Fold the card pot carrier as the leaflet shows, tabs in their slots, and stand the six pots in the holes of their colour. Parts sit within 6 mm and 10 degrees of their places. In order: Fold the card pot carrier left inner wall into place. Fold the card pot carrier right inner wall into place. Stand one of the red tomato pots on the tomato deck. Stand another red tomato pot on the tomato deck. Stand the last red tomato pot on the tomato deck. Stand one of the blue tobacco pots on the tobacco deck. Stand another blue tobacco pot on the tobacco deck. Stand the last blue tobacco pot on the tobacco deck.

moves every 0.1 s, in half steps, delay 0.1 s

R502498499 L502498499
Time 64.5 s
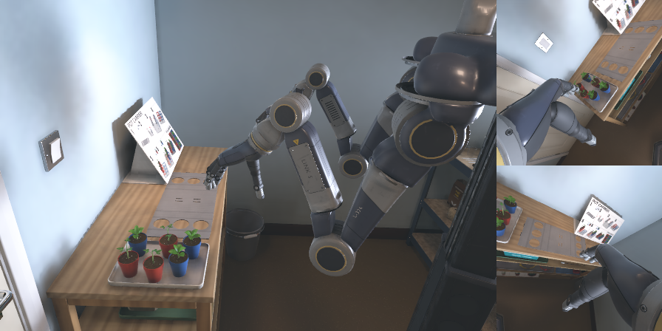C526 R526596508500600500409500542096t515488623i521606624m504606625r487607622l472604602e592609492 L497596418500600500591500458096t515512623i521394624m504394625r487393622l472396602e551612387

B501498501
B503491505
B505482511
B508474516
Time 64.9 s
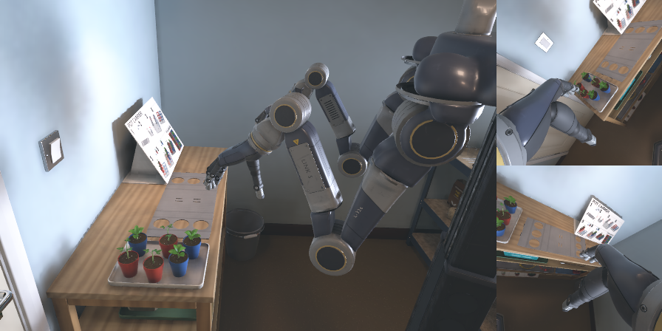C526 R525596508500600500409500541096t515488623i521606624m504606625r487607622l472604602e591609494 L497596418500600500591500459096t515512623i521394624m504394625r487393622l472396602e551612388

R506502511 L506498511 B510466520
B513458525
B515451529
B517446532
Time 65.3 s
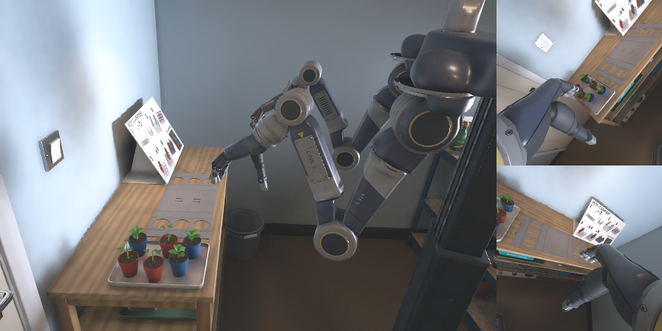C526 R522596520500600500406500534096t515488623i521606624m504606625r487607622l472604602e589609507 L500596428500600500594500466096t515512623i521394624m504394625r487393622l472396602e555612399

B518442535
B520439537
B521437539
B521436539
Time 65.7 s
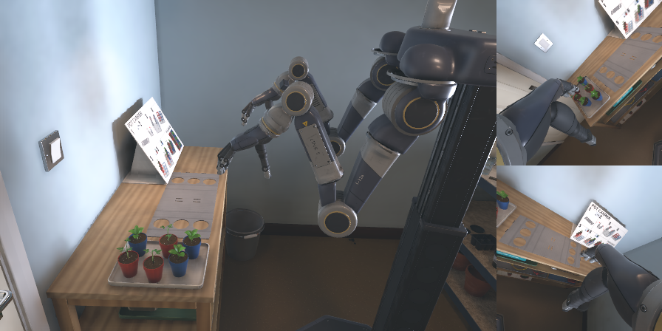C526 R514596536500600500403500524096t515488623i521606624m504606625r487607622l472604602e582609530 L503596442500600500597500476096t515512623i521394624m504394625r487393622l472396602e560612419

B520436539
B520437538
B520439537
B518443534
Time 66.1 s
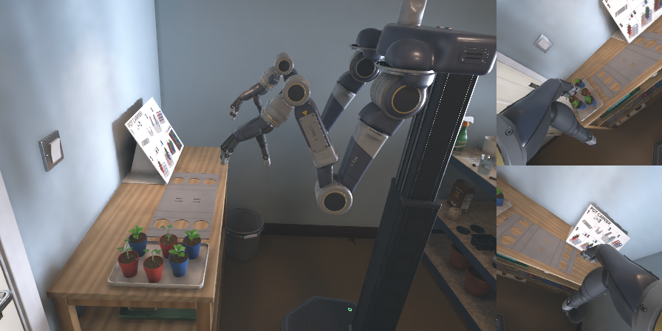C526 R503596553500600500401500512096t515488623i521606624m504606625r487607622l472604602e572609555 L503596458500600500599500488096t515512623i521394624m504394625r487393622l472396602e563612442

B516448531
B514454528
B513460525
B510468520
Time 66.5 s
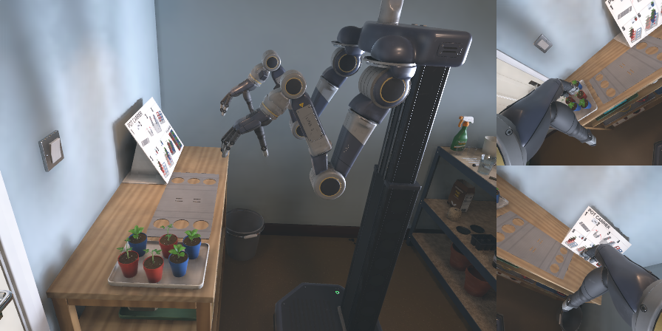C526 R494596565500600500400500503096t515488623i521606624m504606625r487607622l472604602e561609574 L502596471500600500600500497096t515512623i521394624m504394625r487393622l472396602e564612461

B507476514
B505484509
B502492505
hold
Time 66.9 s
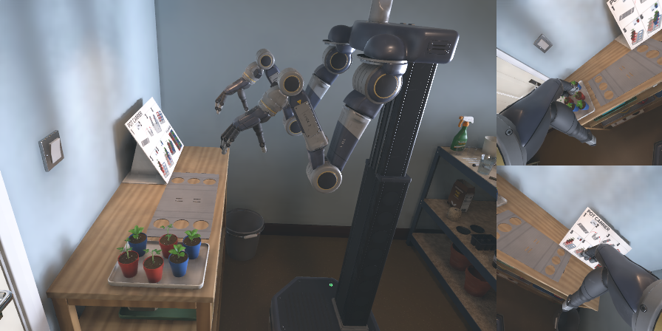C526 R489596570500600500400500499096t515488623i521606624m504606625r487607622l472604602e555609583 L501596476500600500600500501096t515512623i521394624m504394625r487393622l472396602e563612470

hold
hold
hold
hold
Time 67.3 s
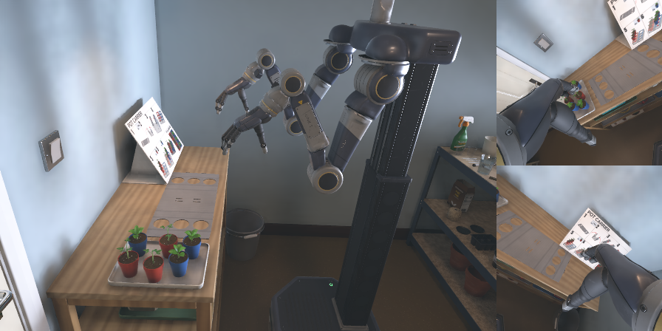C526 R489596569500600500400500499096t515488623i521606624m504606625r487607622l472604602e555609583 L502596475500600500600500501096t515512623i521394624m504394625r487393622l472396602e563612470

hold
hold
hold
hold
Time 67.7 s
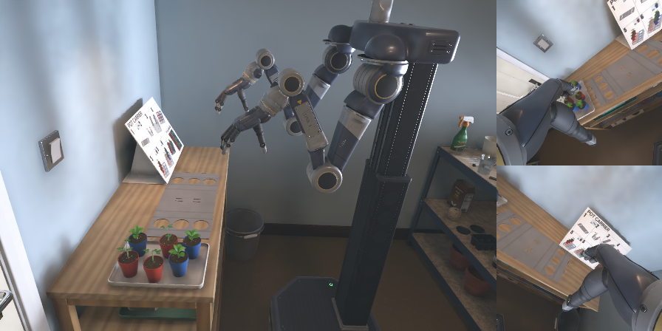C526 R489596570500600500400500499096t515488623i521606624m504606625r487607622l472604602e555609583 L502596476500600500600500501096t515512623i521394624m504394625r487393622l472396602e563612471

R503500500 L503500500
R503508500e500508500 L503508500e500508500
R501520502e497520500 L501520502e497520500
R501530502e497532500 L501530502e497532500
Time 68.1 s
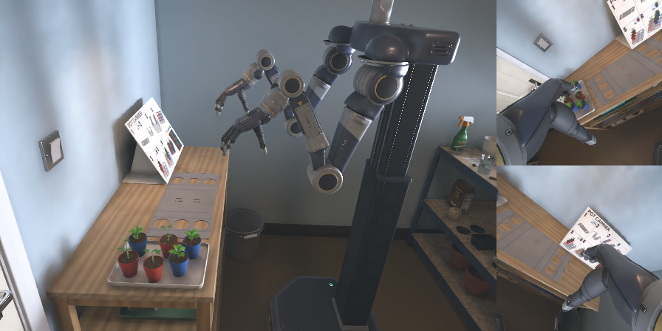C526 R489598569500600500400500499096t515488623i521606624m504606625r487607622l472604602e555610583 L502597476500600500600500501096t515512623i521394624m504394625r487393622l472396602e563612471

R502538499e500538500 L502538499e500538500
R502548499e507544499 L502548499e508544501
R503550500e508546501 L503550500e511546501
R503544500e503542500 L503544500e506542501
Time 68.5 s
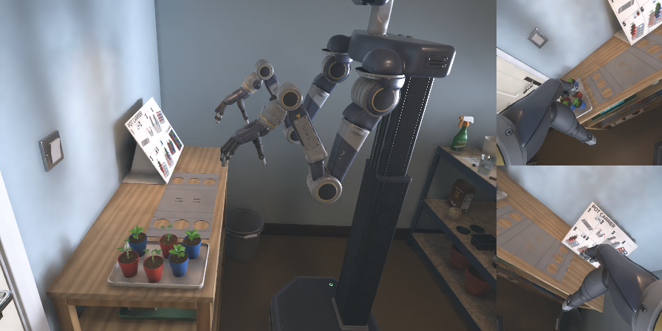C526 R489607569500600500400500499096t515488623i521606624m504606625r487607622l472604602e556618583 L502607476500600500600500501096t515512623i521394624m504394625r487393622l472396602e564621471

R503540500e500540500 L503540500e500540500
R503540500e500540500 L503540500e500540500
R503536500e497538500 L503536500e497540500
R503536500e497538500 L503536500e497538500
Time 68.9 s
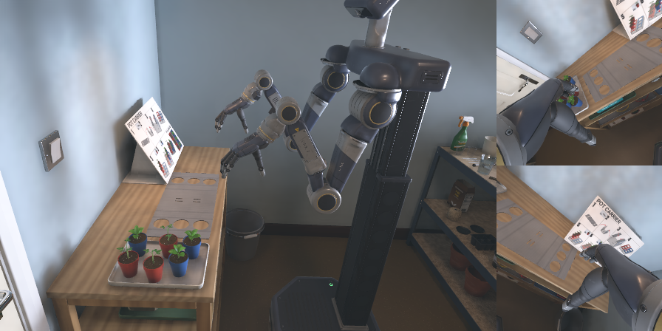C526 R489617569500600500400500499096t515488623i521606624m504606625r487607622l472604602e557627583 L502616476500600500600500501096t515512623i521394624m504394625r487393622l472396602e565630471

R503536500e497538500 L503536500e497538500
R503538500e498540501 L503538500e497540500
R502538499e497540500 L502538499e497540500
R502538499e497540500 L502538499e497540500
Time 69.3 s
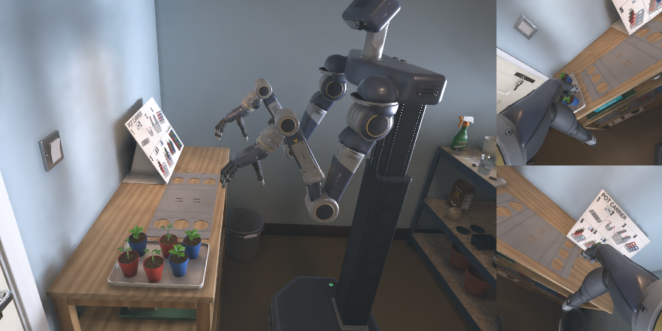C526 R489625569500600500400500499096t515488623i521606624m504606625r487607622l472604602e557636583 L502625476500600500600500501096t515512623i521394624m504394625r487393622l472396602e565639471

R503540500e500540500 L503540500e500540500
R503540500e500540500 L503540500e500540500
R501540502e500540500 L501540502e500540500
R501536502e497538500 L501536502e497538500
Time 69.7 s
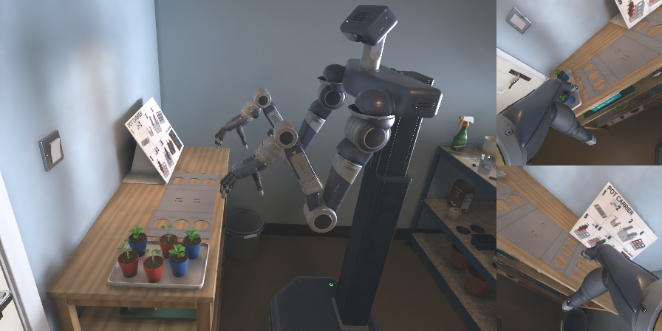C526 R489634569500600500400500499096t515488623i521606624m504606625r487607622l472604602e557645583 L502634475500600500600500501096t515512623i521394624m504394625r487393622l472396602e565648471

R503534500e496538501 L503534500e494538499
R502528499e490536501 L503528500e486536499
R503518500e489526499 L503520500e486526499
R503508500e494510499
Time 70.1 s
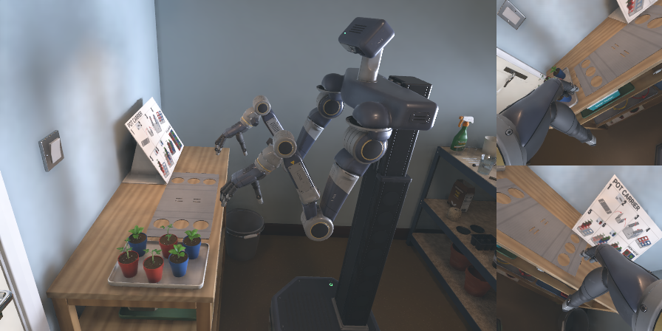C526 R489641569500600500400500499096t515488623i521606624m504606625r487607622l472604602e556653583 L502641476500600500600500501096t515512623i521394624m504394625r487393622l472396602e564656471

hold
R503500500
hold
hold
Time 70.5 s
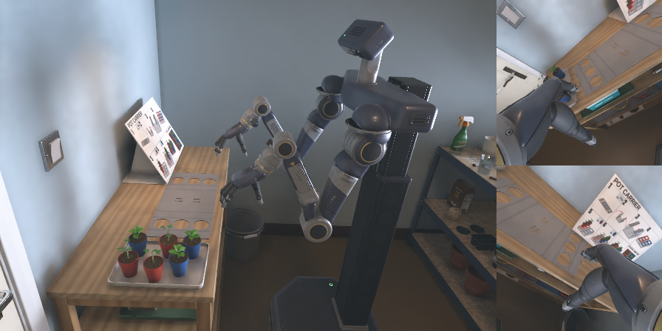C526 R489642569500600500400500499096t515488623i521606624m504606625r487607622l472604602e555655583 L502641476500600500600500501096t515512623i521394624m504394625r487393622l472396602e563657471

hold
Lr500502500
Li501500500m501500500r500520501l501508504
Li502500500r501551487l503537506
Li502500500m502500500r502562458l507561486
Lr502542447l506554460
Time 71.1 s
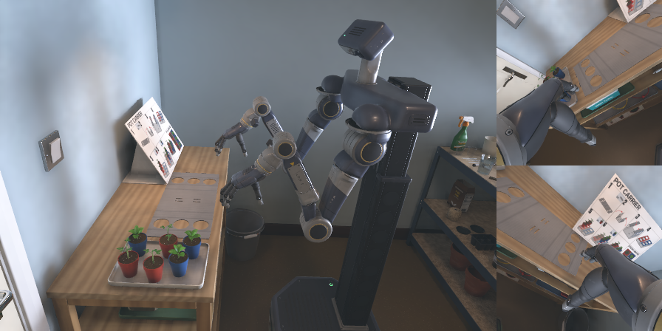C526 R489642569500600500400500499096t515488623i521606624m504606625r487607622l472604602e555655583 L502641476500600500600500501096t515512623i522395624m505394625r488417621l473408608e563657471

Lr502516462l505527456
Lr501502486l501504474
Lr500500498l500500491
Lr500500498
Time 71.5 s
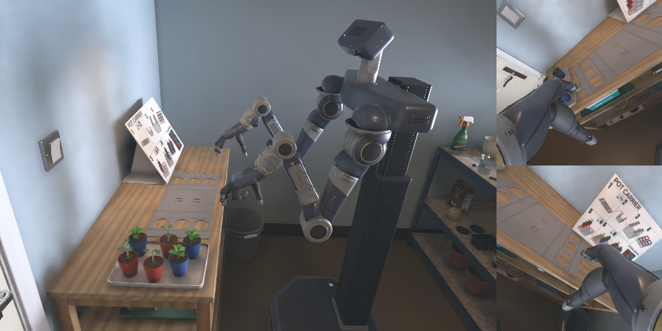C526 R489642569500600500400500499096t515488623i521606624m504606625r487607622l472604602e555655583 L502641476500600500600500501096t515512623i523394624m506394625r490461570l479462565e563657471

Rr500499500 Ll500500498
Ri501500500m501500500r500480501l501492504 Lr500500498l500500498
Ri502500500m502500500r501448487l503463506 Lr500500498
Rr502437457l507439486 Ll500500498
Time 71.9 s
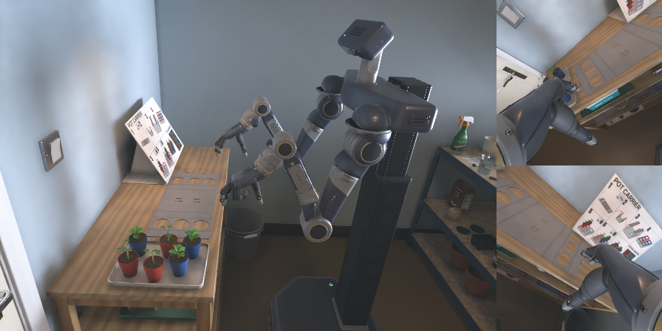C526 R489642569500600500400500499096t515488623i522605624m504606625r487594623l472599605e555655583 L502642476500600500600500501096t515512623i523394624m506394625r490460568l479462562e563657471

Ri502500500r502458447l506446460
Rr502486460l505473456 Lr500499499
Rr501499487l501496474
Rr500500498l500500491
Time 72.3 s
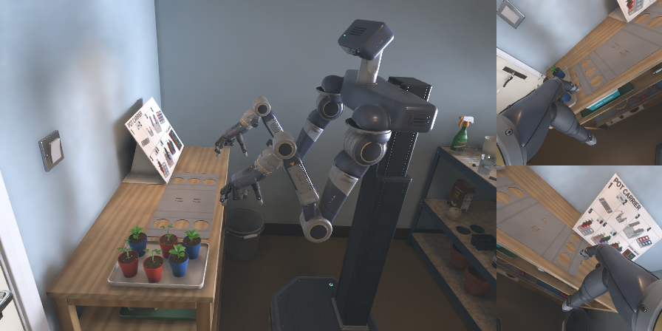C526 R489642569500600500400500499096t515488623i524605624m506606625r490540569l479538567e555655583 L502642476500600500600500501096t515512623i523394624m506394625r490460566l478462560e563657471

R500498500r500500498 L500500500
R493500498l500500498 L493500504
R486504496499500498500l500500498 L481502508
R474508493500500497500r500500499 L460506515500500497500
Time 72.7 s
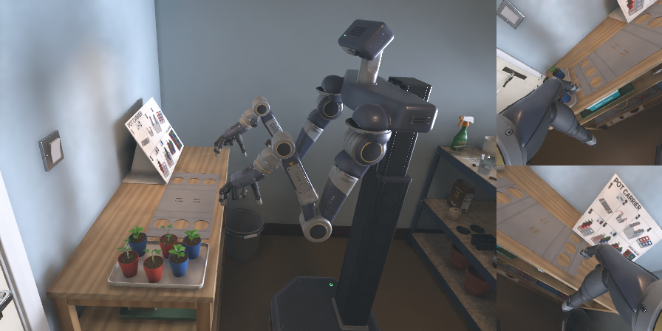C526 R488642569501600500400501499096t515488623i524605624m506606625r490540567l479538562e555654583 L500642476500600500600500501096t515512623i523394624m506394625r490460566l478462560e563657471

R460510492502500496500r500500499l500500498 L445510522499500496500
R450514490501502494500 L431510526499500496500
R446518488499502496500 L423512530502502496500
R450524490499500496500 L422518528502502496500
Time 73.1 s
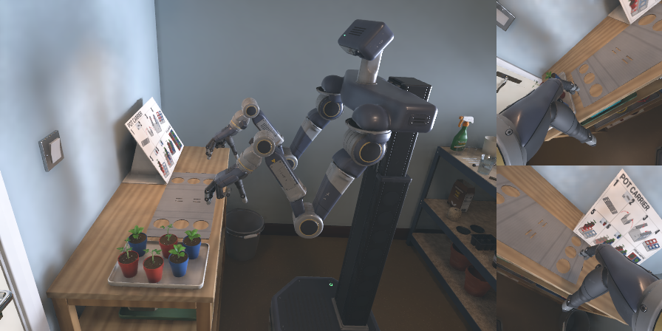C526 R478645567505600500400505499096t515488623i524605624m506606625r490540566l478538560e550652583 L487644481504600500600496501096t515512623i523394624m506394625r490460566l478462560e556654471

R457532492500500497500 L426524527500500497500
R466542497 L437536521
R473550499 L449550514500500500500
R482550500 L462556508
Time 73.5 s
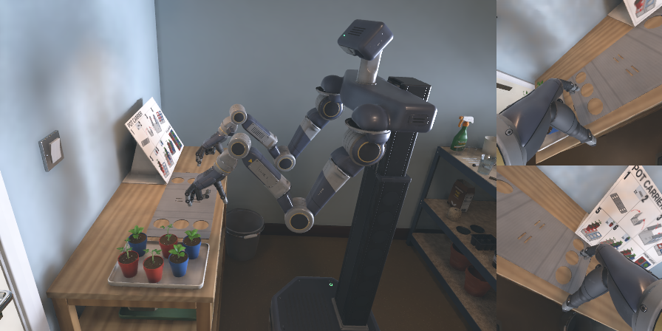C526 R469653566507600500400507499096t515488623i524605624m506606625r490540566l478538560e548650582 L471651486507600500600493500096t515512623i523394624m506394625r490460566l478462560e549651473

R486544499500500500500 L474556503
R490530501 L486544499
R494518499 L493528498
R500508500 L497514500
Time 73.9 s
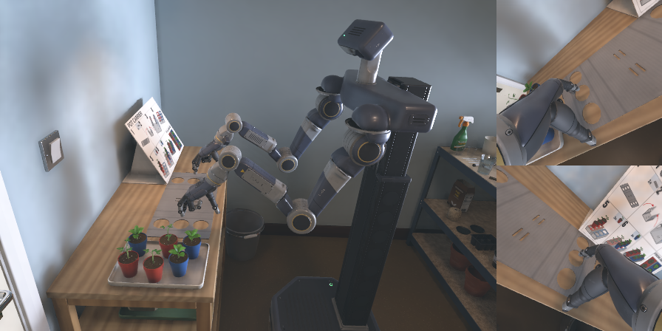C526 R466662566508600500400508499096t515488623i524605624m506606625r490540566l478538560e550652582 L466662487507600500600493500096t515512623i523394624m506394625r490460566l478462560e551652473

R503502500
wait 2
L502498499
hold
L503496497
R503496500
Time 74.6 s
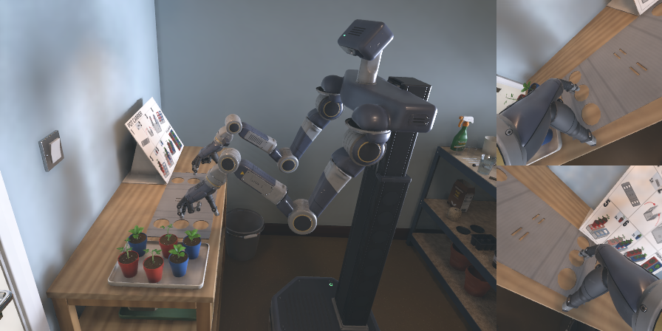C526 R465663566507600500400507499096t515488623i524605624m506606625r490540566l478538560e551652582 L465663487507600500600493500096t515512623i523394624m506394625r490460566l478462560e552652473

hold
hold
hold
R502512499 L503512500
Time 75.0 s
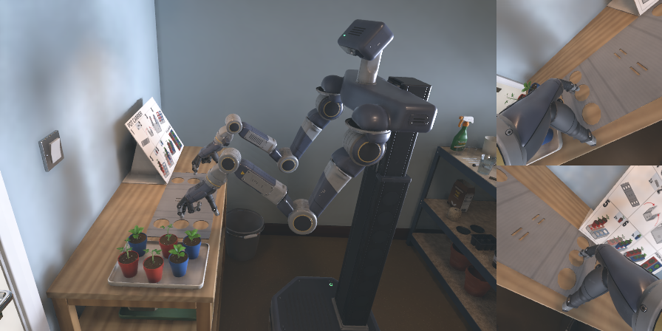C526 R466662566507600500400507499096t515488623i524605624m506606625r490540566l478538560e551652582 L466663487507600500600493500096t515512623i523394624m506394625r490460566l478462560e552652473

R503526497 L503524500
R504534499 L504532502
R506534501 L506534501
R508528501 L510528499
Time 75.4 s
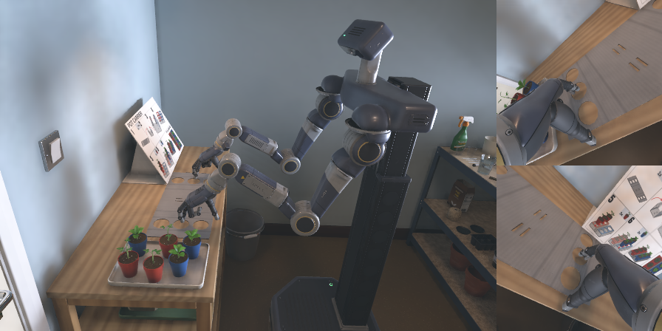C526 R466668565507600500400507499096t515488623i524605624m506606625r490540566l478538560e553654582 L466668487507600500600493500096t515512623i523394624m506394625r490460566l478462560e554654473

R514520501 L516518500
R526510500 L526510500
R538504499 L537504501
R550504500 L550504500
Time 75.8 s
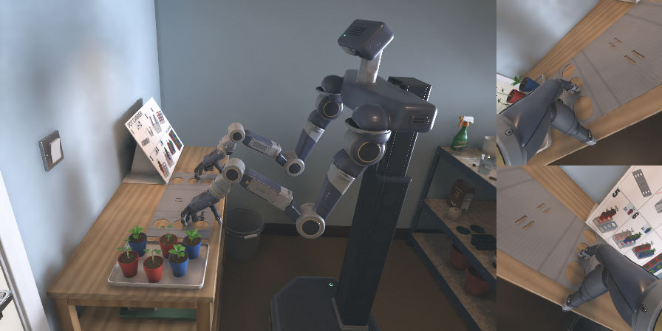C526 R469672565506600500400506499096t515488623i524606624m506609625r490540566l478538560e558656582 L470672487506600500600494500096t515512623i523394624m506391625r490460566l478462560e559656473

R557502502499500498500m500497501 L558502501m500504501
R555502501m500496501 L558502501i501500500
R547502500m501496501 L548502502m500504501
R531502500m501496501 L531502500m500504501
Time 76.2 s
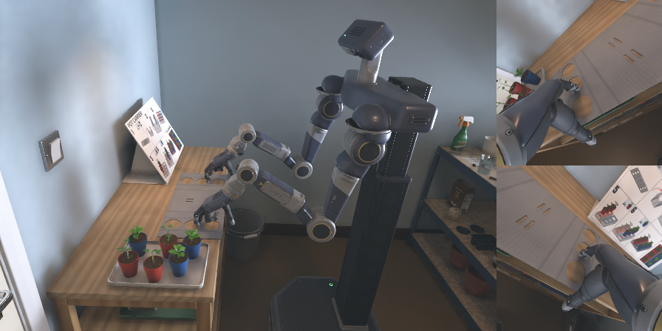C526 R480672566506600500400506500096t515488623i524606624m506608625r490540566l478538560e567659582 L481672487505600500600495500096t515512623i524394624m506392625r490460566l478462560e568659473

R516502500 L516504500
R507504499m500496501 Lm500504501
L506504501
hold
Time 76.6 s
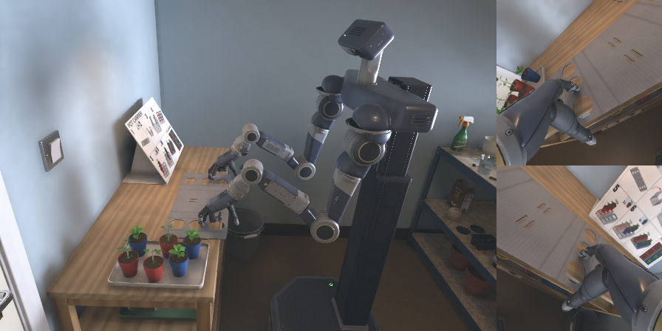C526 R483672566506600500400506500096t515488623i524606624m507607625r490540566l478538560e570660581 L483672487506600500600494500096t515512623i524394624m506393625r490460566l478462560e571660473

hold
R503494500m499495501 L503494500m500505501
R502484499 L501484502
R494468492497500500500m499498500 L498466501m500502500
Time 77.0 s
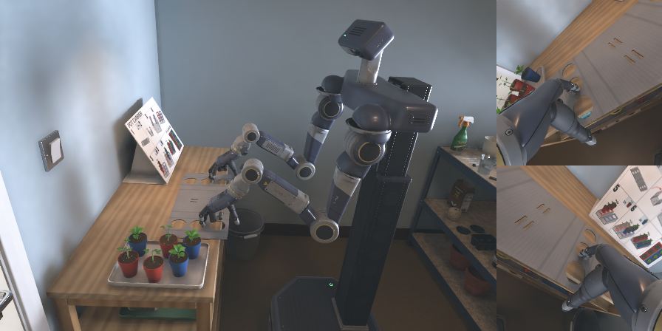C526 R483671566506600500400506499096t515488623i524606624m506604626r490540566l478538560e570660581 L484671487506600500600494500096t515512623i524394624m506396626r490460566l478462560e571660473

R486460486496500501500m500502499 L497454497501500502500m500498499
R477470470488500502500m500503499 L504454486506500508500m500497499
R469484450483502504500 L517464473514500517500t500496501i500508501m500503500
R463494437478502505500 L535482461520504530500t500488501i500516501m500512500
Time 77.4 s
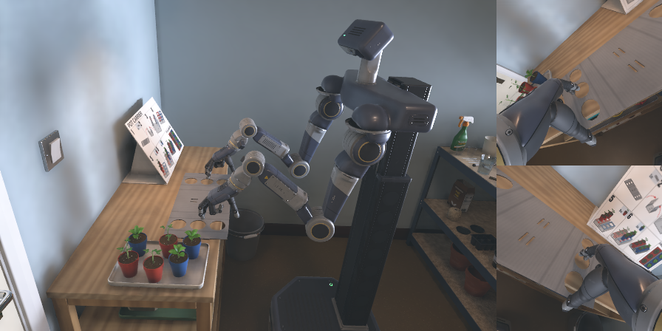C526 R479665560505600494400505499096t515488623i524606624m506605625r490540566l478538560e563658581 L484662485502600503600498500096t515512623i524394624m506395625r490460566l478462560e567659473

R461500431475500508500 L553496454522508542500i500514501m500512500
R460502430474500509500 L561504464510508549500t500487500i500512500m500512500
R460504430475502508500 L563508479498510551500t500488500i500512500m500512500
R463508440477502506500 L556510490488512549500t500487500i500512500m500512500
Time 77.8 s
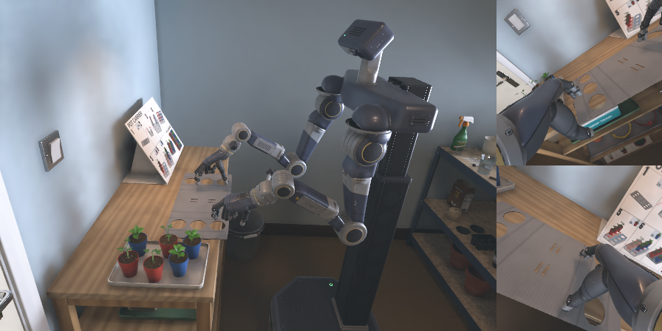C526 R469665544501597476400500499096t515488623i524606624m506606625r490540566l478538560e559657579 L493661478471595515595530495072t515498624i524412625m506410625r490460566l478462560e593662475

R470514452481502505500 L546512496482512544500t500487500i500512500m500512500
R481520471488502505500 L533512496481514537500t500489500i500512500m500512500
R491526486494500502500 L525512495482516531500t500490500i500512500m500512500
R499528496 L515512493485518526500t500491500i500511500m500512500
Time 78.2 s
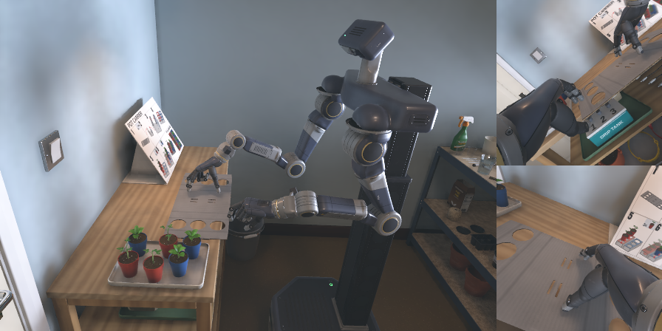C526 R463668535498594465400498500096t515488623i524606624m506606625r490540566l478538560e557656577 L501663476445583508581556481041t515483624i524428626m506425625r490460566l478462560e621655480

R502526499498500501500 L506510492488520523500t500491500i500506500m500507500
R503520500 L499510493494520524500t500491500i500504500m500505500
R504518502m500501501 L495512491499518524500t500497499i499504499m500503499
L491514492506516526500t501485495i498510497m500510496r500500498l501499498
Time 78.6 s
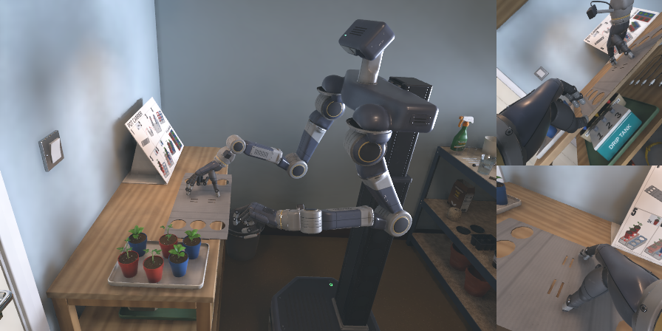C526 R463672535496593464400496501096t515488623i524606624m507606624r490540566l478538560e559657577 L502665474432572512566567466021t515472624i524437626m506435625r490460566l478462560e627653475

Rm499501501 L488518495513514531500t500498500i500501500m500501500r500501500l500499499
R502516499 L488524495518506534500t501487497i499505499m500505499r500500499l500499498
L490528498524496535500t499505502i501495501m500497502r500500501l500500501
Rm498502501 L494532499527488532500m500498501
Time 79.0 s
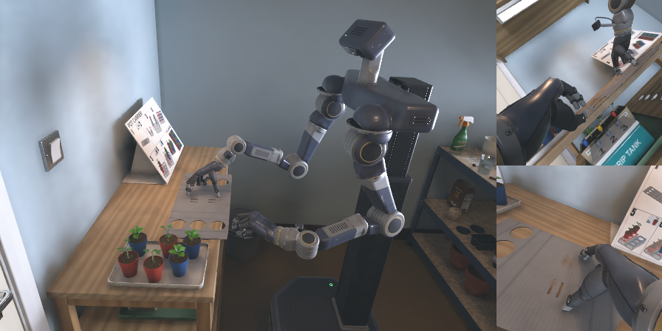C526 R463672535495593464400495501096t515487623i524606624m507605625r490540566l478538560e560657577 L499669473418553523546584471006t516463622i523443624m506440624r490460565l478460558e622655478

L498532501526482528500t499507502i501495501
Rm498503501 L501526502521482519500t500503501
L503518500515486511500
R503516500t499501500m498503501 L501510502508492506500
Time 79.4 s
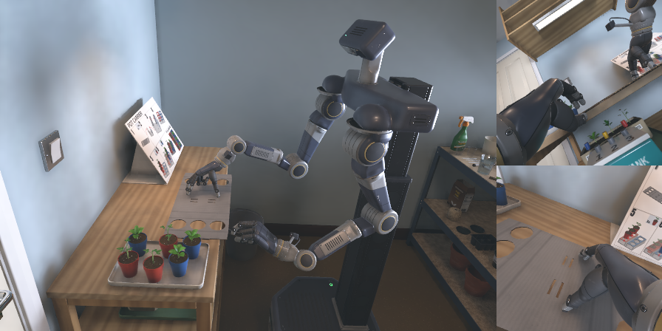C526 R463672535495593464400494501096t515487623i524606624m507605625r490540566l478538560e560657577 L499674473408533520532594491016t515469624i524438625m506438625r490460566l479461560e619656482

L500504500
Rm497504501
hold
hold
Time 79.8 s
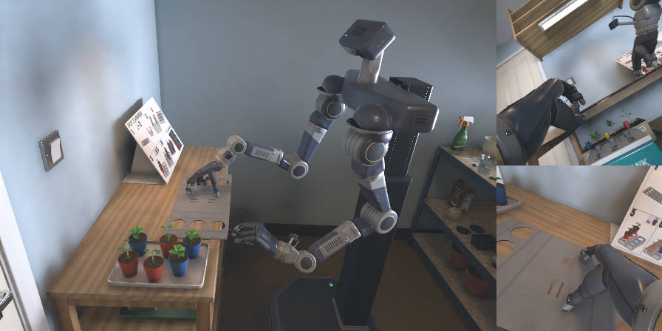C526 R463672535494593464400494501096t515488623i524606624m507605626r490540566l478538560e560657577 L499675473407530519530595494017t515469624i524438625m506438625r490460566l479461560e619656483

Rt500501500
L497500503
L497502503
Rm497505500
hold
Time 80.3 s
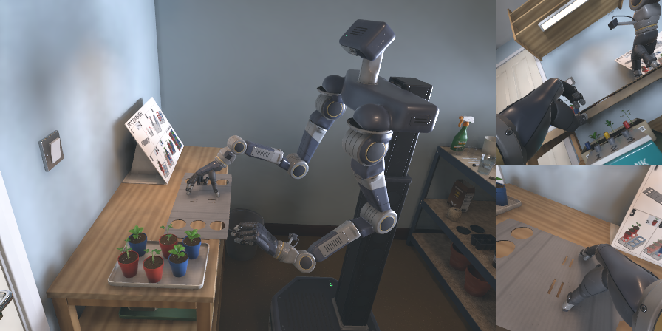C526 R463672535494593464400494501096t515489623i524606624m506605626r490540566l478538560e560657577 L499675473407531519530595494017t515469624i524438625m506438625r490460566l479461560e619656483

L498500501
Rt500500499m497505499
Rt499498499 L493500501
Rt499496498 L483500498
Rt499496498 L472500497
L466500500
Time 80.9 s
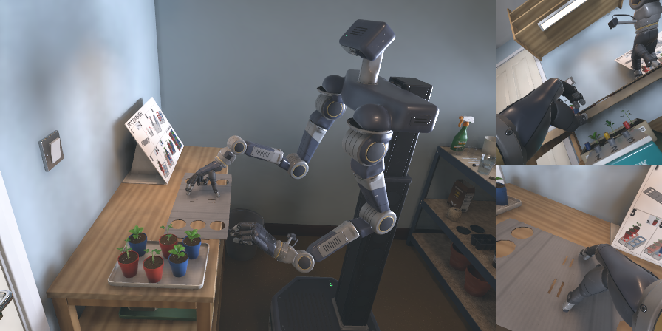C526 R463672535494593464400494501096t515487622i524606624m506607625r490540566l478538560e560657577 L497675473407530519530595494017t515469624i524438625m506438625r490460566l479461560e617657483

Rt500500501m498504500 L470500502
Rt500502502 L480500501
Rt501503502 L489500499t500495500i500504500m500505500
L494500499
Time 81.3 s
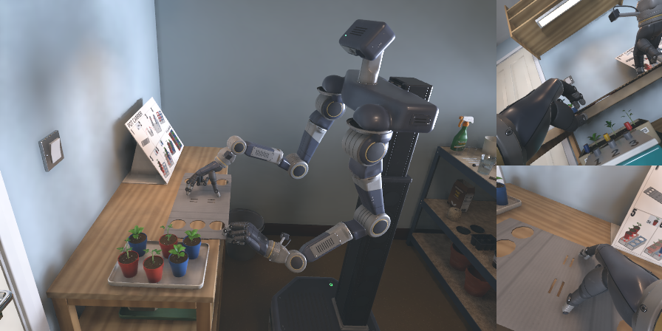C526 R463672535494593464400494500096t515485622i524606624m506608625r490540566l478538560e560657577 L491675473407531519530595494017t515469624i524438625m506438625r490460566l479461560e613658481

Rt501504501m497502501 L497500500t500495500i500505500m500505500
Lt500496500i500505500m500505500
Rt500504501m497501501 Lt500496500i500505500m500505500
Lt500496500i500505500m500505500
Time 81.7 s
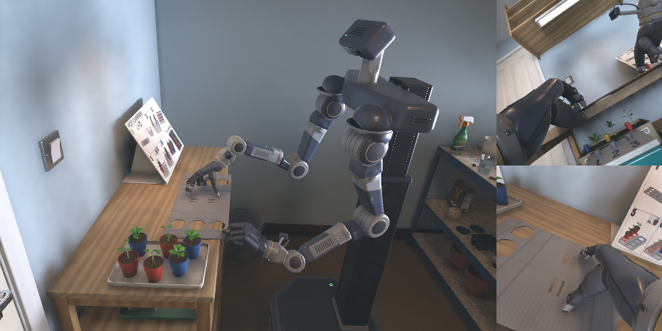C526 R463672535495593464400494500096t515487622i524606624m506608625r490540566l478538560e560657577 L490675473407531519530595494006t515464624i524443625m506443625r490460566l479461560e612659481

Lt500496500i500503500m500499500
Rm498500501 Lt501492497i499504498m500504497
Rt499500500 L498502501499500498500t503477489i497511494m499512493r500500497l500500498
Rt499498499 L498496501490500498500t505465480i495519491m498519489l501500497
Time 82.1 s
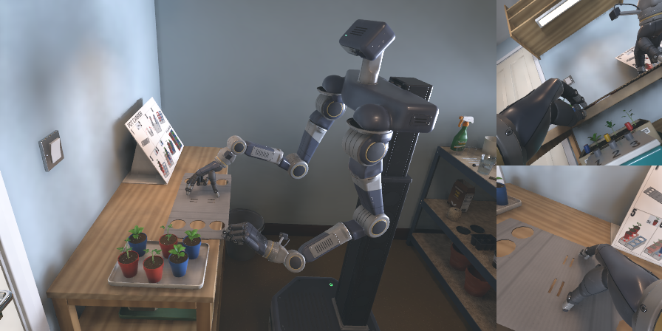C526 R463672535495593464400494500096t515488622i524606624m506608625r490540566l478538560e560657577 L490675473407531519530595494000t515460624i524445626m507445625r490460566l479461560e612659481

Rt499496498 L500488503479500499500t505463477i495521489m498520488r500500497
Rm497500501 L499476506462500501500i495519491r500500497l501499497
L501468507446500498500m498519489r500500497
Rt500502502m497500501 L501464510438500497500r500500497l500500498
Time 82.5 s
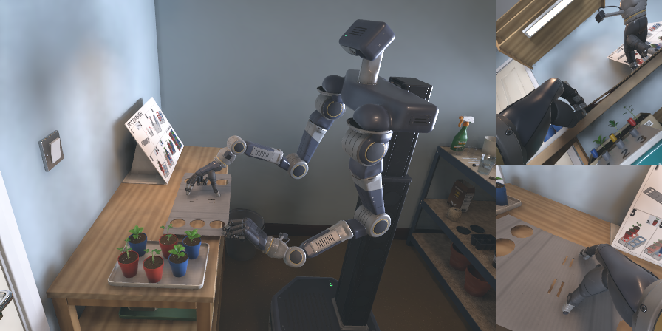C526 R463672535494593464400494501096t515485621i524606624m506607625r490540566l478538560e560657577 L490671474407534512530592473000t515460623i524447625m506447624r490460562l479460556e613658481

L500464513436500498500t506463478r500500497l500500498
Rm497499501 L500464516435500500500e518494485
Rt500502501 L500466518433500498500r500499497l500499498
Rt500503501 L501468523433500498500
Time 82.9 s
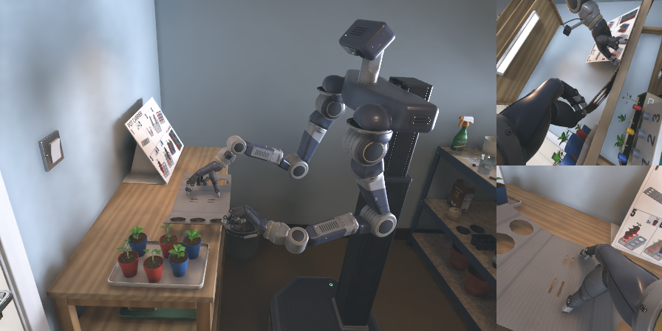C526 R463672535494593464400494500096t515486622i524606624m506607625r490540566l478538560e560657577 L490664476407536494530568433000t516460624i525447625m506448624r490460559l479460553e617657480

L500468526433500498500
Rt501503501 L499470530435500497500t504461477i494519490m499516490r499499499l500499498
Rt501504501m498498501 L498472533436500498500
L500474534436498498500
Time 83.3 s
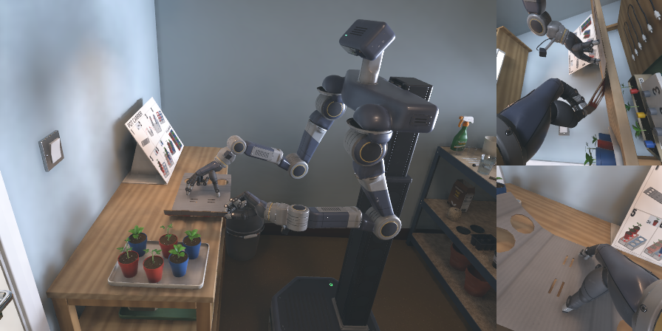C526 R463672535495593464400494500096t515486622i524606624m506608625r490540566l478538560e560657577 L490656481407530478530528409000t517461624i524447625m505449624r490459557l478459551e619656476

L500476534438498500500t503461477r500498499e491504508
Rm498497501 L500480534439500499500
Rt500504501 L498484533439498499500
L500488534436498498500
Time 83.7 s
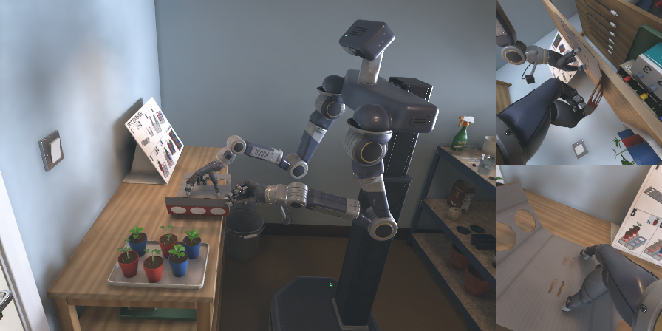C526 R463672535495593464400495500096t516487623i524606624m507607625r490540566l478538560e560657577 L490651489407517468530485406000t517461624i523446625m505449624r490457556l478458551e618657476

Rt499504501 L498490535432498499500i496521489m500514491
Rm497497501 L498492535432498499500
L498494535433498501500
Rm497496501 L498498535432498502500t501461477m500514492
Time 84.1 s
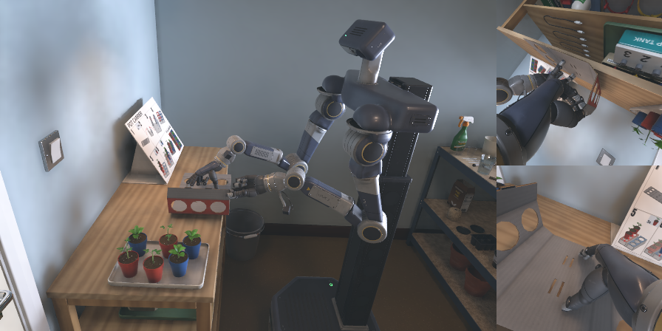C526 R463672535495593464400495500096t516487623i524606624m507607625r490540566l478538560e560657577 L490648497407500463530442424000t517461624i523445625m505449624r490457556l478458551e612659475

Rt498504501m497496502 L500502534430498501500
L500504534432498499500
Rt498505501 L500508534433498501500
L500510531432498502500
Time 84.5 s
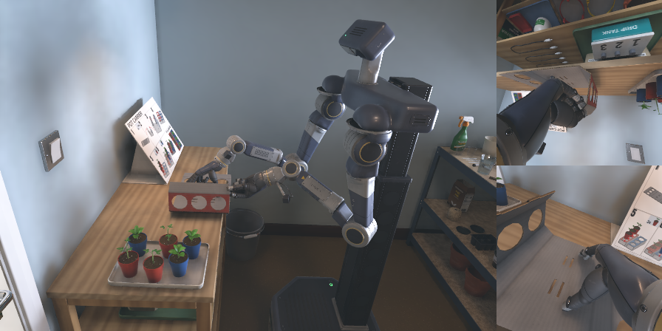C526 R463672535495593464400495500096t515488623i524606624m506607625r490540566l478538560e560657577 L490648505407482468530412462000t517461624i523445625m504450624r490457556l478458551e600662471

Rm497496501 L500514531432500502500
L499516530433500501500
L500518528433498501500
L500520526433498501500t500461477m500512493
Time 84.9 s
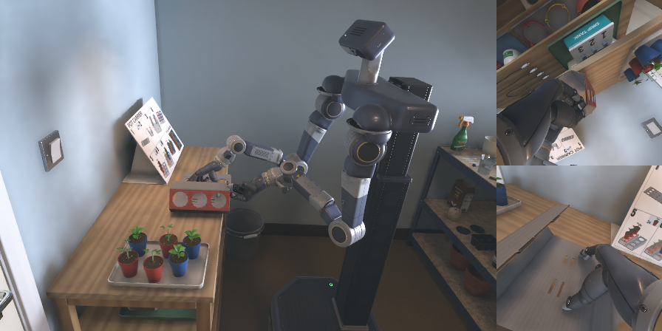C526 R463672535495593464400495500096t515489623i524606624m506607625r490540566l478538560e560657577 L490651512407469481530405510000t517461624i523446625m504450624r490457556l478458551e589662471

L501522523433500501500
L501524520435500500500
L501524517433500501500t498460476i496521490m497512493
L503524516433500501500
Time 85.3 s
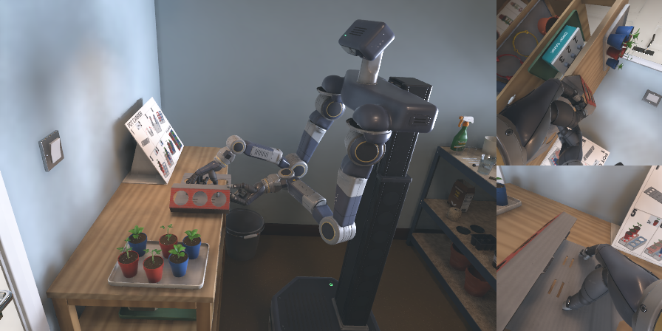C526 R463672535495593464400495500096t515489623i524606624m506607625r490540566l478538560e559657577 L489656518407464498529421554000t518462624i523446625m508449624r490457556l478458551e582662472

Rm498495501 L502524514433500501500
L502526512436500501500
L501526510438502500500t500461477m501513493e490498498
L501524507440502500500
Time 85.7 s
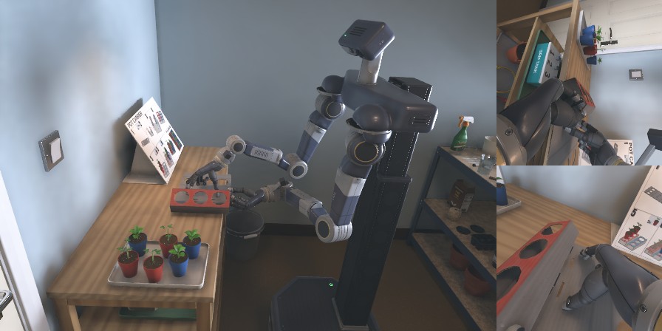C526 R463672535495593464400495500096t515489623i524606624m506607625r490540566l478538560e559657577 L490662522407468515529457585000t515461624i522446625m504450624r490457556l478458551e579662473

L502522506446502501500
L502520506453502500500
L501518504459502500500
L501514504466502503500
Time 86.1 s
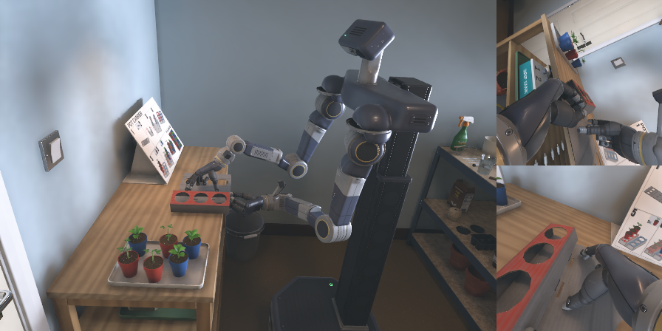C526 R463672535495593464400495500096t515489623i524606624m506607625r490540566l478538560e559657577 L489667523407477527529493595000t516461624i522446625m506449624r490457556l478458551e578662472

L501510502476502502500t498461477m499512493
Rt498504500 L501506502486502502500
hold
L503498503498502501500i497519490m496512493
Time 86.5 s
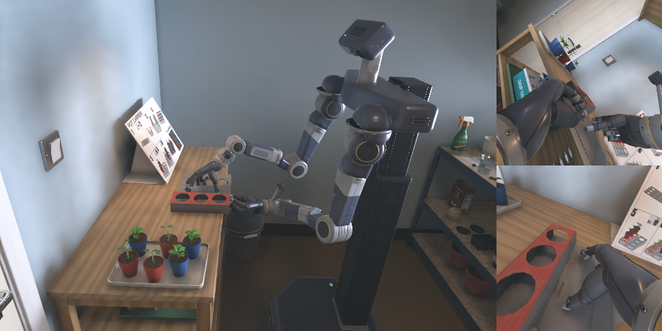C526 R463672535495593464400495500096t516489623i524606624m506607625r490540566l478538560e559657577 L489669523407481530529508595000t516462624i522447625m509448624r490457556l478458551e579662471

hold
hold
L501500502
Rm497494502
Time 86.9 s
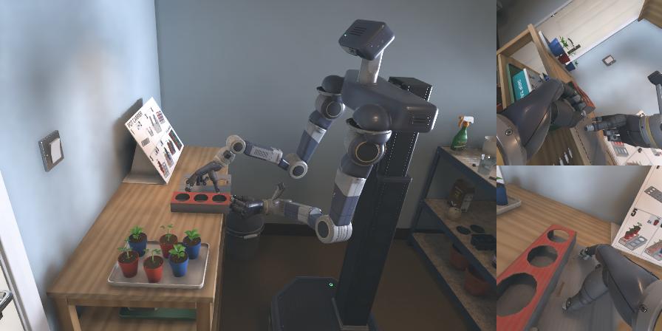C526 R463672535495593464400495500096t516490622i524606624m506607625r490540566l478538560e559657577 L489669524407481530529508595000t514461624i522447625m506448624r490457556l478458551e578662472

L501500502497502500500
Rt497503501 L501500502492502499500
L500498500487502500500
L500498500486502502500
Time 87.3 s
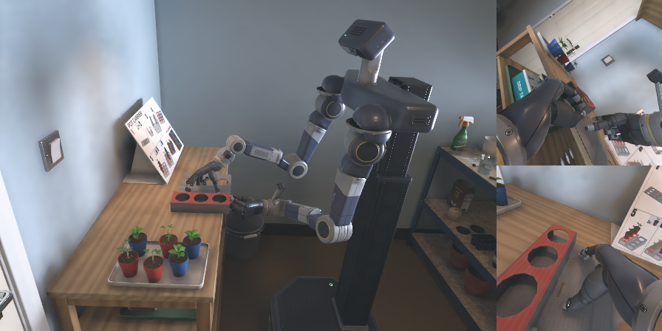C526 R463672535495593463400495500096t515489622i524606624m506606625r490540566l478538560e559657577 L489669524407482531529511595000t514461624i522447625m506448624r490457556l478458551e579662471

Rm498495501 L503500500484502500500
L501500502
L501498502
hold
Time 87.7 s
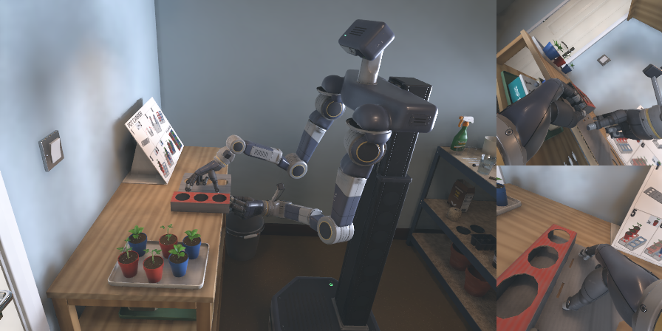C526 R462671535495593463400495500096t515489623i524606624m506606625r490540566l478538560e559657577 L489669524407484532529517594000t514461624i522447625m506448624r490457556l478458551e580662471

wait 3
L502502499494502499500
Rt498503500 L502504499490502501500
L502504499489502499500
L502504499490502498500
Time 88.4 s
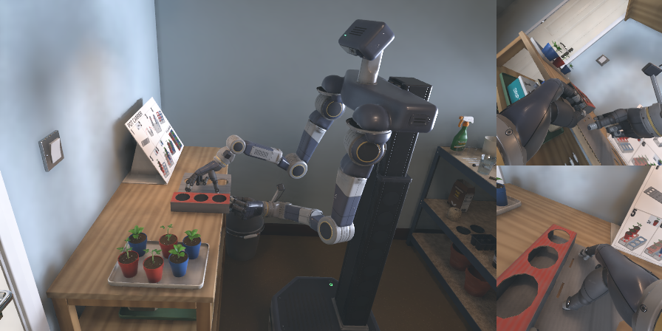C526 R463671535495593463400495500096t516490623i524606624m506606625r490540566l478538560e559657577 L489670523407485533529521593000t514461624i522447625m506448624r490457556l478458551e580662471

L501506502
L501508502t500460476i497518491m499513493
Rt497503501
hold
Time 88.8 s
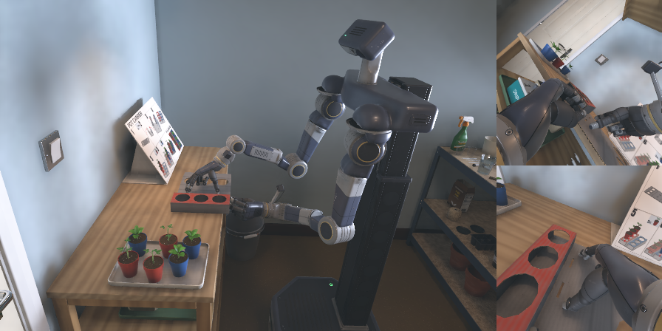C526 R463672535495593464400495500096t516490622i524606624m506607625r490540566l478538560e559657577 L489670523407486533529522593000t515461624i523447625m503449624r490457556l478458551e581662471

hold
hold
Rt497503500 Lt498461476m503511494
hold
hold
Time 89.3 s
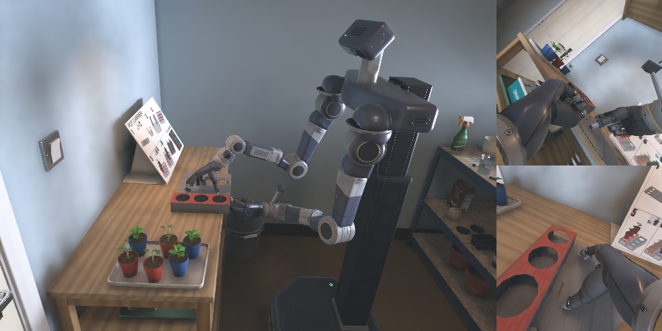C526 R463672535495593463400495500096t515490623i524606624m506606625r490540566l478538560e559657577 L489671523407486533529522593000t516461624i523447625m503449624r490457556l478458551e581662471

hold
hold
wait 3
Rt498503501m498495502 Lt496461476i496518491m499512494
hold
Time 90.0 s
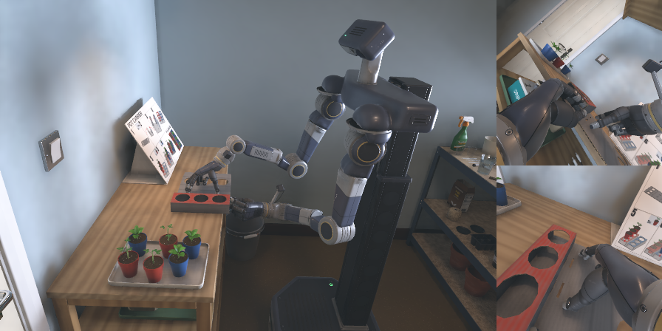C526 R463672535495593463400495501096t515490623i524606624m506607625r490540566l478538560e559657577 L489671523407486533529522593000t516461624i524447625m506448624r490457556l478458551e581662471

L501502502
Rt498503500 Li498520490
Rm499495501
hold
Li497518491m496514492
Rt497502500
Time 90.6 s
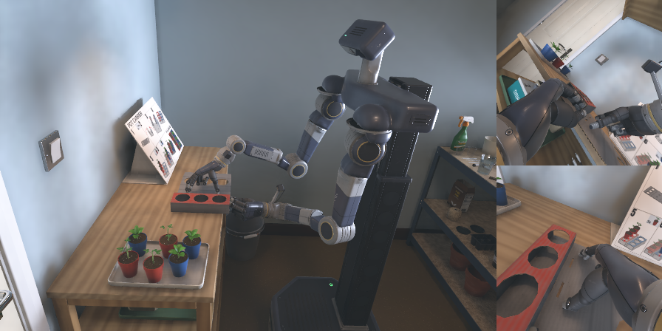C526 R463672535495593464400495501096t516490623i524606624m507607626r490540566l478538560e559657577 L489670523407486533529522593000t515461624i522447625m509447625r490457556l478458551e581662471

Rm498495501
L501502502496502501500i496517492m496515492
hold
Li496515493m497513493
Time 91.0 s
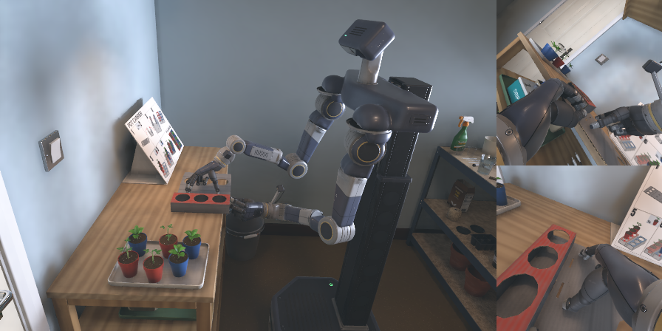C526 R463672535495593464400495501096t516490622i524606624m507606625r490540566l478538560e559657577 L489671523407486533530522593000t517461624i525447625m505449625r490457556l478458551e581662471

Lt496462477i495513494m501510494
L501500502497500500500t496480492i497506498m502504498
Rm497495501 L501500502500500500500t501500500i501500500m501499500
L500498500504500499500t500502500i501499500m499498500
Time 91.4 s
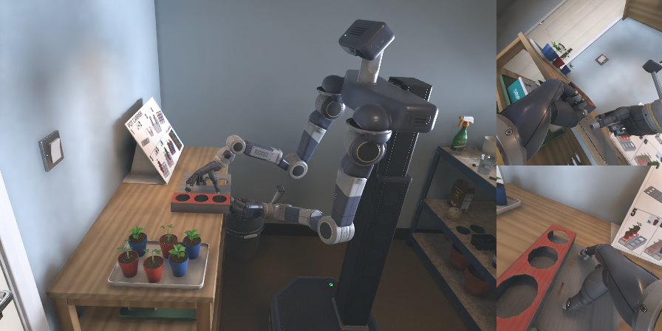C526 R463672535495593463400495501096t515490622i524606624m507606625r490540566l478538560e559657577 L489671523407486533529522593000t518461624i525446625m505449624r490457556l478458551e580662471

L499498498510502499500t500503500i501497499m499497500
L500498500513502500500t499503499i501496499m500496500
L504498499514500501500i501495500m500496500
R506514501 L514498498511498501500i502494501m500496501
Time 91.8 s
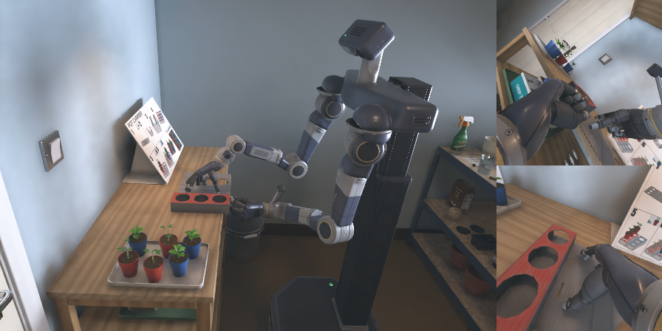C526 R463672535495593463400495500096t515490622i524606624m506606625r490540566l478538560e559657577 L490671523407483532530514594004t518465624i525446624m504446624r490457556l478458551e580662471

R506508501 L529498497510500499500i502493501m499496500
R507490502 L540494495516500500500t498509501i501485501m500486501r500501502l500501501
R510462502500500497500t499504502i500498501m498494501 L545488494528500503500t498517501i499476500m500477500r500502506l501502505
R522442511495500507500t501516503i500488501m501491500 L540480492544502505500t498519501i497478500m502479501r500502504l500502504
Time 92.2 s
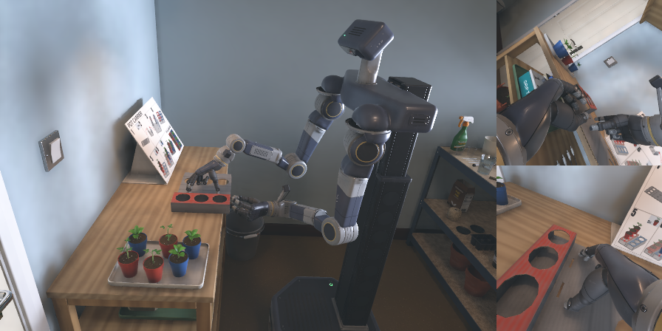C526 R463670535497593464400497500096t513492623i524606624m504603626r490540566l478538560e559657577 L496670522407479529529503596020t517470624i527434625m503436625r490458557l478459551e584662471

R545440523489498515500t502518502i500486501m502490499 L532474489559502505500i497489500m502488500r500502507l501501506
R575456537485494526500t502512500i500488500m502490499 L525470487570502506500i498498500r500501505
R601472546485494536500t501507499i500490499m501488499 L524468488572502508500l501500504
R609488550491494542500t500508499i500489500m500488500 L521468488573502510500m501500500r500500502l500500502
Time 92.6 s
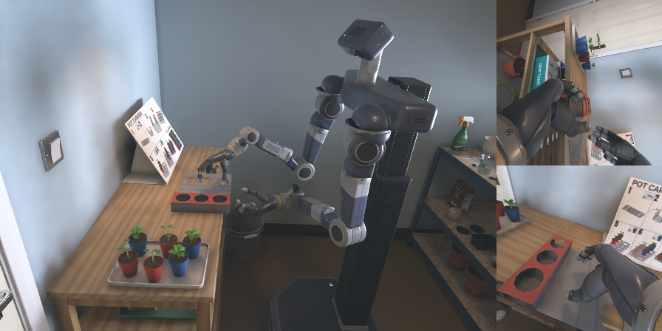C526 R475659540484588456402481499068t515508625i524590625m506591625r490540566l478538560e569660579 L502664519408464517532461587052t516486625i524419625m505420625r490460564l479461558e590662470

R605496548500494544500t500511500i500488500m500488500 L517468489573500510500
R588502546510494544500t500510500i500487500m500488500 L512470490573500510500
R563508544518494540500t500509500i500488500m500488500 L509470490573500510500
R540512545519494536500t500509500i500488500m500488500 L505470491573498510500
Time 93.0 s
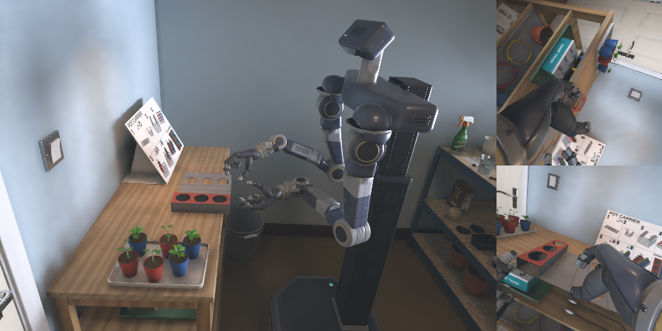C526 R495658551458580457413451493041t515519624i524575625m506575625r490540566l478538560e606660579 L506656516411454494536423553052t516487625i524419625m506420625r490460566l478461559e593662470

R525510542521494532500t500509500i500490500m500489500 L502470493573496510500
R512512539520492527500t500508500i500495500m500495500 L498470494573496510500
R502512540517490527500t500503500i500496500m500496500 L492472494573496510500
R496512539515490527500t500500499i500499500m500499500 L488476495573494510500
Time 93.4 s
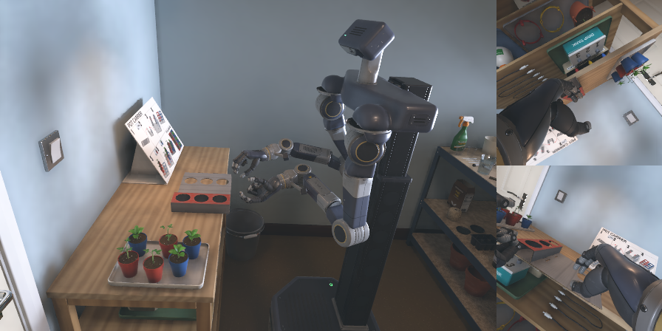C526 R498660560443574466427434480020t515529624i524564625m506564625r490540566l478538560e621655580 L506650514415460467541409505052t516487625i524419625m506420625r490460566l478461559e592662470

R494510536509490526500t501515495i499491497m500492497r500500498l501501498 L485480494573494510500
R493512535503492529500t500501500i500499500m500499500r499500500l500501499 L483482496573492510500
R493516535500494531500t501509498i499495499m500496499r500500499l500501499 L481486495573490507500
R495524535495500535500t501514495i499493498m500493497r500500497l500500497 L478490495573488504500
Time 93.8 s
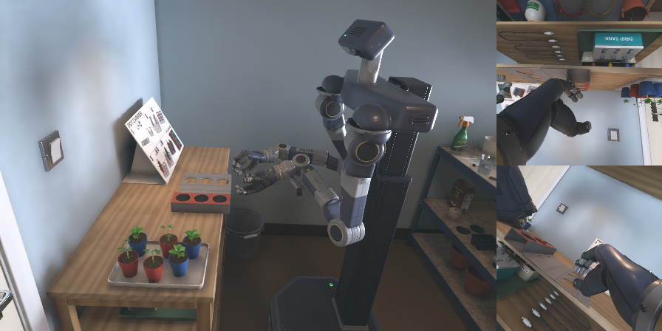C526 R496662569430563465444422472009t515536623i524559625m506560624r490540565l479539559e620655580 L502647512420480444548422459052t516487625i524419625m506420625r490460566l478461559e589662470

R500532534491508536500t500496502i500503501m500503501r500500501l500500501 L476494496572488502500
R506540532487518531500t499491503 L475496498572486502500
R509546529485526528500m500507503r500500502l500500502 L475496498571484501500
R508544525487528522500r500500501 L473496499571484498500e472496497
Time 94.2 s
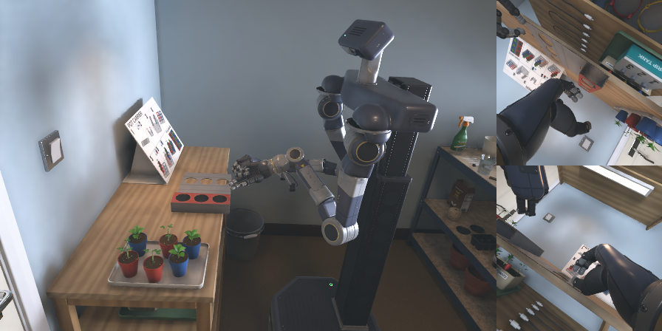C526 R496669576414541469463409483013t515534624i523561625m506562625r490540566l478539560e618656575 L497647511426514434555455430052t516487625i524419625m506420625r490460566l478461559e584662471

R506532516490522513500l501500500 L469498500573482497500e471496496
R504518507495514507500t500499500 L466500500571480495500e470496499
L464500501570478494500
L463498502570476491500
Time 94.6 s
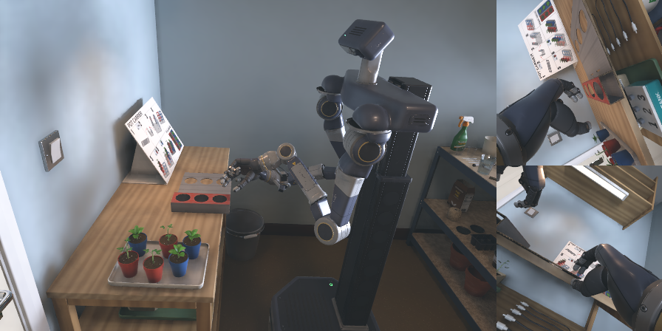C526 R496675580407531479470405494016t515531624i524562626m506563625r490540566l479539560e617656571 L490648511437551441565494425052t516487625i524419625m506420625r490460566l478461559e577661471

L463500502568476488500
L460502502568476485500
L457502505566474482500
L454504504565472478500
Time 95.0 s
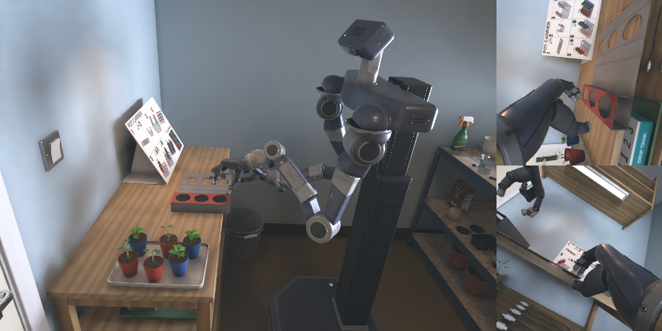C526 R496675580407531479470405493017t515531624i524562626m506563625r490540566l479539560e617656571 L481650513453582466579522443052t516487625i524419625m506420625r490460566l478461559e570660471

L454508504563472476500
L457512505561470473500
L455514506560470469500
L455514506556470467500
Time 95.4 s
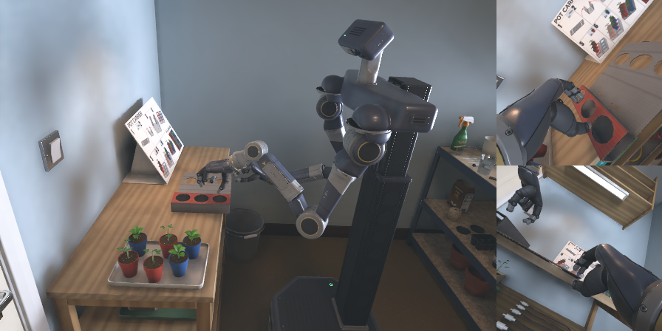C526 R496675580407531479470405493017t515531624i524563626m506563625r490540566l479539560e617656571 L472653516476597501594523475052t516487625i524419625m506420625r490460566l478461559e561657473

L459514503553472466500
L469512503542476473500
L478508502529482481500
L491502502515490490500
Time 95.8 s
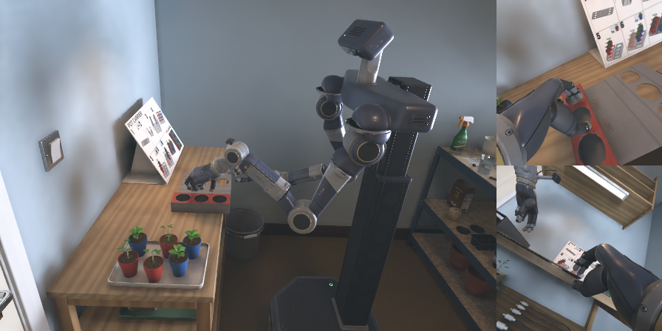C526 R496675580407531479470405493017t515531624i524563626m506563625r490540566l479539560e617656571 L464656518495594533600505499052t516487625i524419625m506420625r490460566l478461559e553653474

L498498501
L502500499500500500500
L502500499
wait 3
L504498499
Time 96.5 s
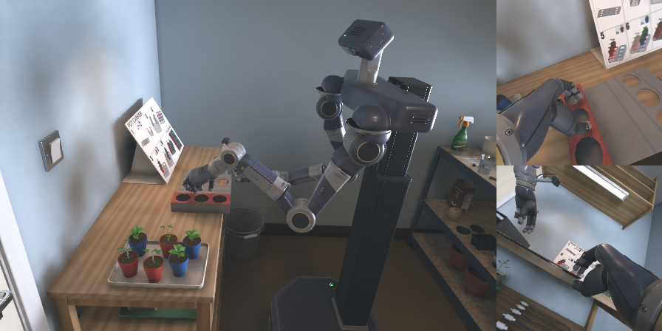C526 R496675580407531479470405493017t515531624i524563626m506563625r490540566l479539560e617656571 L463656519497593537600502502052t516487625i524419625m506420625r490460566l478461559e552652475

hold
hold
L503500497
R500500500 L504510499
L504520499
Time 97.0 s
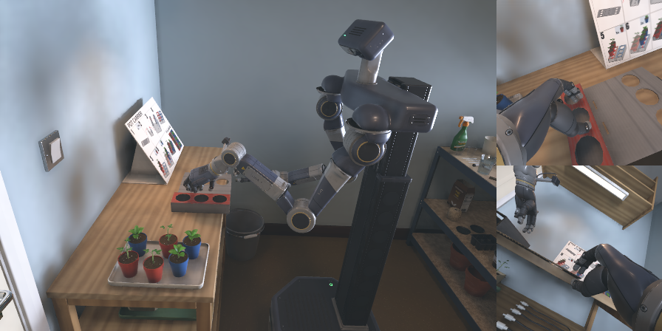C526 R496675580407531479470405493017t515531624i524563626m506563625r490540566l479539560e617656571 L463656518497593537600502502052t516487625i524419625m506420625r490460566l478461559e552652475

R497498500 L504526499
R497498500 L504526499
L504522499
R499500498 L504518499
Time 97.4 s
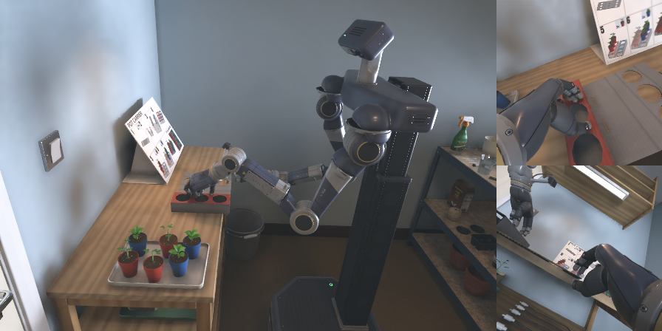C526 R496675580407531479470405493017t515531624i524563626m506563625r490540566l479539560e616657571 L463661518497593537600503502052t516487625i524419625m507420625r490460566l478461559e555654475

L503518500500500497500t499500500
L503518500
Lt498500499m499499501
hold
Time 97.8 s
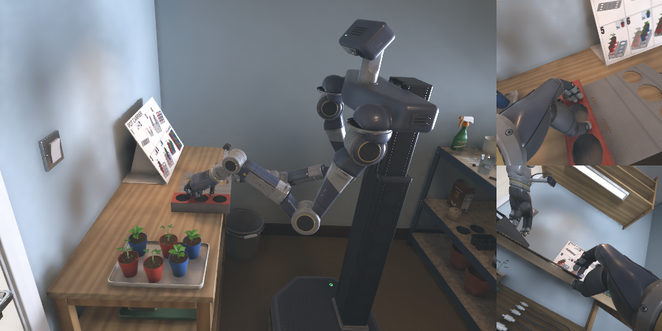C526 R495675580407531479470405493017t515531624i524563626m506563625r490540566l479539560e616657572 L463661518496592538600503502052t516487625i524419625m507420624r490460566l478461559e555654475

R500498500 Lm498499502
hold
R497500500 Lt498499500
R489500499500498500500 Lm498498502
R480498501
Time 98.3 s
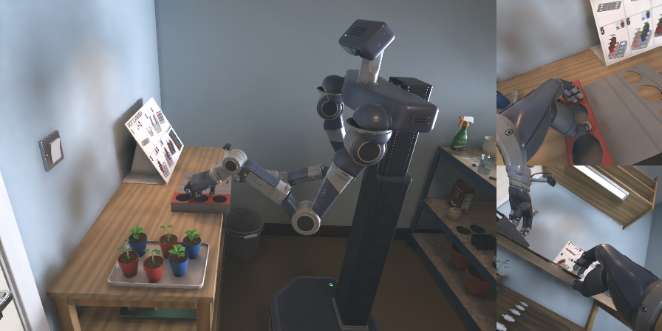C526 R495675580407531479470405493017t515531624i524563626m506563625r490540566l479539560e615657572 L463661518495592538600504502053t516488624i524419625m507421624r490460566l478461559e556654475

R476498502 Lm499498503
R479498499 Lt498499501
R485500497 Lt498498501m499497503
R490500498t500505500i500494500m500495500
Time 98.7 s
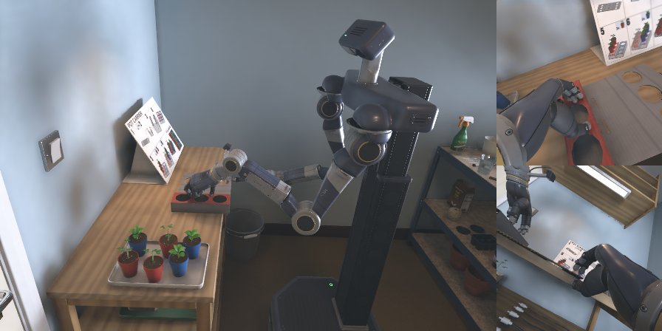C526 R490675580407531478470405493017t515531624i524563626m506563625r490540566l479539560e612658573 L463661518495592538600505502052t515487624i524419625m506421625r490460566l478461559e556654475

hold
R497498500i500493500m500495500 Lm499496502
Rt500504500i500493500m500495500
R500500500t500504500i500494500m500495500
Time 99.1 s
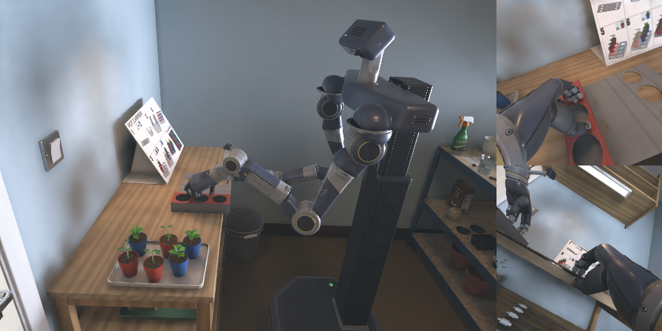C526 R489675580407531478470405493007t515535624i524557626m506558625r490540566l479539560e610659573 L463661518495592538600505502051t515486625i524419625m506421626r490460566l478461559e556654475

Rt500504500i500495499m500494500 Lt498500499m498495501
Rt500507498i499494498m500497498
Rt502522490i496486494m499490494r500500497l500500498
R499500498t505536480i494479490m498484489
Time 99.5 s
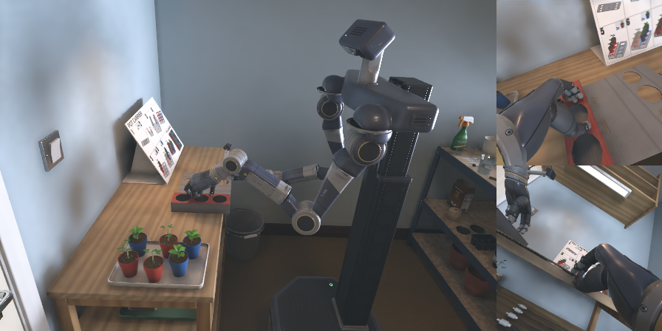C526 R489675580407531478470405493000t515538625i524553626m506554625r490540566l479539560e610659573 L464661518495592538600504502052t515486624i524419625m506420625r490460566l478461559e556654475

R500494497510500499500t506538477i493477488m498482488r500500497l501500497
R500488497523500499500t506539477i494476488m498481489r500500497 Lt499500500m499495502
R501478494540500501500i493477488r500500497l501501498
R502470493554500502500i493478489r500500497l500500498
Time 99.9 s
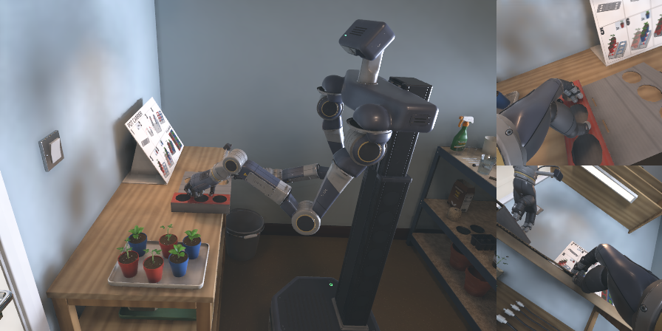C526 R489673580407533482470406482000t515539624i524552626m506553625r490540562l479539556e611659573 L463661518495592538600504502052t515486624i524419625m506420625r490460566l478461559e556654475

R501466492562500500500m498482489r500500497l500500498
R501466489567502499500
R501466486568502501500r500501497l500501498 Lm499495503
R502468483567500499500
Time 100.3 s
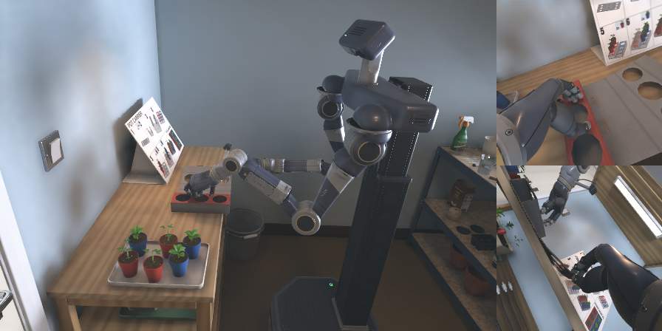C526 R489666578407536499471425441000t516539624i525552626m507552625r490540559l479540554e614657573 L463661518495592538600504502052t515486624i524419625m506420625r490460566l478461559e556654475

R501468479567500499500 Lm499494503
R501468476568500501500i492476488m498484490r500501499l500501498e515496524
R501468473568500501500e512496527 Lt500500501
R501470470568500501500e505498519
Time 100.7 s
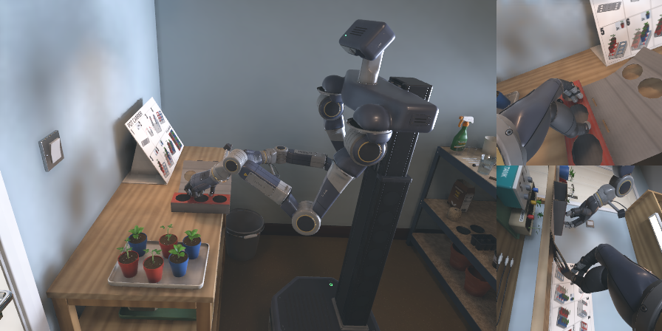C526 R489659574407532516472463412000t517538624i525552626m506551624r490541557l478541552e617657576 L463661518495592538600505502052t514486624i524419625m506420625r490460566l478461559e556654475

R502472467565502500500t504540476m498486491r499501499e499500508
R500476466562502500500e493502498 Lt500501500
R500480466562502500500e489504493
R500484466562502500500e486506496 Lt500502500m499493502
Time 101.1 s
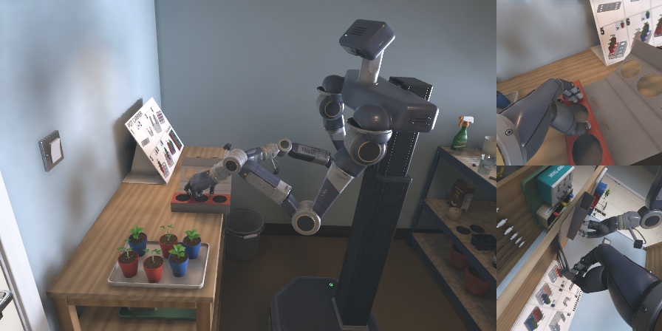C526 R489652567406520529472508404000t518538624i525552626m507550624r490542556l478542551e617657579 L464661518495592538600504502051t515486625i524419625m506420626r490460566l478461559e556654474

R502486465565500500500e482508500
R501490463568500501500
R501492463569502502500 Lt500502500
R501496463569502502500
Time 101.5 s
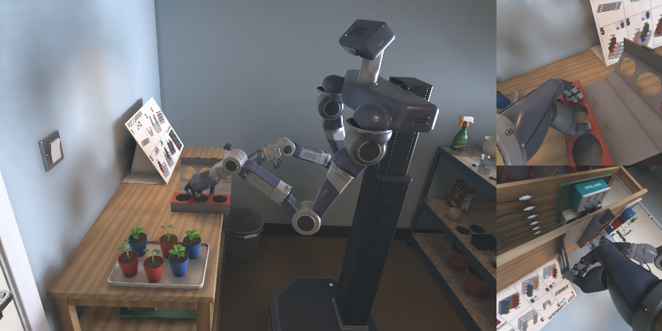C526 R489649559406503534472551419000t518538624i525552626m507550624r490542556l478542551e613658579 L464661518495592538600505502051t515486625i524419625m507420626r490460566l478461559e556654474

R501498463569502502500t502540476m497487492r500501499
R501502463569502502500
R500504466568502503500 Lm498492501
R502506467568502503500
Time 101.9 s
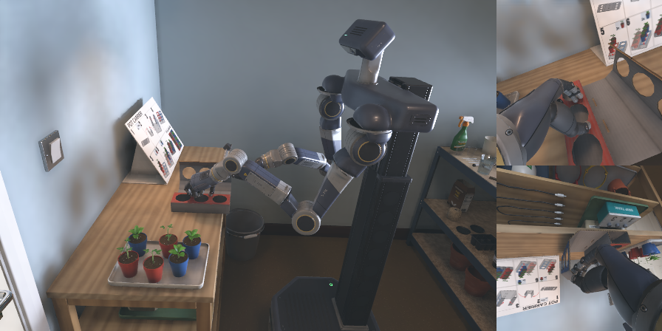C526 R489648550406485531472584455000t518538624i525552626m508550624r490543556l478542551e603661582 L463661518495592538600505502052t515486625i524419625m507420625r490460566l478461559e556654475

R502510467568502503500 Lt501502499
R502514467568502503500
R501518470568502503500 Lt501503500
R501518473567500502500
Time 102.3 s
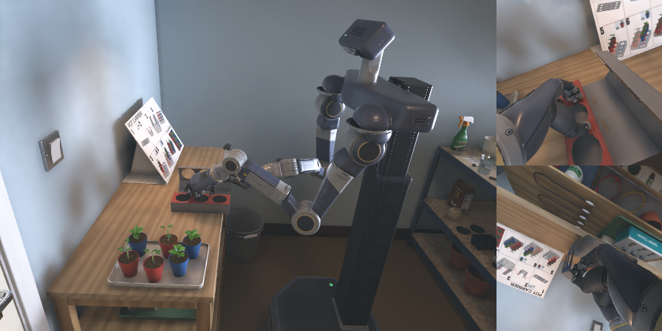C526 R489650543407470520470595502000t518538624i525552626m508550624r490543556l478542551e592662583 L463661518495592538600504502053t515487624i524419625m506420624r490460566l478461559e556654475

R502520475568500501500t501541476i492477488m497488493 Lm498492503
R501522476568502503500
R501524479568500503500
R500526482567500502500 Lt500501501
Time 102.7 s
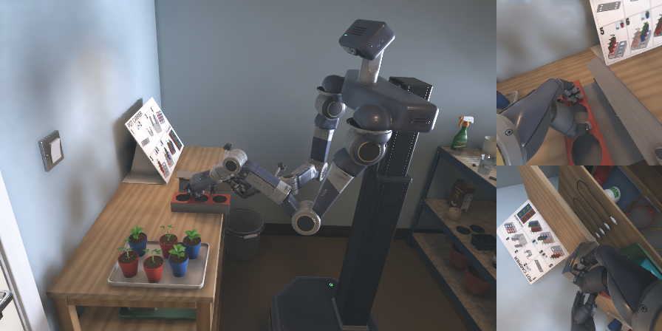C526 R489654537407464503469582549000t515538624i525551626m505550624r490543556l478542551e584662582 L464661518495592538600504502054t516488624i524419625m506420625r490460566l478461559e556654475

R500526484567500502500
R501526486568500503500 Lt499500500
R501526489565500503500
R502526490564498502500
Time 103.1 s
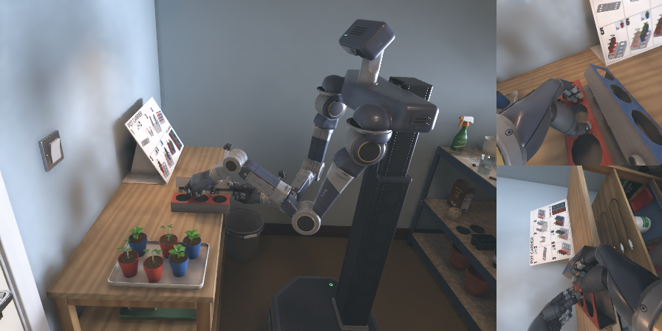C526 R489660533407466485469547583000t515538624i525551626m505550624r490543556l478542551e580662582 L464661518495592538600504502053t516488625i524419625m506420625r490460566l478461559e556654475

R501524492558498501500 Lt499500500
R502524493552498501500
R502520496547500503500 Lt499499500m499492503
R502518496543500501500
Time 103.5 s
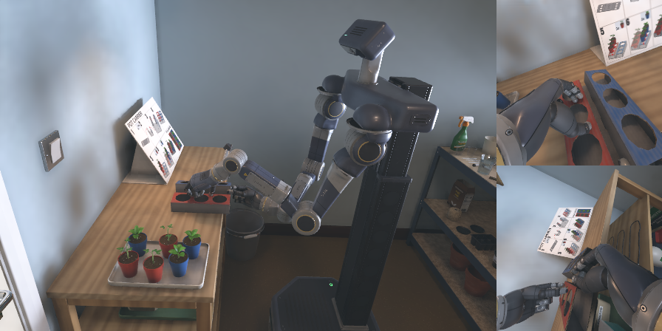C526 R489665530407476472469509595000t515538624i524551626m505550624r490543556l478542551e581662582 L464661518495592538600505502053t516488625i524419625m506420625r490460566l478461559e556654475

R502514496534498500500
R502510499524498501500
R502506499514498501500 Lt498499500
hold
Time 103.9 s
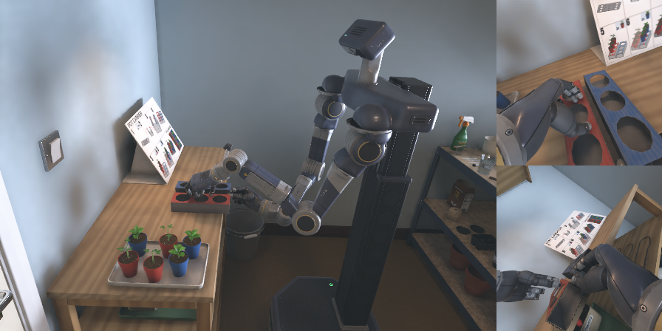C526 R489668530407482467469487594000t515538624i524551626m505550624r490543556l478542551e581662582 L464661518495592538600505502053t515488625i524419625m506420625r490460566l478461559e556654475

hold
R501500502 Lt498498500
R501502502492498499500
R503504503482498500500 Lt498498499
R501504504477498501500
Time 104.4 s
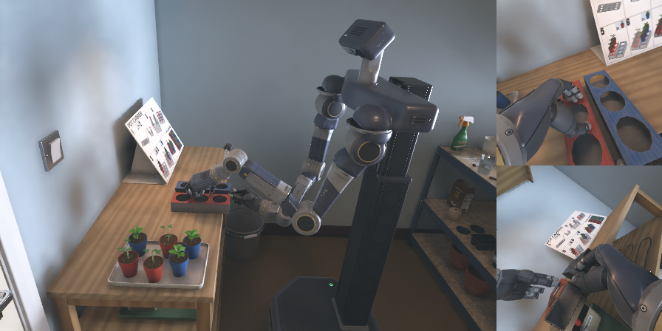C526 R489669530407482467469488594000t515538624i524551626m505551624r490543556l478542551e581662582 L464661518495592538600505502053t515487625i524419625m506420625r490460566l478461559e556654475

R501506504479500499500
R501504502487500500500t503541475m500489494 Lm498491502
Lt501501500
R501500502 Lt501501501
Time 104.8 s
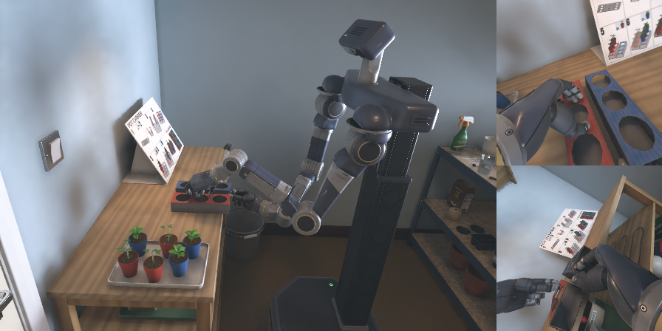C526 R489669530407477470469501595000t515538624i524551626m504551624r490543556l478542551e579662581 L464661518495592538600505502051t514485624i524419625m506420625r490460566l478461559e556654475

Ri493477488m503487493
R500506500499498498500
R500506500503498500500 Lt501501500
R503506500511498501500i493476487m500488494
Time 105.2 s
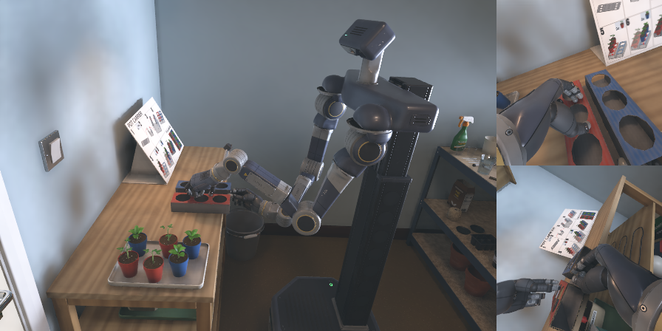C526 R489669530407477471469502595000t515538624i524551626m505551624r490543556l478542551e580662581 L464661518495592538600505502052t514486624i524419625m506419625r490460566l478461559e556654475

R503506500516498500500
R502504499513498500500 Lt501501500
R502504499508498501500
R502506499508498501500
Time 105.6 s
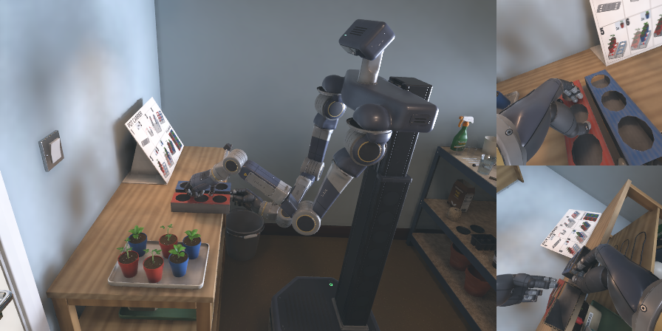C526 R489670530407480469469494595000t515538624i524551626m506551625r490543556l478542551e580662582 L464661518495592538600505502052t515486624i524419625m506420625r490460566l478461559e556654475

R502508499m499489494
R502510499 Lt499500500
R502510499503498500500
hold
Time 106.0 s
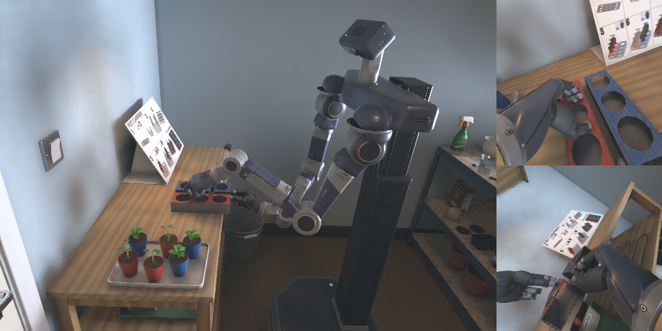C526 R489671530407481468469490595000t515539624i524551626m506552625r490543556l478542551e580662582 L464661518495592538600505502053t516487624i524419625m506419625r490460566l478461559e556654475

hold
Rt501532484i494481491m499491496
R500506500t500512496i498493498m500497499
R500504500t500499500i500501500m500501500
R498502501499498498500t500498500i500502500m500502500
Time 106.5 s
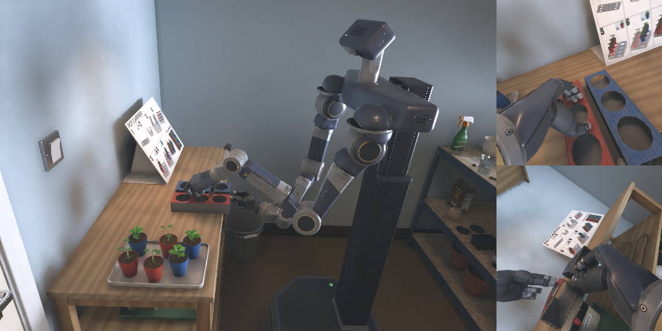C526 R489671530407481468469489595000t516538624i525552626m507552625r490543556l478542551e580662582 L464661518495592538600505502053t516487624i524419625m506419625r490460566l478461559e556654475

R501498502t499497500i501506501m500504500 Lt499500500
R508498501t499497499m500505500 Lm499493502
R521496501498500501500t499497499i500509499m500505500r500500503l500499504
R535496505496502501500i500510500r500499504l500499503
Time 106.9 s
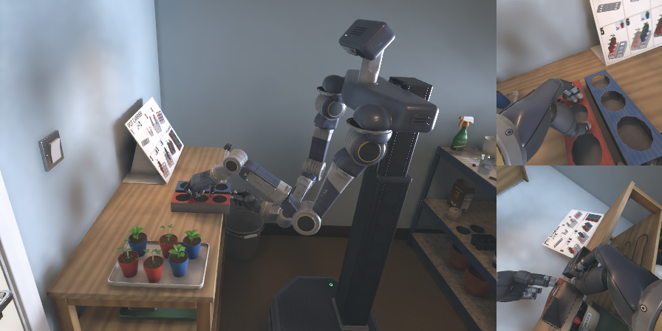C526 R491671531407481467468490594006t516534624i525554627m507556625r490543556l478542551e582662582 L464661518495592538600505502053t515487624i524419625m506419625r490460566l478461559e556654475

R540490514481504503500t500491501i500513499m500510501r501497505l501497504 Lt498500500m499493503
R540484524465506505500i499516498m500512500r500498505l501499504
R534478534448512509500i499508499r500500504l501499504 L500516500493496495500
R527474542435514513500t500497500i499503500m500505500r500500504 L500512500486492493500
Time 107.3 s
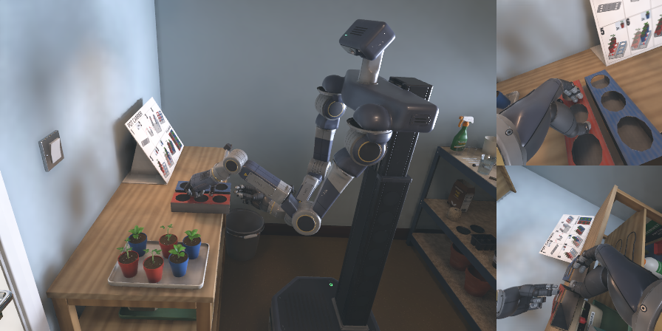C526 R500668535407473475472508596028t515526625i524570625m507567625r490540562l479539556e588662583 L464661518495593537600505503053t515487624i524419625m507419625r490460566l478461559e556654475

R520470543429516515500r500500502l500500502 L497504500479488494500
R517468543429518515500i500498500r500500502 L492498496475484495500t501500500
R515468540430518519500l500500501 L483494498478486495500
R513468541430518519500r500500501 L475492498485490497500m499498500
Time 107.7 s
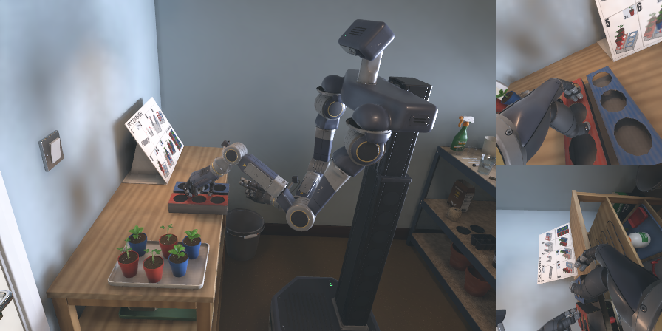C526 R504660545410457506480554582031t515524625i523570626m507570625r490540565l478539559e589662583 L462661518494597522599503511055t514487624i524419625m506414628r490460566l478461559e552652477

R509466539430518519500 L473492499m500501499
R507470536436518520500 L479496499497498500500m501505498
R505482522461512512500 L487498500m501506498
R502494509
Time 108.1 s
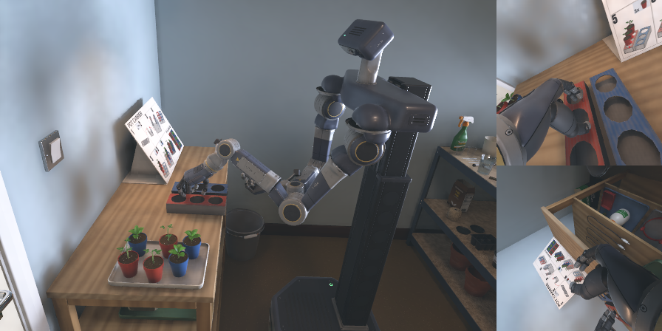C526 R506654555419456540479584550031t515524625i523570625m507570625r490540566l478539559e587662583 L456660517495598517599503515054t515487624i524419625m506416626r490460566l478461559e546648478

hold
R502500499501500502500
hold
hold
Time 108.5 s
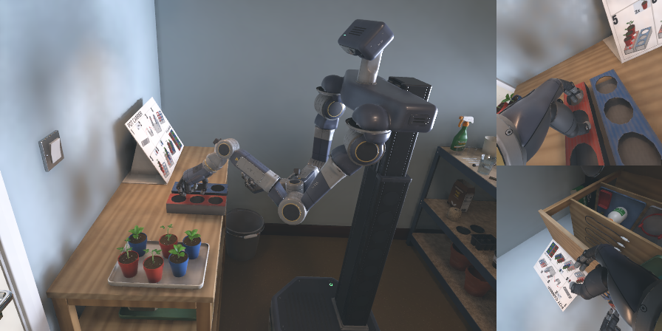C526 R506654555420456541478585548031t515524625i523570625m507570625r490540566l478539559e587662583 L456660517495598517599503515052t515487624i524419625m506419625r490460566l478461559e546648479

R500486516471508509500 L493504495
R500472531440518519500 L483508488500502500500
R497468537431522524500 L477518488
R497470537433522522500e473500499 L475524492501502502500
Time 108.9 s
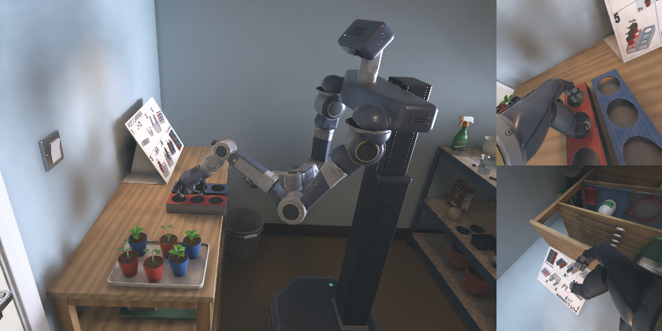C526 R506650560428464559473593525031t515524625i523570625m507570625r490540566l478539559e585662583 L453661516495598516599503514052t515487624i524419625m506419625r490460566l478461559e545647478

R495470535433524522500 L469520500
R494472536433524522500 L458510506
R491476536433524522500 L455498509500498500500
R491480536433526522500 L461484509
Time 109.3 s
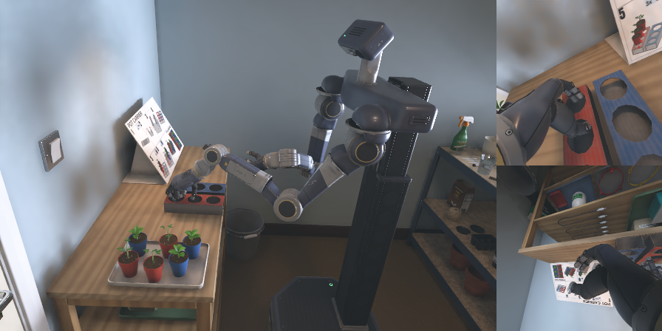C526 R505645569445491583458589482031t515524625i523570625m507570625r490540566l478539559e580662582 L445665516495598517599503513052t515487624i524419625m506420625r490460566l478461559e541645479

R491484536434528521500 L481458508500504500500
R491488536436528520500 L505436503500510500500t500504500i500496501m500495500
R491488536436528520500 L522422495500520500500t500509500i500491501m500490500
R491490536434530518500 L530422486500530500500i500492500
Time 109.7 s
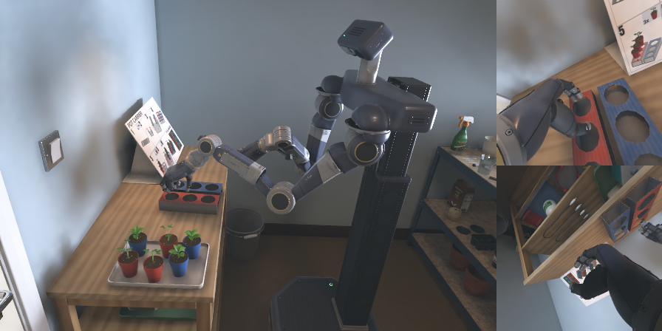C526 R503644577463528588438564454031t515524625i523570625m507570625r490540566l478539559e576661582 L442655517496598517600503508057t515489624i524417625m506417625r490460566l478461559e536639480

R491490536434532518500 L535444461502536499500m500495500e495496463
R491490536434532518500 L537468435500538497500
R491492536436532517500 L540484420500538497500
R494490536436534517500 L543490414500538497500
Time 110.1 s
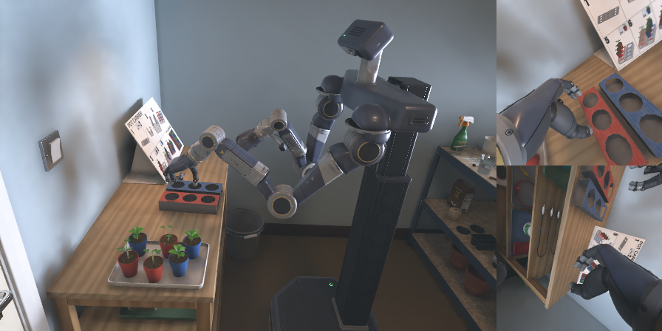C526 R501643585476565572419528448031t515524625i523570625m507570625r490540566l478539559e573661582 L450644507501598517598502481070t515496624i524410625m506410625r490460566l478461559e535639473

R495490538436534517500 L544494412500538497500
R495490538436534514500 L544492412502538499500
R495490538436534514500 L542492413500538497500
R496490539436534514500 L542492413500538497500
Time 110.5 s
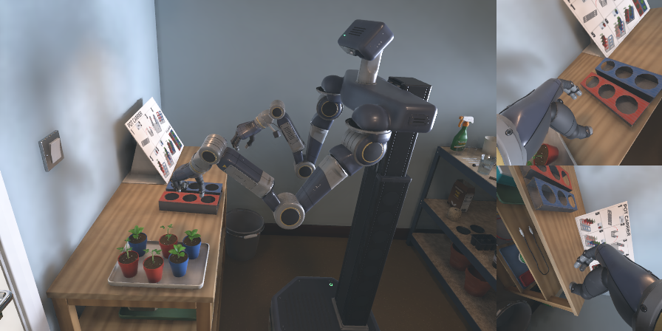C526 R500642592482591538406496466031t515524625i523570625m507570625r490540566l478539559e572661584 L459643488507598517589501454070t515496624i524410625m506410625r490460566l478461559e538640463

R498490538436532511500 L542492413500538497500
R500490534441528510500 L540492417500538497500
R500492526457522507500 L533494433500530497500
R501496517473514505500 L526494453500522497500
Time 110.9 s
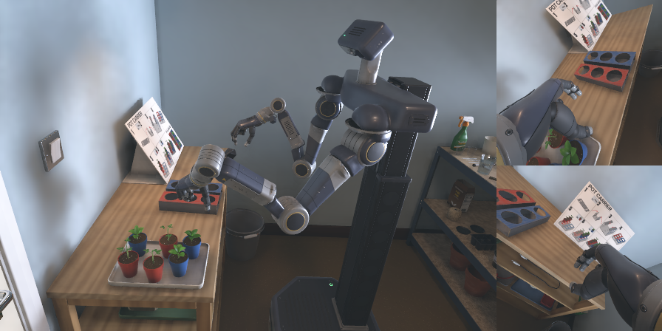C526 R499640598478597499403478495031t515524625i523570625m507570625r490540566l478539559e572661584 L468641470513598514572500431070t515496624i524410625m506410625r490460566l479461559e538638454

R501498510487506503500 L515496474
hold
R503500500500500500500 L501500502500500500500
hold
hold
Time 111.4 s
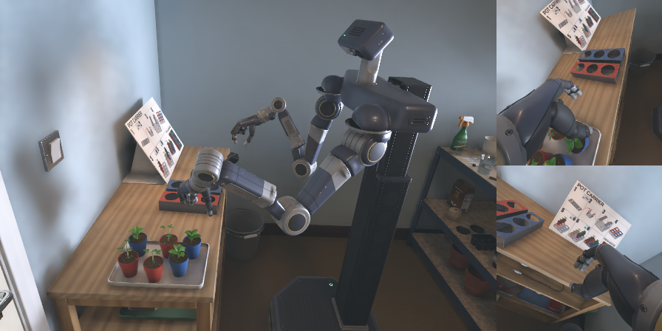C526 R499640599476597491403476501031t515524625i523570625m507570625r490540566l478539559e573661585 L470641465515598513567500426070t515496624i524410625m506410625r490460566l479461559e538636450

L503498500
B503503500
B513510500
B525519500
B535526500
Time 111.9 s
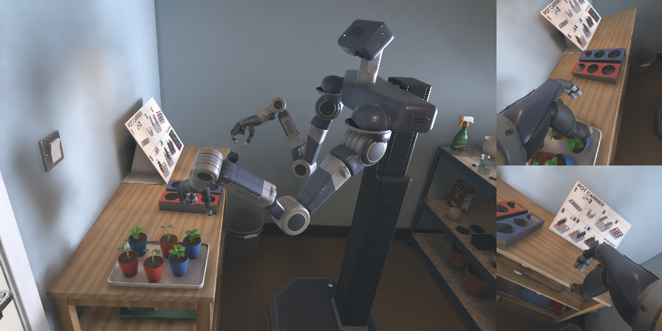C526 R498640598476597491403476501031t515524625i523570625m507570625r490540566l478539559e570661583 L469640464514598513567500426070t515496624i524410625m506410625r490460566l479461559e535636448

B539530500
B538529500
B530523500
B517513500
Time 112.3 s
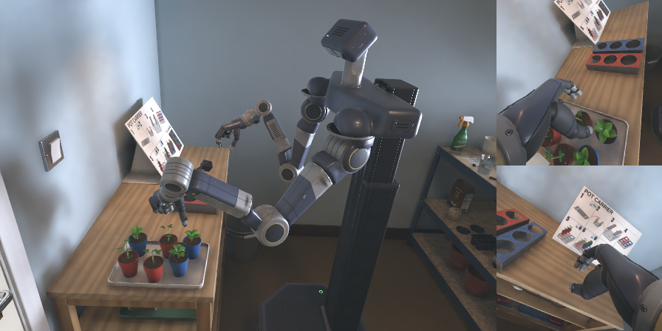C526 R479641584477597491403476501031t515524625i523570625m507570625r490540566l478539559e554661570 L451641450515598513568500426070t515496624i524410625m506410625r490460566l478461559e519636436

hold
hold
hold
hold
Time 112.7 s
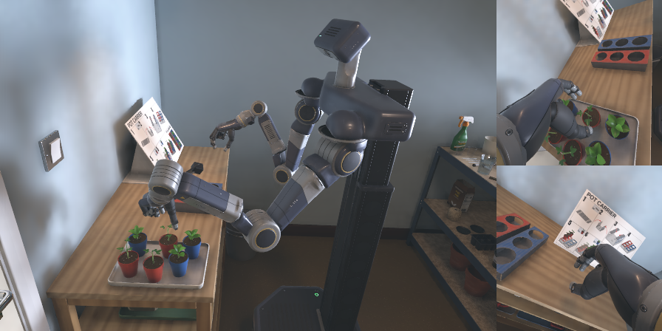C526 R477640582476597491403476501031t515524625i523570625m507570625r490540566l478539559e550661567 L448640447514598513567500426070t515496624i524410625m506410625r490460566l478461559e515636433

L492506494500500500500
hold
L503498500
hold
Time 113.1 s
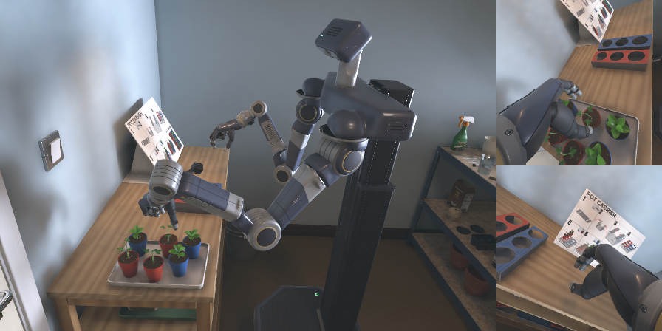C526 R476640581476597491403476501031t515524625i523570625m507570625r490540566l478539559e550661567 L447641447515598513567500426070t515496624i524410625m506410625r490460566l478461559e515636433

hold
hold
L498526501500504500500
L498554501500510500500
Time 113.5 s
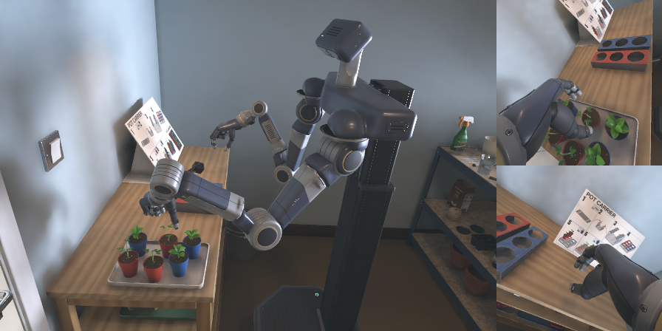C526 R477640582476597491403476501031t515524625i523570625m507570625r490540566l478539559e550661567 L448641447514598513567500426070t515496624i524410625m506410625r490460566l478461559e515636433

L500574503500510500500
L501578502500508500500
L501560502
L503536500t500495500i500505500m500504500
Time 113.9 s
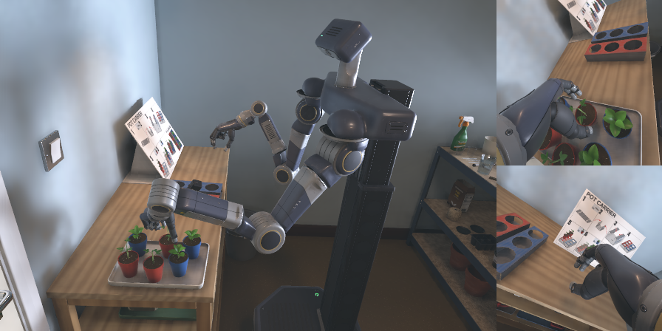C526 R476640582476597491403476501031t515524625i523570625m507570625r490540566l478539559e550661567 L447655448516598512562500422070t515496624i524410625m506410625r490460566l479461559e519640434

L503516500t500487500i500513500m500512500
L503506500i500513500m500512500
Lt500498500i500501500m500501500
L501502502t501495499i499500500m500500499r500500499l500500499
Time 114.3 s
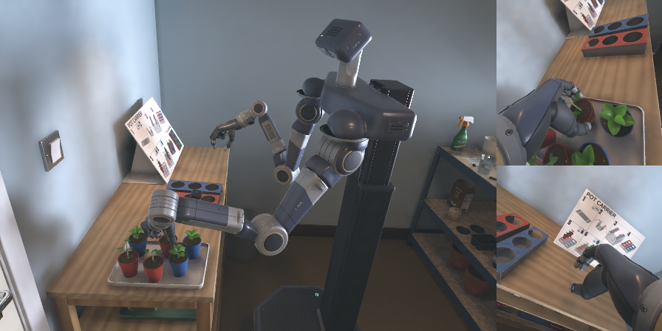C526 R477640582476597491403476501031t515524625i523570625m507570625r490540566l478539559e550661567 L447661448516598512562500421051t515486624i524421625m506420626r490460566l479461559e521642434

Lt501488499i499503500m500502499r500500497l501500497
Lt501484498i499507499m500506498
Lm500506499r500500497
Lt500484498i500510499m500510499r500500497l501500498
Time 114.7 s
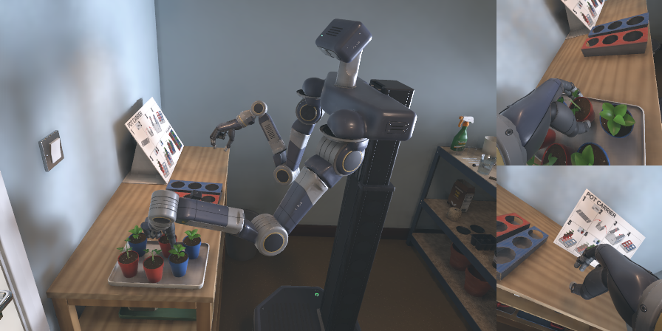C526 R476640582476597491403476501031t515524625i523570625m507570625r490540566l478539559e550661567 L447661448516598512562500422049t515484624i523420625m506419625r490460563l479461557e521642435

L502496499l500500498
L502484499t501484497r500500497l500500498
L503470500t501483497r500500497l500500498
L502450506
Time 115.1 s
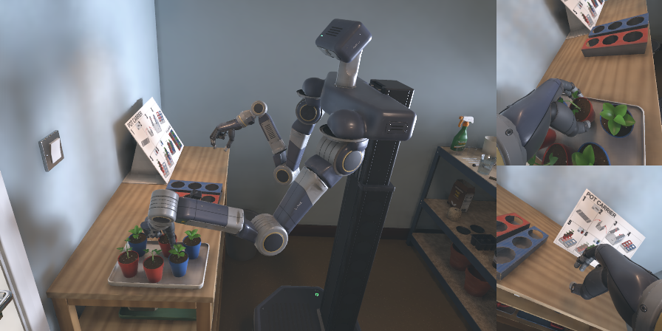C526 R476640582476597491403476501031t515524625i523570625m507570625r490540566l478539559e550661567 L447660448516598512562500422048t515484624i524422625m507420625r490460560l479461555e520641434

L500436513r500499498l500499498
L496436532500498500500
L494446555500494500500
L490464581500492500500t502483497r499499499l500499499
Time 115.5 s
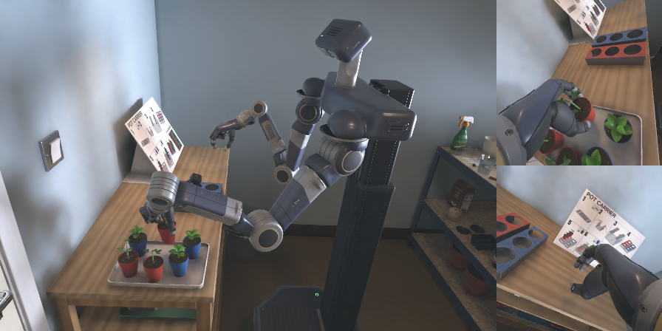C526 R477640582476597491403476501031t515524625i523570625m507570625r490540566l478539559e550661567 L446648451515598512563500422048t515484624i524422625m507420625r490460558l479460552e516638435

L485482601500492500500
L483494611500490500500
L484498615501490502500r500499499l500499499
L484498615501490502500
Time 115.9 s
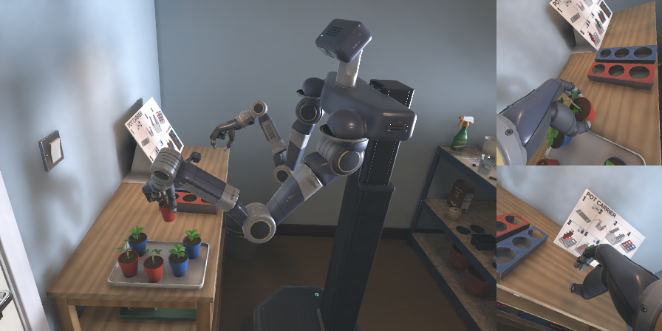C526 R476640582476597491403476501031t515524625i523570625m507570625r490540566l478539559e550661567 L443643472515598513568499426048t516484624i524422625m507420625r490459557l478459551e513637443

L484498615500490500500
L483500613498490501500
L483502611500490503500
L486504595501492502500
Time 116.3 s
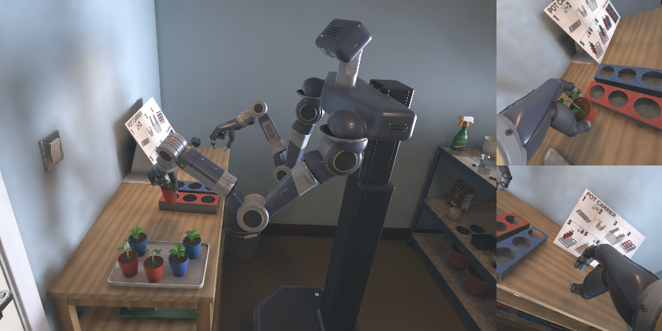C526 R476640582476597491403476501031t515524625i523570625m507570625r490540566l478539559e550661567 L439643497514598513573499432048t516484624i524422625m507420625r490458556l478458551e510636454

L489506574501492502500
L496508548
L499508527501498502500
hold
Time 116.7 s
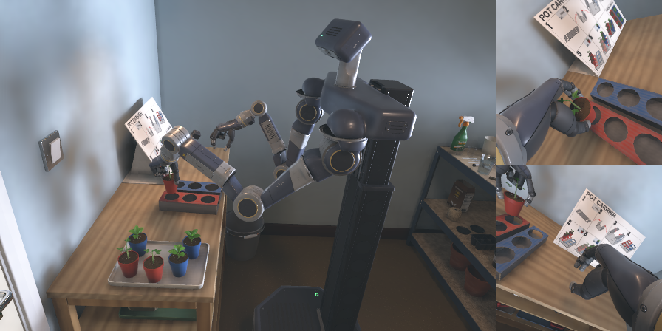C526 R476640582476597491403476501031t515524625i523570625m507570625r490540566l478539559e550661567 L436645515513598514576499435048t516484624i524422625m507420625r490458556l478458551e509634462

L500500500
L502498499
hold
L503502497
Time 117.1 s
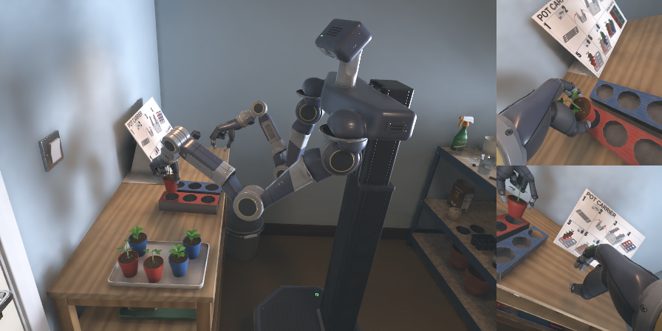C526 R476640582476597491403476501031t515524625i523570625m507570625r490540566l478539559e550661567 L436646516512598515577500436048t516484624i524422625m507420625r490458556l478458551e509634462

L502518496
L502538496500498500500
L503554497
L502556499
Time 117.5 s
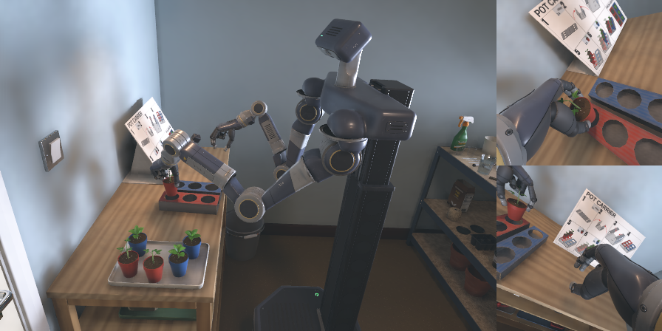C526 R477640582476597491403476501031t515524625i523570625m507570625r490540566l478539559e550661567 L435650516512598515577500436048t516484624i524422625m507420625r490458556l478458551e510636462

L502544499
L502526499t500487498i499507499m500506498r500499500
L504512499t500496500i500502500m500502500
L504504499t500501500i500499500m500499500r500501500
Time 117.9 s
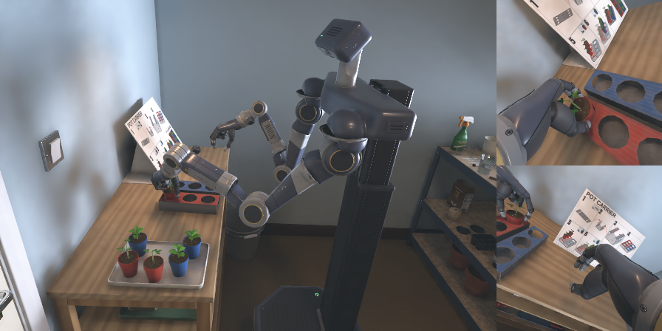C526 R476640582476597491403476501031t515524625i523570625m507570625r490540566l478539559e550661567 L435660516512598515577500436048t516484624i524422625m507420625r490458556l478458551e514640462

L502500499t500502500i500498500m500498500r500501500
Lt500503500i500496500m500496500
Lt500503500i500495500m500495500
Lt500506500i500495500m500493500r500501502l500502504
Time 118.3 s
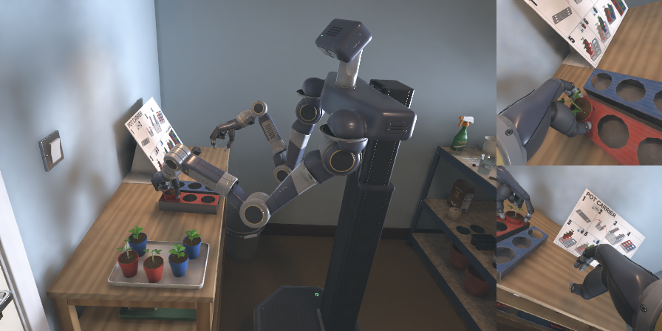C526 R477640582476597491403476501031t515524625i523570625m507570625r490540566l478539559e550661567 L436661516512598515577500436053t515487624i524419625m507419625r490458556l478458551e514640462

Lt500504500m500494500r500501506l500501503
L502496499m500495500r500501505l501502506
L502486499m499497500l501501502
L503468497m500502500r500500502l500500502
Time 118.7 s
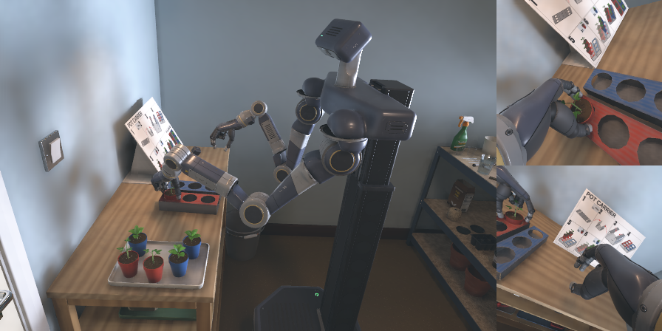C526 R476640582476597491403476501031t515524625i523570625m507570625r490540566l478539559e550661567 L435661516512598515577500436064t515492625i524415625m507412625r490460561l478460554e514640462

L503446497r500500502l500500502
L500430487t500504500i500496500m500499500
L497426469500498500500r500500502
L495434444500496500500r500500502l500500502
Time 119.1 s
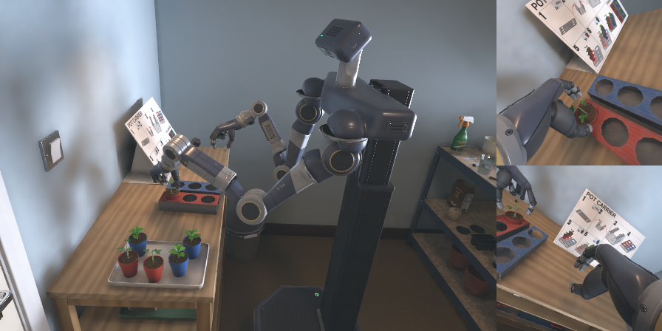C526 R476640582476597491403476501031t515524625i523570625m507570625r490540566l478539559e550661567 L435650515512598515577500436065t515493625i524414625m507413625r490460563l478460557e511636462

L492454415500496500500r500500502
L487474391500494500500r500500502
L484492375500492500500l501501501
L482498369500492500500e500492440
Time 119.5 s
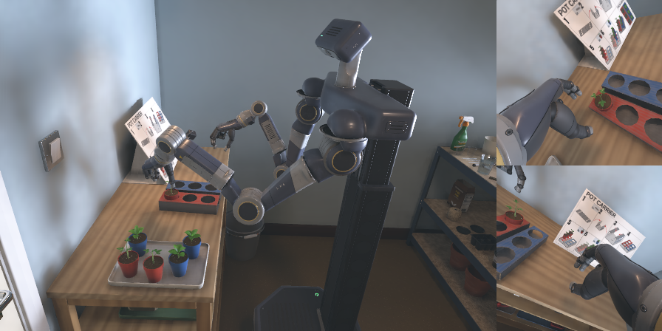C526 R476640582476597491403476501031t515524625i523570625m507570625r490540566l478539559e550661567 L433640497511598515580500440070t515496625i524411625m506410625r490460565l478460559e508633455

L482502366500492500500
L484502368500492500500
L484500368500492500500
L484498368500492500500
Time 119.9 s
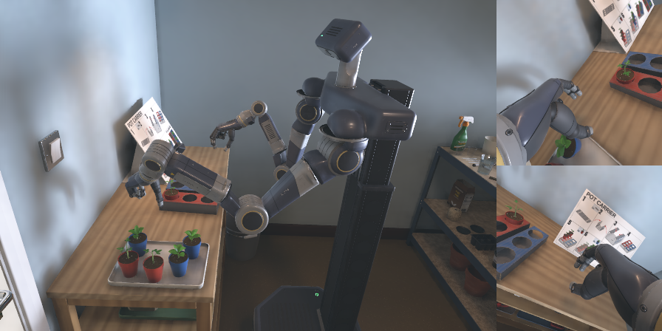C526 R476640582476597491403476501031t515524625i523570625m507570625r490540566l478539559e550661567 L429640468510598516583500445071t515496625i524411625m506410625r490460566l479461560e508632443

L484500368499492498500
L484500375499492498500
L487500391498494501500
L491500414498496501500
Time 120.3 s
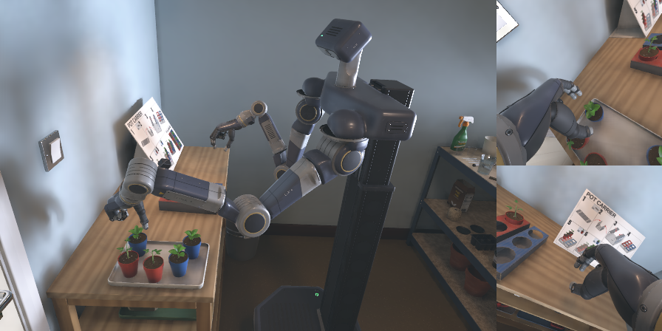C526 R476640582476597491403476501031t515524625i523570625m507570625r490540566l478539559e550661567 L424641440510598517586500450071t515496625i524411625m506410625r490460566l479461560e507624432

L493498441498496501500
L496498467
hold
L503498500
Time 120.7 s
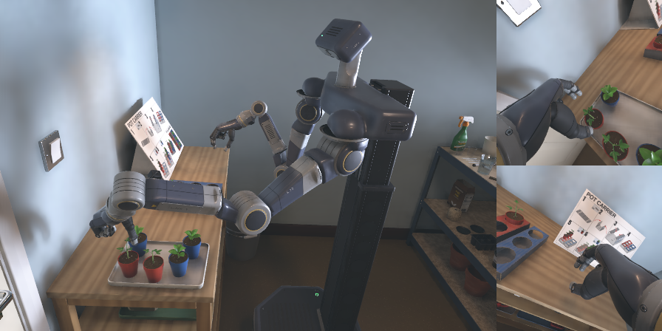C526 R476640582476597491403476501031t515524625i523570625m507570625r490540566l478539559e550661567 L422641425509598517588500452071t515496625i524411625m506410625r490460566l479461560e506618426

hold
hold
L503498500
L503498500500498500500
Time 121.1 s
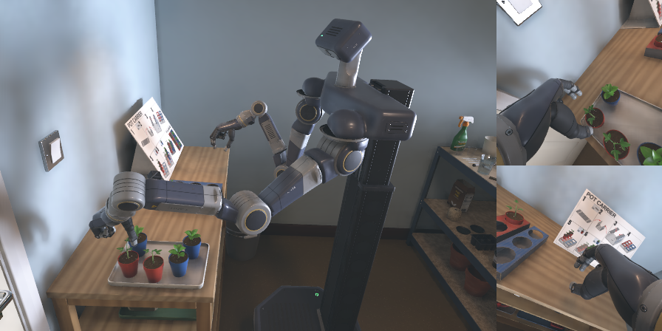C526 R476640582476597491403476501031t515524625i523570625m507570625r490540566l478539559e550661567 L422641425509598517588500452071t515496625i524411625m506410625r490460566l479461560e506618426

L504500502500490500500
L504502502500482500500
L505504503500474500500
L505506503500466500500
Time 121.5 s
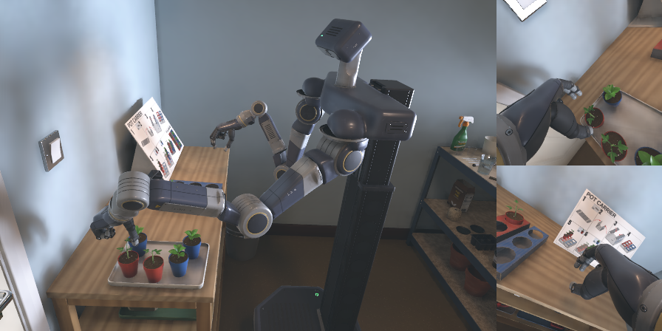C526 R476640582476597491403476501031t515524625i523570625m507570625r490540566l478539559e550661567 L422641425508598517592500461071t515496625i524411625m506410625r490460566l479461560e507621427

L507508505500462500500
L507506505500464500500
L505506503500464500500
L505506503500464500500
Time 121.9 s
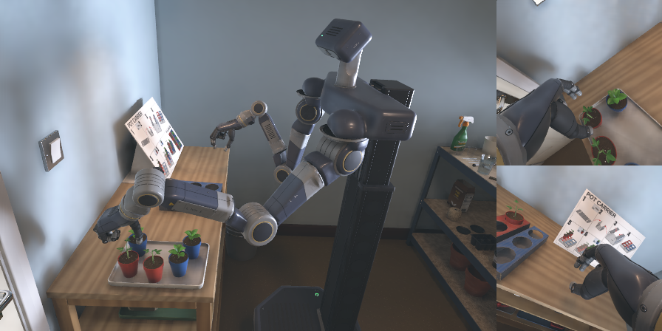C526 R477640582476597491403476501031t515524625i523570625m507570625r490540566l478539559e550661567 L423643426502598519599500488071t515496625i524411625m506410625r490460566l479461560e512630430

L507506505500464500500
L507506505500464500500
L505512503500466500500
L505522503498468501500
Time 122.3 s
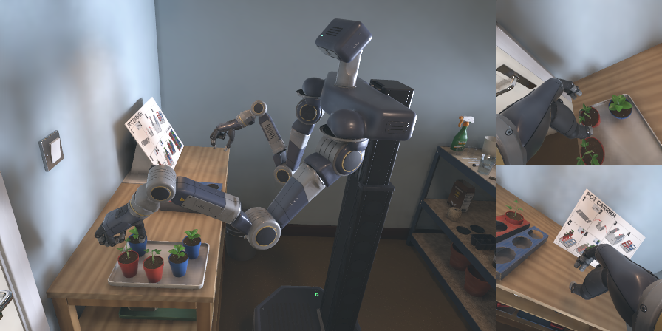C526 R476640582476597491403476501031t515524625i523570625m507570625r490540566l478539559e550661567 L424645427497598519599500516071t515496625i524411625m506410625r490460566l479461560e515636433

L504546502498480501500
L504570502500492500500
L503564500
L502540499t500497500i500504500m500503500
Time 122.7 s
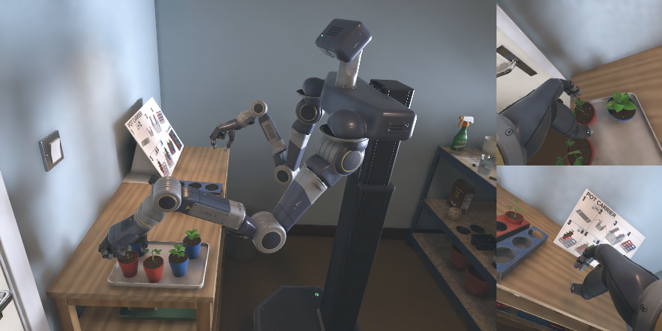C526 R477640582476597491403476501031t515524625i523570625m507570625r490540566l478539559e550661567 L424657427495598519596500528071t515496625i524411625m506410625r490460566l479461560e520642437

L502518499t500489500i500512500m500512500
L503508500t500489500i500512500m500512500
Lt500490500i500505500m500506500
L503502500t500497500i500503500m500504500
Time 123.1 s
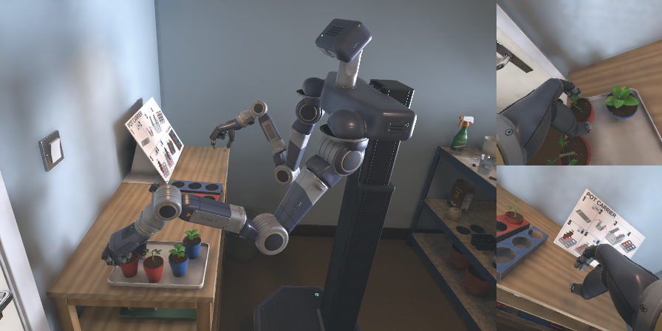C526 R476640582476597491403476501031t515524625i523570625m507570625r490540566l478539559e550661567 L424661427494598518596500528051t515487625i524422625m506420625r490460566l479461560e522644438

Lt500497500m500503500r500500499l500500499
Lt500491499i499506500m500506499r500500497l500500498
Lt500484498i499508499m500508498l501500497
Lr500500497
L501498502t501482497i499510498m500511498r500500497l501499497
L501486502r500500497
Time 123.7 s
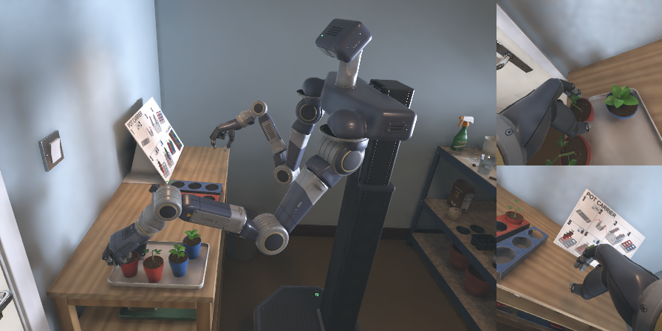C526 R477640582476597491403476501031t515524625i523570625m507570625r490540566l478539559e550661567 L424661427494598518596500528048t515486625i524423625m506421625r490460563l479461557e522644438

L503470500r500500497l500500498
L503444500r500500497l500500498
L501420502
L505410512500504500500i499508499m500509498r500499497l500499498
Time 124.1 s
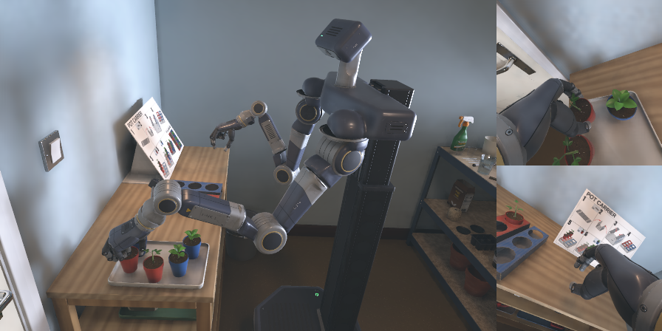C526 R476640582476597491403476501031t515524625i523570625m507570625r490540566l478539559e550661567 L424655427494598518596500528048t515486625i524424625m506422625r490460560l479461554e520642437

L509416524500510500500
L515436543500518500500e481478493
L520458559500524500500r499499499l500499499
L525478573500530500500
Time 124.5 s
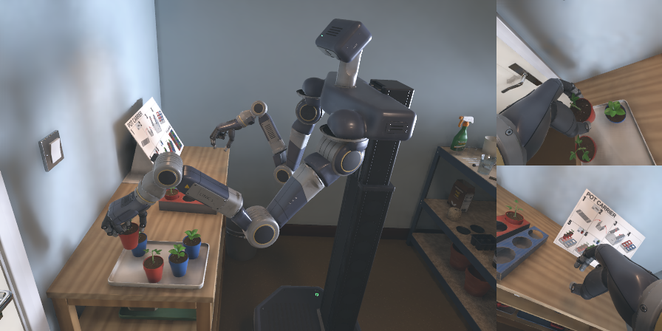C526 R476640582476597491403476501031t515524625i523570625m507570625r490540566l478539559e550661567 L426638432496598519598500521048t516486624i524424625m506422625r491459557l479460552e514636435

L528492583500536500500
L529500585502538499500i499509499r500498499l500499499
L528500586502536499500
L529500588500536500500
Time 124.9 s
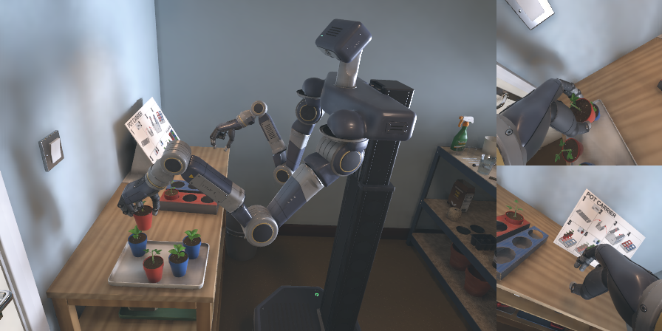C526 R476640582476597491403476501031t515524625i523570625m507570625r490540566l478539559e550661567 L431635449500598519600501495048t516486624i524424625m506422625r490458556l478459552e514637439

L529498588500536500500
L529498585502536499500
L529498585500536500500t500483498i499508499
L529498588500538500500
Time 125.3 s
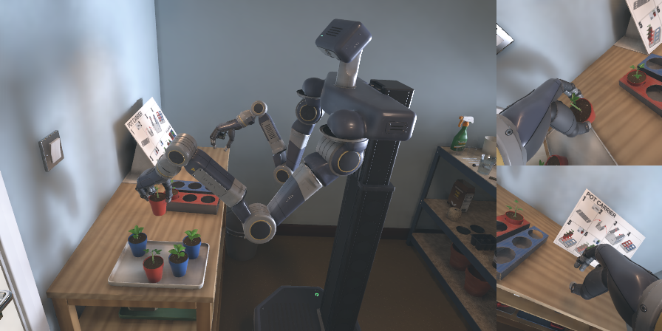C526 R476640582476597491403476501031t515524625i523570625m507570625r490540566l478539559e550661567 L438635468506598518595500468048t516486624i524424625m506422625r490457556l478458551e514638443

L529498588502538499500
L529498585502536499500t501484498i499507499m500508498
L529498585500536500500t501485498
L528498586500536500500t501486498i499506499m500507498
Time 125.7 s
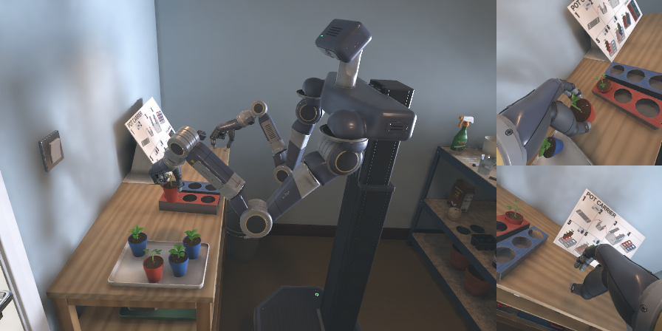C526 R476640582476597491403476501031t515524625i523570625m507570625r490540566l478539559e550661567 L444635488511598515582500443048t515486625i524424626m506422625r490457556l478458551e512638449

L529500585501536502500
L527508579501532502500
L524518569502528499500t501485498i499507499m500508498
L519528551502522499500t501483497i499508499m500509498
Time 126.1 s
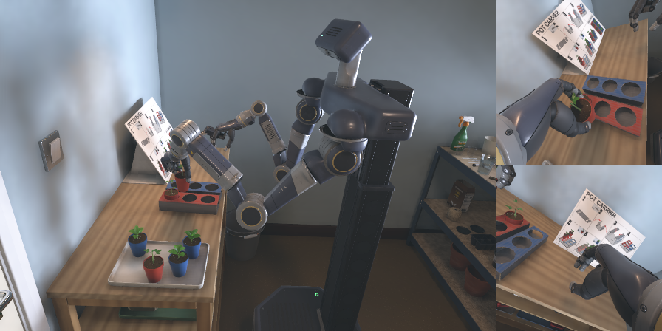C526 R476640582476597491403476501031t515524625i523570625m507570625r490540566l478539559e550661567 L450636506514598512564500423048t515486625i524424625m506422625r490457556l478458551e510636455

L514536535501516502500t501482497
L508536516
L504528505500502500500t501483498
L502516499
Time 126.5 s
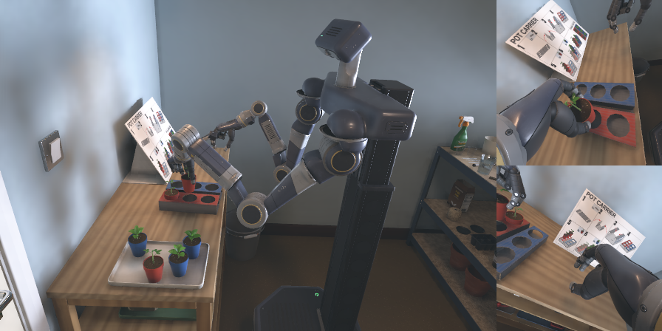C526 R476640582476597491403476501031t515524625i523570625m507570625r490540566l478539559e550661567 L453644515516598510554500416048t515486624i524424625m506422625r490457556l478458551e512638458

hold
hold
Lt501484498i499507499m500508498
hold
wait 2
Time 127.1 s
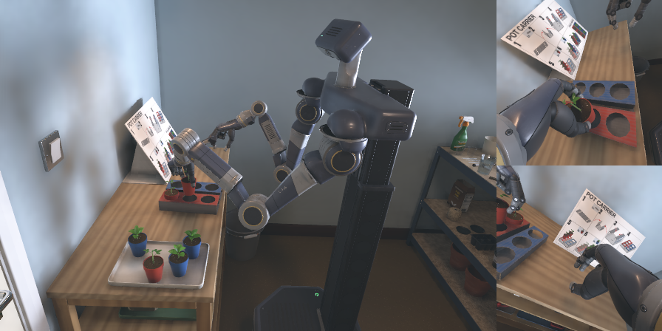C526 R476640582476597491403476501031t515524625i523570625m507570625r490540566l478539559e550661567 L452646515516598510554500416048t515486624i524424625m506422625r490457556l478458551e513639458

L503496497
hold
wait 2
L502520499
L503542500
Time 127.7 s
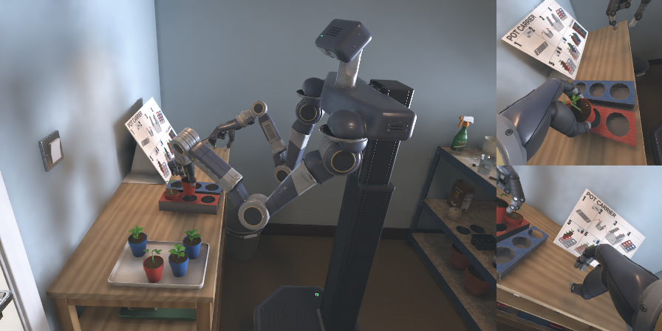C526 R476640582476597491403476501031t515524625i523570625m507570625r490540566l478539559e550661567 L453646515516598510554500416048t515486624i524424625m506422625r490457556l478458551e513639458

L503556500
L502556499
L502544499
L502528499t501488499i500505499m500506499
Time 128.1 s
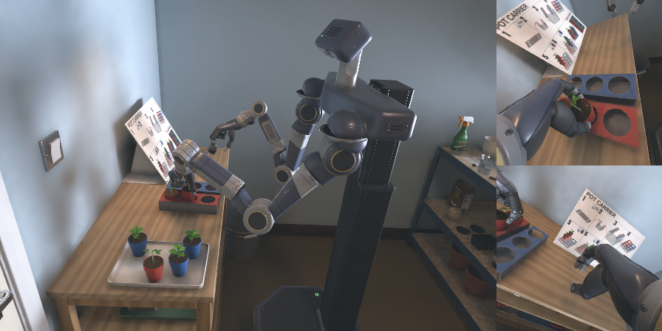C526 R476640582476597491403476501031t515524625i523570625m507570625r490540566l478539559e550661567 L453657515516598510554500416048t515486624i524424625m506422625r490457556l478458551e517643458

L503514497t500496500i500502500m500502500
L503506497t500501500i500499500m500499500
L503506500t500502500i500498500m500498500
L503506500t500503500i500496500m500497500
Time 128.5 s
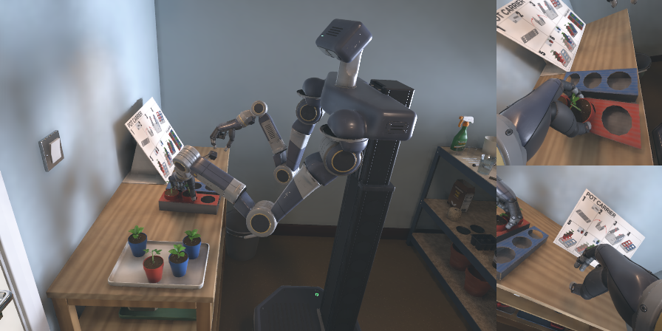C526 R477640582476597491403476501031t515524625i523570625m507570625r490540566l478539559e550661567 L452660515515598510554500416050t515487625i524423626m506421625r490457556l478458551e519645457

Lt500504500i500496500m500496500
Lt500504500i500493500m500495500r500502504l500502504
Lm500496500r500501503
L504502499t500501500r500502507l501502508
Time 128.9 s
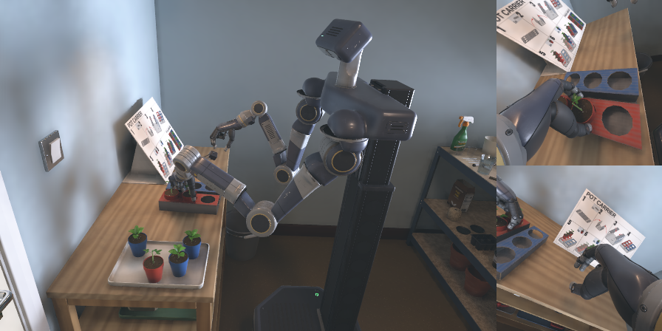C526 R477640582476597491403476501031t515524625i523570625m507570625r490540566l478539559e550661567 L452660515515598510554501416059t515491625i524418626m506417625r490457557l478459551e519645457

L503494500r500500504l501501508
L503474500r500500504
L502446499r500500502l500500506
L500428487t500504500i500496500m500495500r500500502l500500501
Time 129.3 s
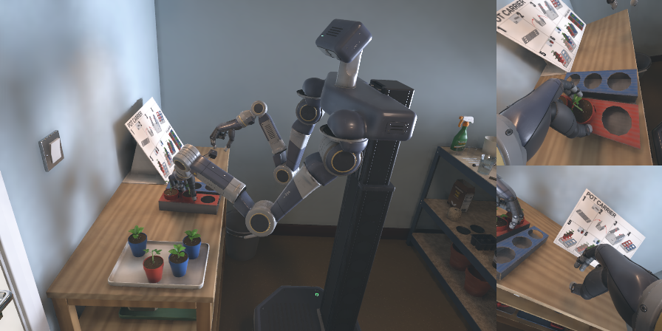C526 R476640582476597491403476501031t515524625i523570625m507570625r490540566l478539559e550661567 L452658515516598510554500416063t515492625i524415626m506415625r490459563l479461560e518644458

L499424467l500500499
L497434440500498500500r500501501
L492454413m500499500r500501501l500500498
L490476388502496499500
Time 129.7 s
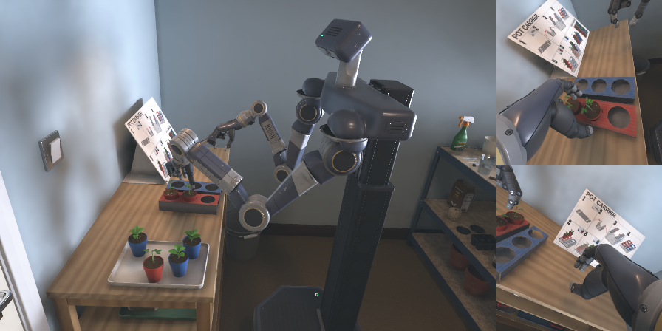C526 R477640582476597491403476501031t515524625i523570625m507570625r490540566l478539559e550661567 L452643508515598510554500416070t515496625i524411626m506410625r490459565l479461561e512639456

L489490374502496499500e502494443
L488498367500496500500
L487500365499496498500
L488502367499496498500
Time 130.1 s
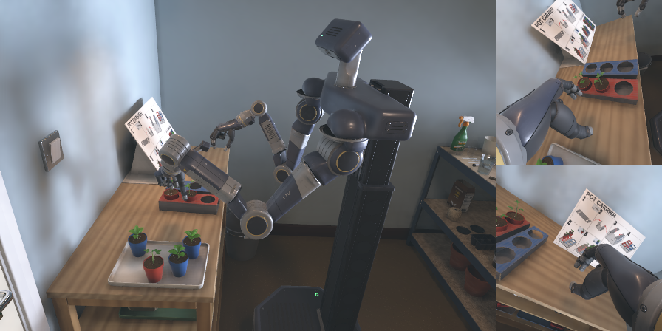C526 R476640582476597491403476501031t515524625i523570625m507570625r490540566l478539559e550661567 L449640481515598511557501418071t515496625i524411626m506410625r490460566l478461559e513637444

L488502367498496501500
L487500365498496501500
L487500365500496500500
L489500374500496500500
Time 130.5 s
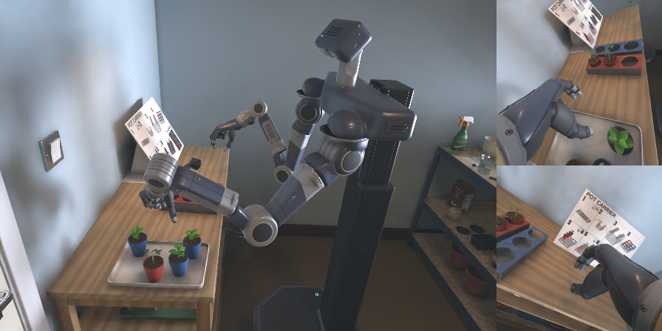C526 R476640582476597491403476501031t515524625i523570625m507570625r490540566l478539559e550661567 L445640452515598512559501420071t515496625i524411626m506410625r490460566l478461559e513633433

L490500388498496501500
L492498413497496500500
L495498441
L499498467
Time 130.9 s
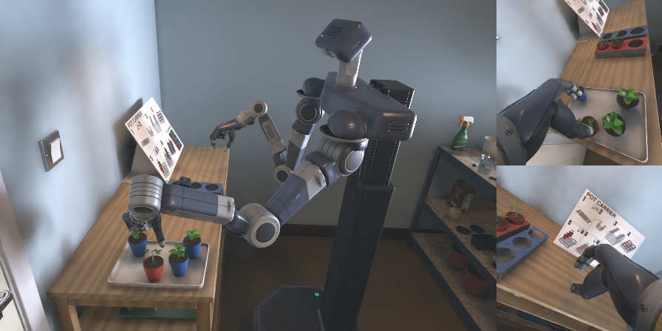C526 R476640581476597491403476501031t515524625i523570625m507570625r490540566l478539559e550661567 L443641427515598512562501421071t515496625i524411626m506410625r490460566l478461559e512625422

L501500489
L502498499
hold
hold
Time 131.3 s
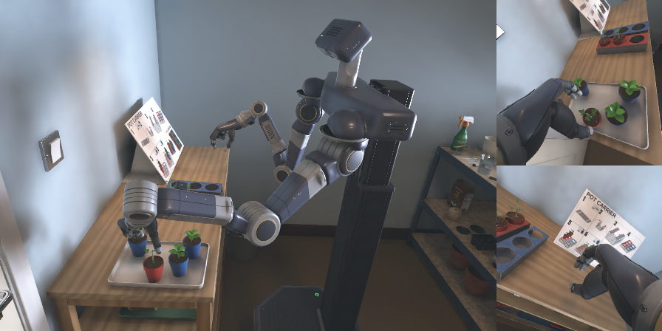C526 R476640582476597491403476501031t515524625i523570625m507570625r490540566l478539559e550661567 L442641422515598512562500421071t515496625i524411626m506410625r490460566l478461559e512622420

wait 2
L503500503
hold
L503498503
hold
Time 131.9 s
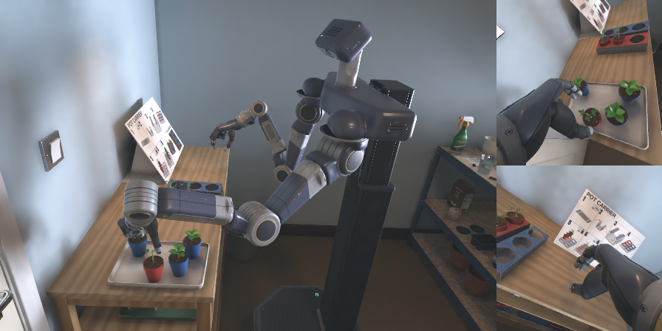C526 R476640582476597491403476501031t515524625i523570625m507570625r490540566l478539559e550661567 L442641423515598512562500422071t515496625i524411626m506410625r490460566l478461559e512622420

hold
L501526502
L501554502
L503574503
L503578503
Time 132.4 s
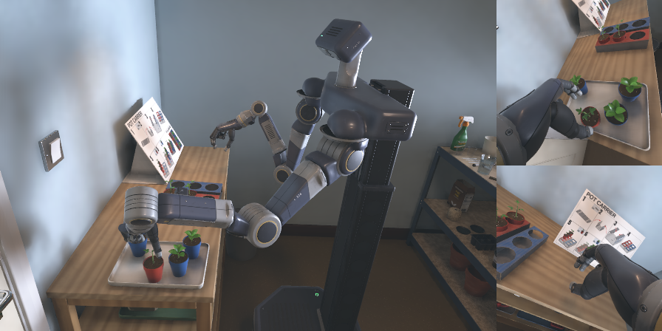C526 R477640582476597491403476501031t515524625i523570625m507570625r490540566l478539559e550661567 L442647423515598512562500422071t515496625i524411626m506410625r490460566l478461559e513625421

L503562500
L503536500t500497500i500504500m500504500
L503514500t500489500i500512500m500512500
L504506502m500512500
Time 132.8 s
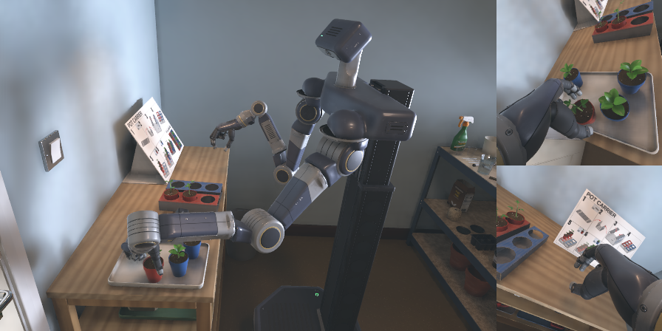C526 R476640582476597491403476501031t515524625i523570625m507570625r490540566l478539559e550661567 L442660423515598512562500421070t515496625i524411626m506411625r490460566l478461559e515630423

L501502502t500490500i500505500m500505500
Lt500502500i499501500m500501500
L501500502t500496499i499503499m500503499
Lt500489498i499507499m500506498r500500497l501500497
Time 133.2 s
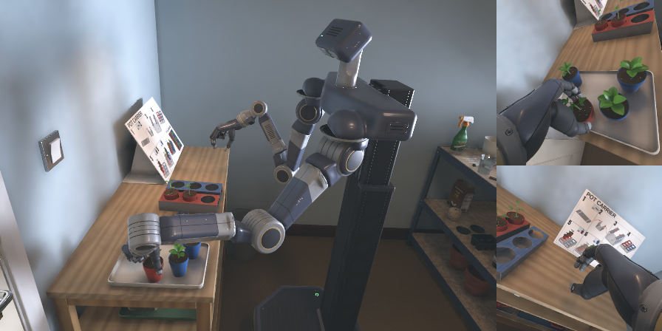C526 R477640582476597491403476501031t515524625i523570625m507570625r490540566l478539559e550661567 L442661423515598512562500422052t515487625i524421626m506420626r490460566l478461559e516630423

Lt501483498i499508499m500508498
Lr500500497
L503496500t501483498i499510499m500509499r500500497l501499497
L503482500
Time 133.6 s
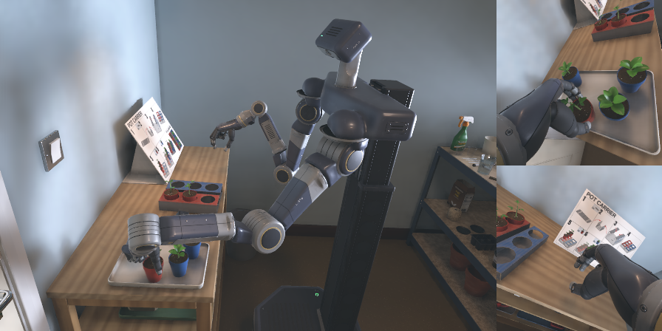C526 R476640582476597491403476501031t515524625i523570625m507570625r490540566l478539559e550661567 L442661423515598512562500422049t515486624i523423625m506422625r490460563l479461557e516630423

L501464502r500500497
L503438503m500509498r500500497l500500498
L504418507
L508412522
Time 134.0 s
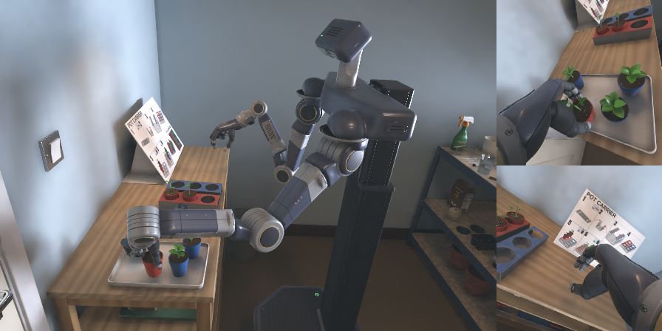C526 R476640582476597491403476501031t515524625i523570625m507570625r490540566l478539559e550661567 L442654423515598512562500422048t515486624i524423625m506423625r491460559l479460554e514628422

L515418543r499499498l500499498
L523440572500502500500e497510518
L531464597502504499500e506528526
L536484616502504499500r500498499l500499499e517536520
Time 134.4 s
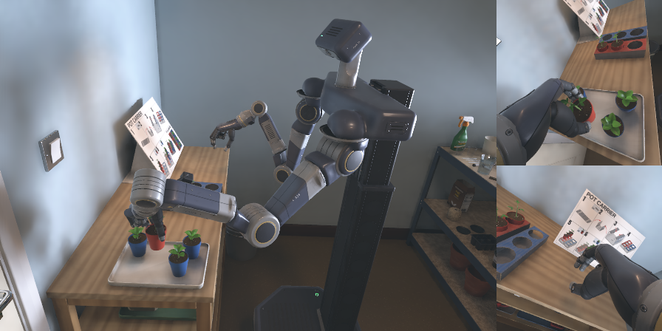C526 R476640582476597491403476501031t515524625i523570625m507570625r490540566l478539559e550661567 L445637432514598511562500421048t515486624i524423625m506423625r490459557l479459552e512627424

L538494624500504500500e525534505
L541500630502504499500e520530509
L543500630502504499500e509528529
L542500632503506500500e503526544
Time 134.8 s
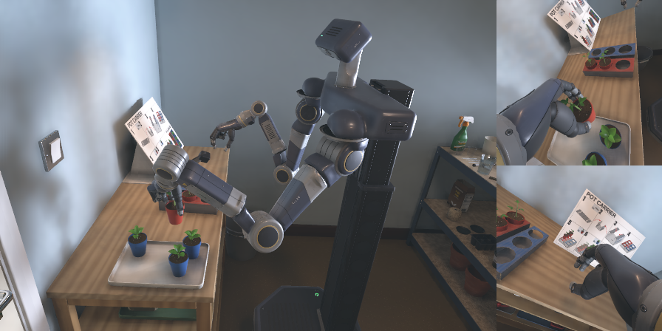C526 R477640582476597491403476501031t515524625i523570625m507570625r490540566l478539559e550661567 L453635459515598511559500419048t515486624i524423625m506423625r490458556l478458551e516634427

L542500632e498522548
L541500630500504500500
L541500627500504500500
L539508619502504499500
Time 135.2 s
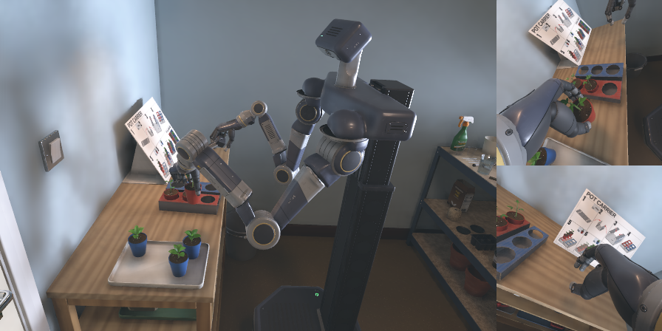C526 R476640582476597491403476501031t515524625i523570625m507570625r490540566l478539559e550661567 L462636488516598510556500417048t515486624i524423625m506423625r490457556l478458551e516639438

L535518604503504500500
L526530578
L517536551500502500500t500484498m500508498
L510534525
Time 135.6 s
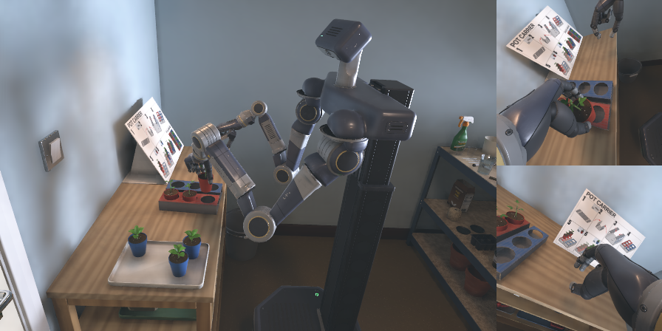C526 R476640582476597491403476501031t515524625i523570625m507570625r490540566l478539559e550661567 L469640511516598511554500416048t515486624i524423625m506423625r490457556l478458551e517642447

L505528509
L503516500501500502500
hold
hold
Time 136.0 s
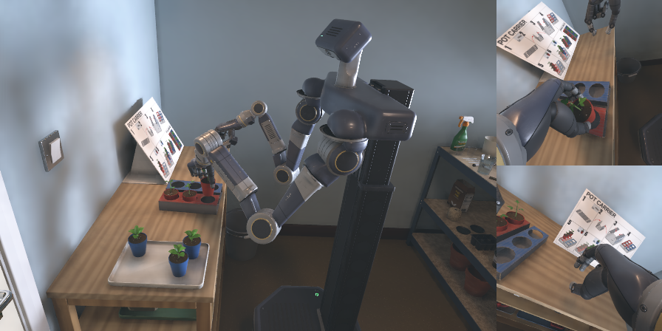C526 R476640582476597491403476501031t515524625i523570625m507570625r490540566l478539559e550661567 L470646514516598510554500416048t515487624i524424625m506423625r490457556l478458551e520645448

hold
hold
hold
L502498496
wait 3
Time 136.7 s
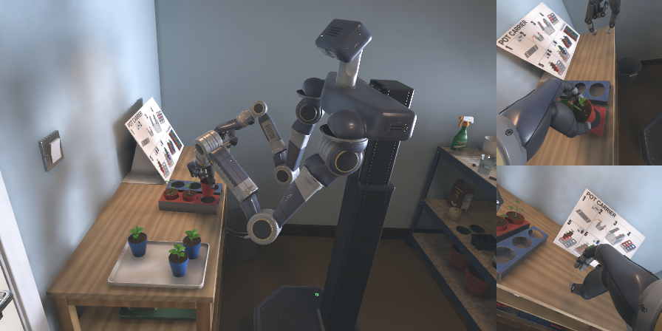C526 R476640582476597491403476501031t515524625i523570625m507570625r490540566l478539559e550661567 L470646514516598510554500416048t515487624i524424625m506423625r490457556l478458551e520645448

L502520499
L502542499
L502554499
L502556499
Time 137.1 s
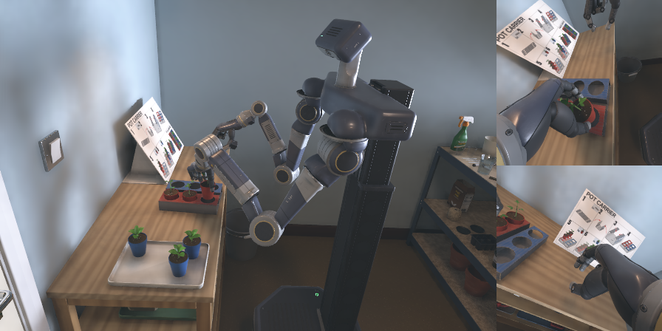C526 R476640582476597491403476501031t515524625i523570625m507570625r490540566l478539559e550661567 L470651514516598510554500416048t515487624i524424625m506423625r490457556l478458551e522647448

L503544500
L503526500t501488498i500506499m500506498
L502512499t500496500i500502500m500502500
L502506499t500501500i500499500m500499500
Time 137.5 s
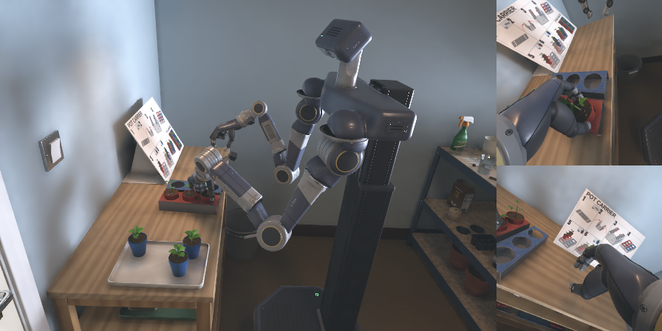C526 R476640582476597491403476501031t515524625i523570625m507570625r490540566l478539559e550661567 L470660514516598510554500416048t515487624i524424625m506423625r490457556l478458551e527650448

Lt500502500i500498500m500498500
Lt500502500i500496500m500496500
Lt500503500i500495500m500495500
Lt500505500i500493500m500491500r500500503l500500503
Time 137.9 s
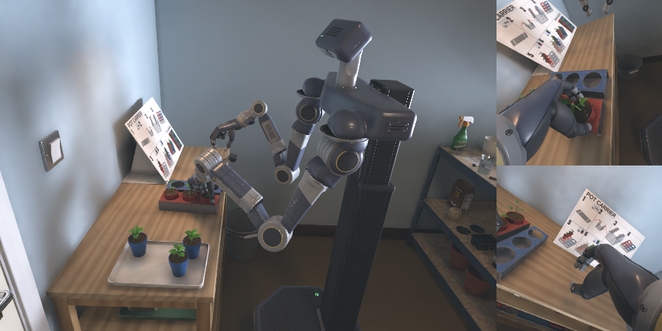C526 R477640582476597491403476501031t515524625i523570625m507570625r490540566l478539559e550661567 L470661514516598511554500416053t515489624i524421625m506422625r490457556l478458551e528651448

Lt500502500m500492500r500501504l500501503
L503494500m500493500r500502507l501502506
L503486500r500501504l500501504
L502468499m500501500r500500504l500500503
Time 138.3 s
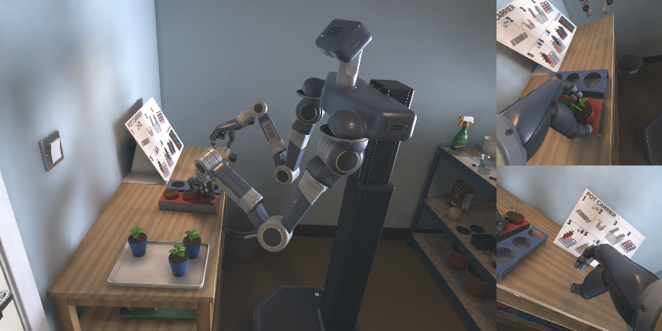C526 R476640582476597491403476501031t515524625i523570625m507570625r490540566l478539559e550661567 L470661514516598510554500416064t515493624i524415625m506413625r490459560l478460554e528651448

L502448499t500501500i500498500m500501500r500500502l500500502
L498432491t500504500i500496500m500499500r500500502
L489426481500498500500r500500502e457464489
L475436461500496500500r500500502l500500501
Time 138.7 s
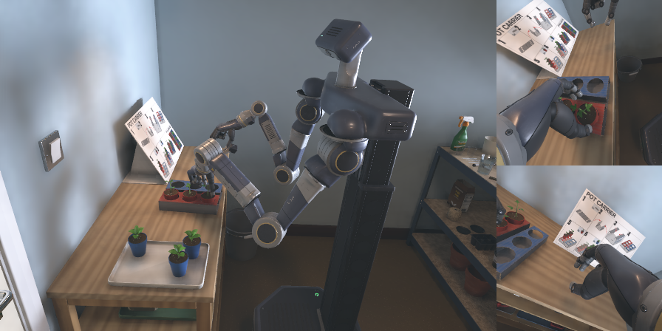C526 R476640582476597491403476501031t515524625i523570625m507570625r490540566l478539559e550661567 L469650513516598510554500416066t515493624i524413625m506412625r490459564l478460558e522647448

L461454441500494500500r500501501
L449474423500492500500
L440490409500490500500l501501501
L435498400500490500500
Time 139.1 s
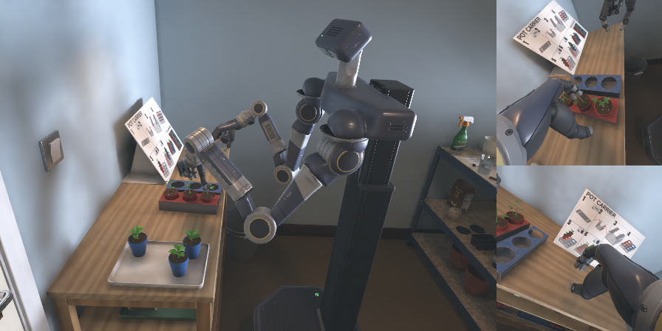C526 R476640582476597491403476501031t515524625i523570625m507570625r490540566l478539559e550661567 L461640501515598511557500418070t515496624i524411625m506411625r490460566l478460559e516640443

L434500399500490500500
L432500400500490500500
L434500402500488500500
L434502402498488501500
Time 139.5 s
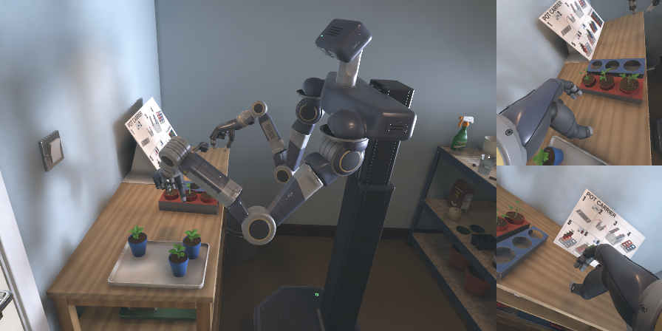C526 R476640582476597491403476501031t515524625i523570625m507570625r490540566l478539559e550661567 L446640479515598513563500423070t515496624i524411625m506411625r490460566l479461560e513635436

L434500402498490501500
L439500408498490501500
L449500420500490503500
L462500438500492503500
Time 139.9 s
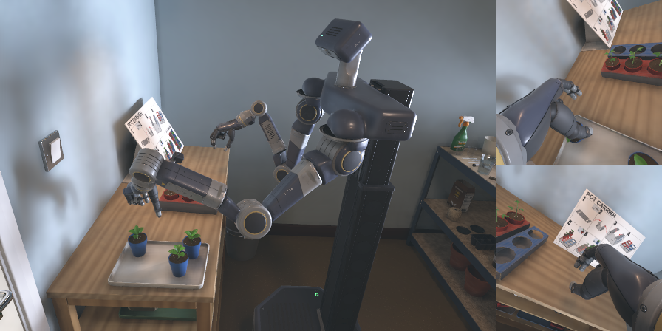C526 R476640582476597491403476501031t515524625i523570625m507570625r490540566l478539559e550661567 L431641458514598514569500428070t515496624i524411625m506411625r490460566l479461560e508625430

L475498461498496501500
L486498480498498501500
hold
hold
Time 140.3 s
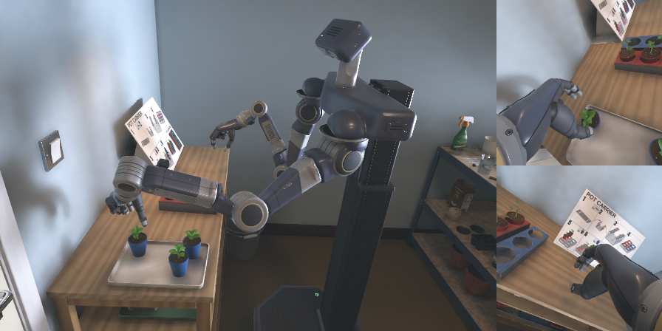C526 R476640582476597491403476501031t515524625i523570625m507570625r490540566l478539559e550661567 L424641448513598514572500431070t515496624i524411625m506411625r490460566l479461560e505618428

L503498500
hold
L503516500
L504540499
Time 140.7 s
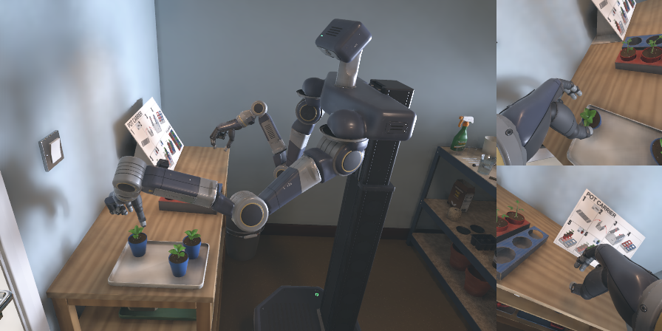C526 R477640582476597491403476501031t515524625i523570625m507570625r490540566l478539559e550661567 L424641448513598514572500431070t515496624i524411625m506411625r490460566l479461560e505618428

L503564497
L503580497
L504570499
L503544500t500499500i500501500m500501500e507512499
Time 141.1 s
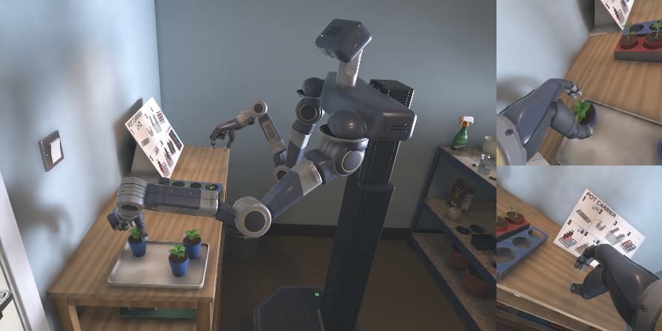C526 R476640582476597491403476501031t515524625i523570625m507570625r490540566l478539559e550661567 L424656448513598514572500431070t515496624i524411625m506411625r490460566l479461560e508624429

L503522500t500491500i500509500m500509500
L503510500t500488500i500512500m500512500
Lt500488500i500511500m500511500
L503500500t500497500i500501500m500501500l500500499
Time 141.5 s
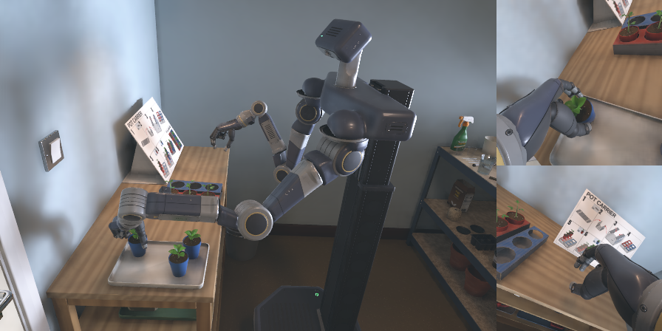C526 R477640582476597491403476501031t515524625i523570625m507570625r490540566l478539559e550661567 L424661448513598514572500431052t515487624i524420625m506420625r490460566l479461560e509626429

L503500500t501492499i499502499m500503499r500499498l500499498
Lt501485498i499506499m500506498r500500497l501500497
Lt501484498i499508499m500507498r500500497l501500497
Lt501483497i499510499m500509498r500500497l501500497
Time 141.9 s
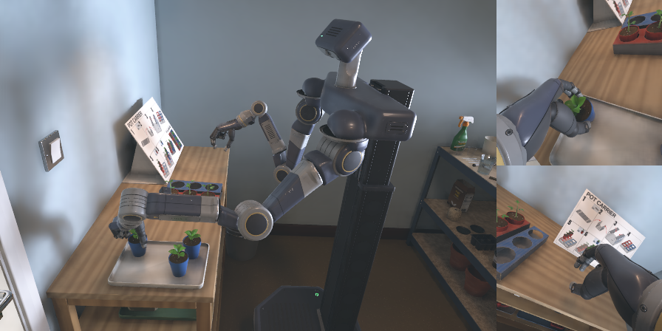C526 R477640582476597491403476501031t515524625i523570625m507570625r490540566l478539559e550661567 L424661447513598514572500431049t515485624i524421625m506421625r490460564l479461557e509626429

Lr500500497
Lr500500497l500500498
Lm500509499r500500497l500500498
hold
L503498503t500483497r500499497l500499498
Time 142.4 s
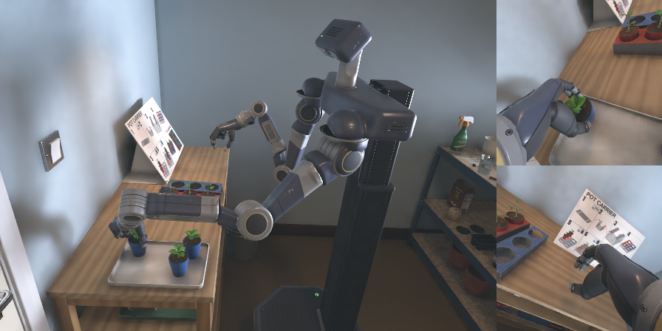C526 R476640582476597491403476501031t515524625i523570625m507570625r490540566l478539559e550661567 L424661448513598514572500431048t515485624i524422625m506422625r490460560l479461554e509626429

hold
hold
L503496500r499499499l500499499
L503484500
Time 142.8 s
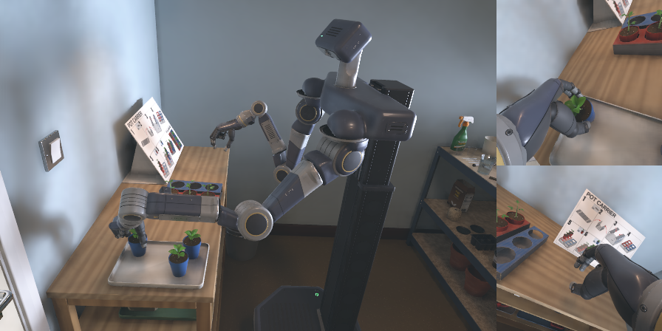C526 R476640582476597491403476501031t515524625i523570625m507570625r490540566l478539559e550661567 L424661448513598514572500431048t515485624i524422625m506422625r491459557l479460552e509626429

L503468500
L503442500r500499499l500499499
L503420500
L502404509
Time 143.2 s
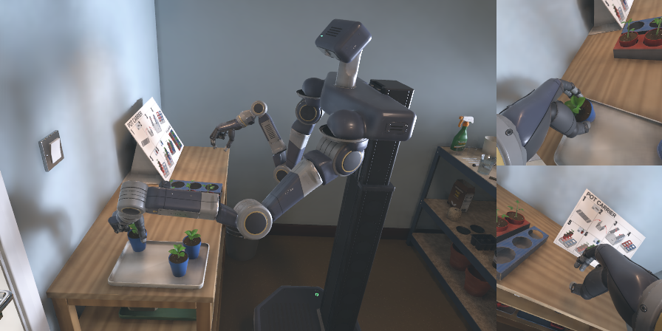C526 R476640582476597491403476501031t515524625i523570625m507570625r490540566l478539559e550661567 L424654448513598514572500431048t514485624i524422625m506422625r490458557l478459551e508624429

L505404522
L510420546
L512444571500498500500
L514468598
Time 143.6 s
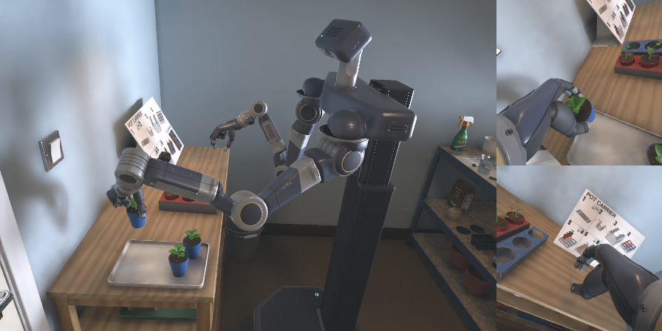C526 R476640582476597491403476501031t515524625i523570625m507570625r490540566l478539559e550661567 L425635453513598514572500431048t514485624i524422625m506422625r490458556l478458551e505618429

L518488615499498498500e495516538
L520498624500496500500e495518541
L520498627
L520498627502498499500
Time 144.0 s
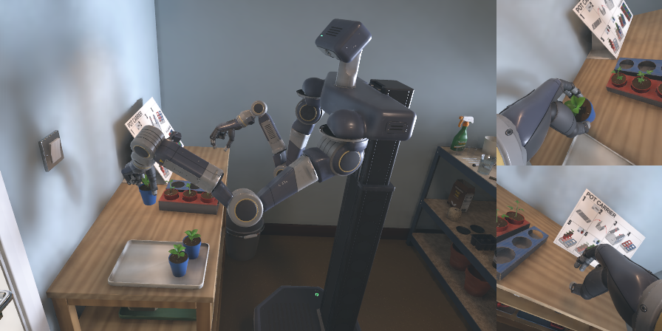C526 R476640582476597491403476501031t515524625i523570625m507570625r490540566l478539559e550661567 L428631477512598513574500433048t514485624i524422625m506422625r490458556l478458551e503621437

L520498627502498499500
L520500627500496500500
L520500627
L520500624501498502500
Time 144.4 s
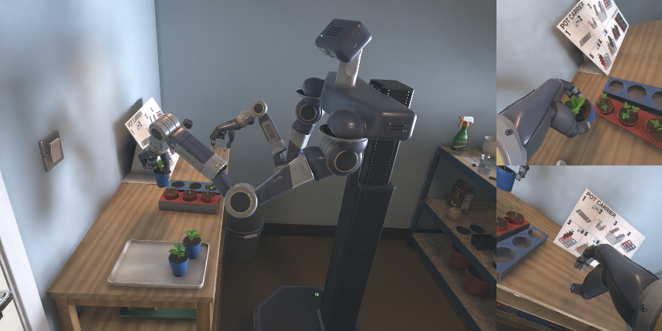C526 R476640582476597491403476501031t515524625i523570625m507570625r490540566l478539559e550661567 L432631505513598514575499434048t514485624i524422625m506422625r490458556l478458551e502623449

L520504618501498502500
L516516601e498492548
L512532581501498502500e502500537
L509546552
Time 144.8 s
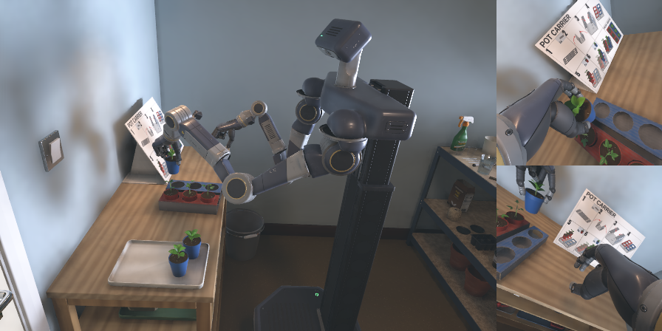C526 R477640582476597491403476501031t515524625i523570625m507570625r490540566l478539559e550661567 L436633531513598514576500435048t514485624i524422625m506422625r490458556l478458551e500621462

L507554528
L503544510
L503532500
L502514496
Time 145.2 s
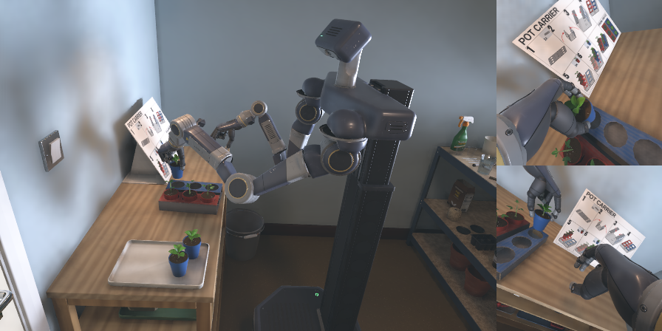C526 R476640582476597491403476501031t515524625i523570625m507570625r490540566l478539559e550661567 L437644539512598515577500436048t514485624i524422625m506422625r490458556l478458551e503625466

hold
hold
L503498497
L503502497
L502520496500498500500
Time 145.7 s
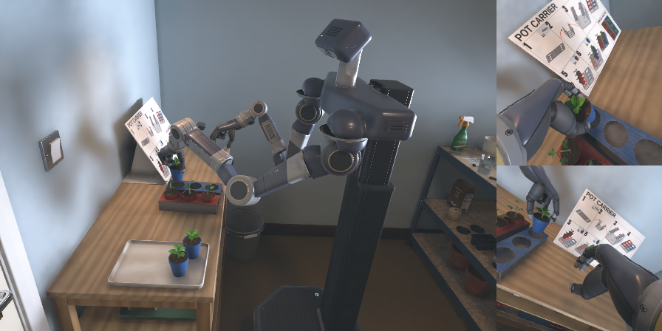C526 R476640582476597491403476501031t515524625i523570625m507570625r490540566l478539559e550661567 L437646539512598515577500436048t514485624i524422625m506422625r490458556l478458551e503626466

L502538496
L502552496
L503556497
L503544497500500500500
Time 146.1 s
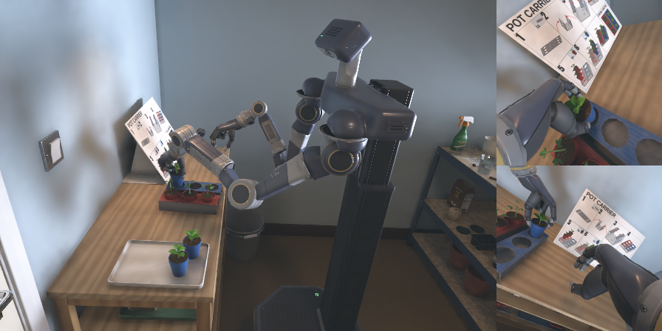C526 R476640582476597491403476501031t515524625i523570625m507570625r490540566l478539559e550661567 L437654538512598515577500436048t514485624i524422625m506422625r490458556l478458551e506629465

L502526499t501487498i500506499m500507498r500499500
L502512499t500496500i500502500m500502500
L503504500t500501500i500499500m500499500r500501500
Lt500502500i500498500m500498500r500501500
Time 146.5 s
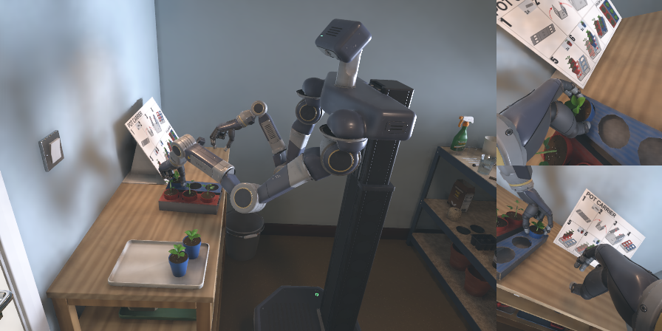C526 R476640582476597491403476501031t515524625i523570625m507570625r490540566l478539559e550661567 L437661538512598515577500436049t514486624i524422625m506422625r490457556l478458551e507632465

L503500497t500503500i500496500m500496500
Lt500503500i500495500m500495500
Lt500504500i500495500m500493500r500501502l500502504
Lm500493500r500501506l500501503
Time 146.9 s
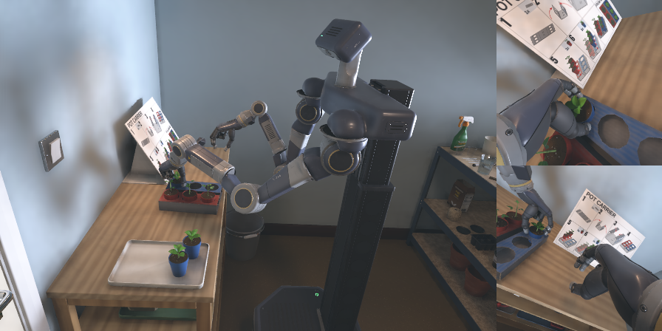C526 R477640582476597491403476501031t515524625i523570625m507570625r490540566l478539559e550661567 L437661538512598515577500436056t514489624i524418625m506419625r490458556l478458551e508632465

Lt501502500l501502506
Lm500496500l500501503
Lm500497501r500500502l500500503
L502500496m500498501r500500502l500500502
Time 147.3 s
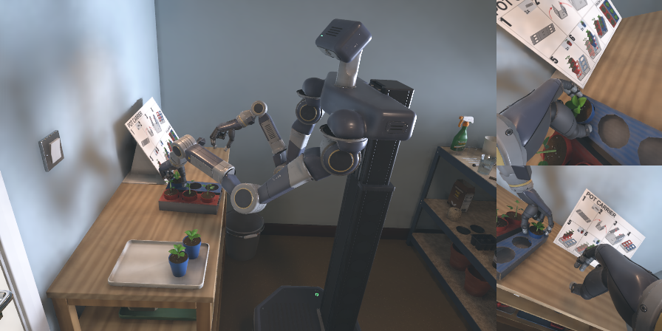C526 R476640582476597491403476501031t515524625i523570625m507570625r490540566l478539559e550661567 L437661538512598515577500436063t515492624i524415625m506413625r490459562l478460556e508632465

Lm500500501r500500502
L502500499r500500502
Lm500502500r500500502l501500501
L502496499m499502500
L503488497m499503500
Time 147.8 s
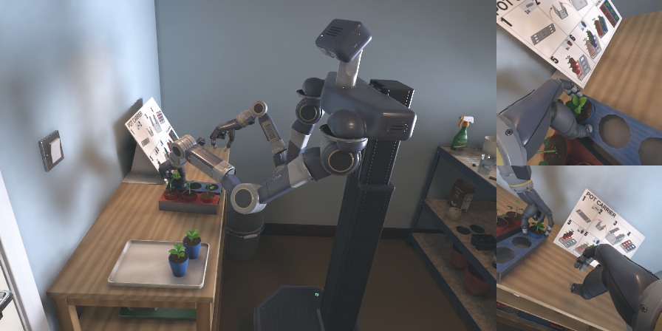C526 R477640582476597491403476501031t515524625i523570625m507570625r490540566l478539559e550661567 L437661538512598515577500436064t515492624i524415625m507412626r490459565l478460558e507632465

L503470497m500503500r500500501l500501501
L502446499
L505432491t500504500i500496500m500496499
L509426477500502500500
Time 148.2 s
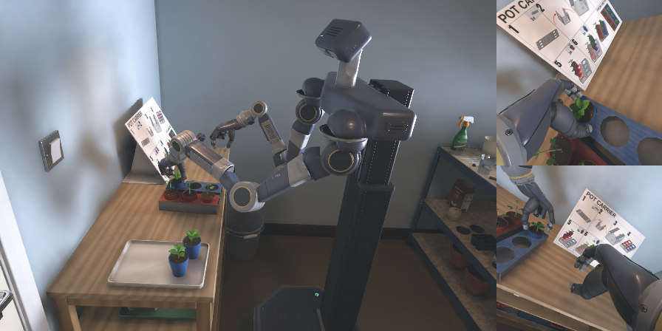C526 R476640582476597491403476501031t515524625i523570625m507570625r490540566l478539559e550661567 L437655538512598515577500437062t515492624i524415625m506415626r490460566l479461559e506630465

L517434455500504500500m500496500e488486471
L523450431500506500500
L530472408500506500500
L535490392500506497500
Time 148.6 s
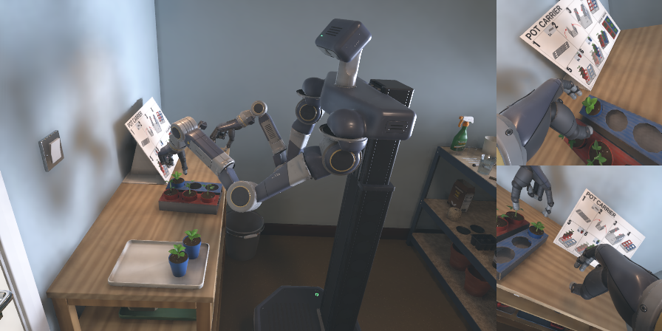C526 R476640582476597491403476501031t515524625i523570625m507570625r490540566l478539559e550661567 L440641529512598514576500435070t515496624i524411625m506410625r490460566l479461560e504628459

L538500383500508497500
L539502381499510498500
L539502381500508500500
L539502381500508500500
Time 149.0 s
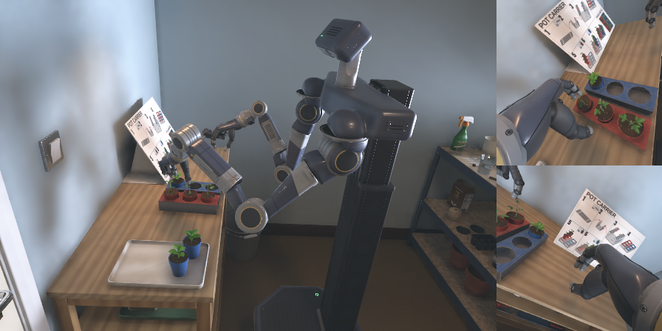C526 R476640582476597491403476501031t515524625i523570625m507570625r490540566l478539559e550661567 L447640504513598514572500431070t515496624i524411625m506410625r490460566l479461560e511636446

L539502381499510498500
L539500381499510498500e532510448
L539502381500508497500
L538502380500508497500
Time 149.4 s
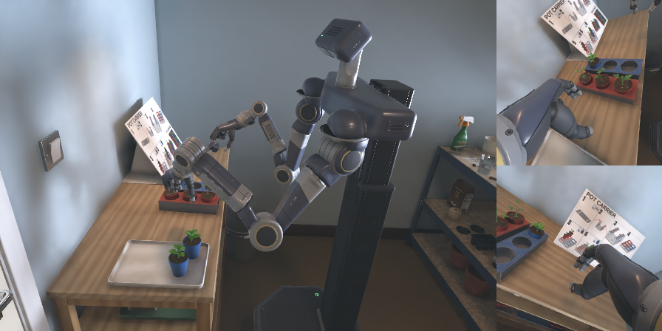C526 R477640582476597491403476501031t515524625i523570625m507570625r490540566l478539559e550661567 L455640479513598513568501426070t515496624i524411625m506410625r490460566l479461560e520641434

L536502390499508498500e530498449
L532502403499508498500e532488435
L525500424e530482436
L517498449500504500500e524484451
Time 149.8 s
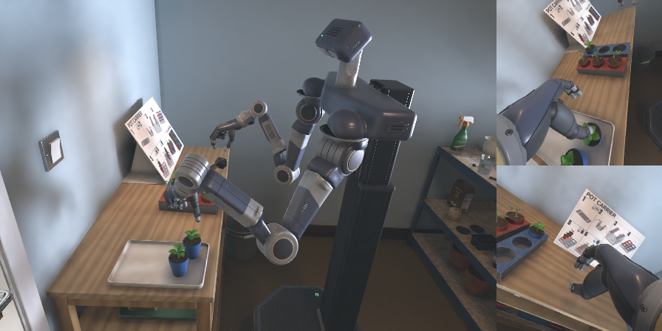C526 R476640582476597491403476501031t515524625i523570625m507570625r490540566l478539559e550661567 L463641455515598512563500423070t515496624i524411625m506410625r490460566l479461560e527641423

L511500473e514488470
L505500491
hold
hold
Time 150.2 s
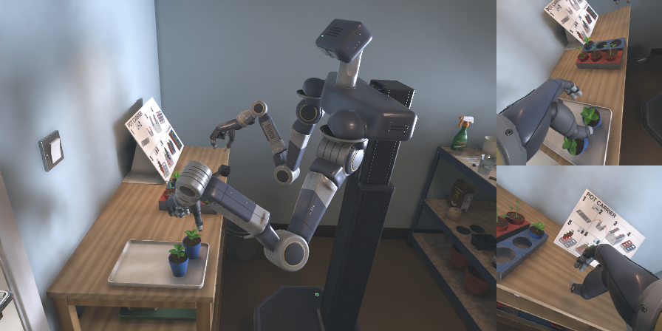C526 R477640582476597491403476501031t515524625i523570625m507570625r490540566l478539559e550661567 L465641447515598512562500422070t515496624i524411625m506410625r490460566l479461560e531639415

hold
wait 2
L503498503
hold
hold
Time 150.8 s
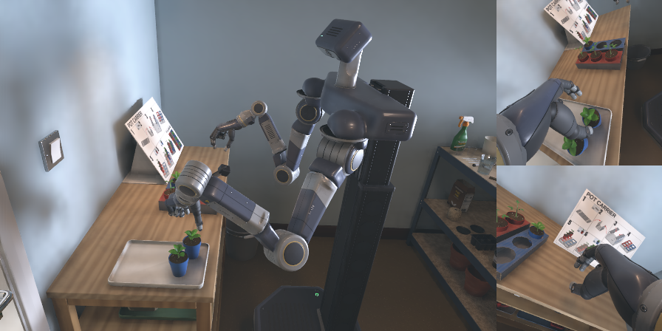C526 R476640582476597491403476501031t515524625i523570625m507570625r490540566l478539559e550661567 L465641447515598512562500422070t515496624i524411625m506410625r490460566l479461560e531639416

hold
L502526499
L502554499
L503572500
L503578500
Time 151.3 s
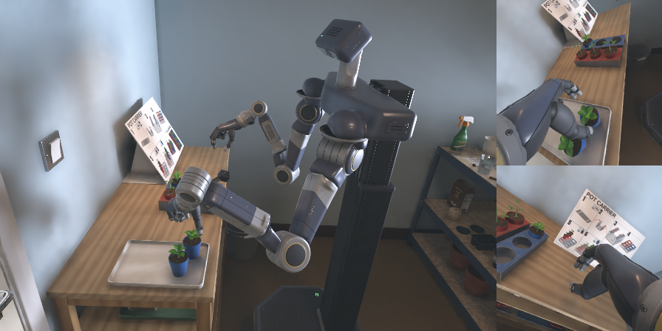C526 R477640582476597491403476501031t515524625i523570625m507570625r490540566l478539559e550661567 L465647447515598512562500422070t515496624i524411625m506410625r490460566l479461560e533641417

L501560502
L501534502t500494500i500505500m500504500
L502516499t500487500i500513500m500512500
L502506499m500512500
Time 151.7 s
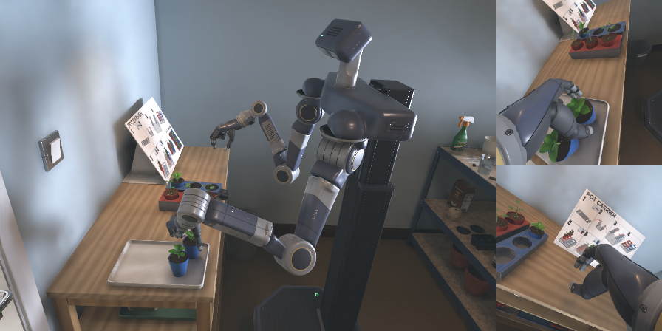C526 R476640582476597491403476501031t515524625i523570625m507570625r490540566l478539559e550661567 L465660447515598512562500422069t515495624i524412625m506411625r490460566l479461560e538646421

L503502500t500495500i500505500m500505500
Lt500501500
Lt500494500i499503500m500502499r500500499l500499499
L500500500t501487499i499507500m500506499r500500497l501500497
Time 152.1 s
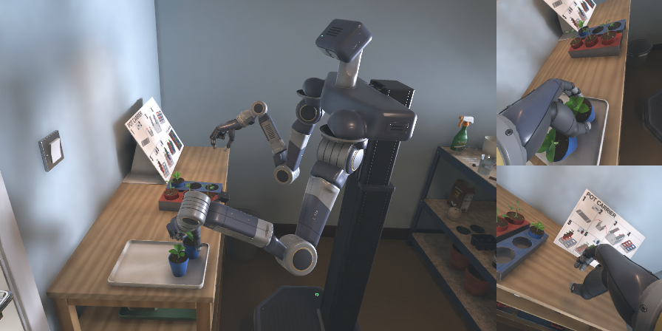C526 R476640582476597491403476501031t515524625i523570625m507570625r490540566l478539559e550661567 L465661447515598512562500422052t515487624i524421625m506420626r490460566l479461560e539647421

Lt501483498i499509499m500508498
Lr500500497l501499497
L503498500t501482497i499510498m500509498r500500497l501500497
L503486500
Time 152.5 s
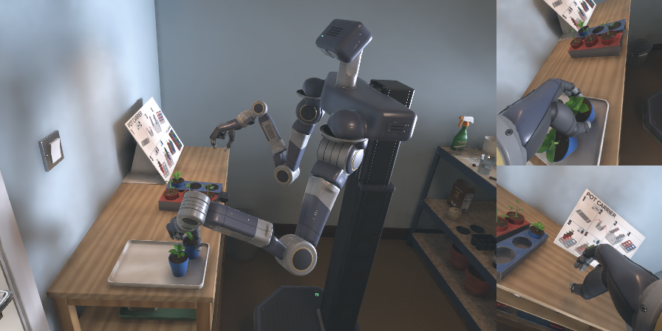C526 R477640582476597491403476501031t515524625i523570625m507570625r490540566l478539559e550661567 L465661447515598512562500422048t515485624i524422625m506421625r490460563l479461557e538647421

L503468500i499510499r500500497l500500498
L501442502r500500497l500500498
L503420503e470466476
L501406510r499499498l500499498e463456471
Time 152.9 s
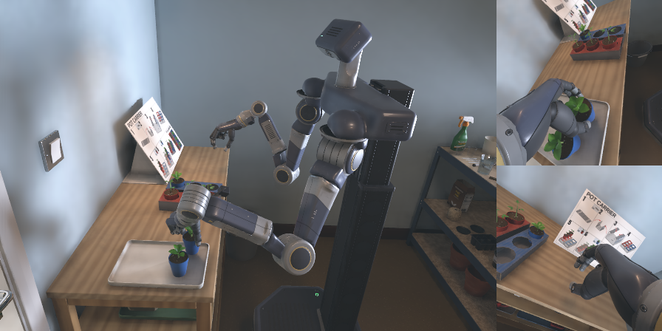C526 R476640582476597491403476501031t515524625i523570625m507570625r490540566l478539559e550661567 L465654447515598512562500422048t515485624i524422625m506422625r491460559l479461554e536645419

L499404521e462446467
L497422544500502500500e459452479
L494444568r500499498l500499499e457466502
L488468596502504499500e455482524
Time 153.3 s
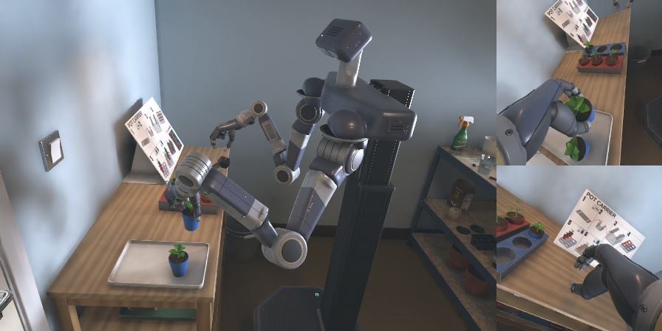C526 R477640582476597491403476501031t515524625i523570625m507570625r490540566l478539559e550661567 L464635452515598511562500421048t515485624i524422625m506422625r490459558l479460552e528634413

L487486615e455490537
L487498625500504500500r500498499l500499500e457492546
L488500627e456490550
L487500625501504502500e455486553
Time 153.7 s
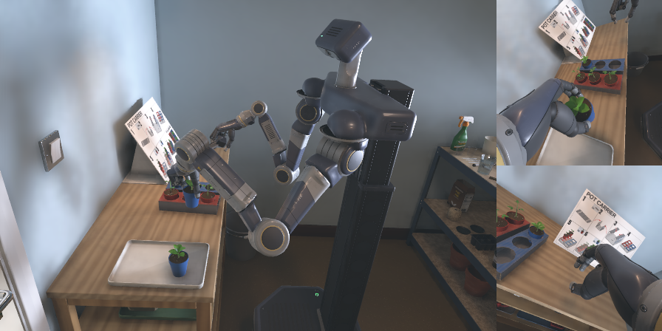C526 R476640582476597491403476501031t515524625i523570625m507570625r490540566l478539559e550661567 L461631476516598511559499420048t515485624i524422625m506422625r490458556l478459551e518631421

L487500625501504502500
L486498626501504502500
L486500626501504502500
L486500624501504502500
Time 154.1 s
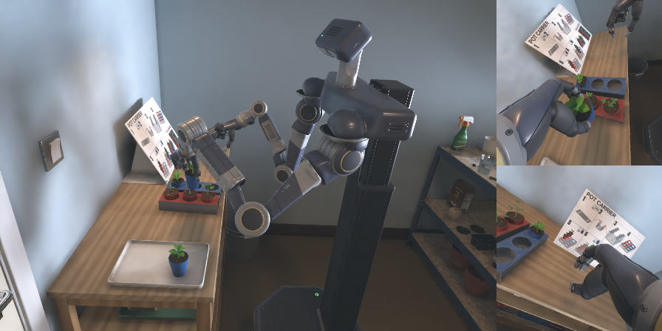C526 R476640582476597491403476501031t515524625i523570625m507570625r490540566l478539559e550661567 L458631504516598511557500418048t515485624i524422626m506422625r490457556l478458551e508627434

L488504620501504502500
L488518601
L491534580501502502500
L495548551
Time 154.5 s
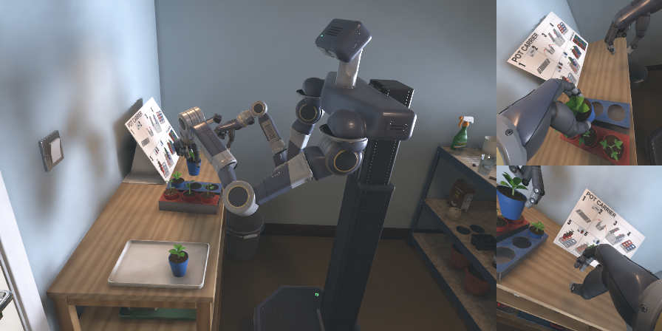C526 R476640582476597491403476501031t515524625i523570625m507570625r490540566l478539559e550661567 L455633530516598510554500416048t515485624i524422626m506422625r490457556l478458551e501622450

L498554525
L498548507
L500532500
L500516497
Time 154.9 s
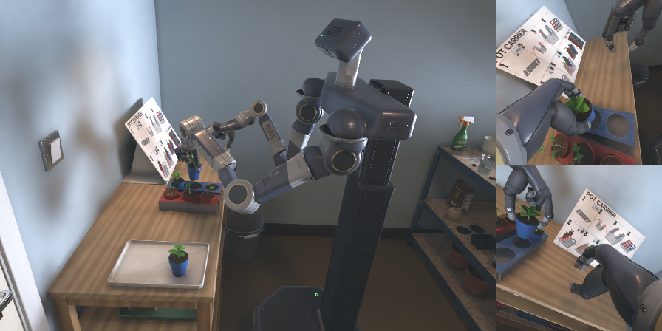C526 R476640582476597491403476501031t515524625i523570625m507570625r490540566l478539559e550661567 L454644538516598510554500416048t515485624i524422626m506422625r490457556l478458551e503626455

hold
hold
L503498497
L503502497
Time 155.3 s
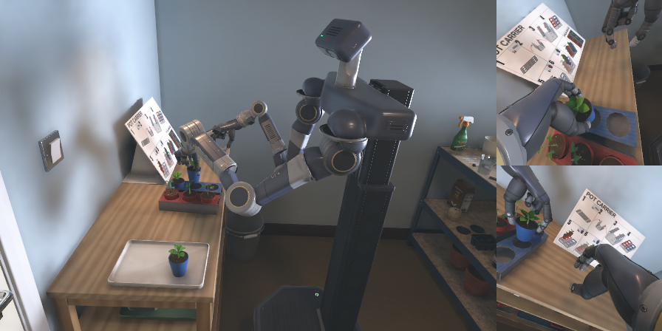C526 R476640582476597491403476501031t515524625i523570625m507570625r490540566l478539559e550661567 L454646538516598511554500416048t515485624i524422626m506422625r490457556l478458551e504627455

L503518497
L503538497
L502552499
L502556499
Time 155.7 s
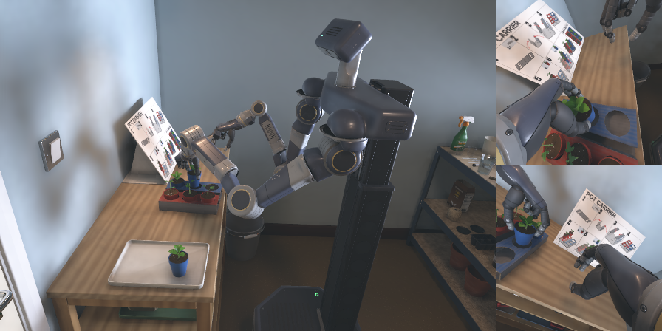C526 R476640582476597491403476501031t515524625i523570625m507570625r490540566l478539559e550661567 L454652537516598511554500416048t515485624i524422626m506422625r490457556l478458551e505629454

L503542497498500501500
L503526497t500487498i499507499m500506499
L502514499t500495500i500503500m500502500
Lt500501500i500499500m500499500
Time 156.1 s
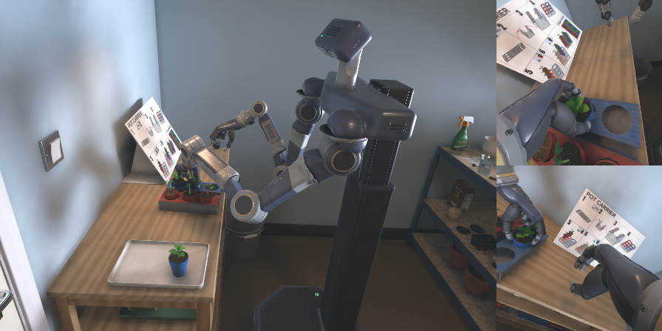C526 R476640582476597491403476501031t515524625i523570625m507570625r490540566l478539559e550661567 L454661537516598510554500416048t515485624i524422625m506421625r490457556l478458551e508633454

L503500500t500502500i500498500m500498500
Lt500503500i500496500m500496500
Lt500504500i500496500m500495500
Lt500505500i500494500m500493500r500502504l501502503
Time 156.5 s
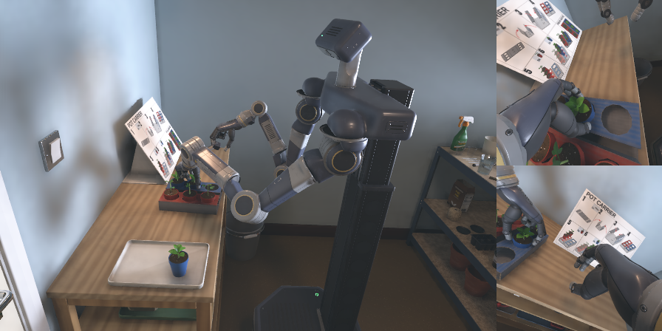C526 R476640582476597491403476501031t515524625i523570625m507570625r490540566l478539559e550661567 L454661537516598510554500416054t515488625i524419626m506419625r490457556l478458551e508633454

Lt500503500m500493500l500501503
Lr500502507l501502505
L502498496m500496501r500500504l500501503
Li499500500r500500504
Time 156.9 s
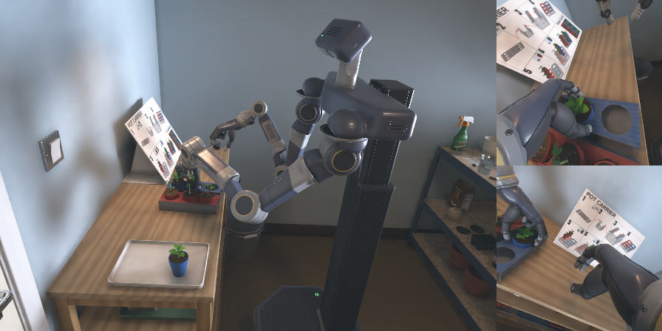C526 R477640582476597491403476501031t515524625i523570625m507570625r490540566l478539559e550661567 L454661537516598510554500416064t515492625i524414626m506412625r490459561l479460555e508633454

Lm500499501l500500502
L502500499r500500502
Lm500501500r500500502
Ll500500502
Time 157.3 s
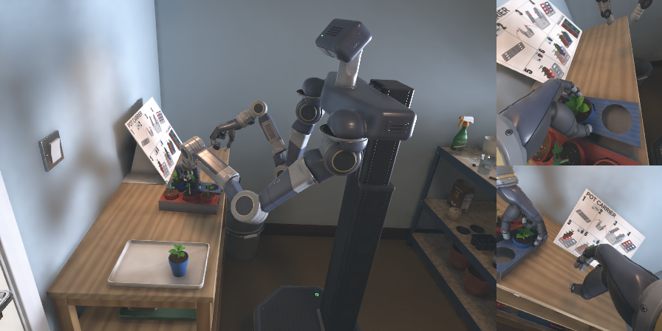C526 R477640582476597491403476501031t515524625i523570625m507570625r490540566l478539559e550661567 L454661537516598510554500416064t515492625i523414626m506411626r490459564l478460558e508633454

L502496499m500502500r500501501
L502488499r500501501
L502470499m500502500
L504448499m500502500
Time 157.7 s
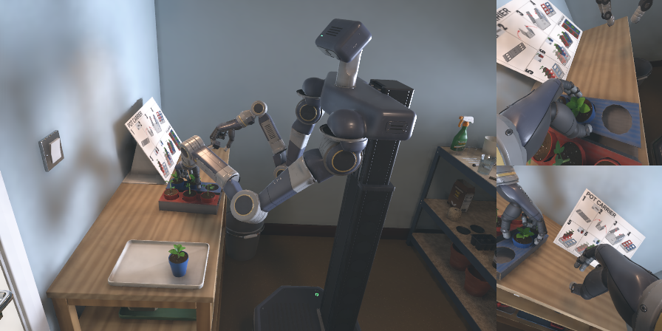C526 R476640582476597491403476501031t515524625i523570625m507570625r490540566l478539559e550661567 L454659537516598510554500416064t515492625i523414626m506413626r490460566l478460559e508633454

L505432491t500504500i500496500m500497500
L504424476e480468485
L502434452l501501500
L504452427
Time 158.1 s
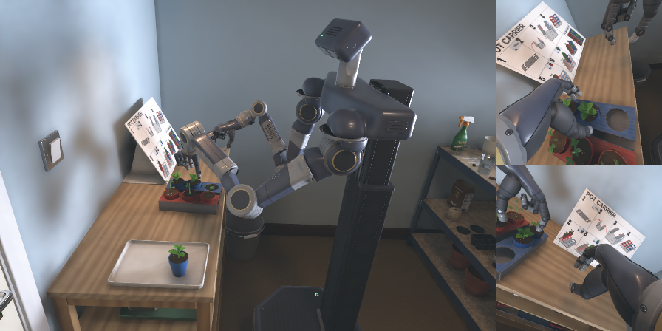C526 R477640582476597491403476501031t515524625i523570625m507570625r490540566l478539559e550661567 L454645534515598510554500416069t515495625i523411626m506411626r490460566l478460559e504628453

L506472404502498499500
L507488387502496499500
L507498377499496498500
L509502376e534518435
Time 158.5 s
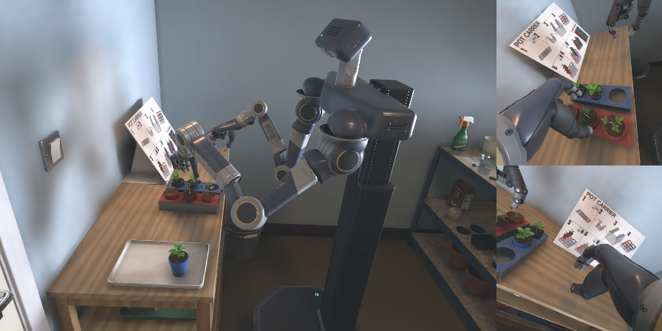C526 R476640582476597491403476501031t515524625i523570625m507570625r490540566l478539559e551661567 L455640512515598511556501417070t515496625i523410626m506410626r490460566l479461560e508630441

L509502376500498500500e536514437
L507502377500496500500
L507500377499496498500
L507500377499498498500
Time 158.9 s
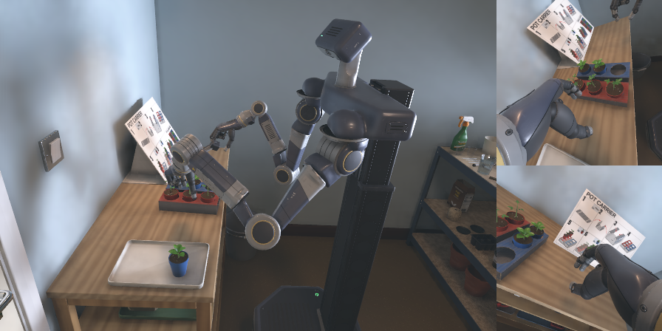C526 R476640582476597491403476501031t515524625i523570625m507570625r490540566l478539559e550661567 L456640485515598511558501418070t515496625i523410626m506410626r490460566l479461559e516634428

L507500377499498498500
L507500377499496498500
L507500377e528490456
L507500377500498500500e525484455
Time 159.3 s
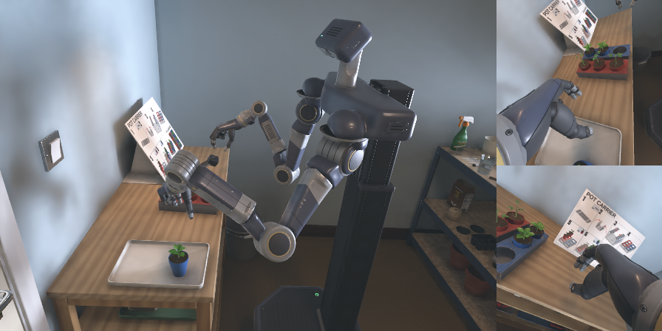C526 R476640582476597491403476501031t515524625i523570625m507570625r490540566l478539559e550661567 L457640457515598511560500420070t515496625i523410626m506410626r490460566l479461559e523635419

L506500386500496500500
L506500401
L505500425497498500500
L505498449
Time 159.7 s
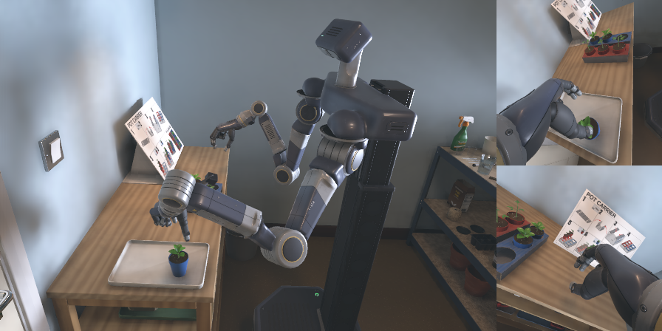C526 R477640582476597491403476501031t515524625i523570625m507570625r490540566l478539559e550661567 L458641433515598512562500421071t515496625i523410626m506410626r490460566l479461559e528632411

L503498472
hold
L502498499
hold
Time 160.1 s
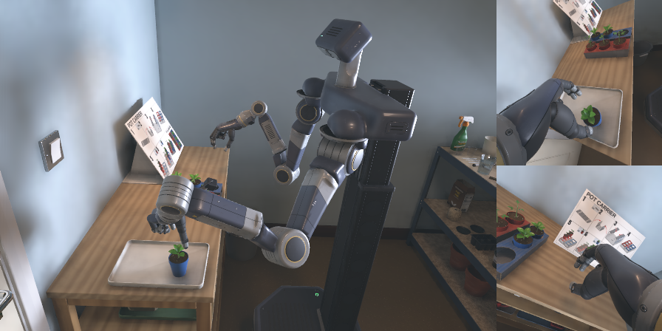C526 R476640582476597491403476501031t515524625i523570625m507570625r490540566l478539559e550661567 L458641428515598511562500421071t515496625i523410626m506410626r490460566l479461559e529630408

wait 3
L503498503
hold
L503500503
hold
hold
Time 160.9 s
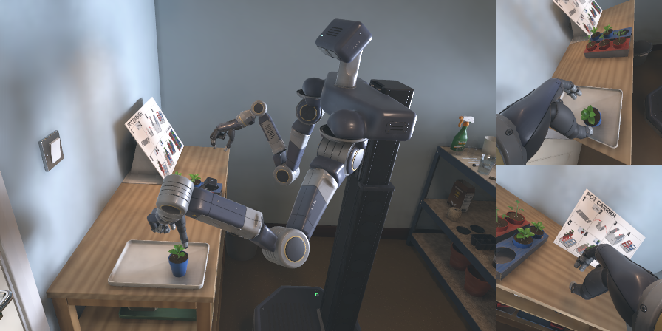C526 R476640582476597491403476501031t515524625i523570625m507570625r490540566l478539559e550661567 L458641428515598511562500421071t515496625i523410626m506410626r490460566l479461559e529630408

L501524504
L502552506
L502574506
L503578503501500502500
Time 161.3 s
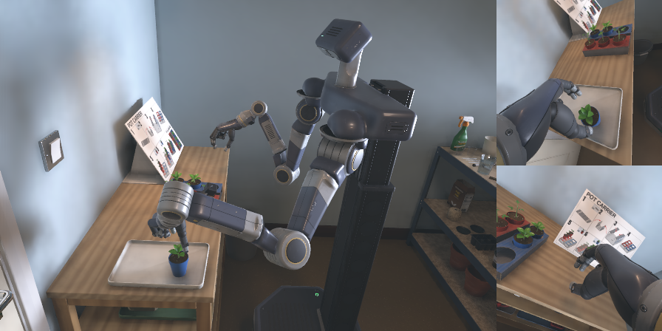C526 R477640582476597491403476501031t515524625i523570625m507570625r490540566l478539559e550661567 L458646429515598511562499421071t515496625i523410626m506410626r490460566l479461559e530633410

L501560502
L501536502t500496500i500503500m500504500e511510504
L501516502t500488500i500511500m500512500
L503504500i500511500
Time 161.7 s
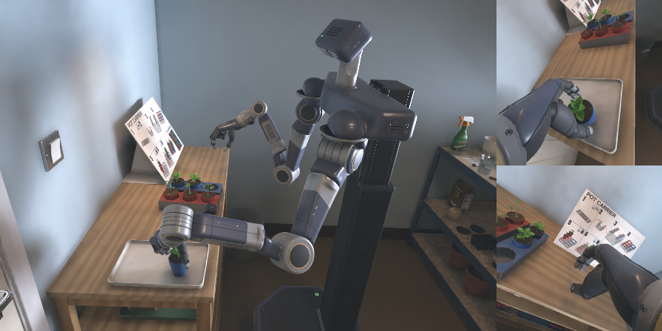C526 R476640582476597491403476501031t515524625i523570625m507570625r490540566l478539559e550661567 L458660429515598512562500421069t515495625i523411626m506411626r490460566l479461559e534638413

L504502502t500501500i500501500m500500499
Lt501498500i500499500m500500499r500500499
L501500502t501491499i500502500m500503499r500500497l500500498
Lt501481497i500509499m500510498l501500497
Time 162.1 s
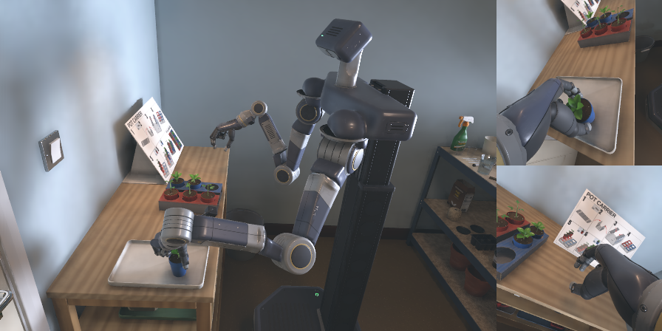C526 R477640582476597491403476501031t515524625i523570625m507570625r490540566l478539559e550661567 L459661429515598512562500421057t515489625i523418626m506418625r490460566l479461559e535639413

Lr500500497
Lt501483497i499509498m500511498r500500497l501499497
L501496502i499509499r500500497
L503484500r500500497l500500498
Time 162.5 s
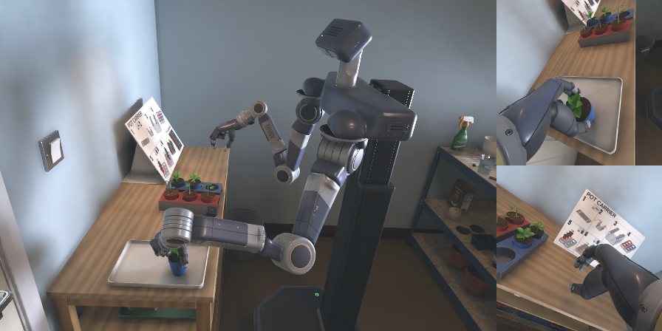C526 R476640582476597491403476501031t515524625i523570625m507570625r490540566l478539559e550661567 L458661429515598512562500421049t515484624i524421625m507420625r490460562l479461556e535639413

L503466500r500500497l500500498
L501442502
L501420504r500499497l500499498
L503404510
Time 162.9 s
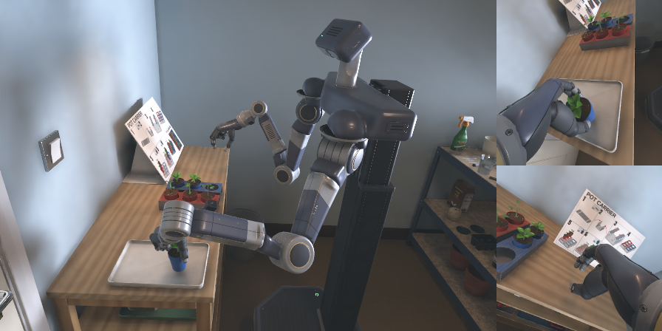C526 R476640582476597491403476501031t515524625i523570625m507570625r490540566l478539559e550661567 L458654429515598512562500421048t515484624i524421625m507421625r491460559l479460553e533636411

L505402522e472458482
L508420548r499499499l500499499e482462481
L512446574502502499500e485478494
L512470599e482500515
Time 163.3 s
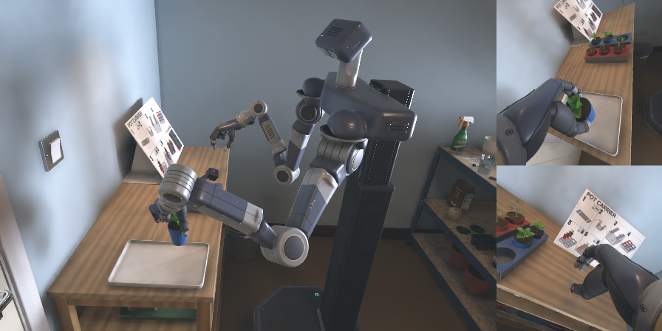C526 R476640582476597491403476501031t515524625i523570625m507570625r490540566l478539559e550661567 L459635435514598511562500421048t515484624i524421625m507421625r490459557l479460552e528628408

L513488619500504500500r500498499l500499499e479514531
L515498628e477516538
L518498631500504500500e474514540
L519498630e469508541
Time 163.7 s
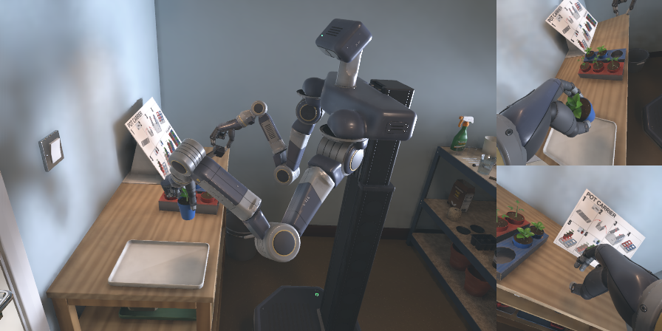C526 R476640582476597491403476501031t515524625i523570625m507570625r490540566l478539559e550661567 L462631459515598511560500420048t515484624i524421625m507421625r490457556l478458551e523630413

L518498628503504500500e466504544
L518500628503504500500e464500548
L517500629500504500500
L517498629
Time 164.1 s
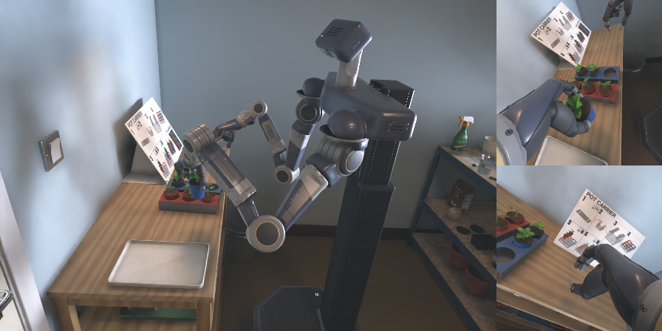C526 R476640582476597491403476501031t515524625i523570625m507570625r490540566l478539559e550661567 L465631488516598511558500418048t515484624i524421625m507421625r490457556l478458551e516631423

L518498628501504502500
L517500627
L516504622501502502500
L515518605501502502500
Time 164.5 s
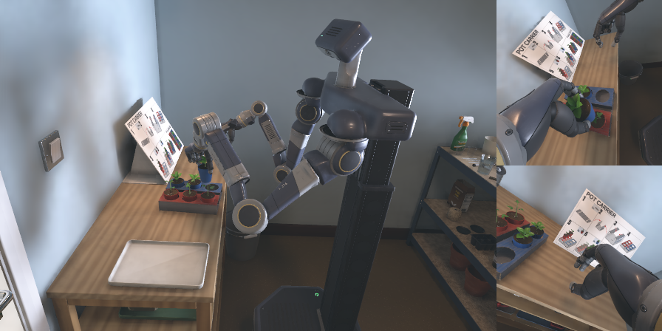C526 R476640582476597491403476501031t515524625i523570625m507570625r490540566l478539559e550661567 L469631516516598510555500417048t515484624i524421625m507421625r490457556l478458551e507628437

L511532582501502502500
L508546553
L505552527
L505546509
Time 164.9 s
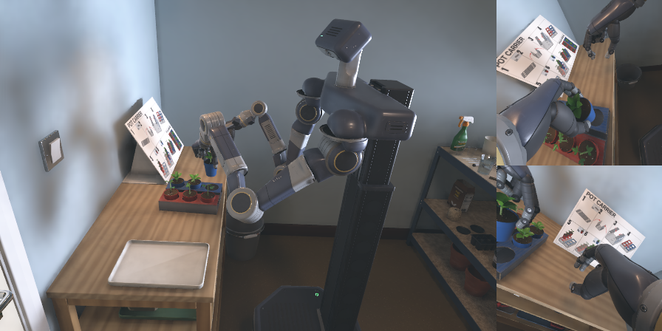C526 R476640582476597491403476501031t515524625i523570625m507570625r490540566l478539559e550661567 L471638535516598510554500416048t515484624i524421625m507421625r490457556l478458551e505629448

L503534500500502500500
L500516497
hold
hold
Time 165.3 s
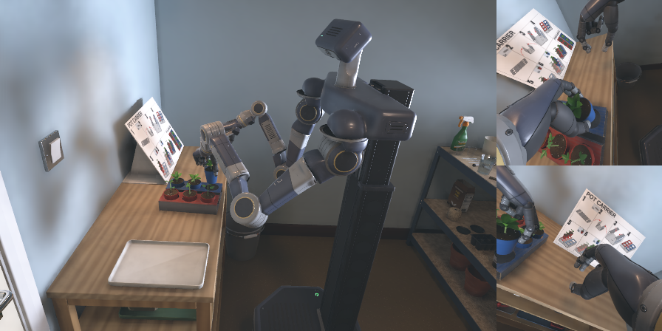C526 R476640582476597491403476501031t515524625i523570625m507570625r490540566l478539559e550661567 L471646537516598510553500415048t515484624i524421625m507421625r490457556l478458551e508632449

hold
hold
L503498497
L502498496
L502498496
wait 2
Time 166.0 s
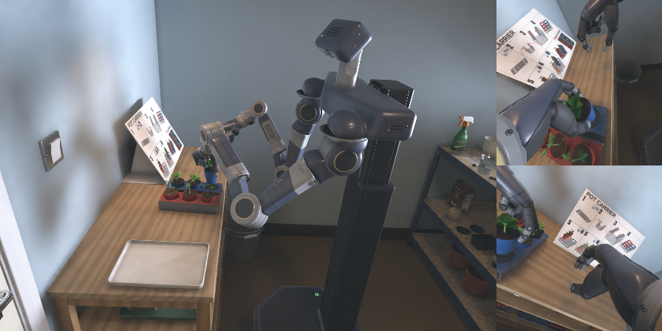C526 R476640582476597491403476501031t515524625i523570625m507570625r490540566l478539559e550661567 L471646536516598510553500415048t515484624i524421625m507421625r490457556l478458551e508633448

L503520500
L503542500501498502500
L502554499
L503556497
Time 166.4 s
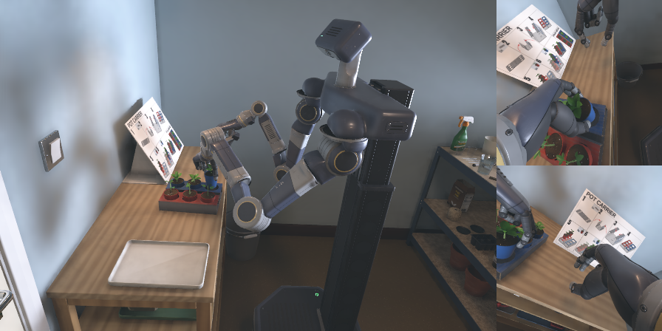C526 R476640582476597491403476501031t515524625i523570625m507570625r490540566l478539559e550661567 L471652536516598510554500416048t515484624i524421625m507421625r490457556l478458551e510635448

L503544497500500500500
L502528499t501487498i499506499m500508498
L502514499t500496500i500502500m500503500
L502506499t500501500i500499500m500499500
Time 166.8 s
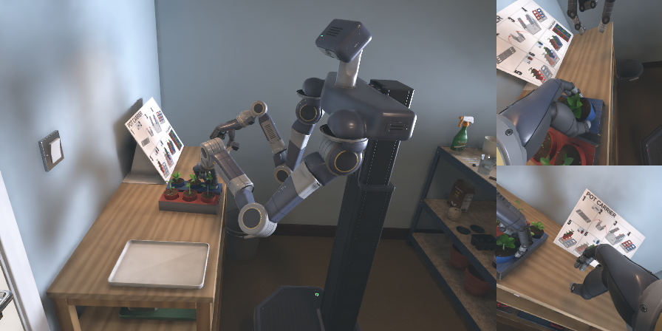C526 R476640582476597491403476501031t515524625i523570625m507570625r490540566l478539559e550661567 L471661536516598511554500416049t515485624i524421625m507421625r490457556l478458551e514640447

Lt500502500i500498500m500498500
Lt500503500i500496500m500496500
Lt500503500i500495500m500495500
Lt500505500m500494500r500502504l500502504
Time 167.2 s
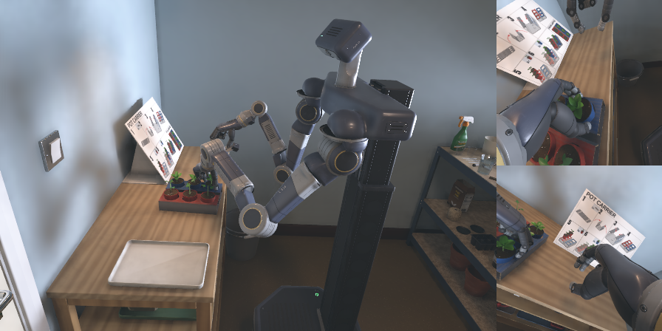C526 R476640582476597491403476501031t515524625i523570625m507570625r490540566l478539559e550661567 L471661536516598511554500416055t515488624i524418625m507418625r490457556l478458551e515640447

Li500497500r500501504l500501503
L503494500t500502500m500498500r500502507l501502506
L503486500l500501503
L503466497m500501500r500500504l500500503
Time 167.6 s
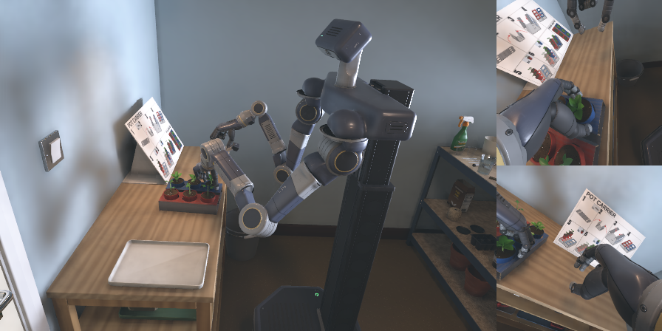C526 R476640582476597491403476501031t515524625i523570625m507570625r490540566l478539559e550661567 L471660536516598511554500416063t515492624i524415625m507413625r490459562l478460556e514640447

L502442496r500500502l500500502
L503426487t500504500i500496500m500497500r500500502e472466495
L503420472500498500500
L502428449500494500500r500500501l501500501
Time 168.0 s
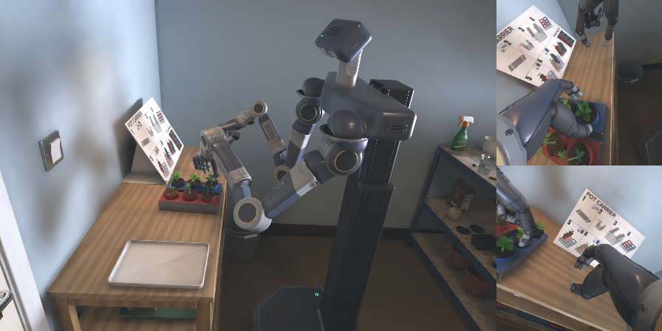C526 R476640582476597491403476501031t515524625i523570625m507570625r490540566l478539559e550661567 L471647535515598511554500416066t515493624i524412625m507412625r490459565l478460558e510635447

L501444426500494500500r500500501
L501460408500492500500
L501472395499492498500l500501501
L503478388500492497500e528506440
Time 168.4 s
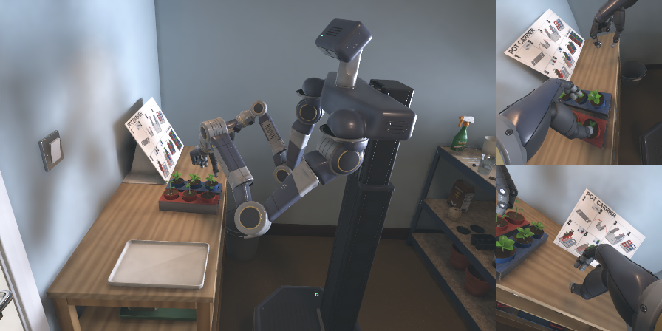C526 R476640582476597491403476501031t515524625i523570625m507570625r490540566l478539559e550661567 L471636518514598512559501419070t515496624i524411625m507411625r490459566l479460559e510633439

L502480387500490500500e531506440
L501482395500490500500e530504449
L501484408499492498500
L501486429499494498500
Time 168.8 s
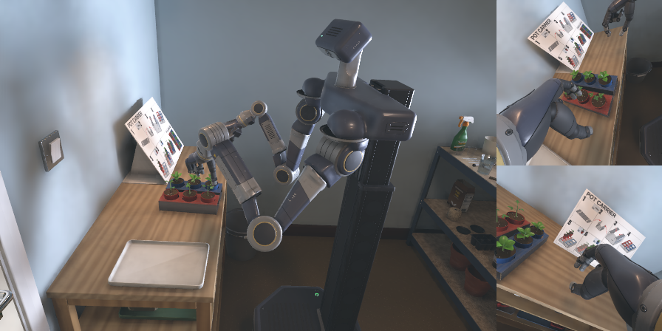C526 R477640582476597491403476501031t515524625i523570625m507570625r490540566l478539559e550661567 L471632494514598513565501424070t515496624i524411625m507411625r490459566l479461560e517635427

L502490452
L502494475
L502498490
hold
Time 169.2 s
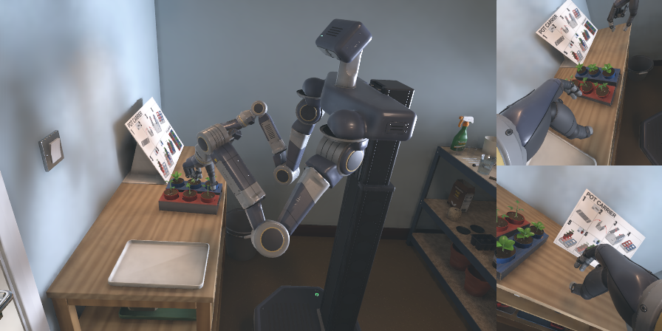C526 R476640582476597491403476501031t515524625i523570625m507570625r490540566l478539559e550661567 L471630485514598513566501425070t515496624i524411625m507411625r490459566l479461560e521635422

hold
hold
hold
hold
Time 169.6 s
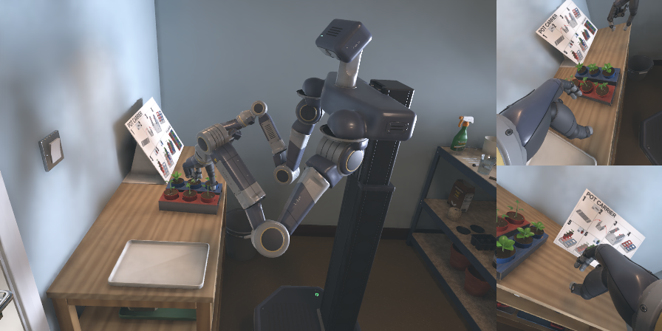C526 R476640582476597491403476501031t515524625i523570625m507570625r490540566l478539559e550661567 L471630485514598513566500425070t515496624i524411625m507411625r490459566l479461560e521635422

L501500502
hold
hold
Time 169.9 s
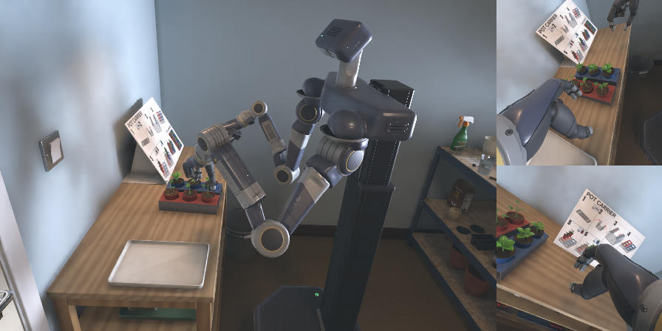C526 R476640582476597491403476501031t515524625i523570625m507570625r490540566l478539559e550661567 L471630485514598513566500425070t515496624i524411625m507411625r490459566l479461560e521635422

L503498500
hold
hold
hold
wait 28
done
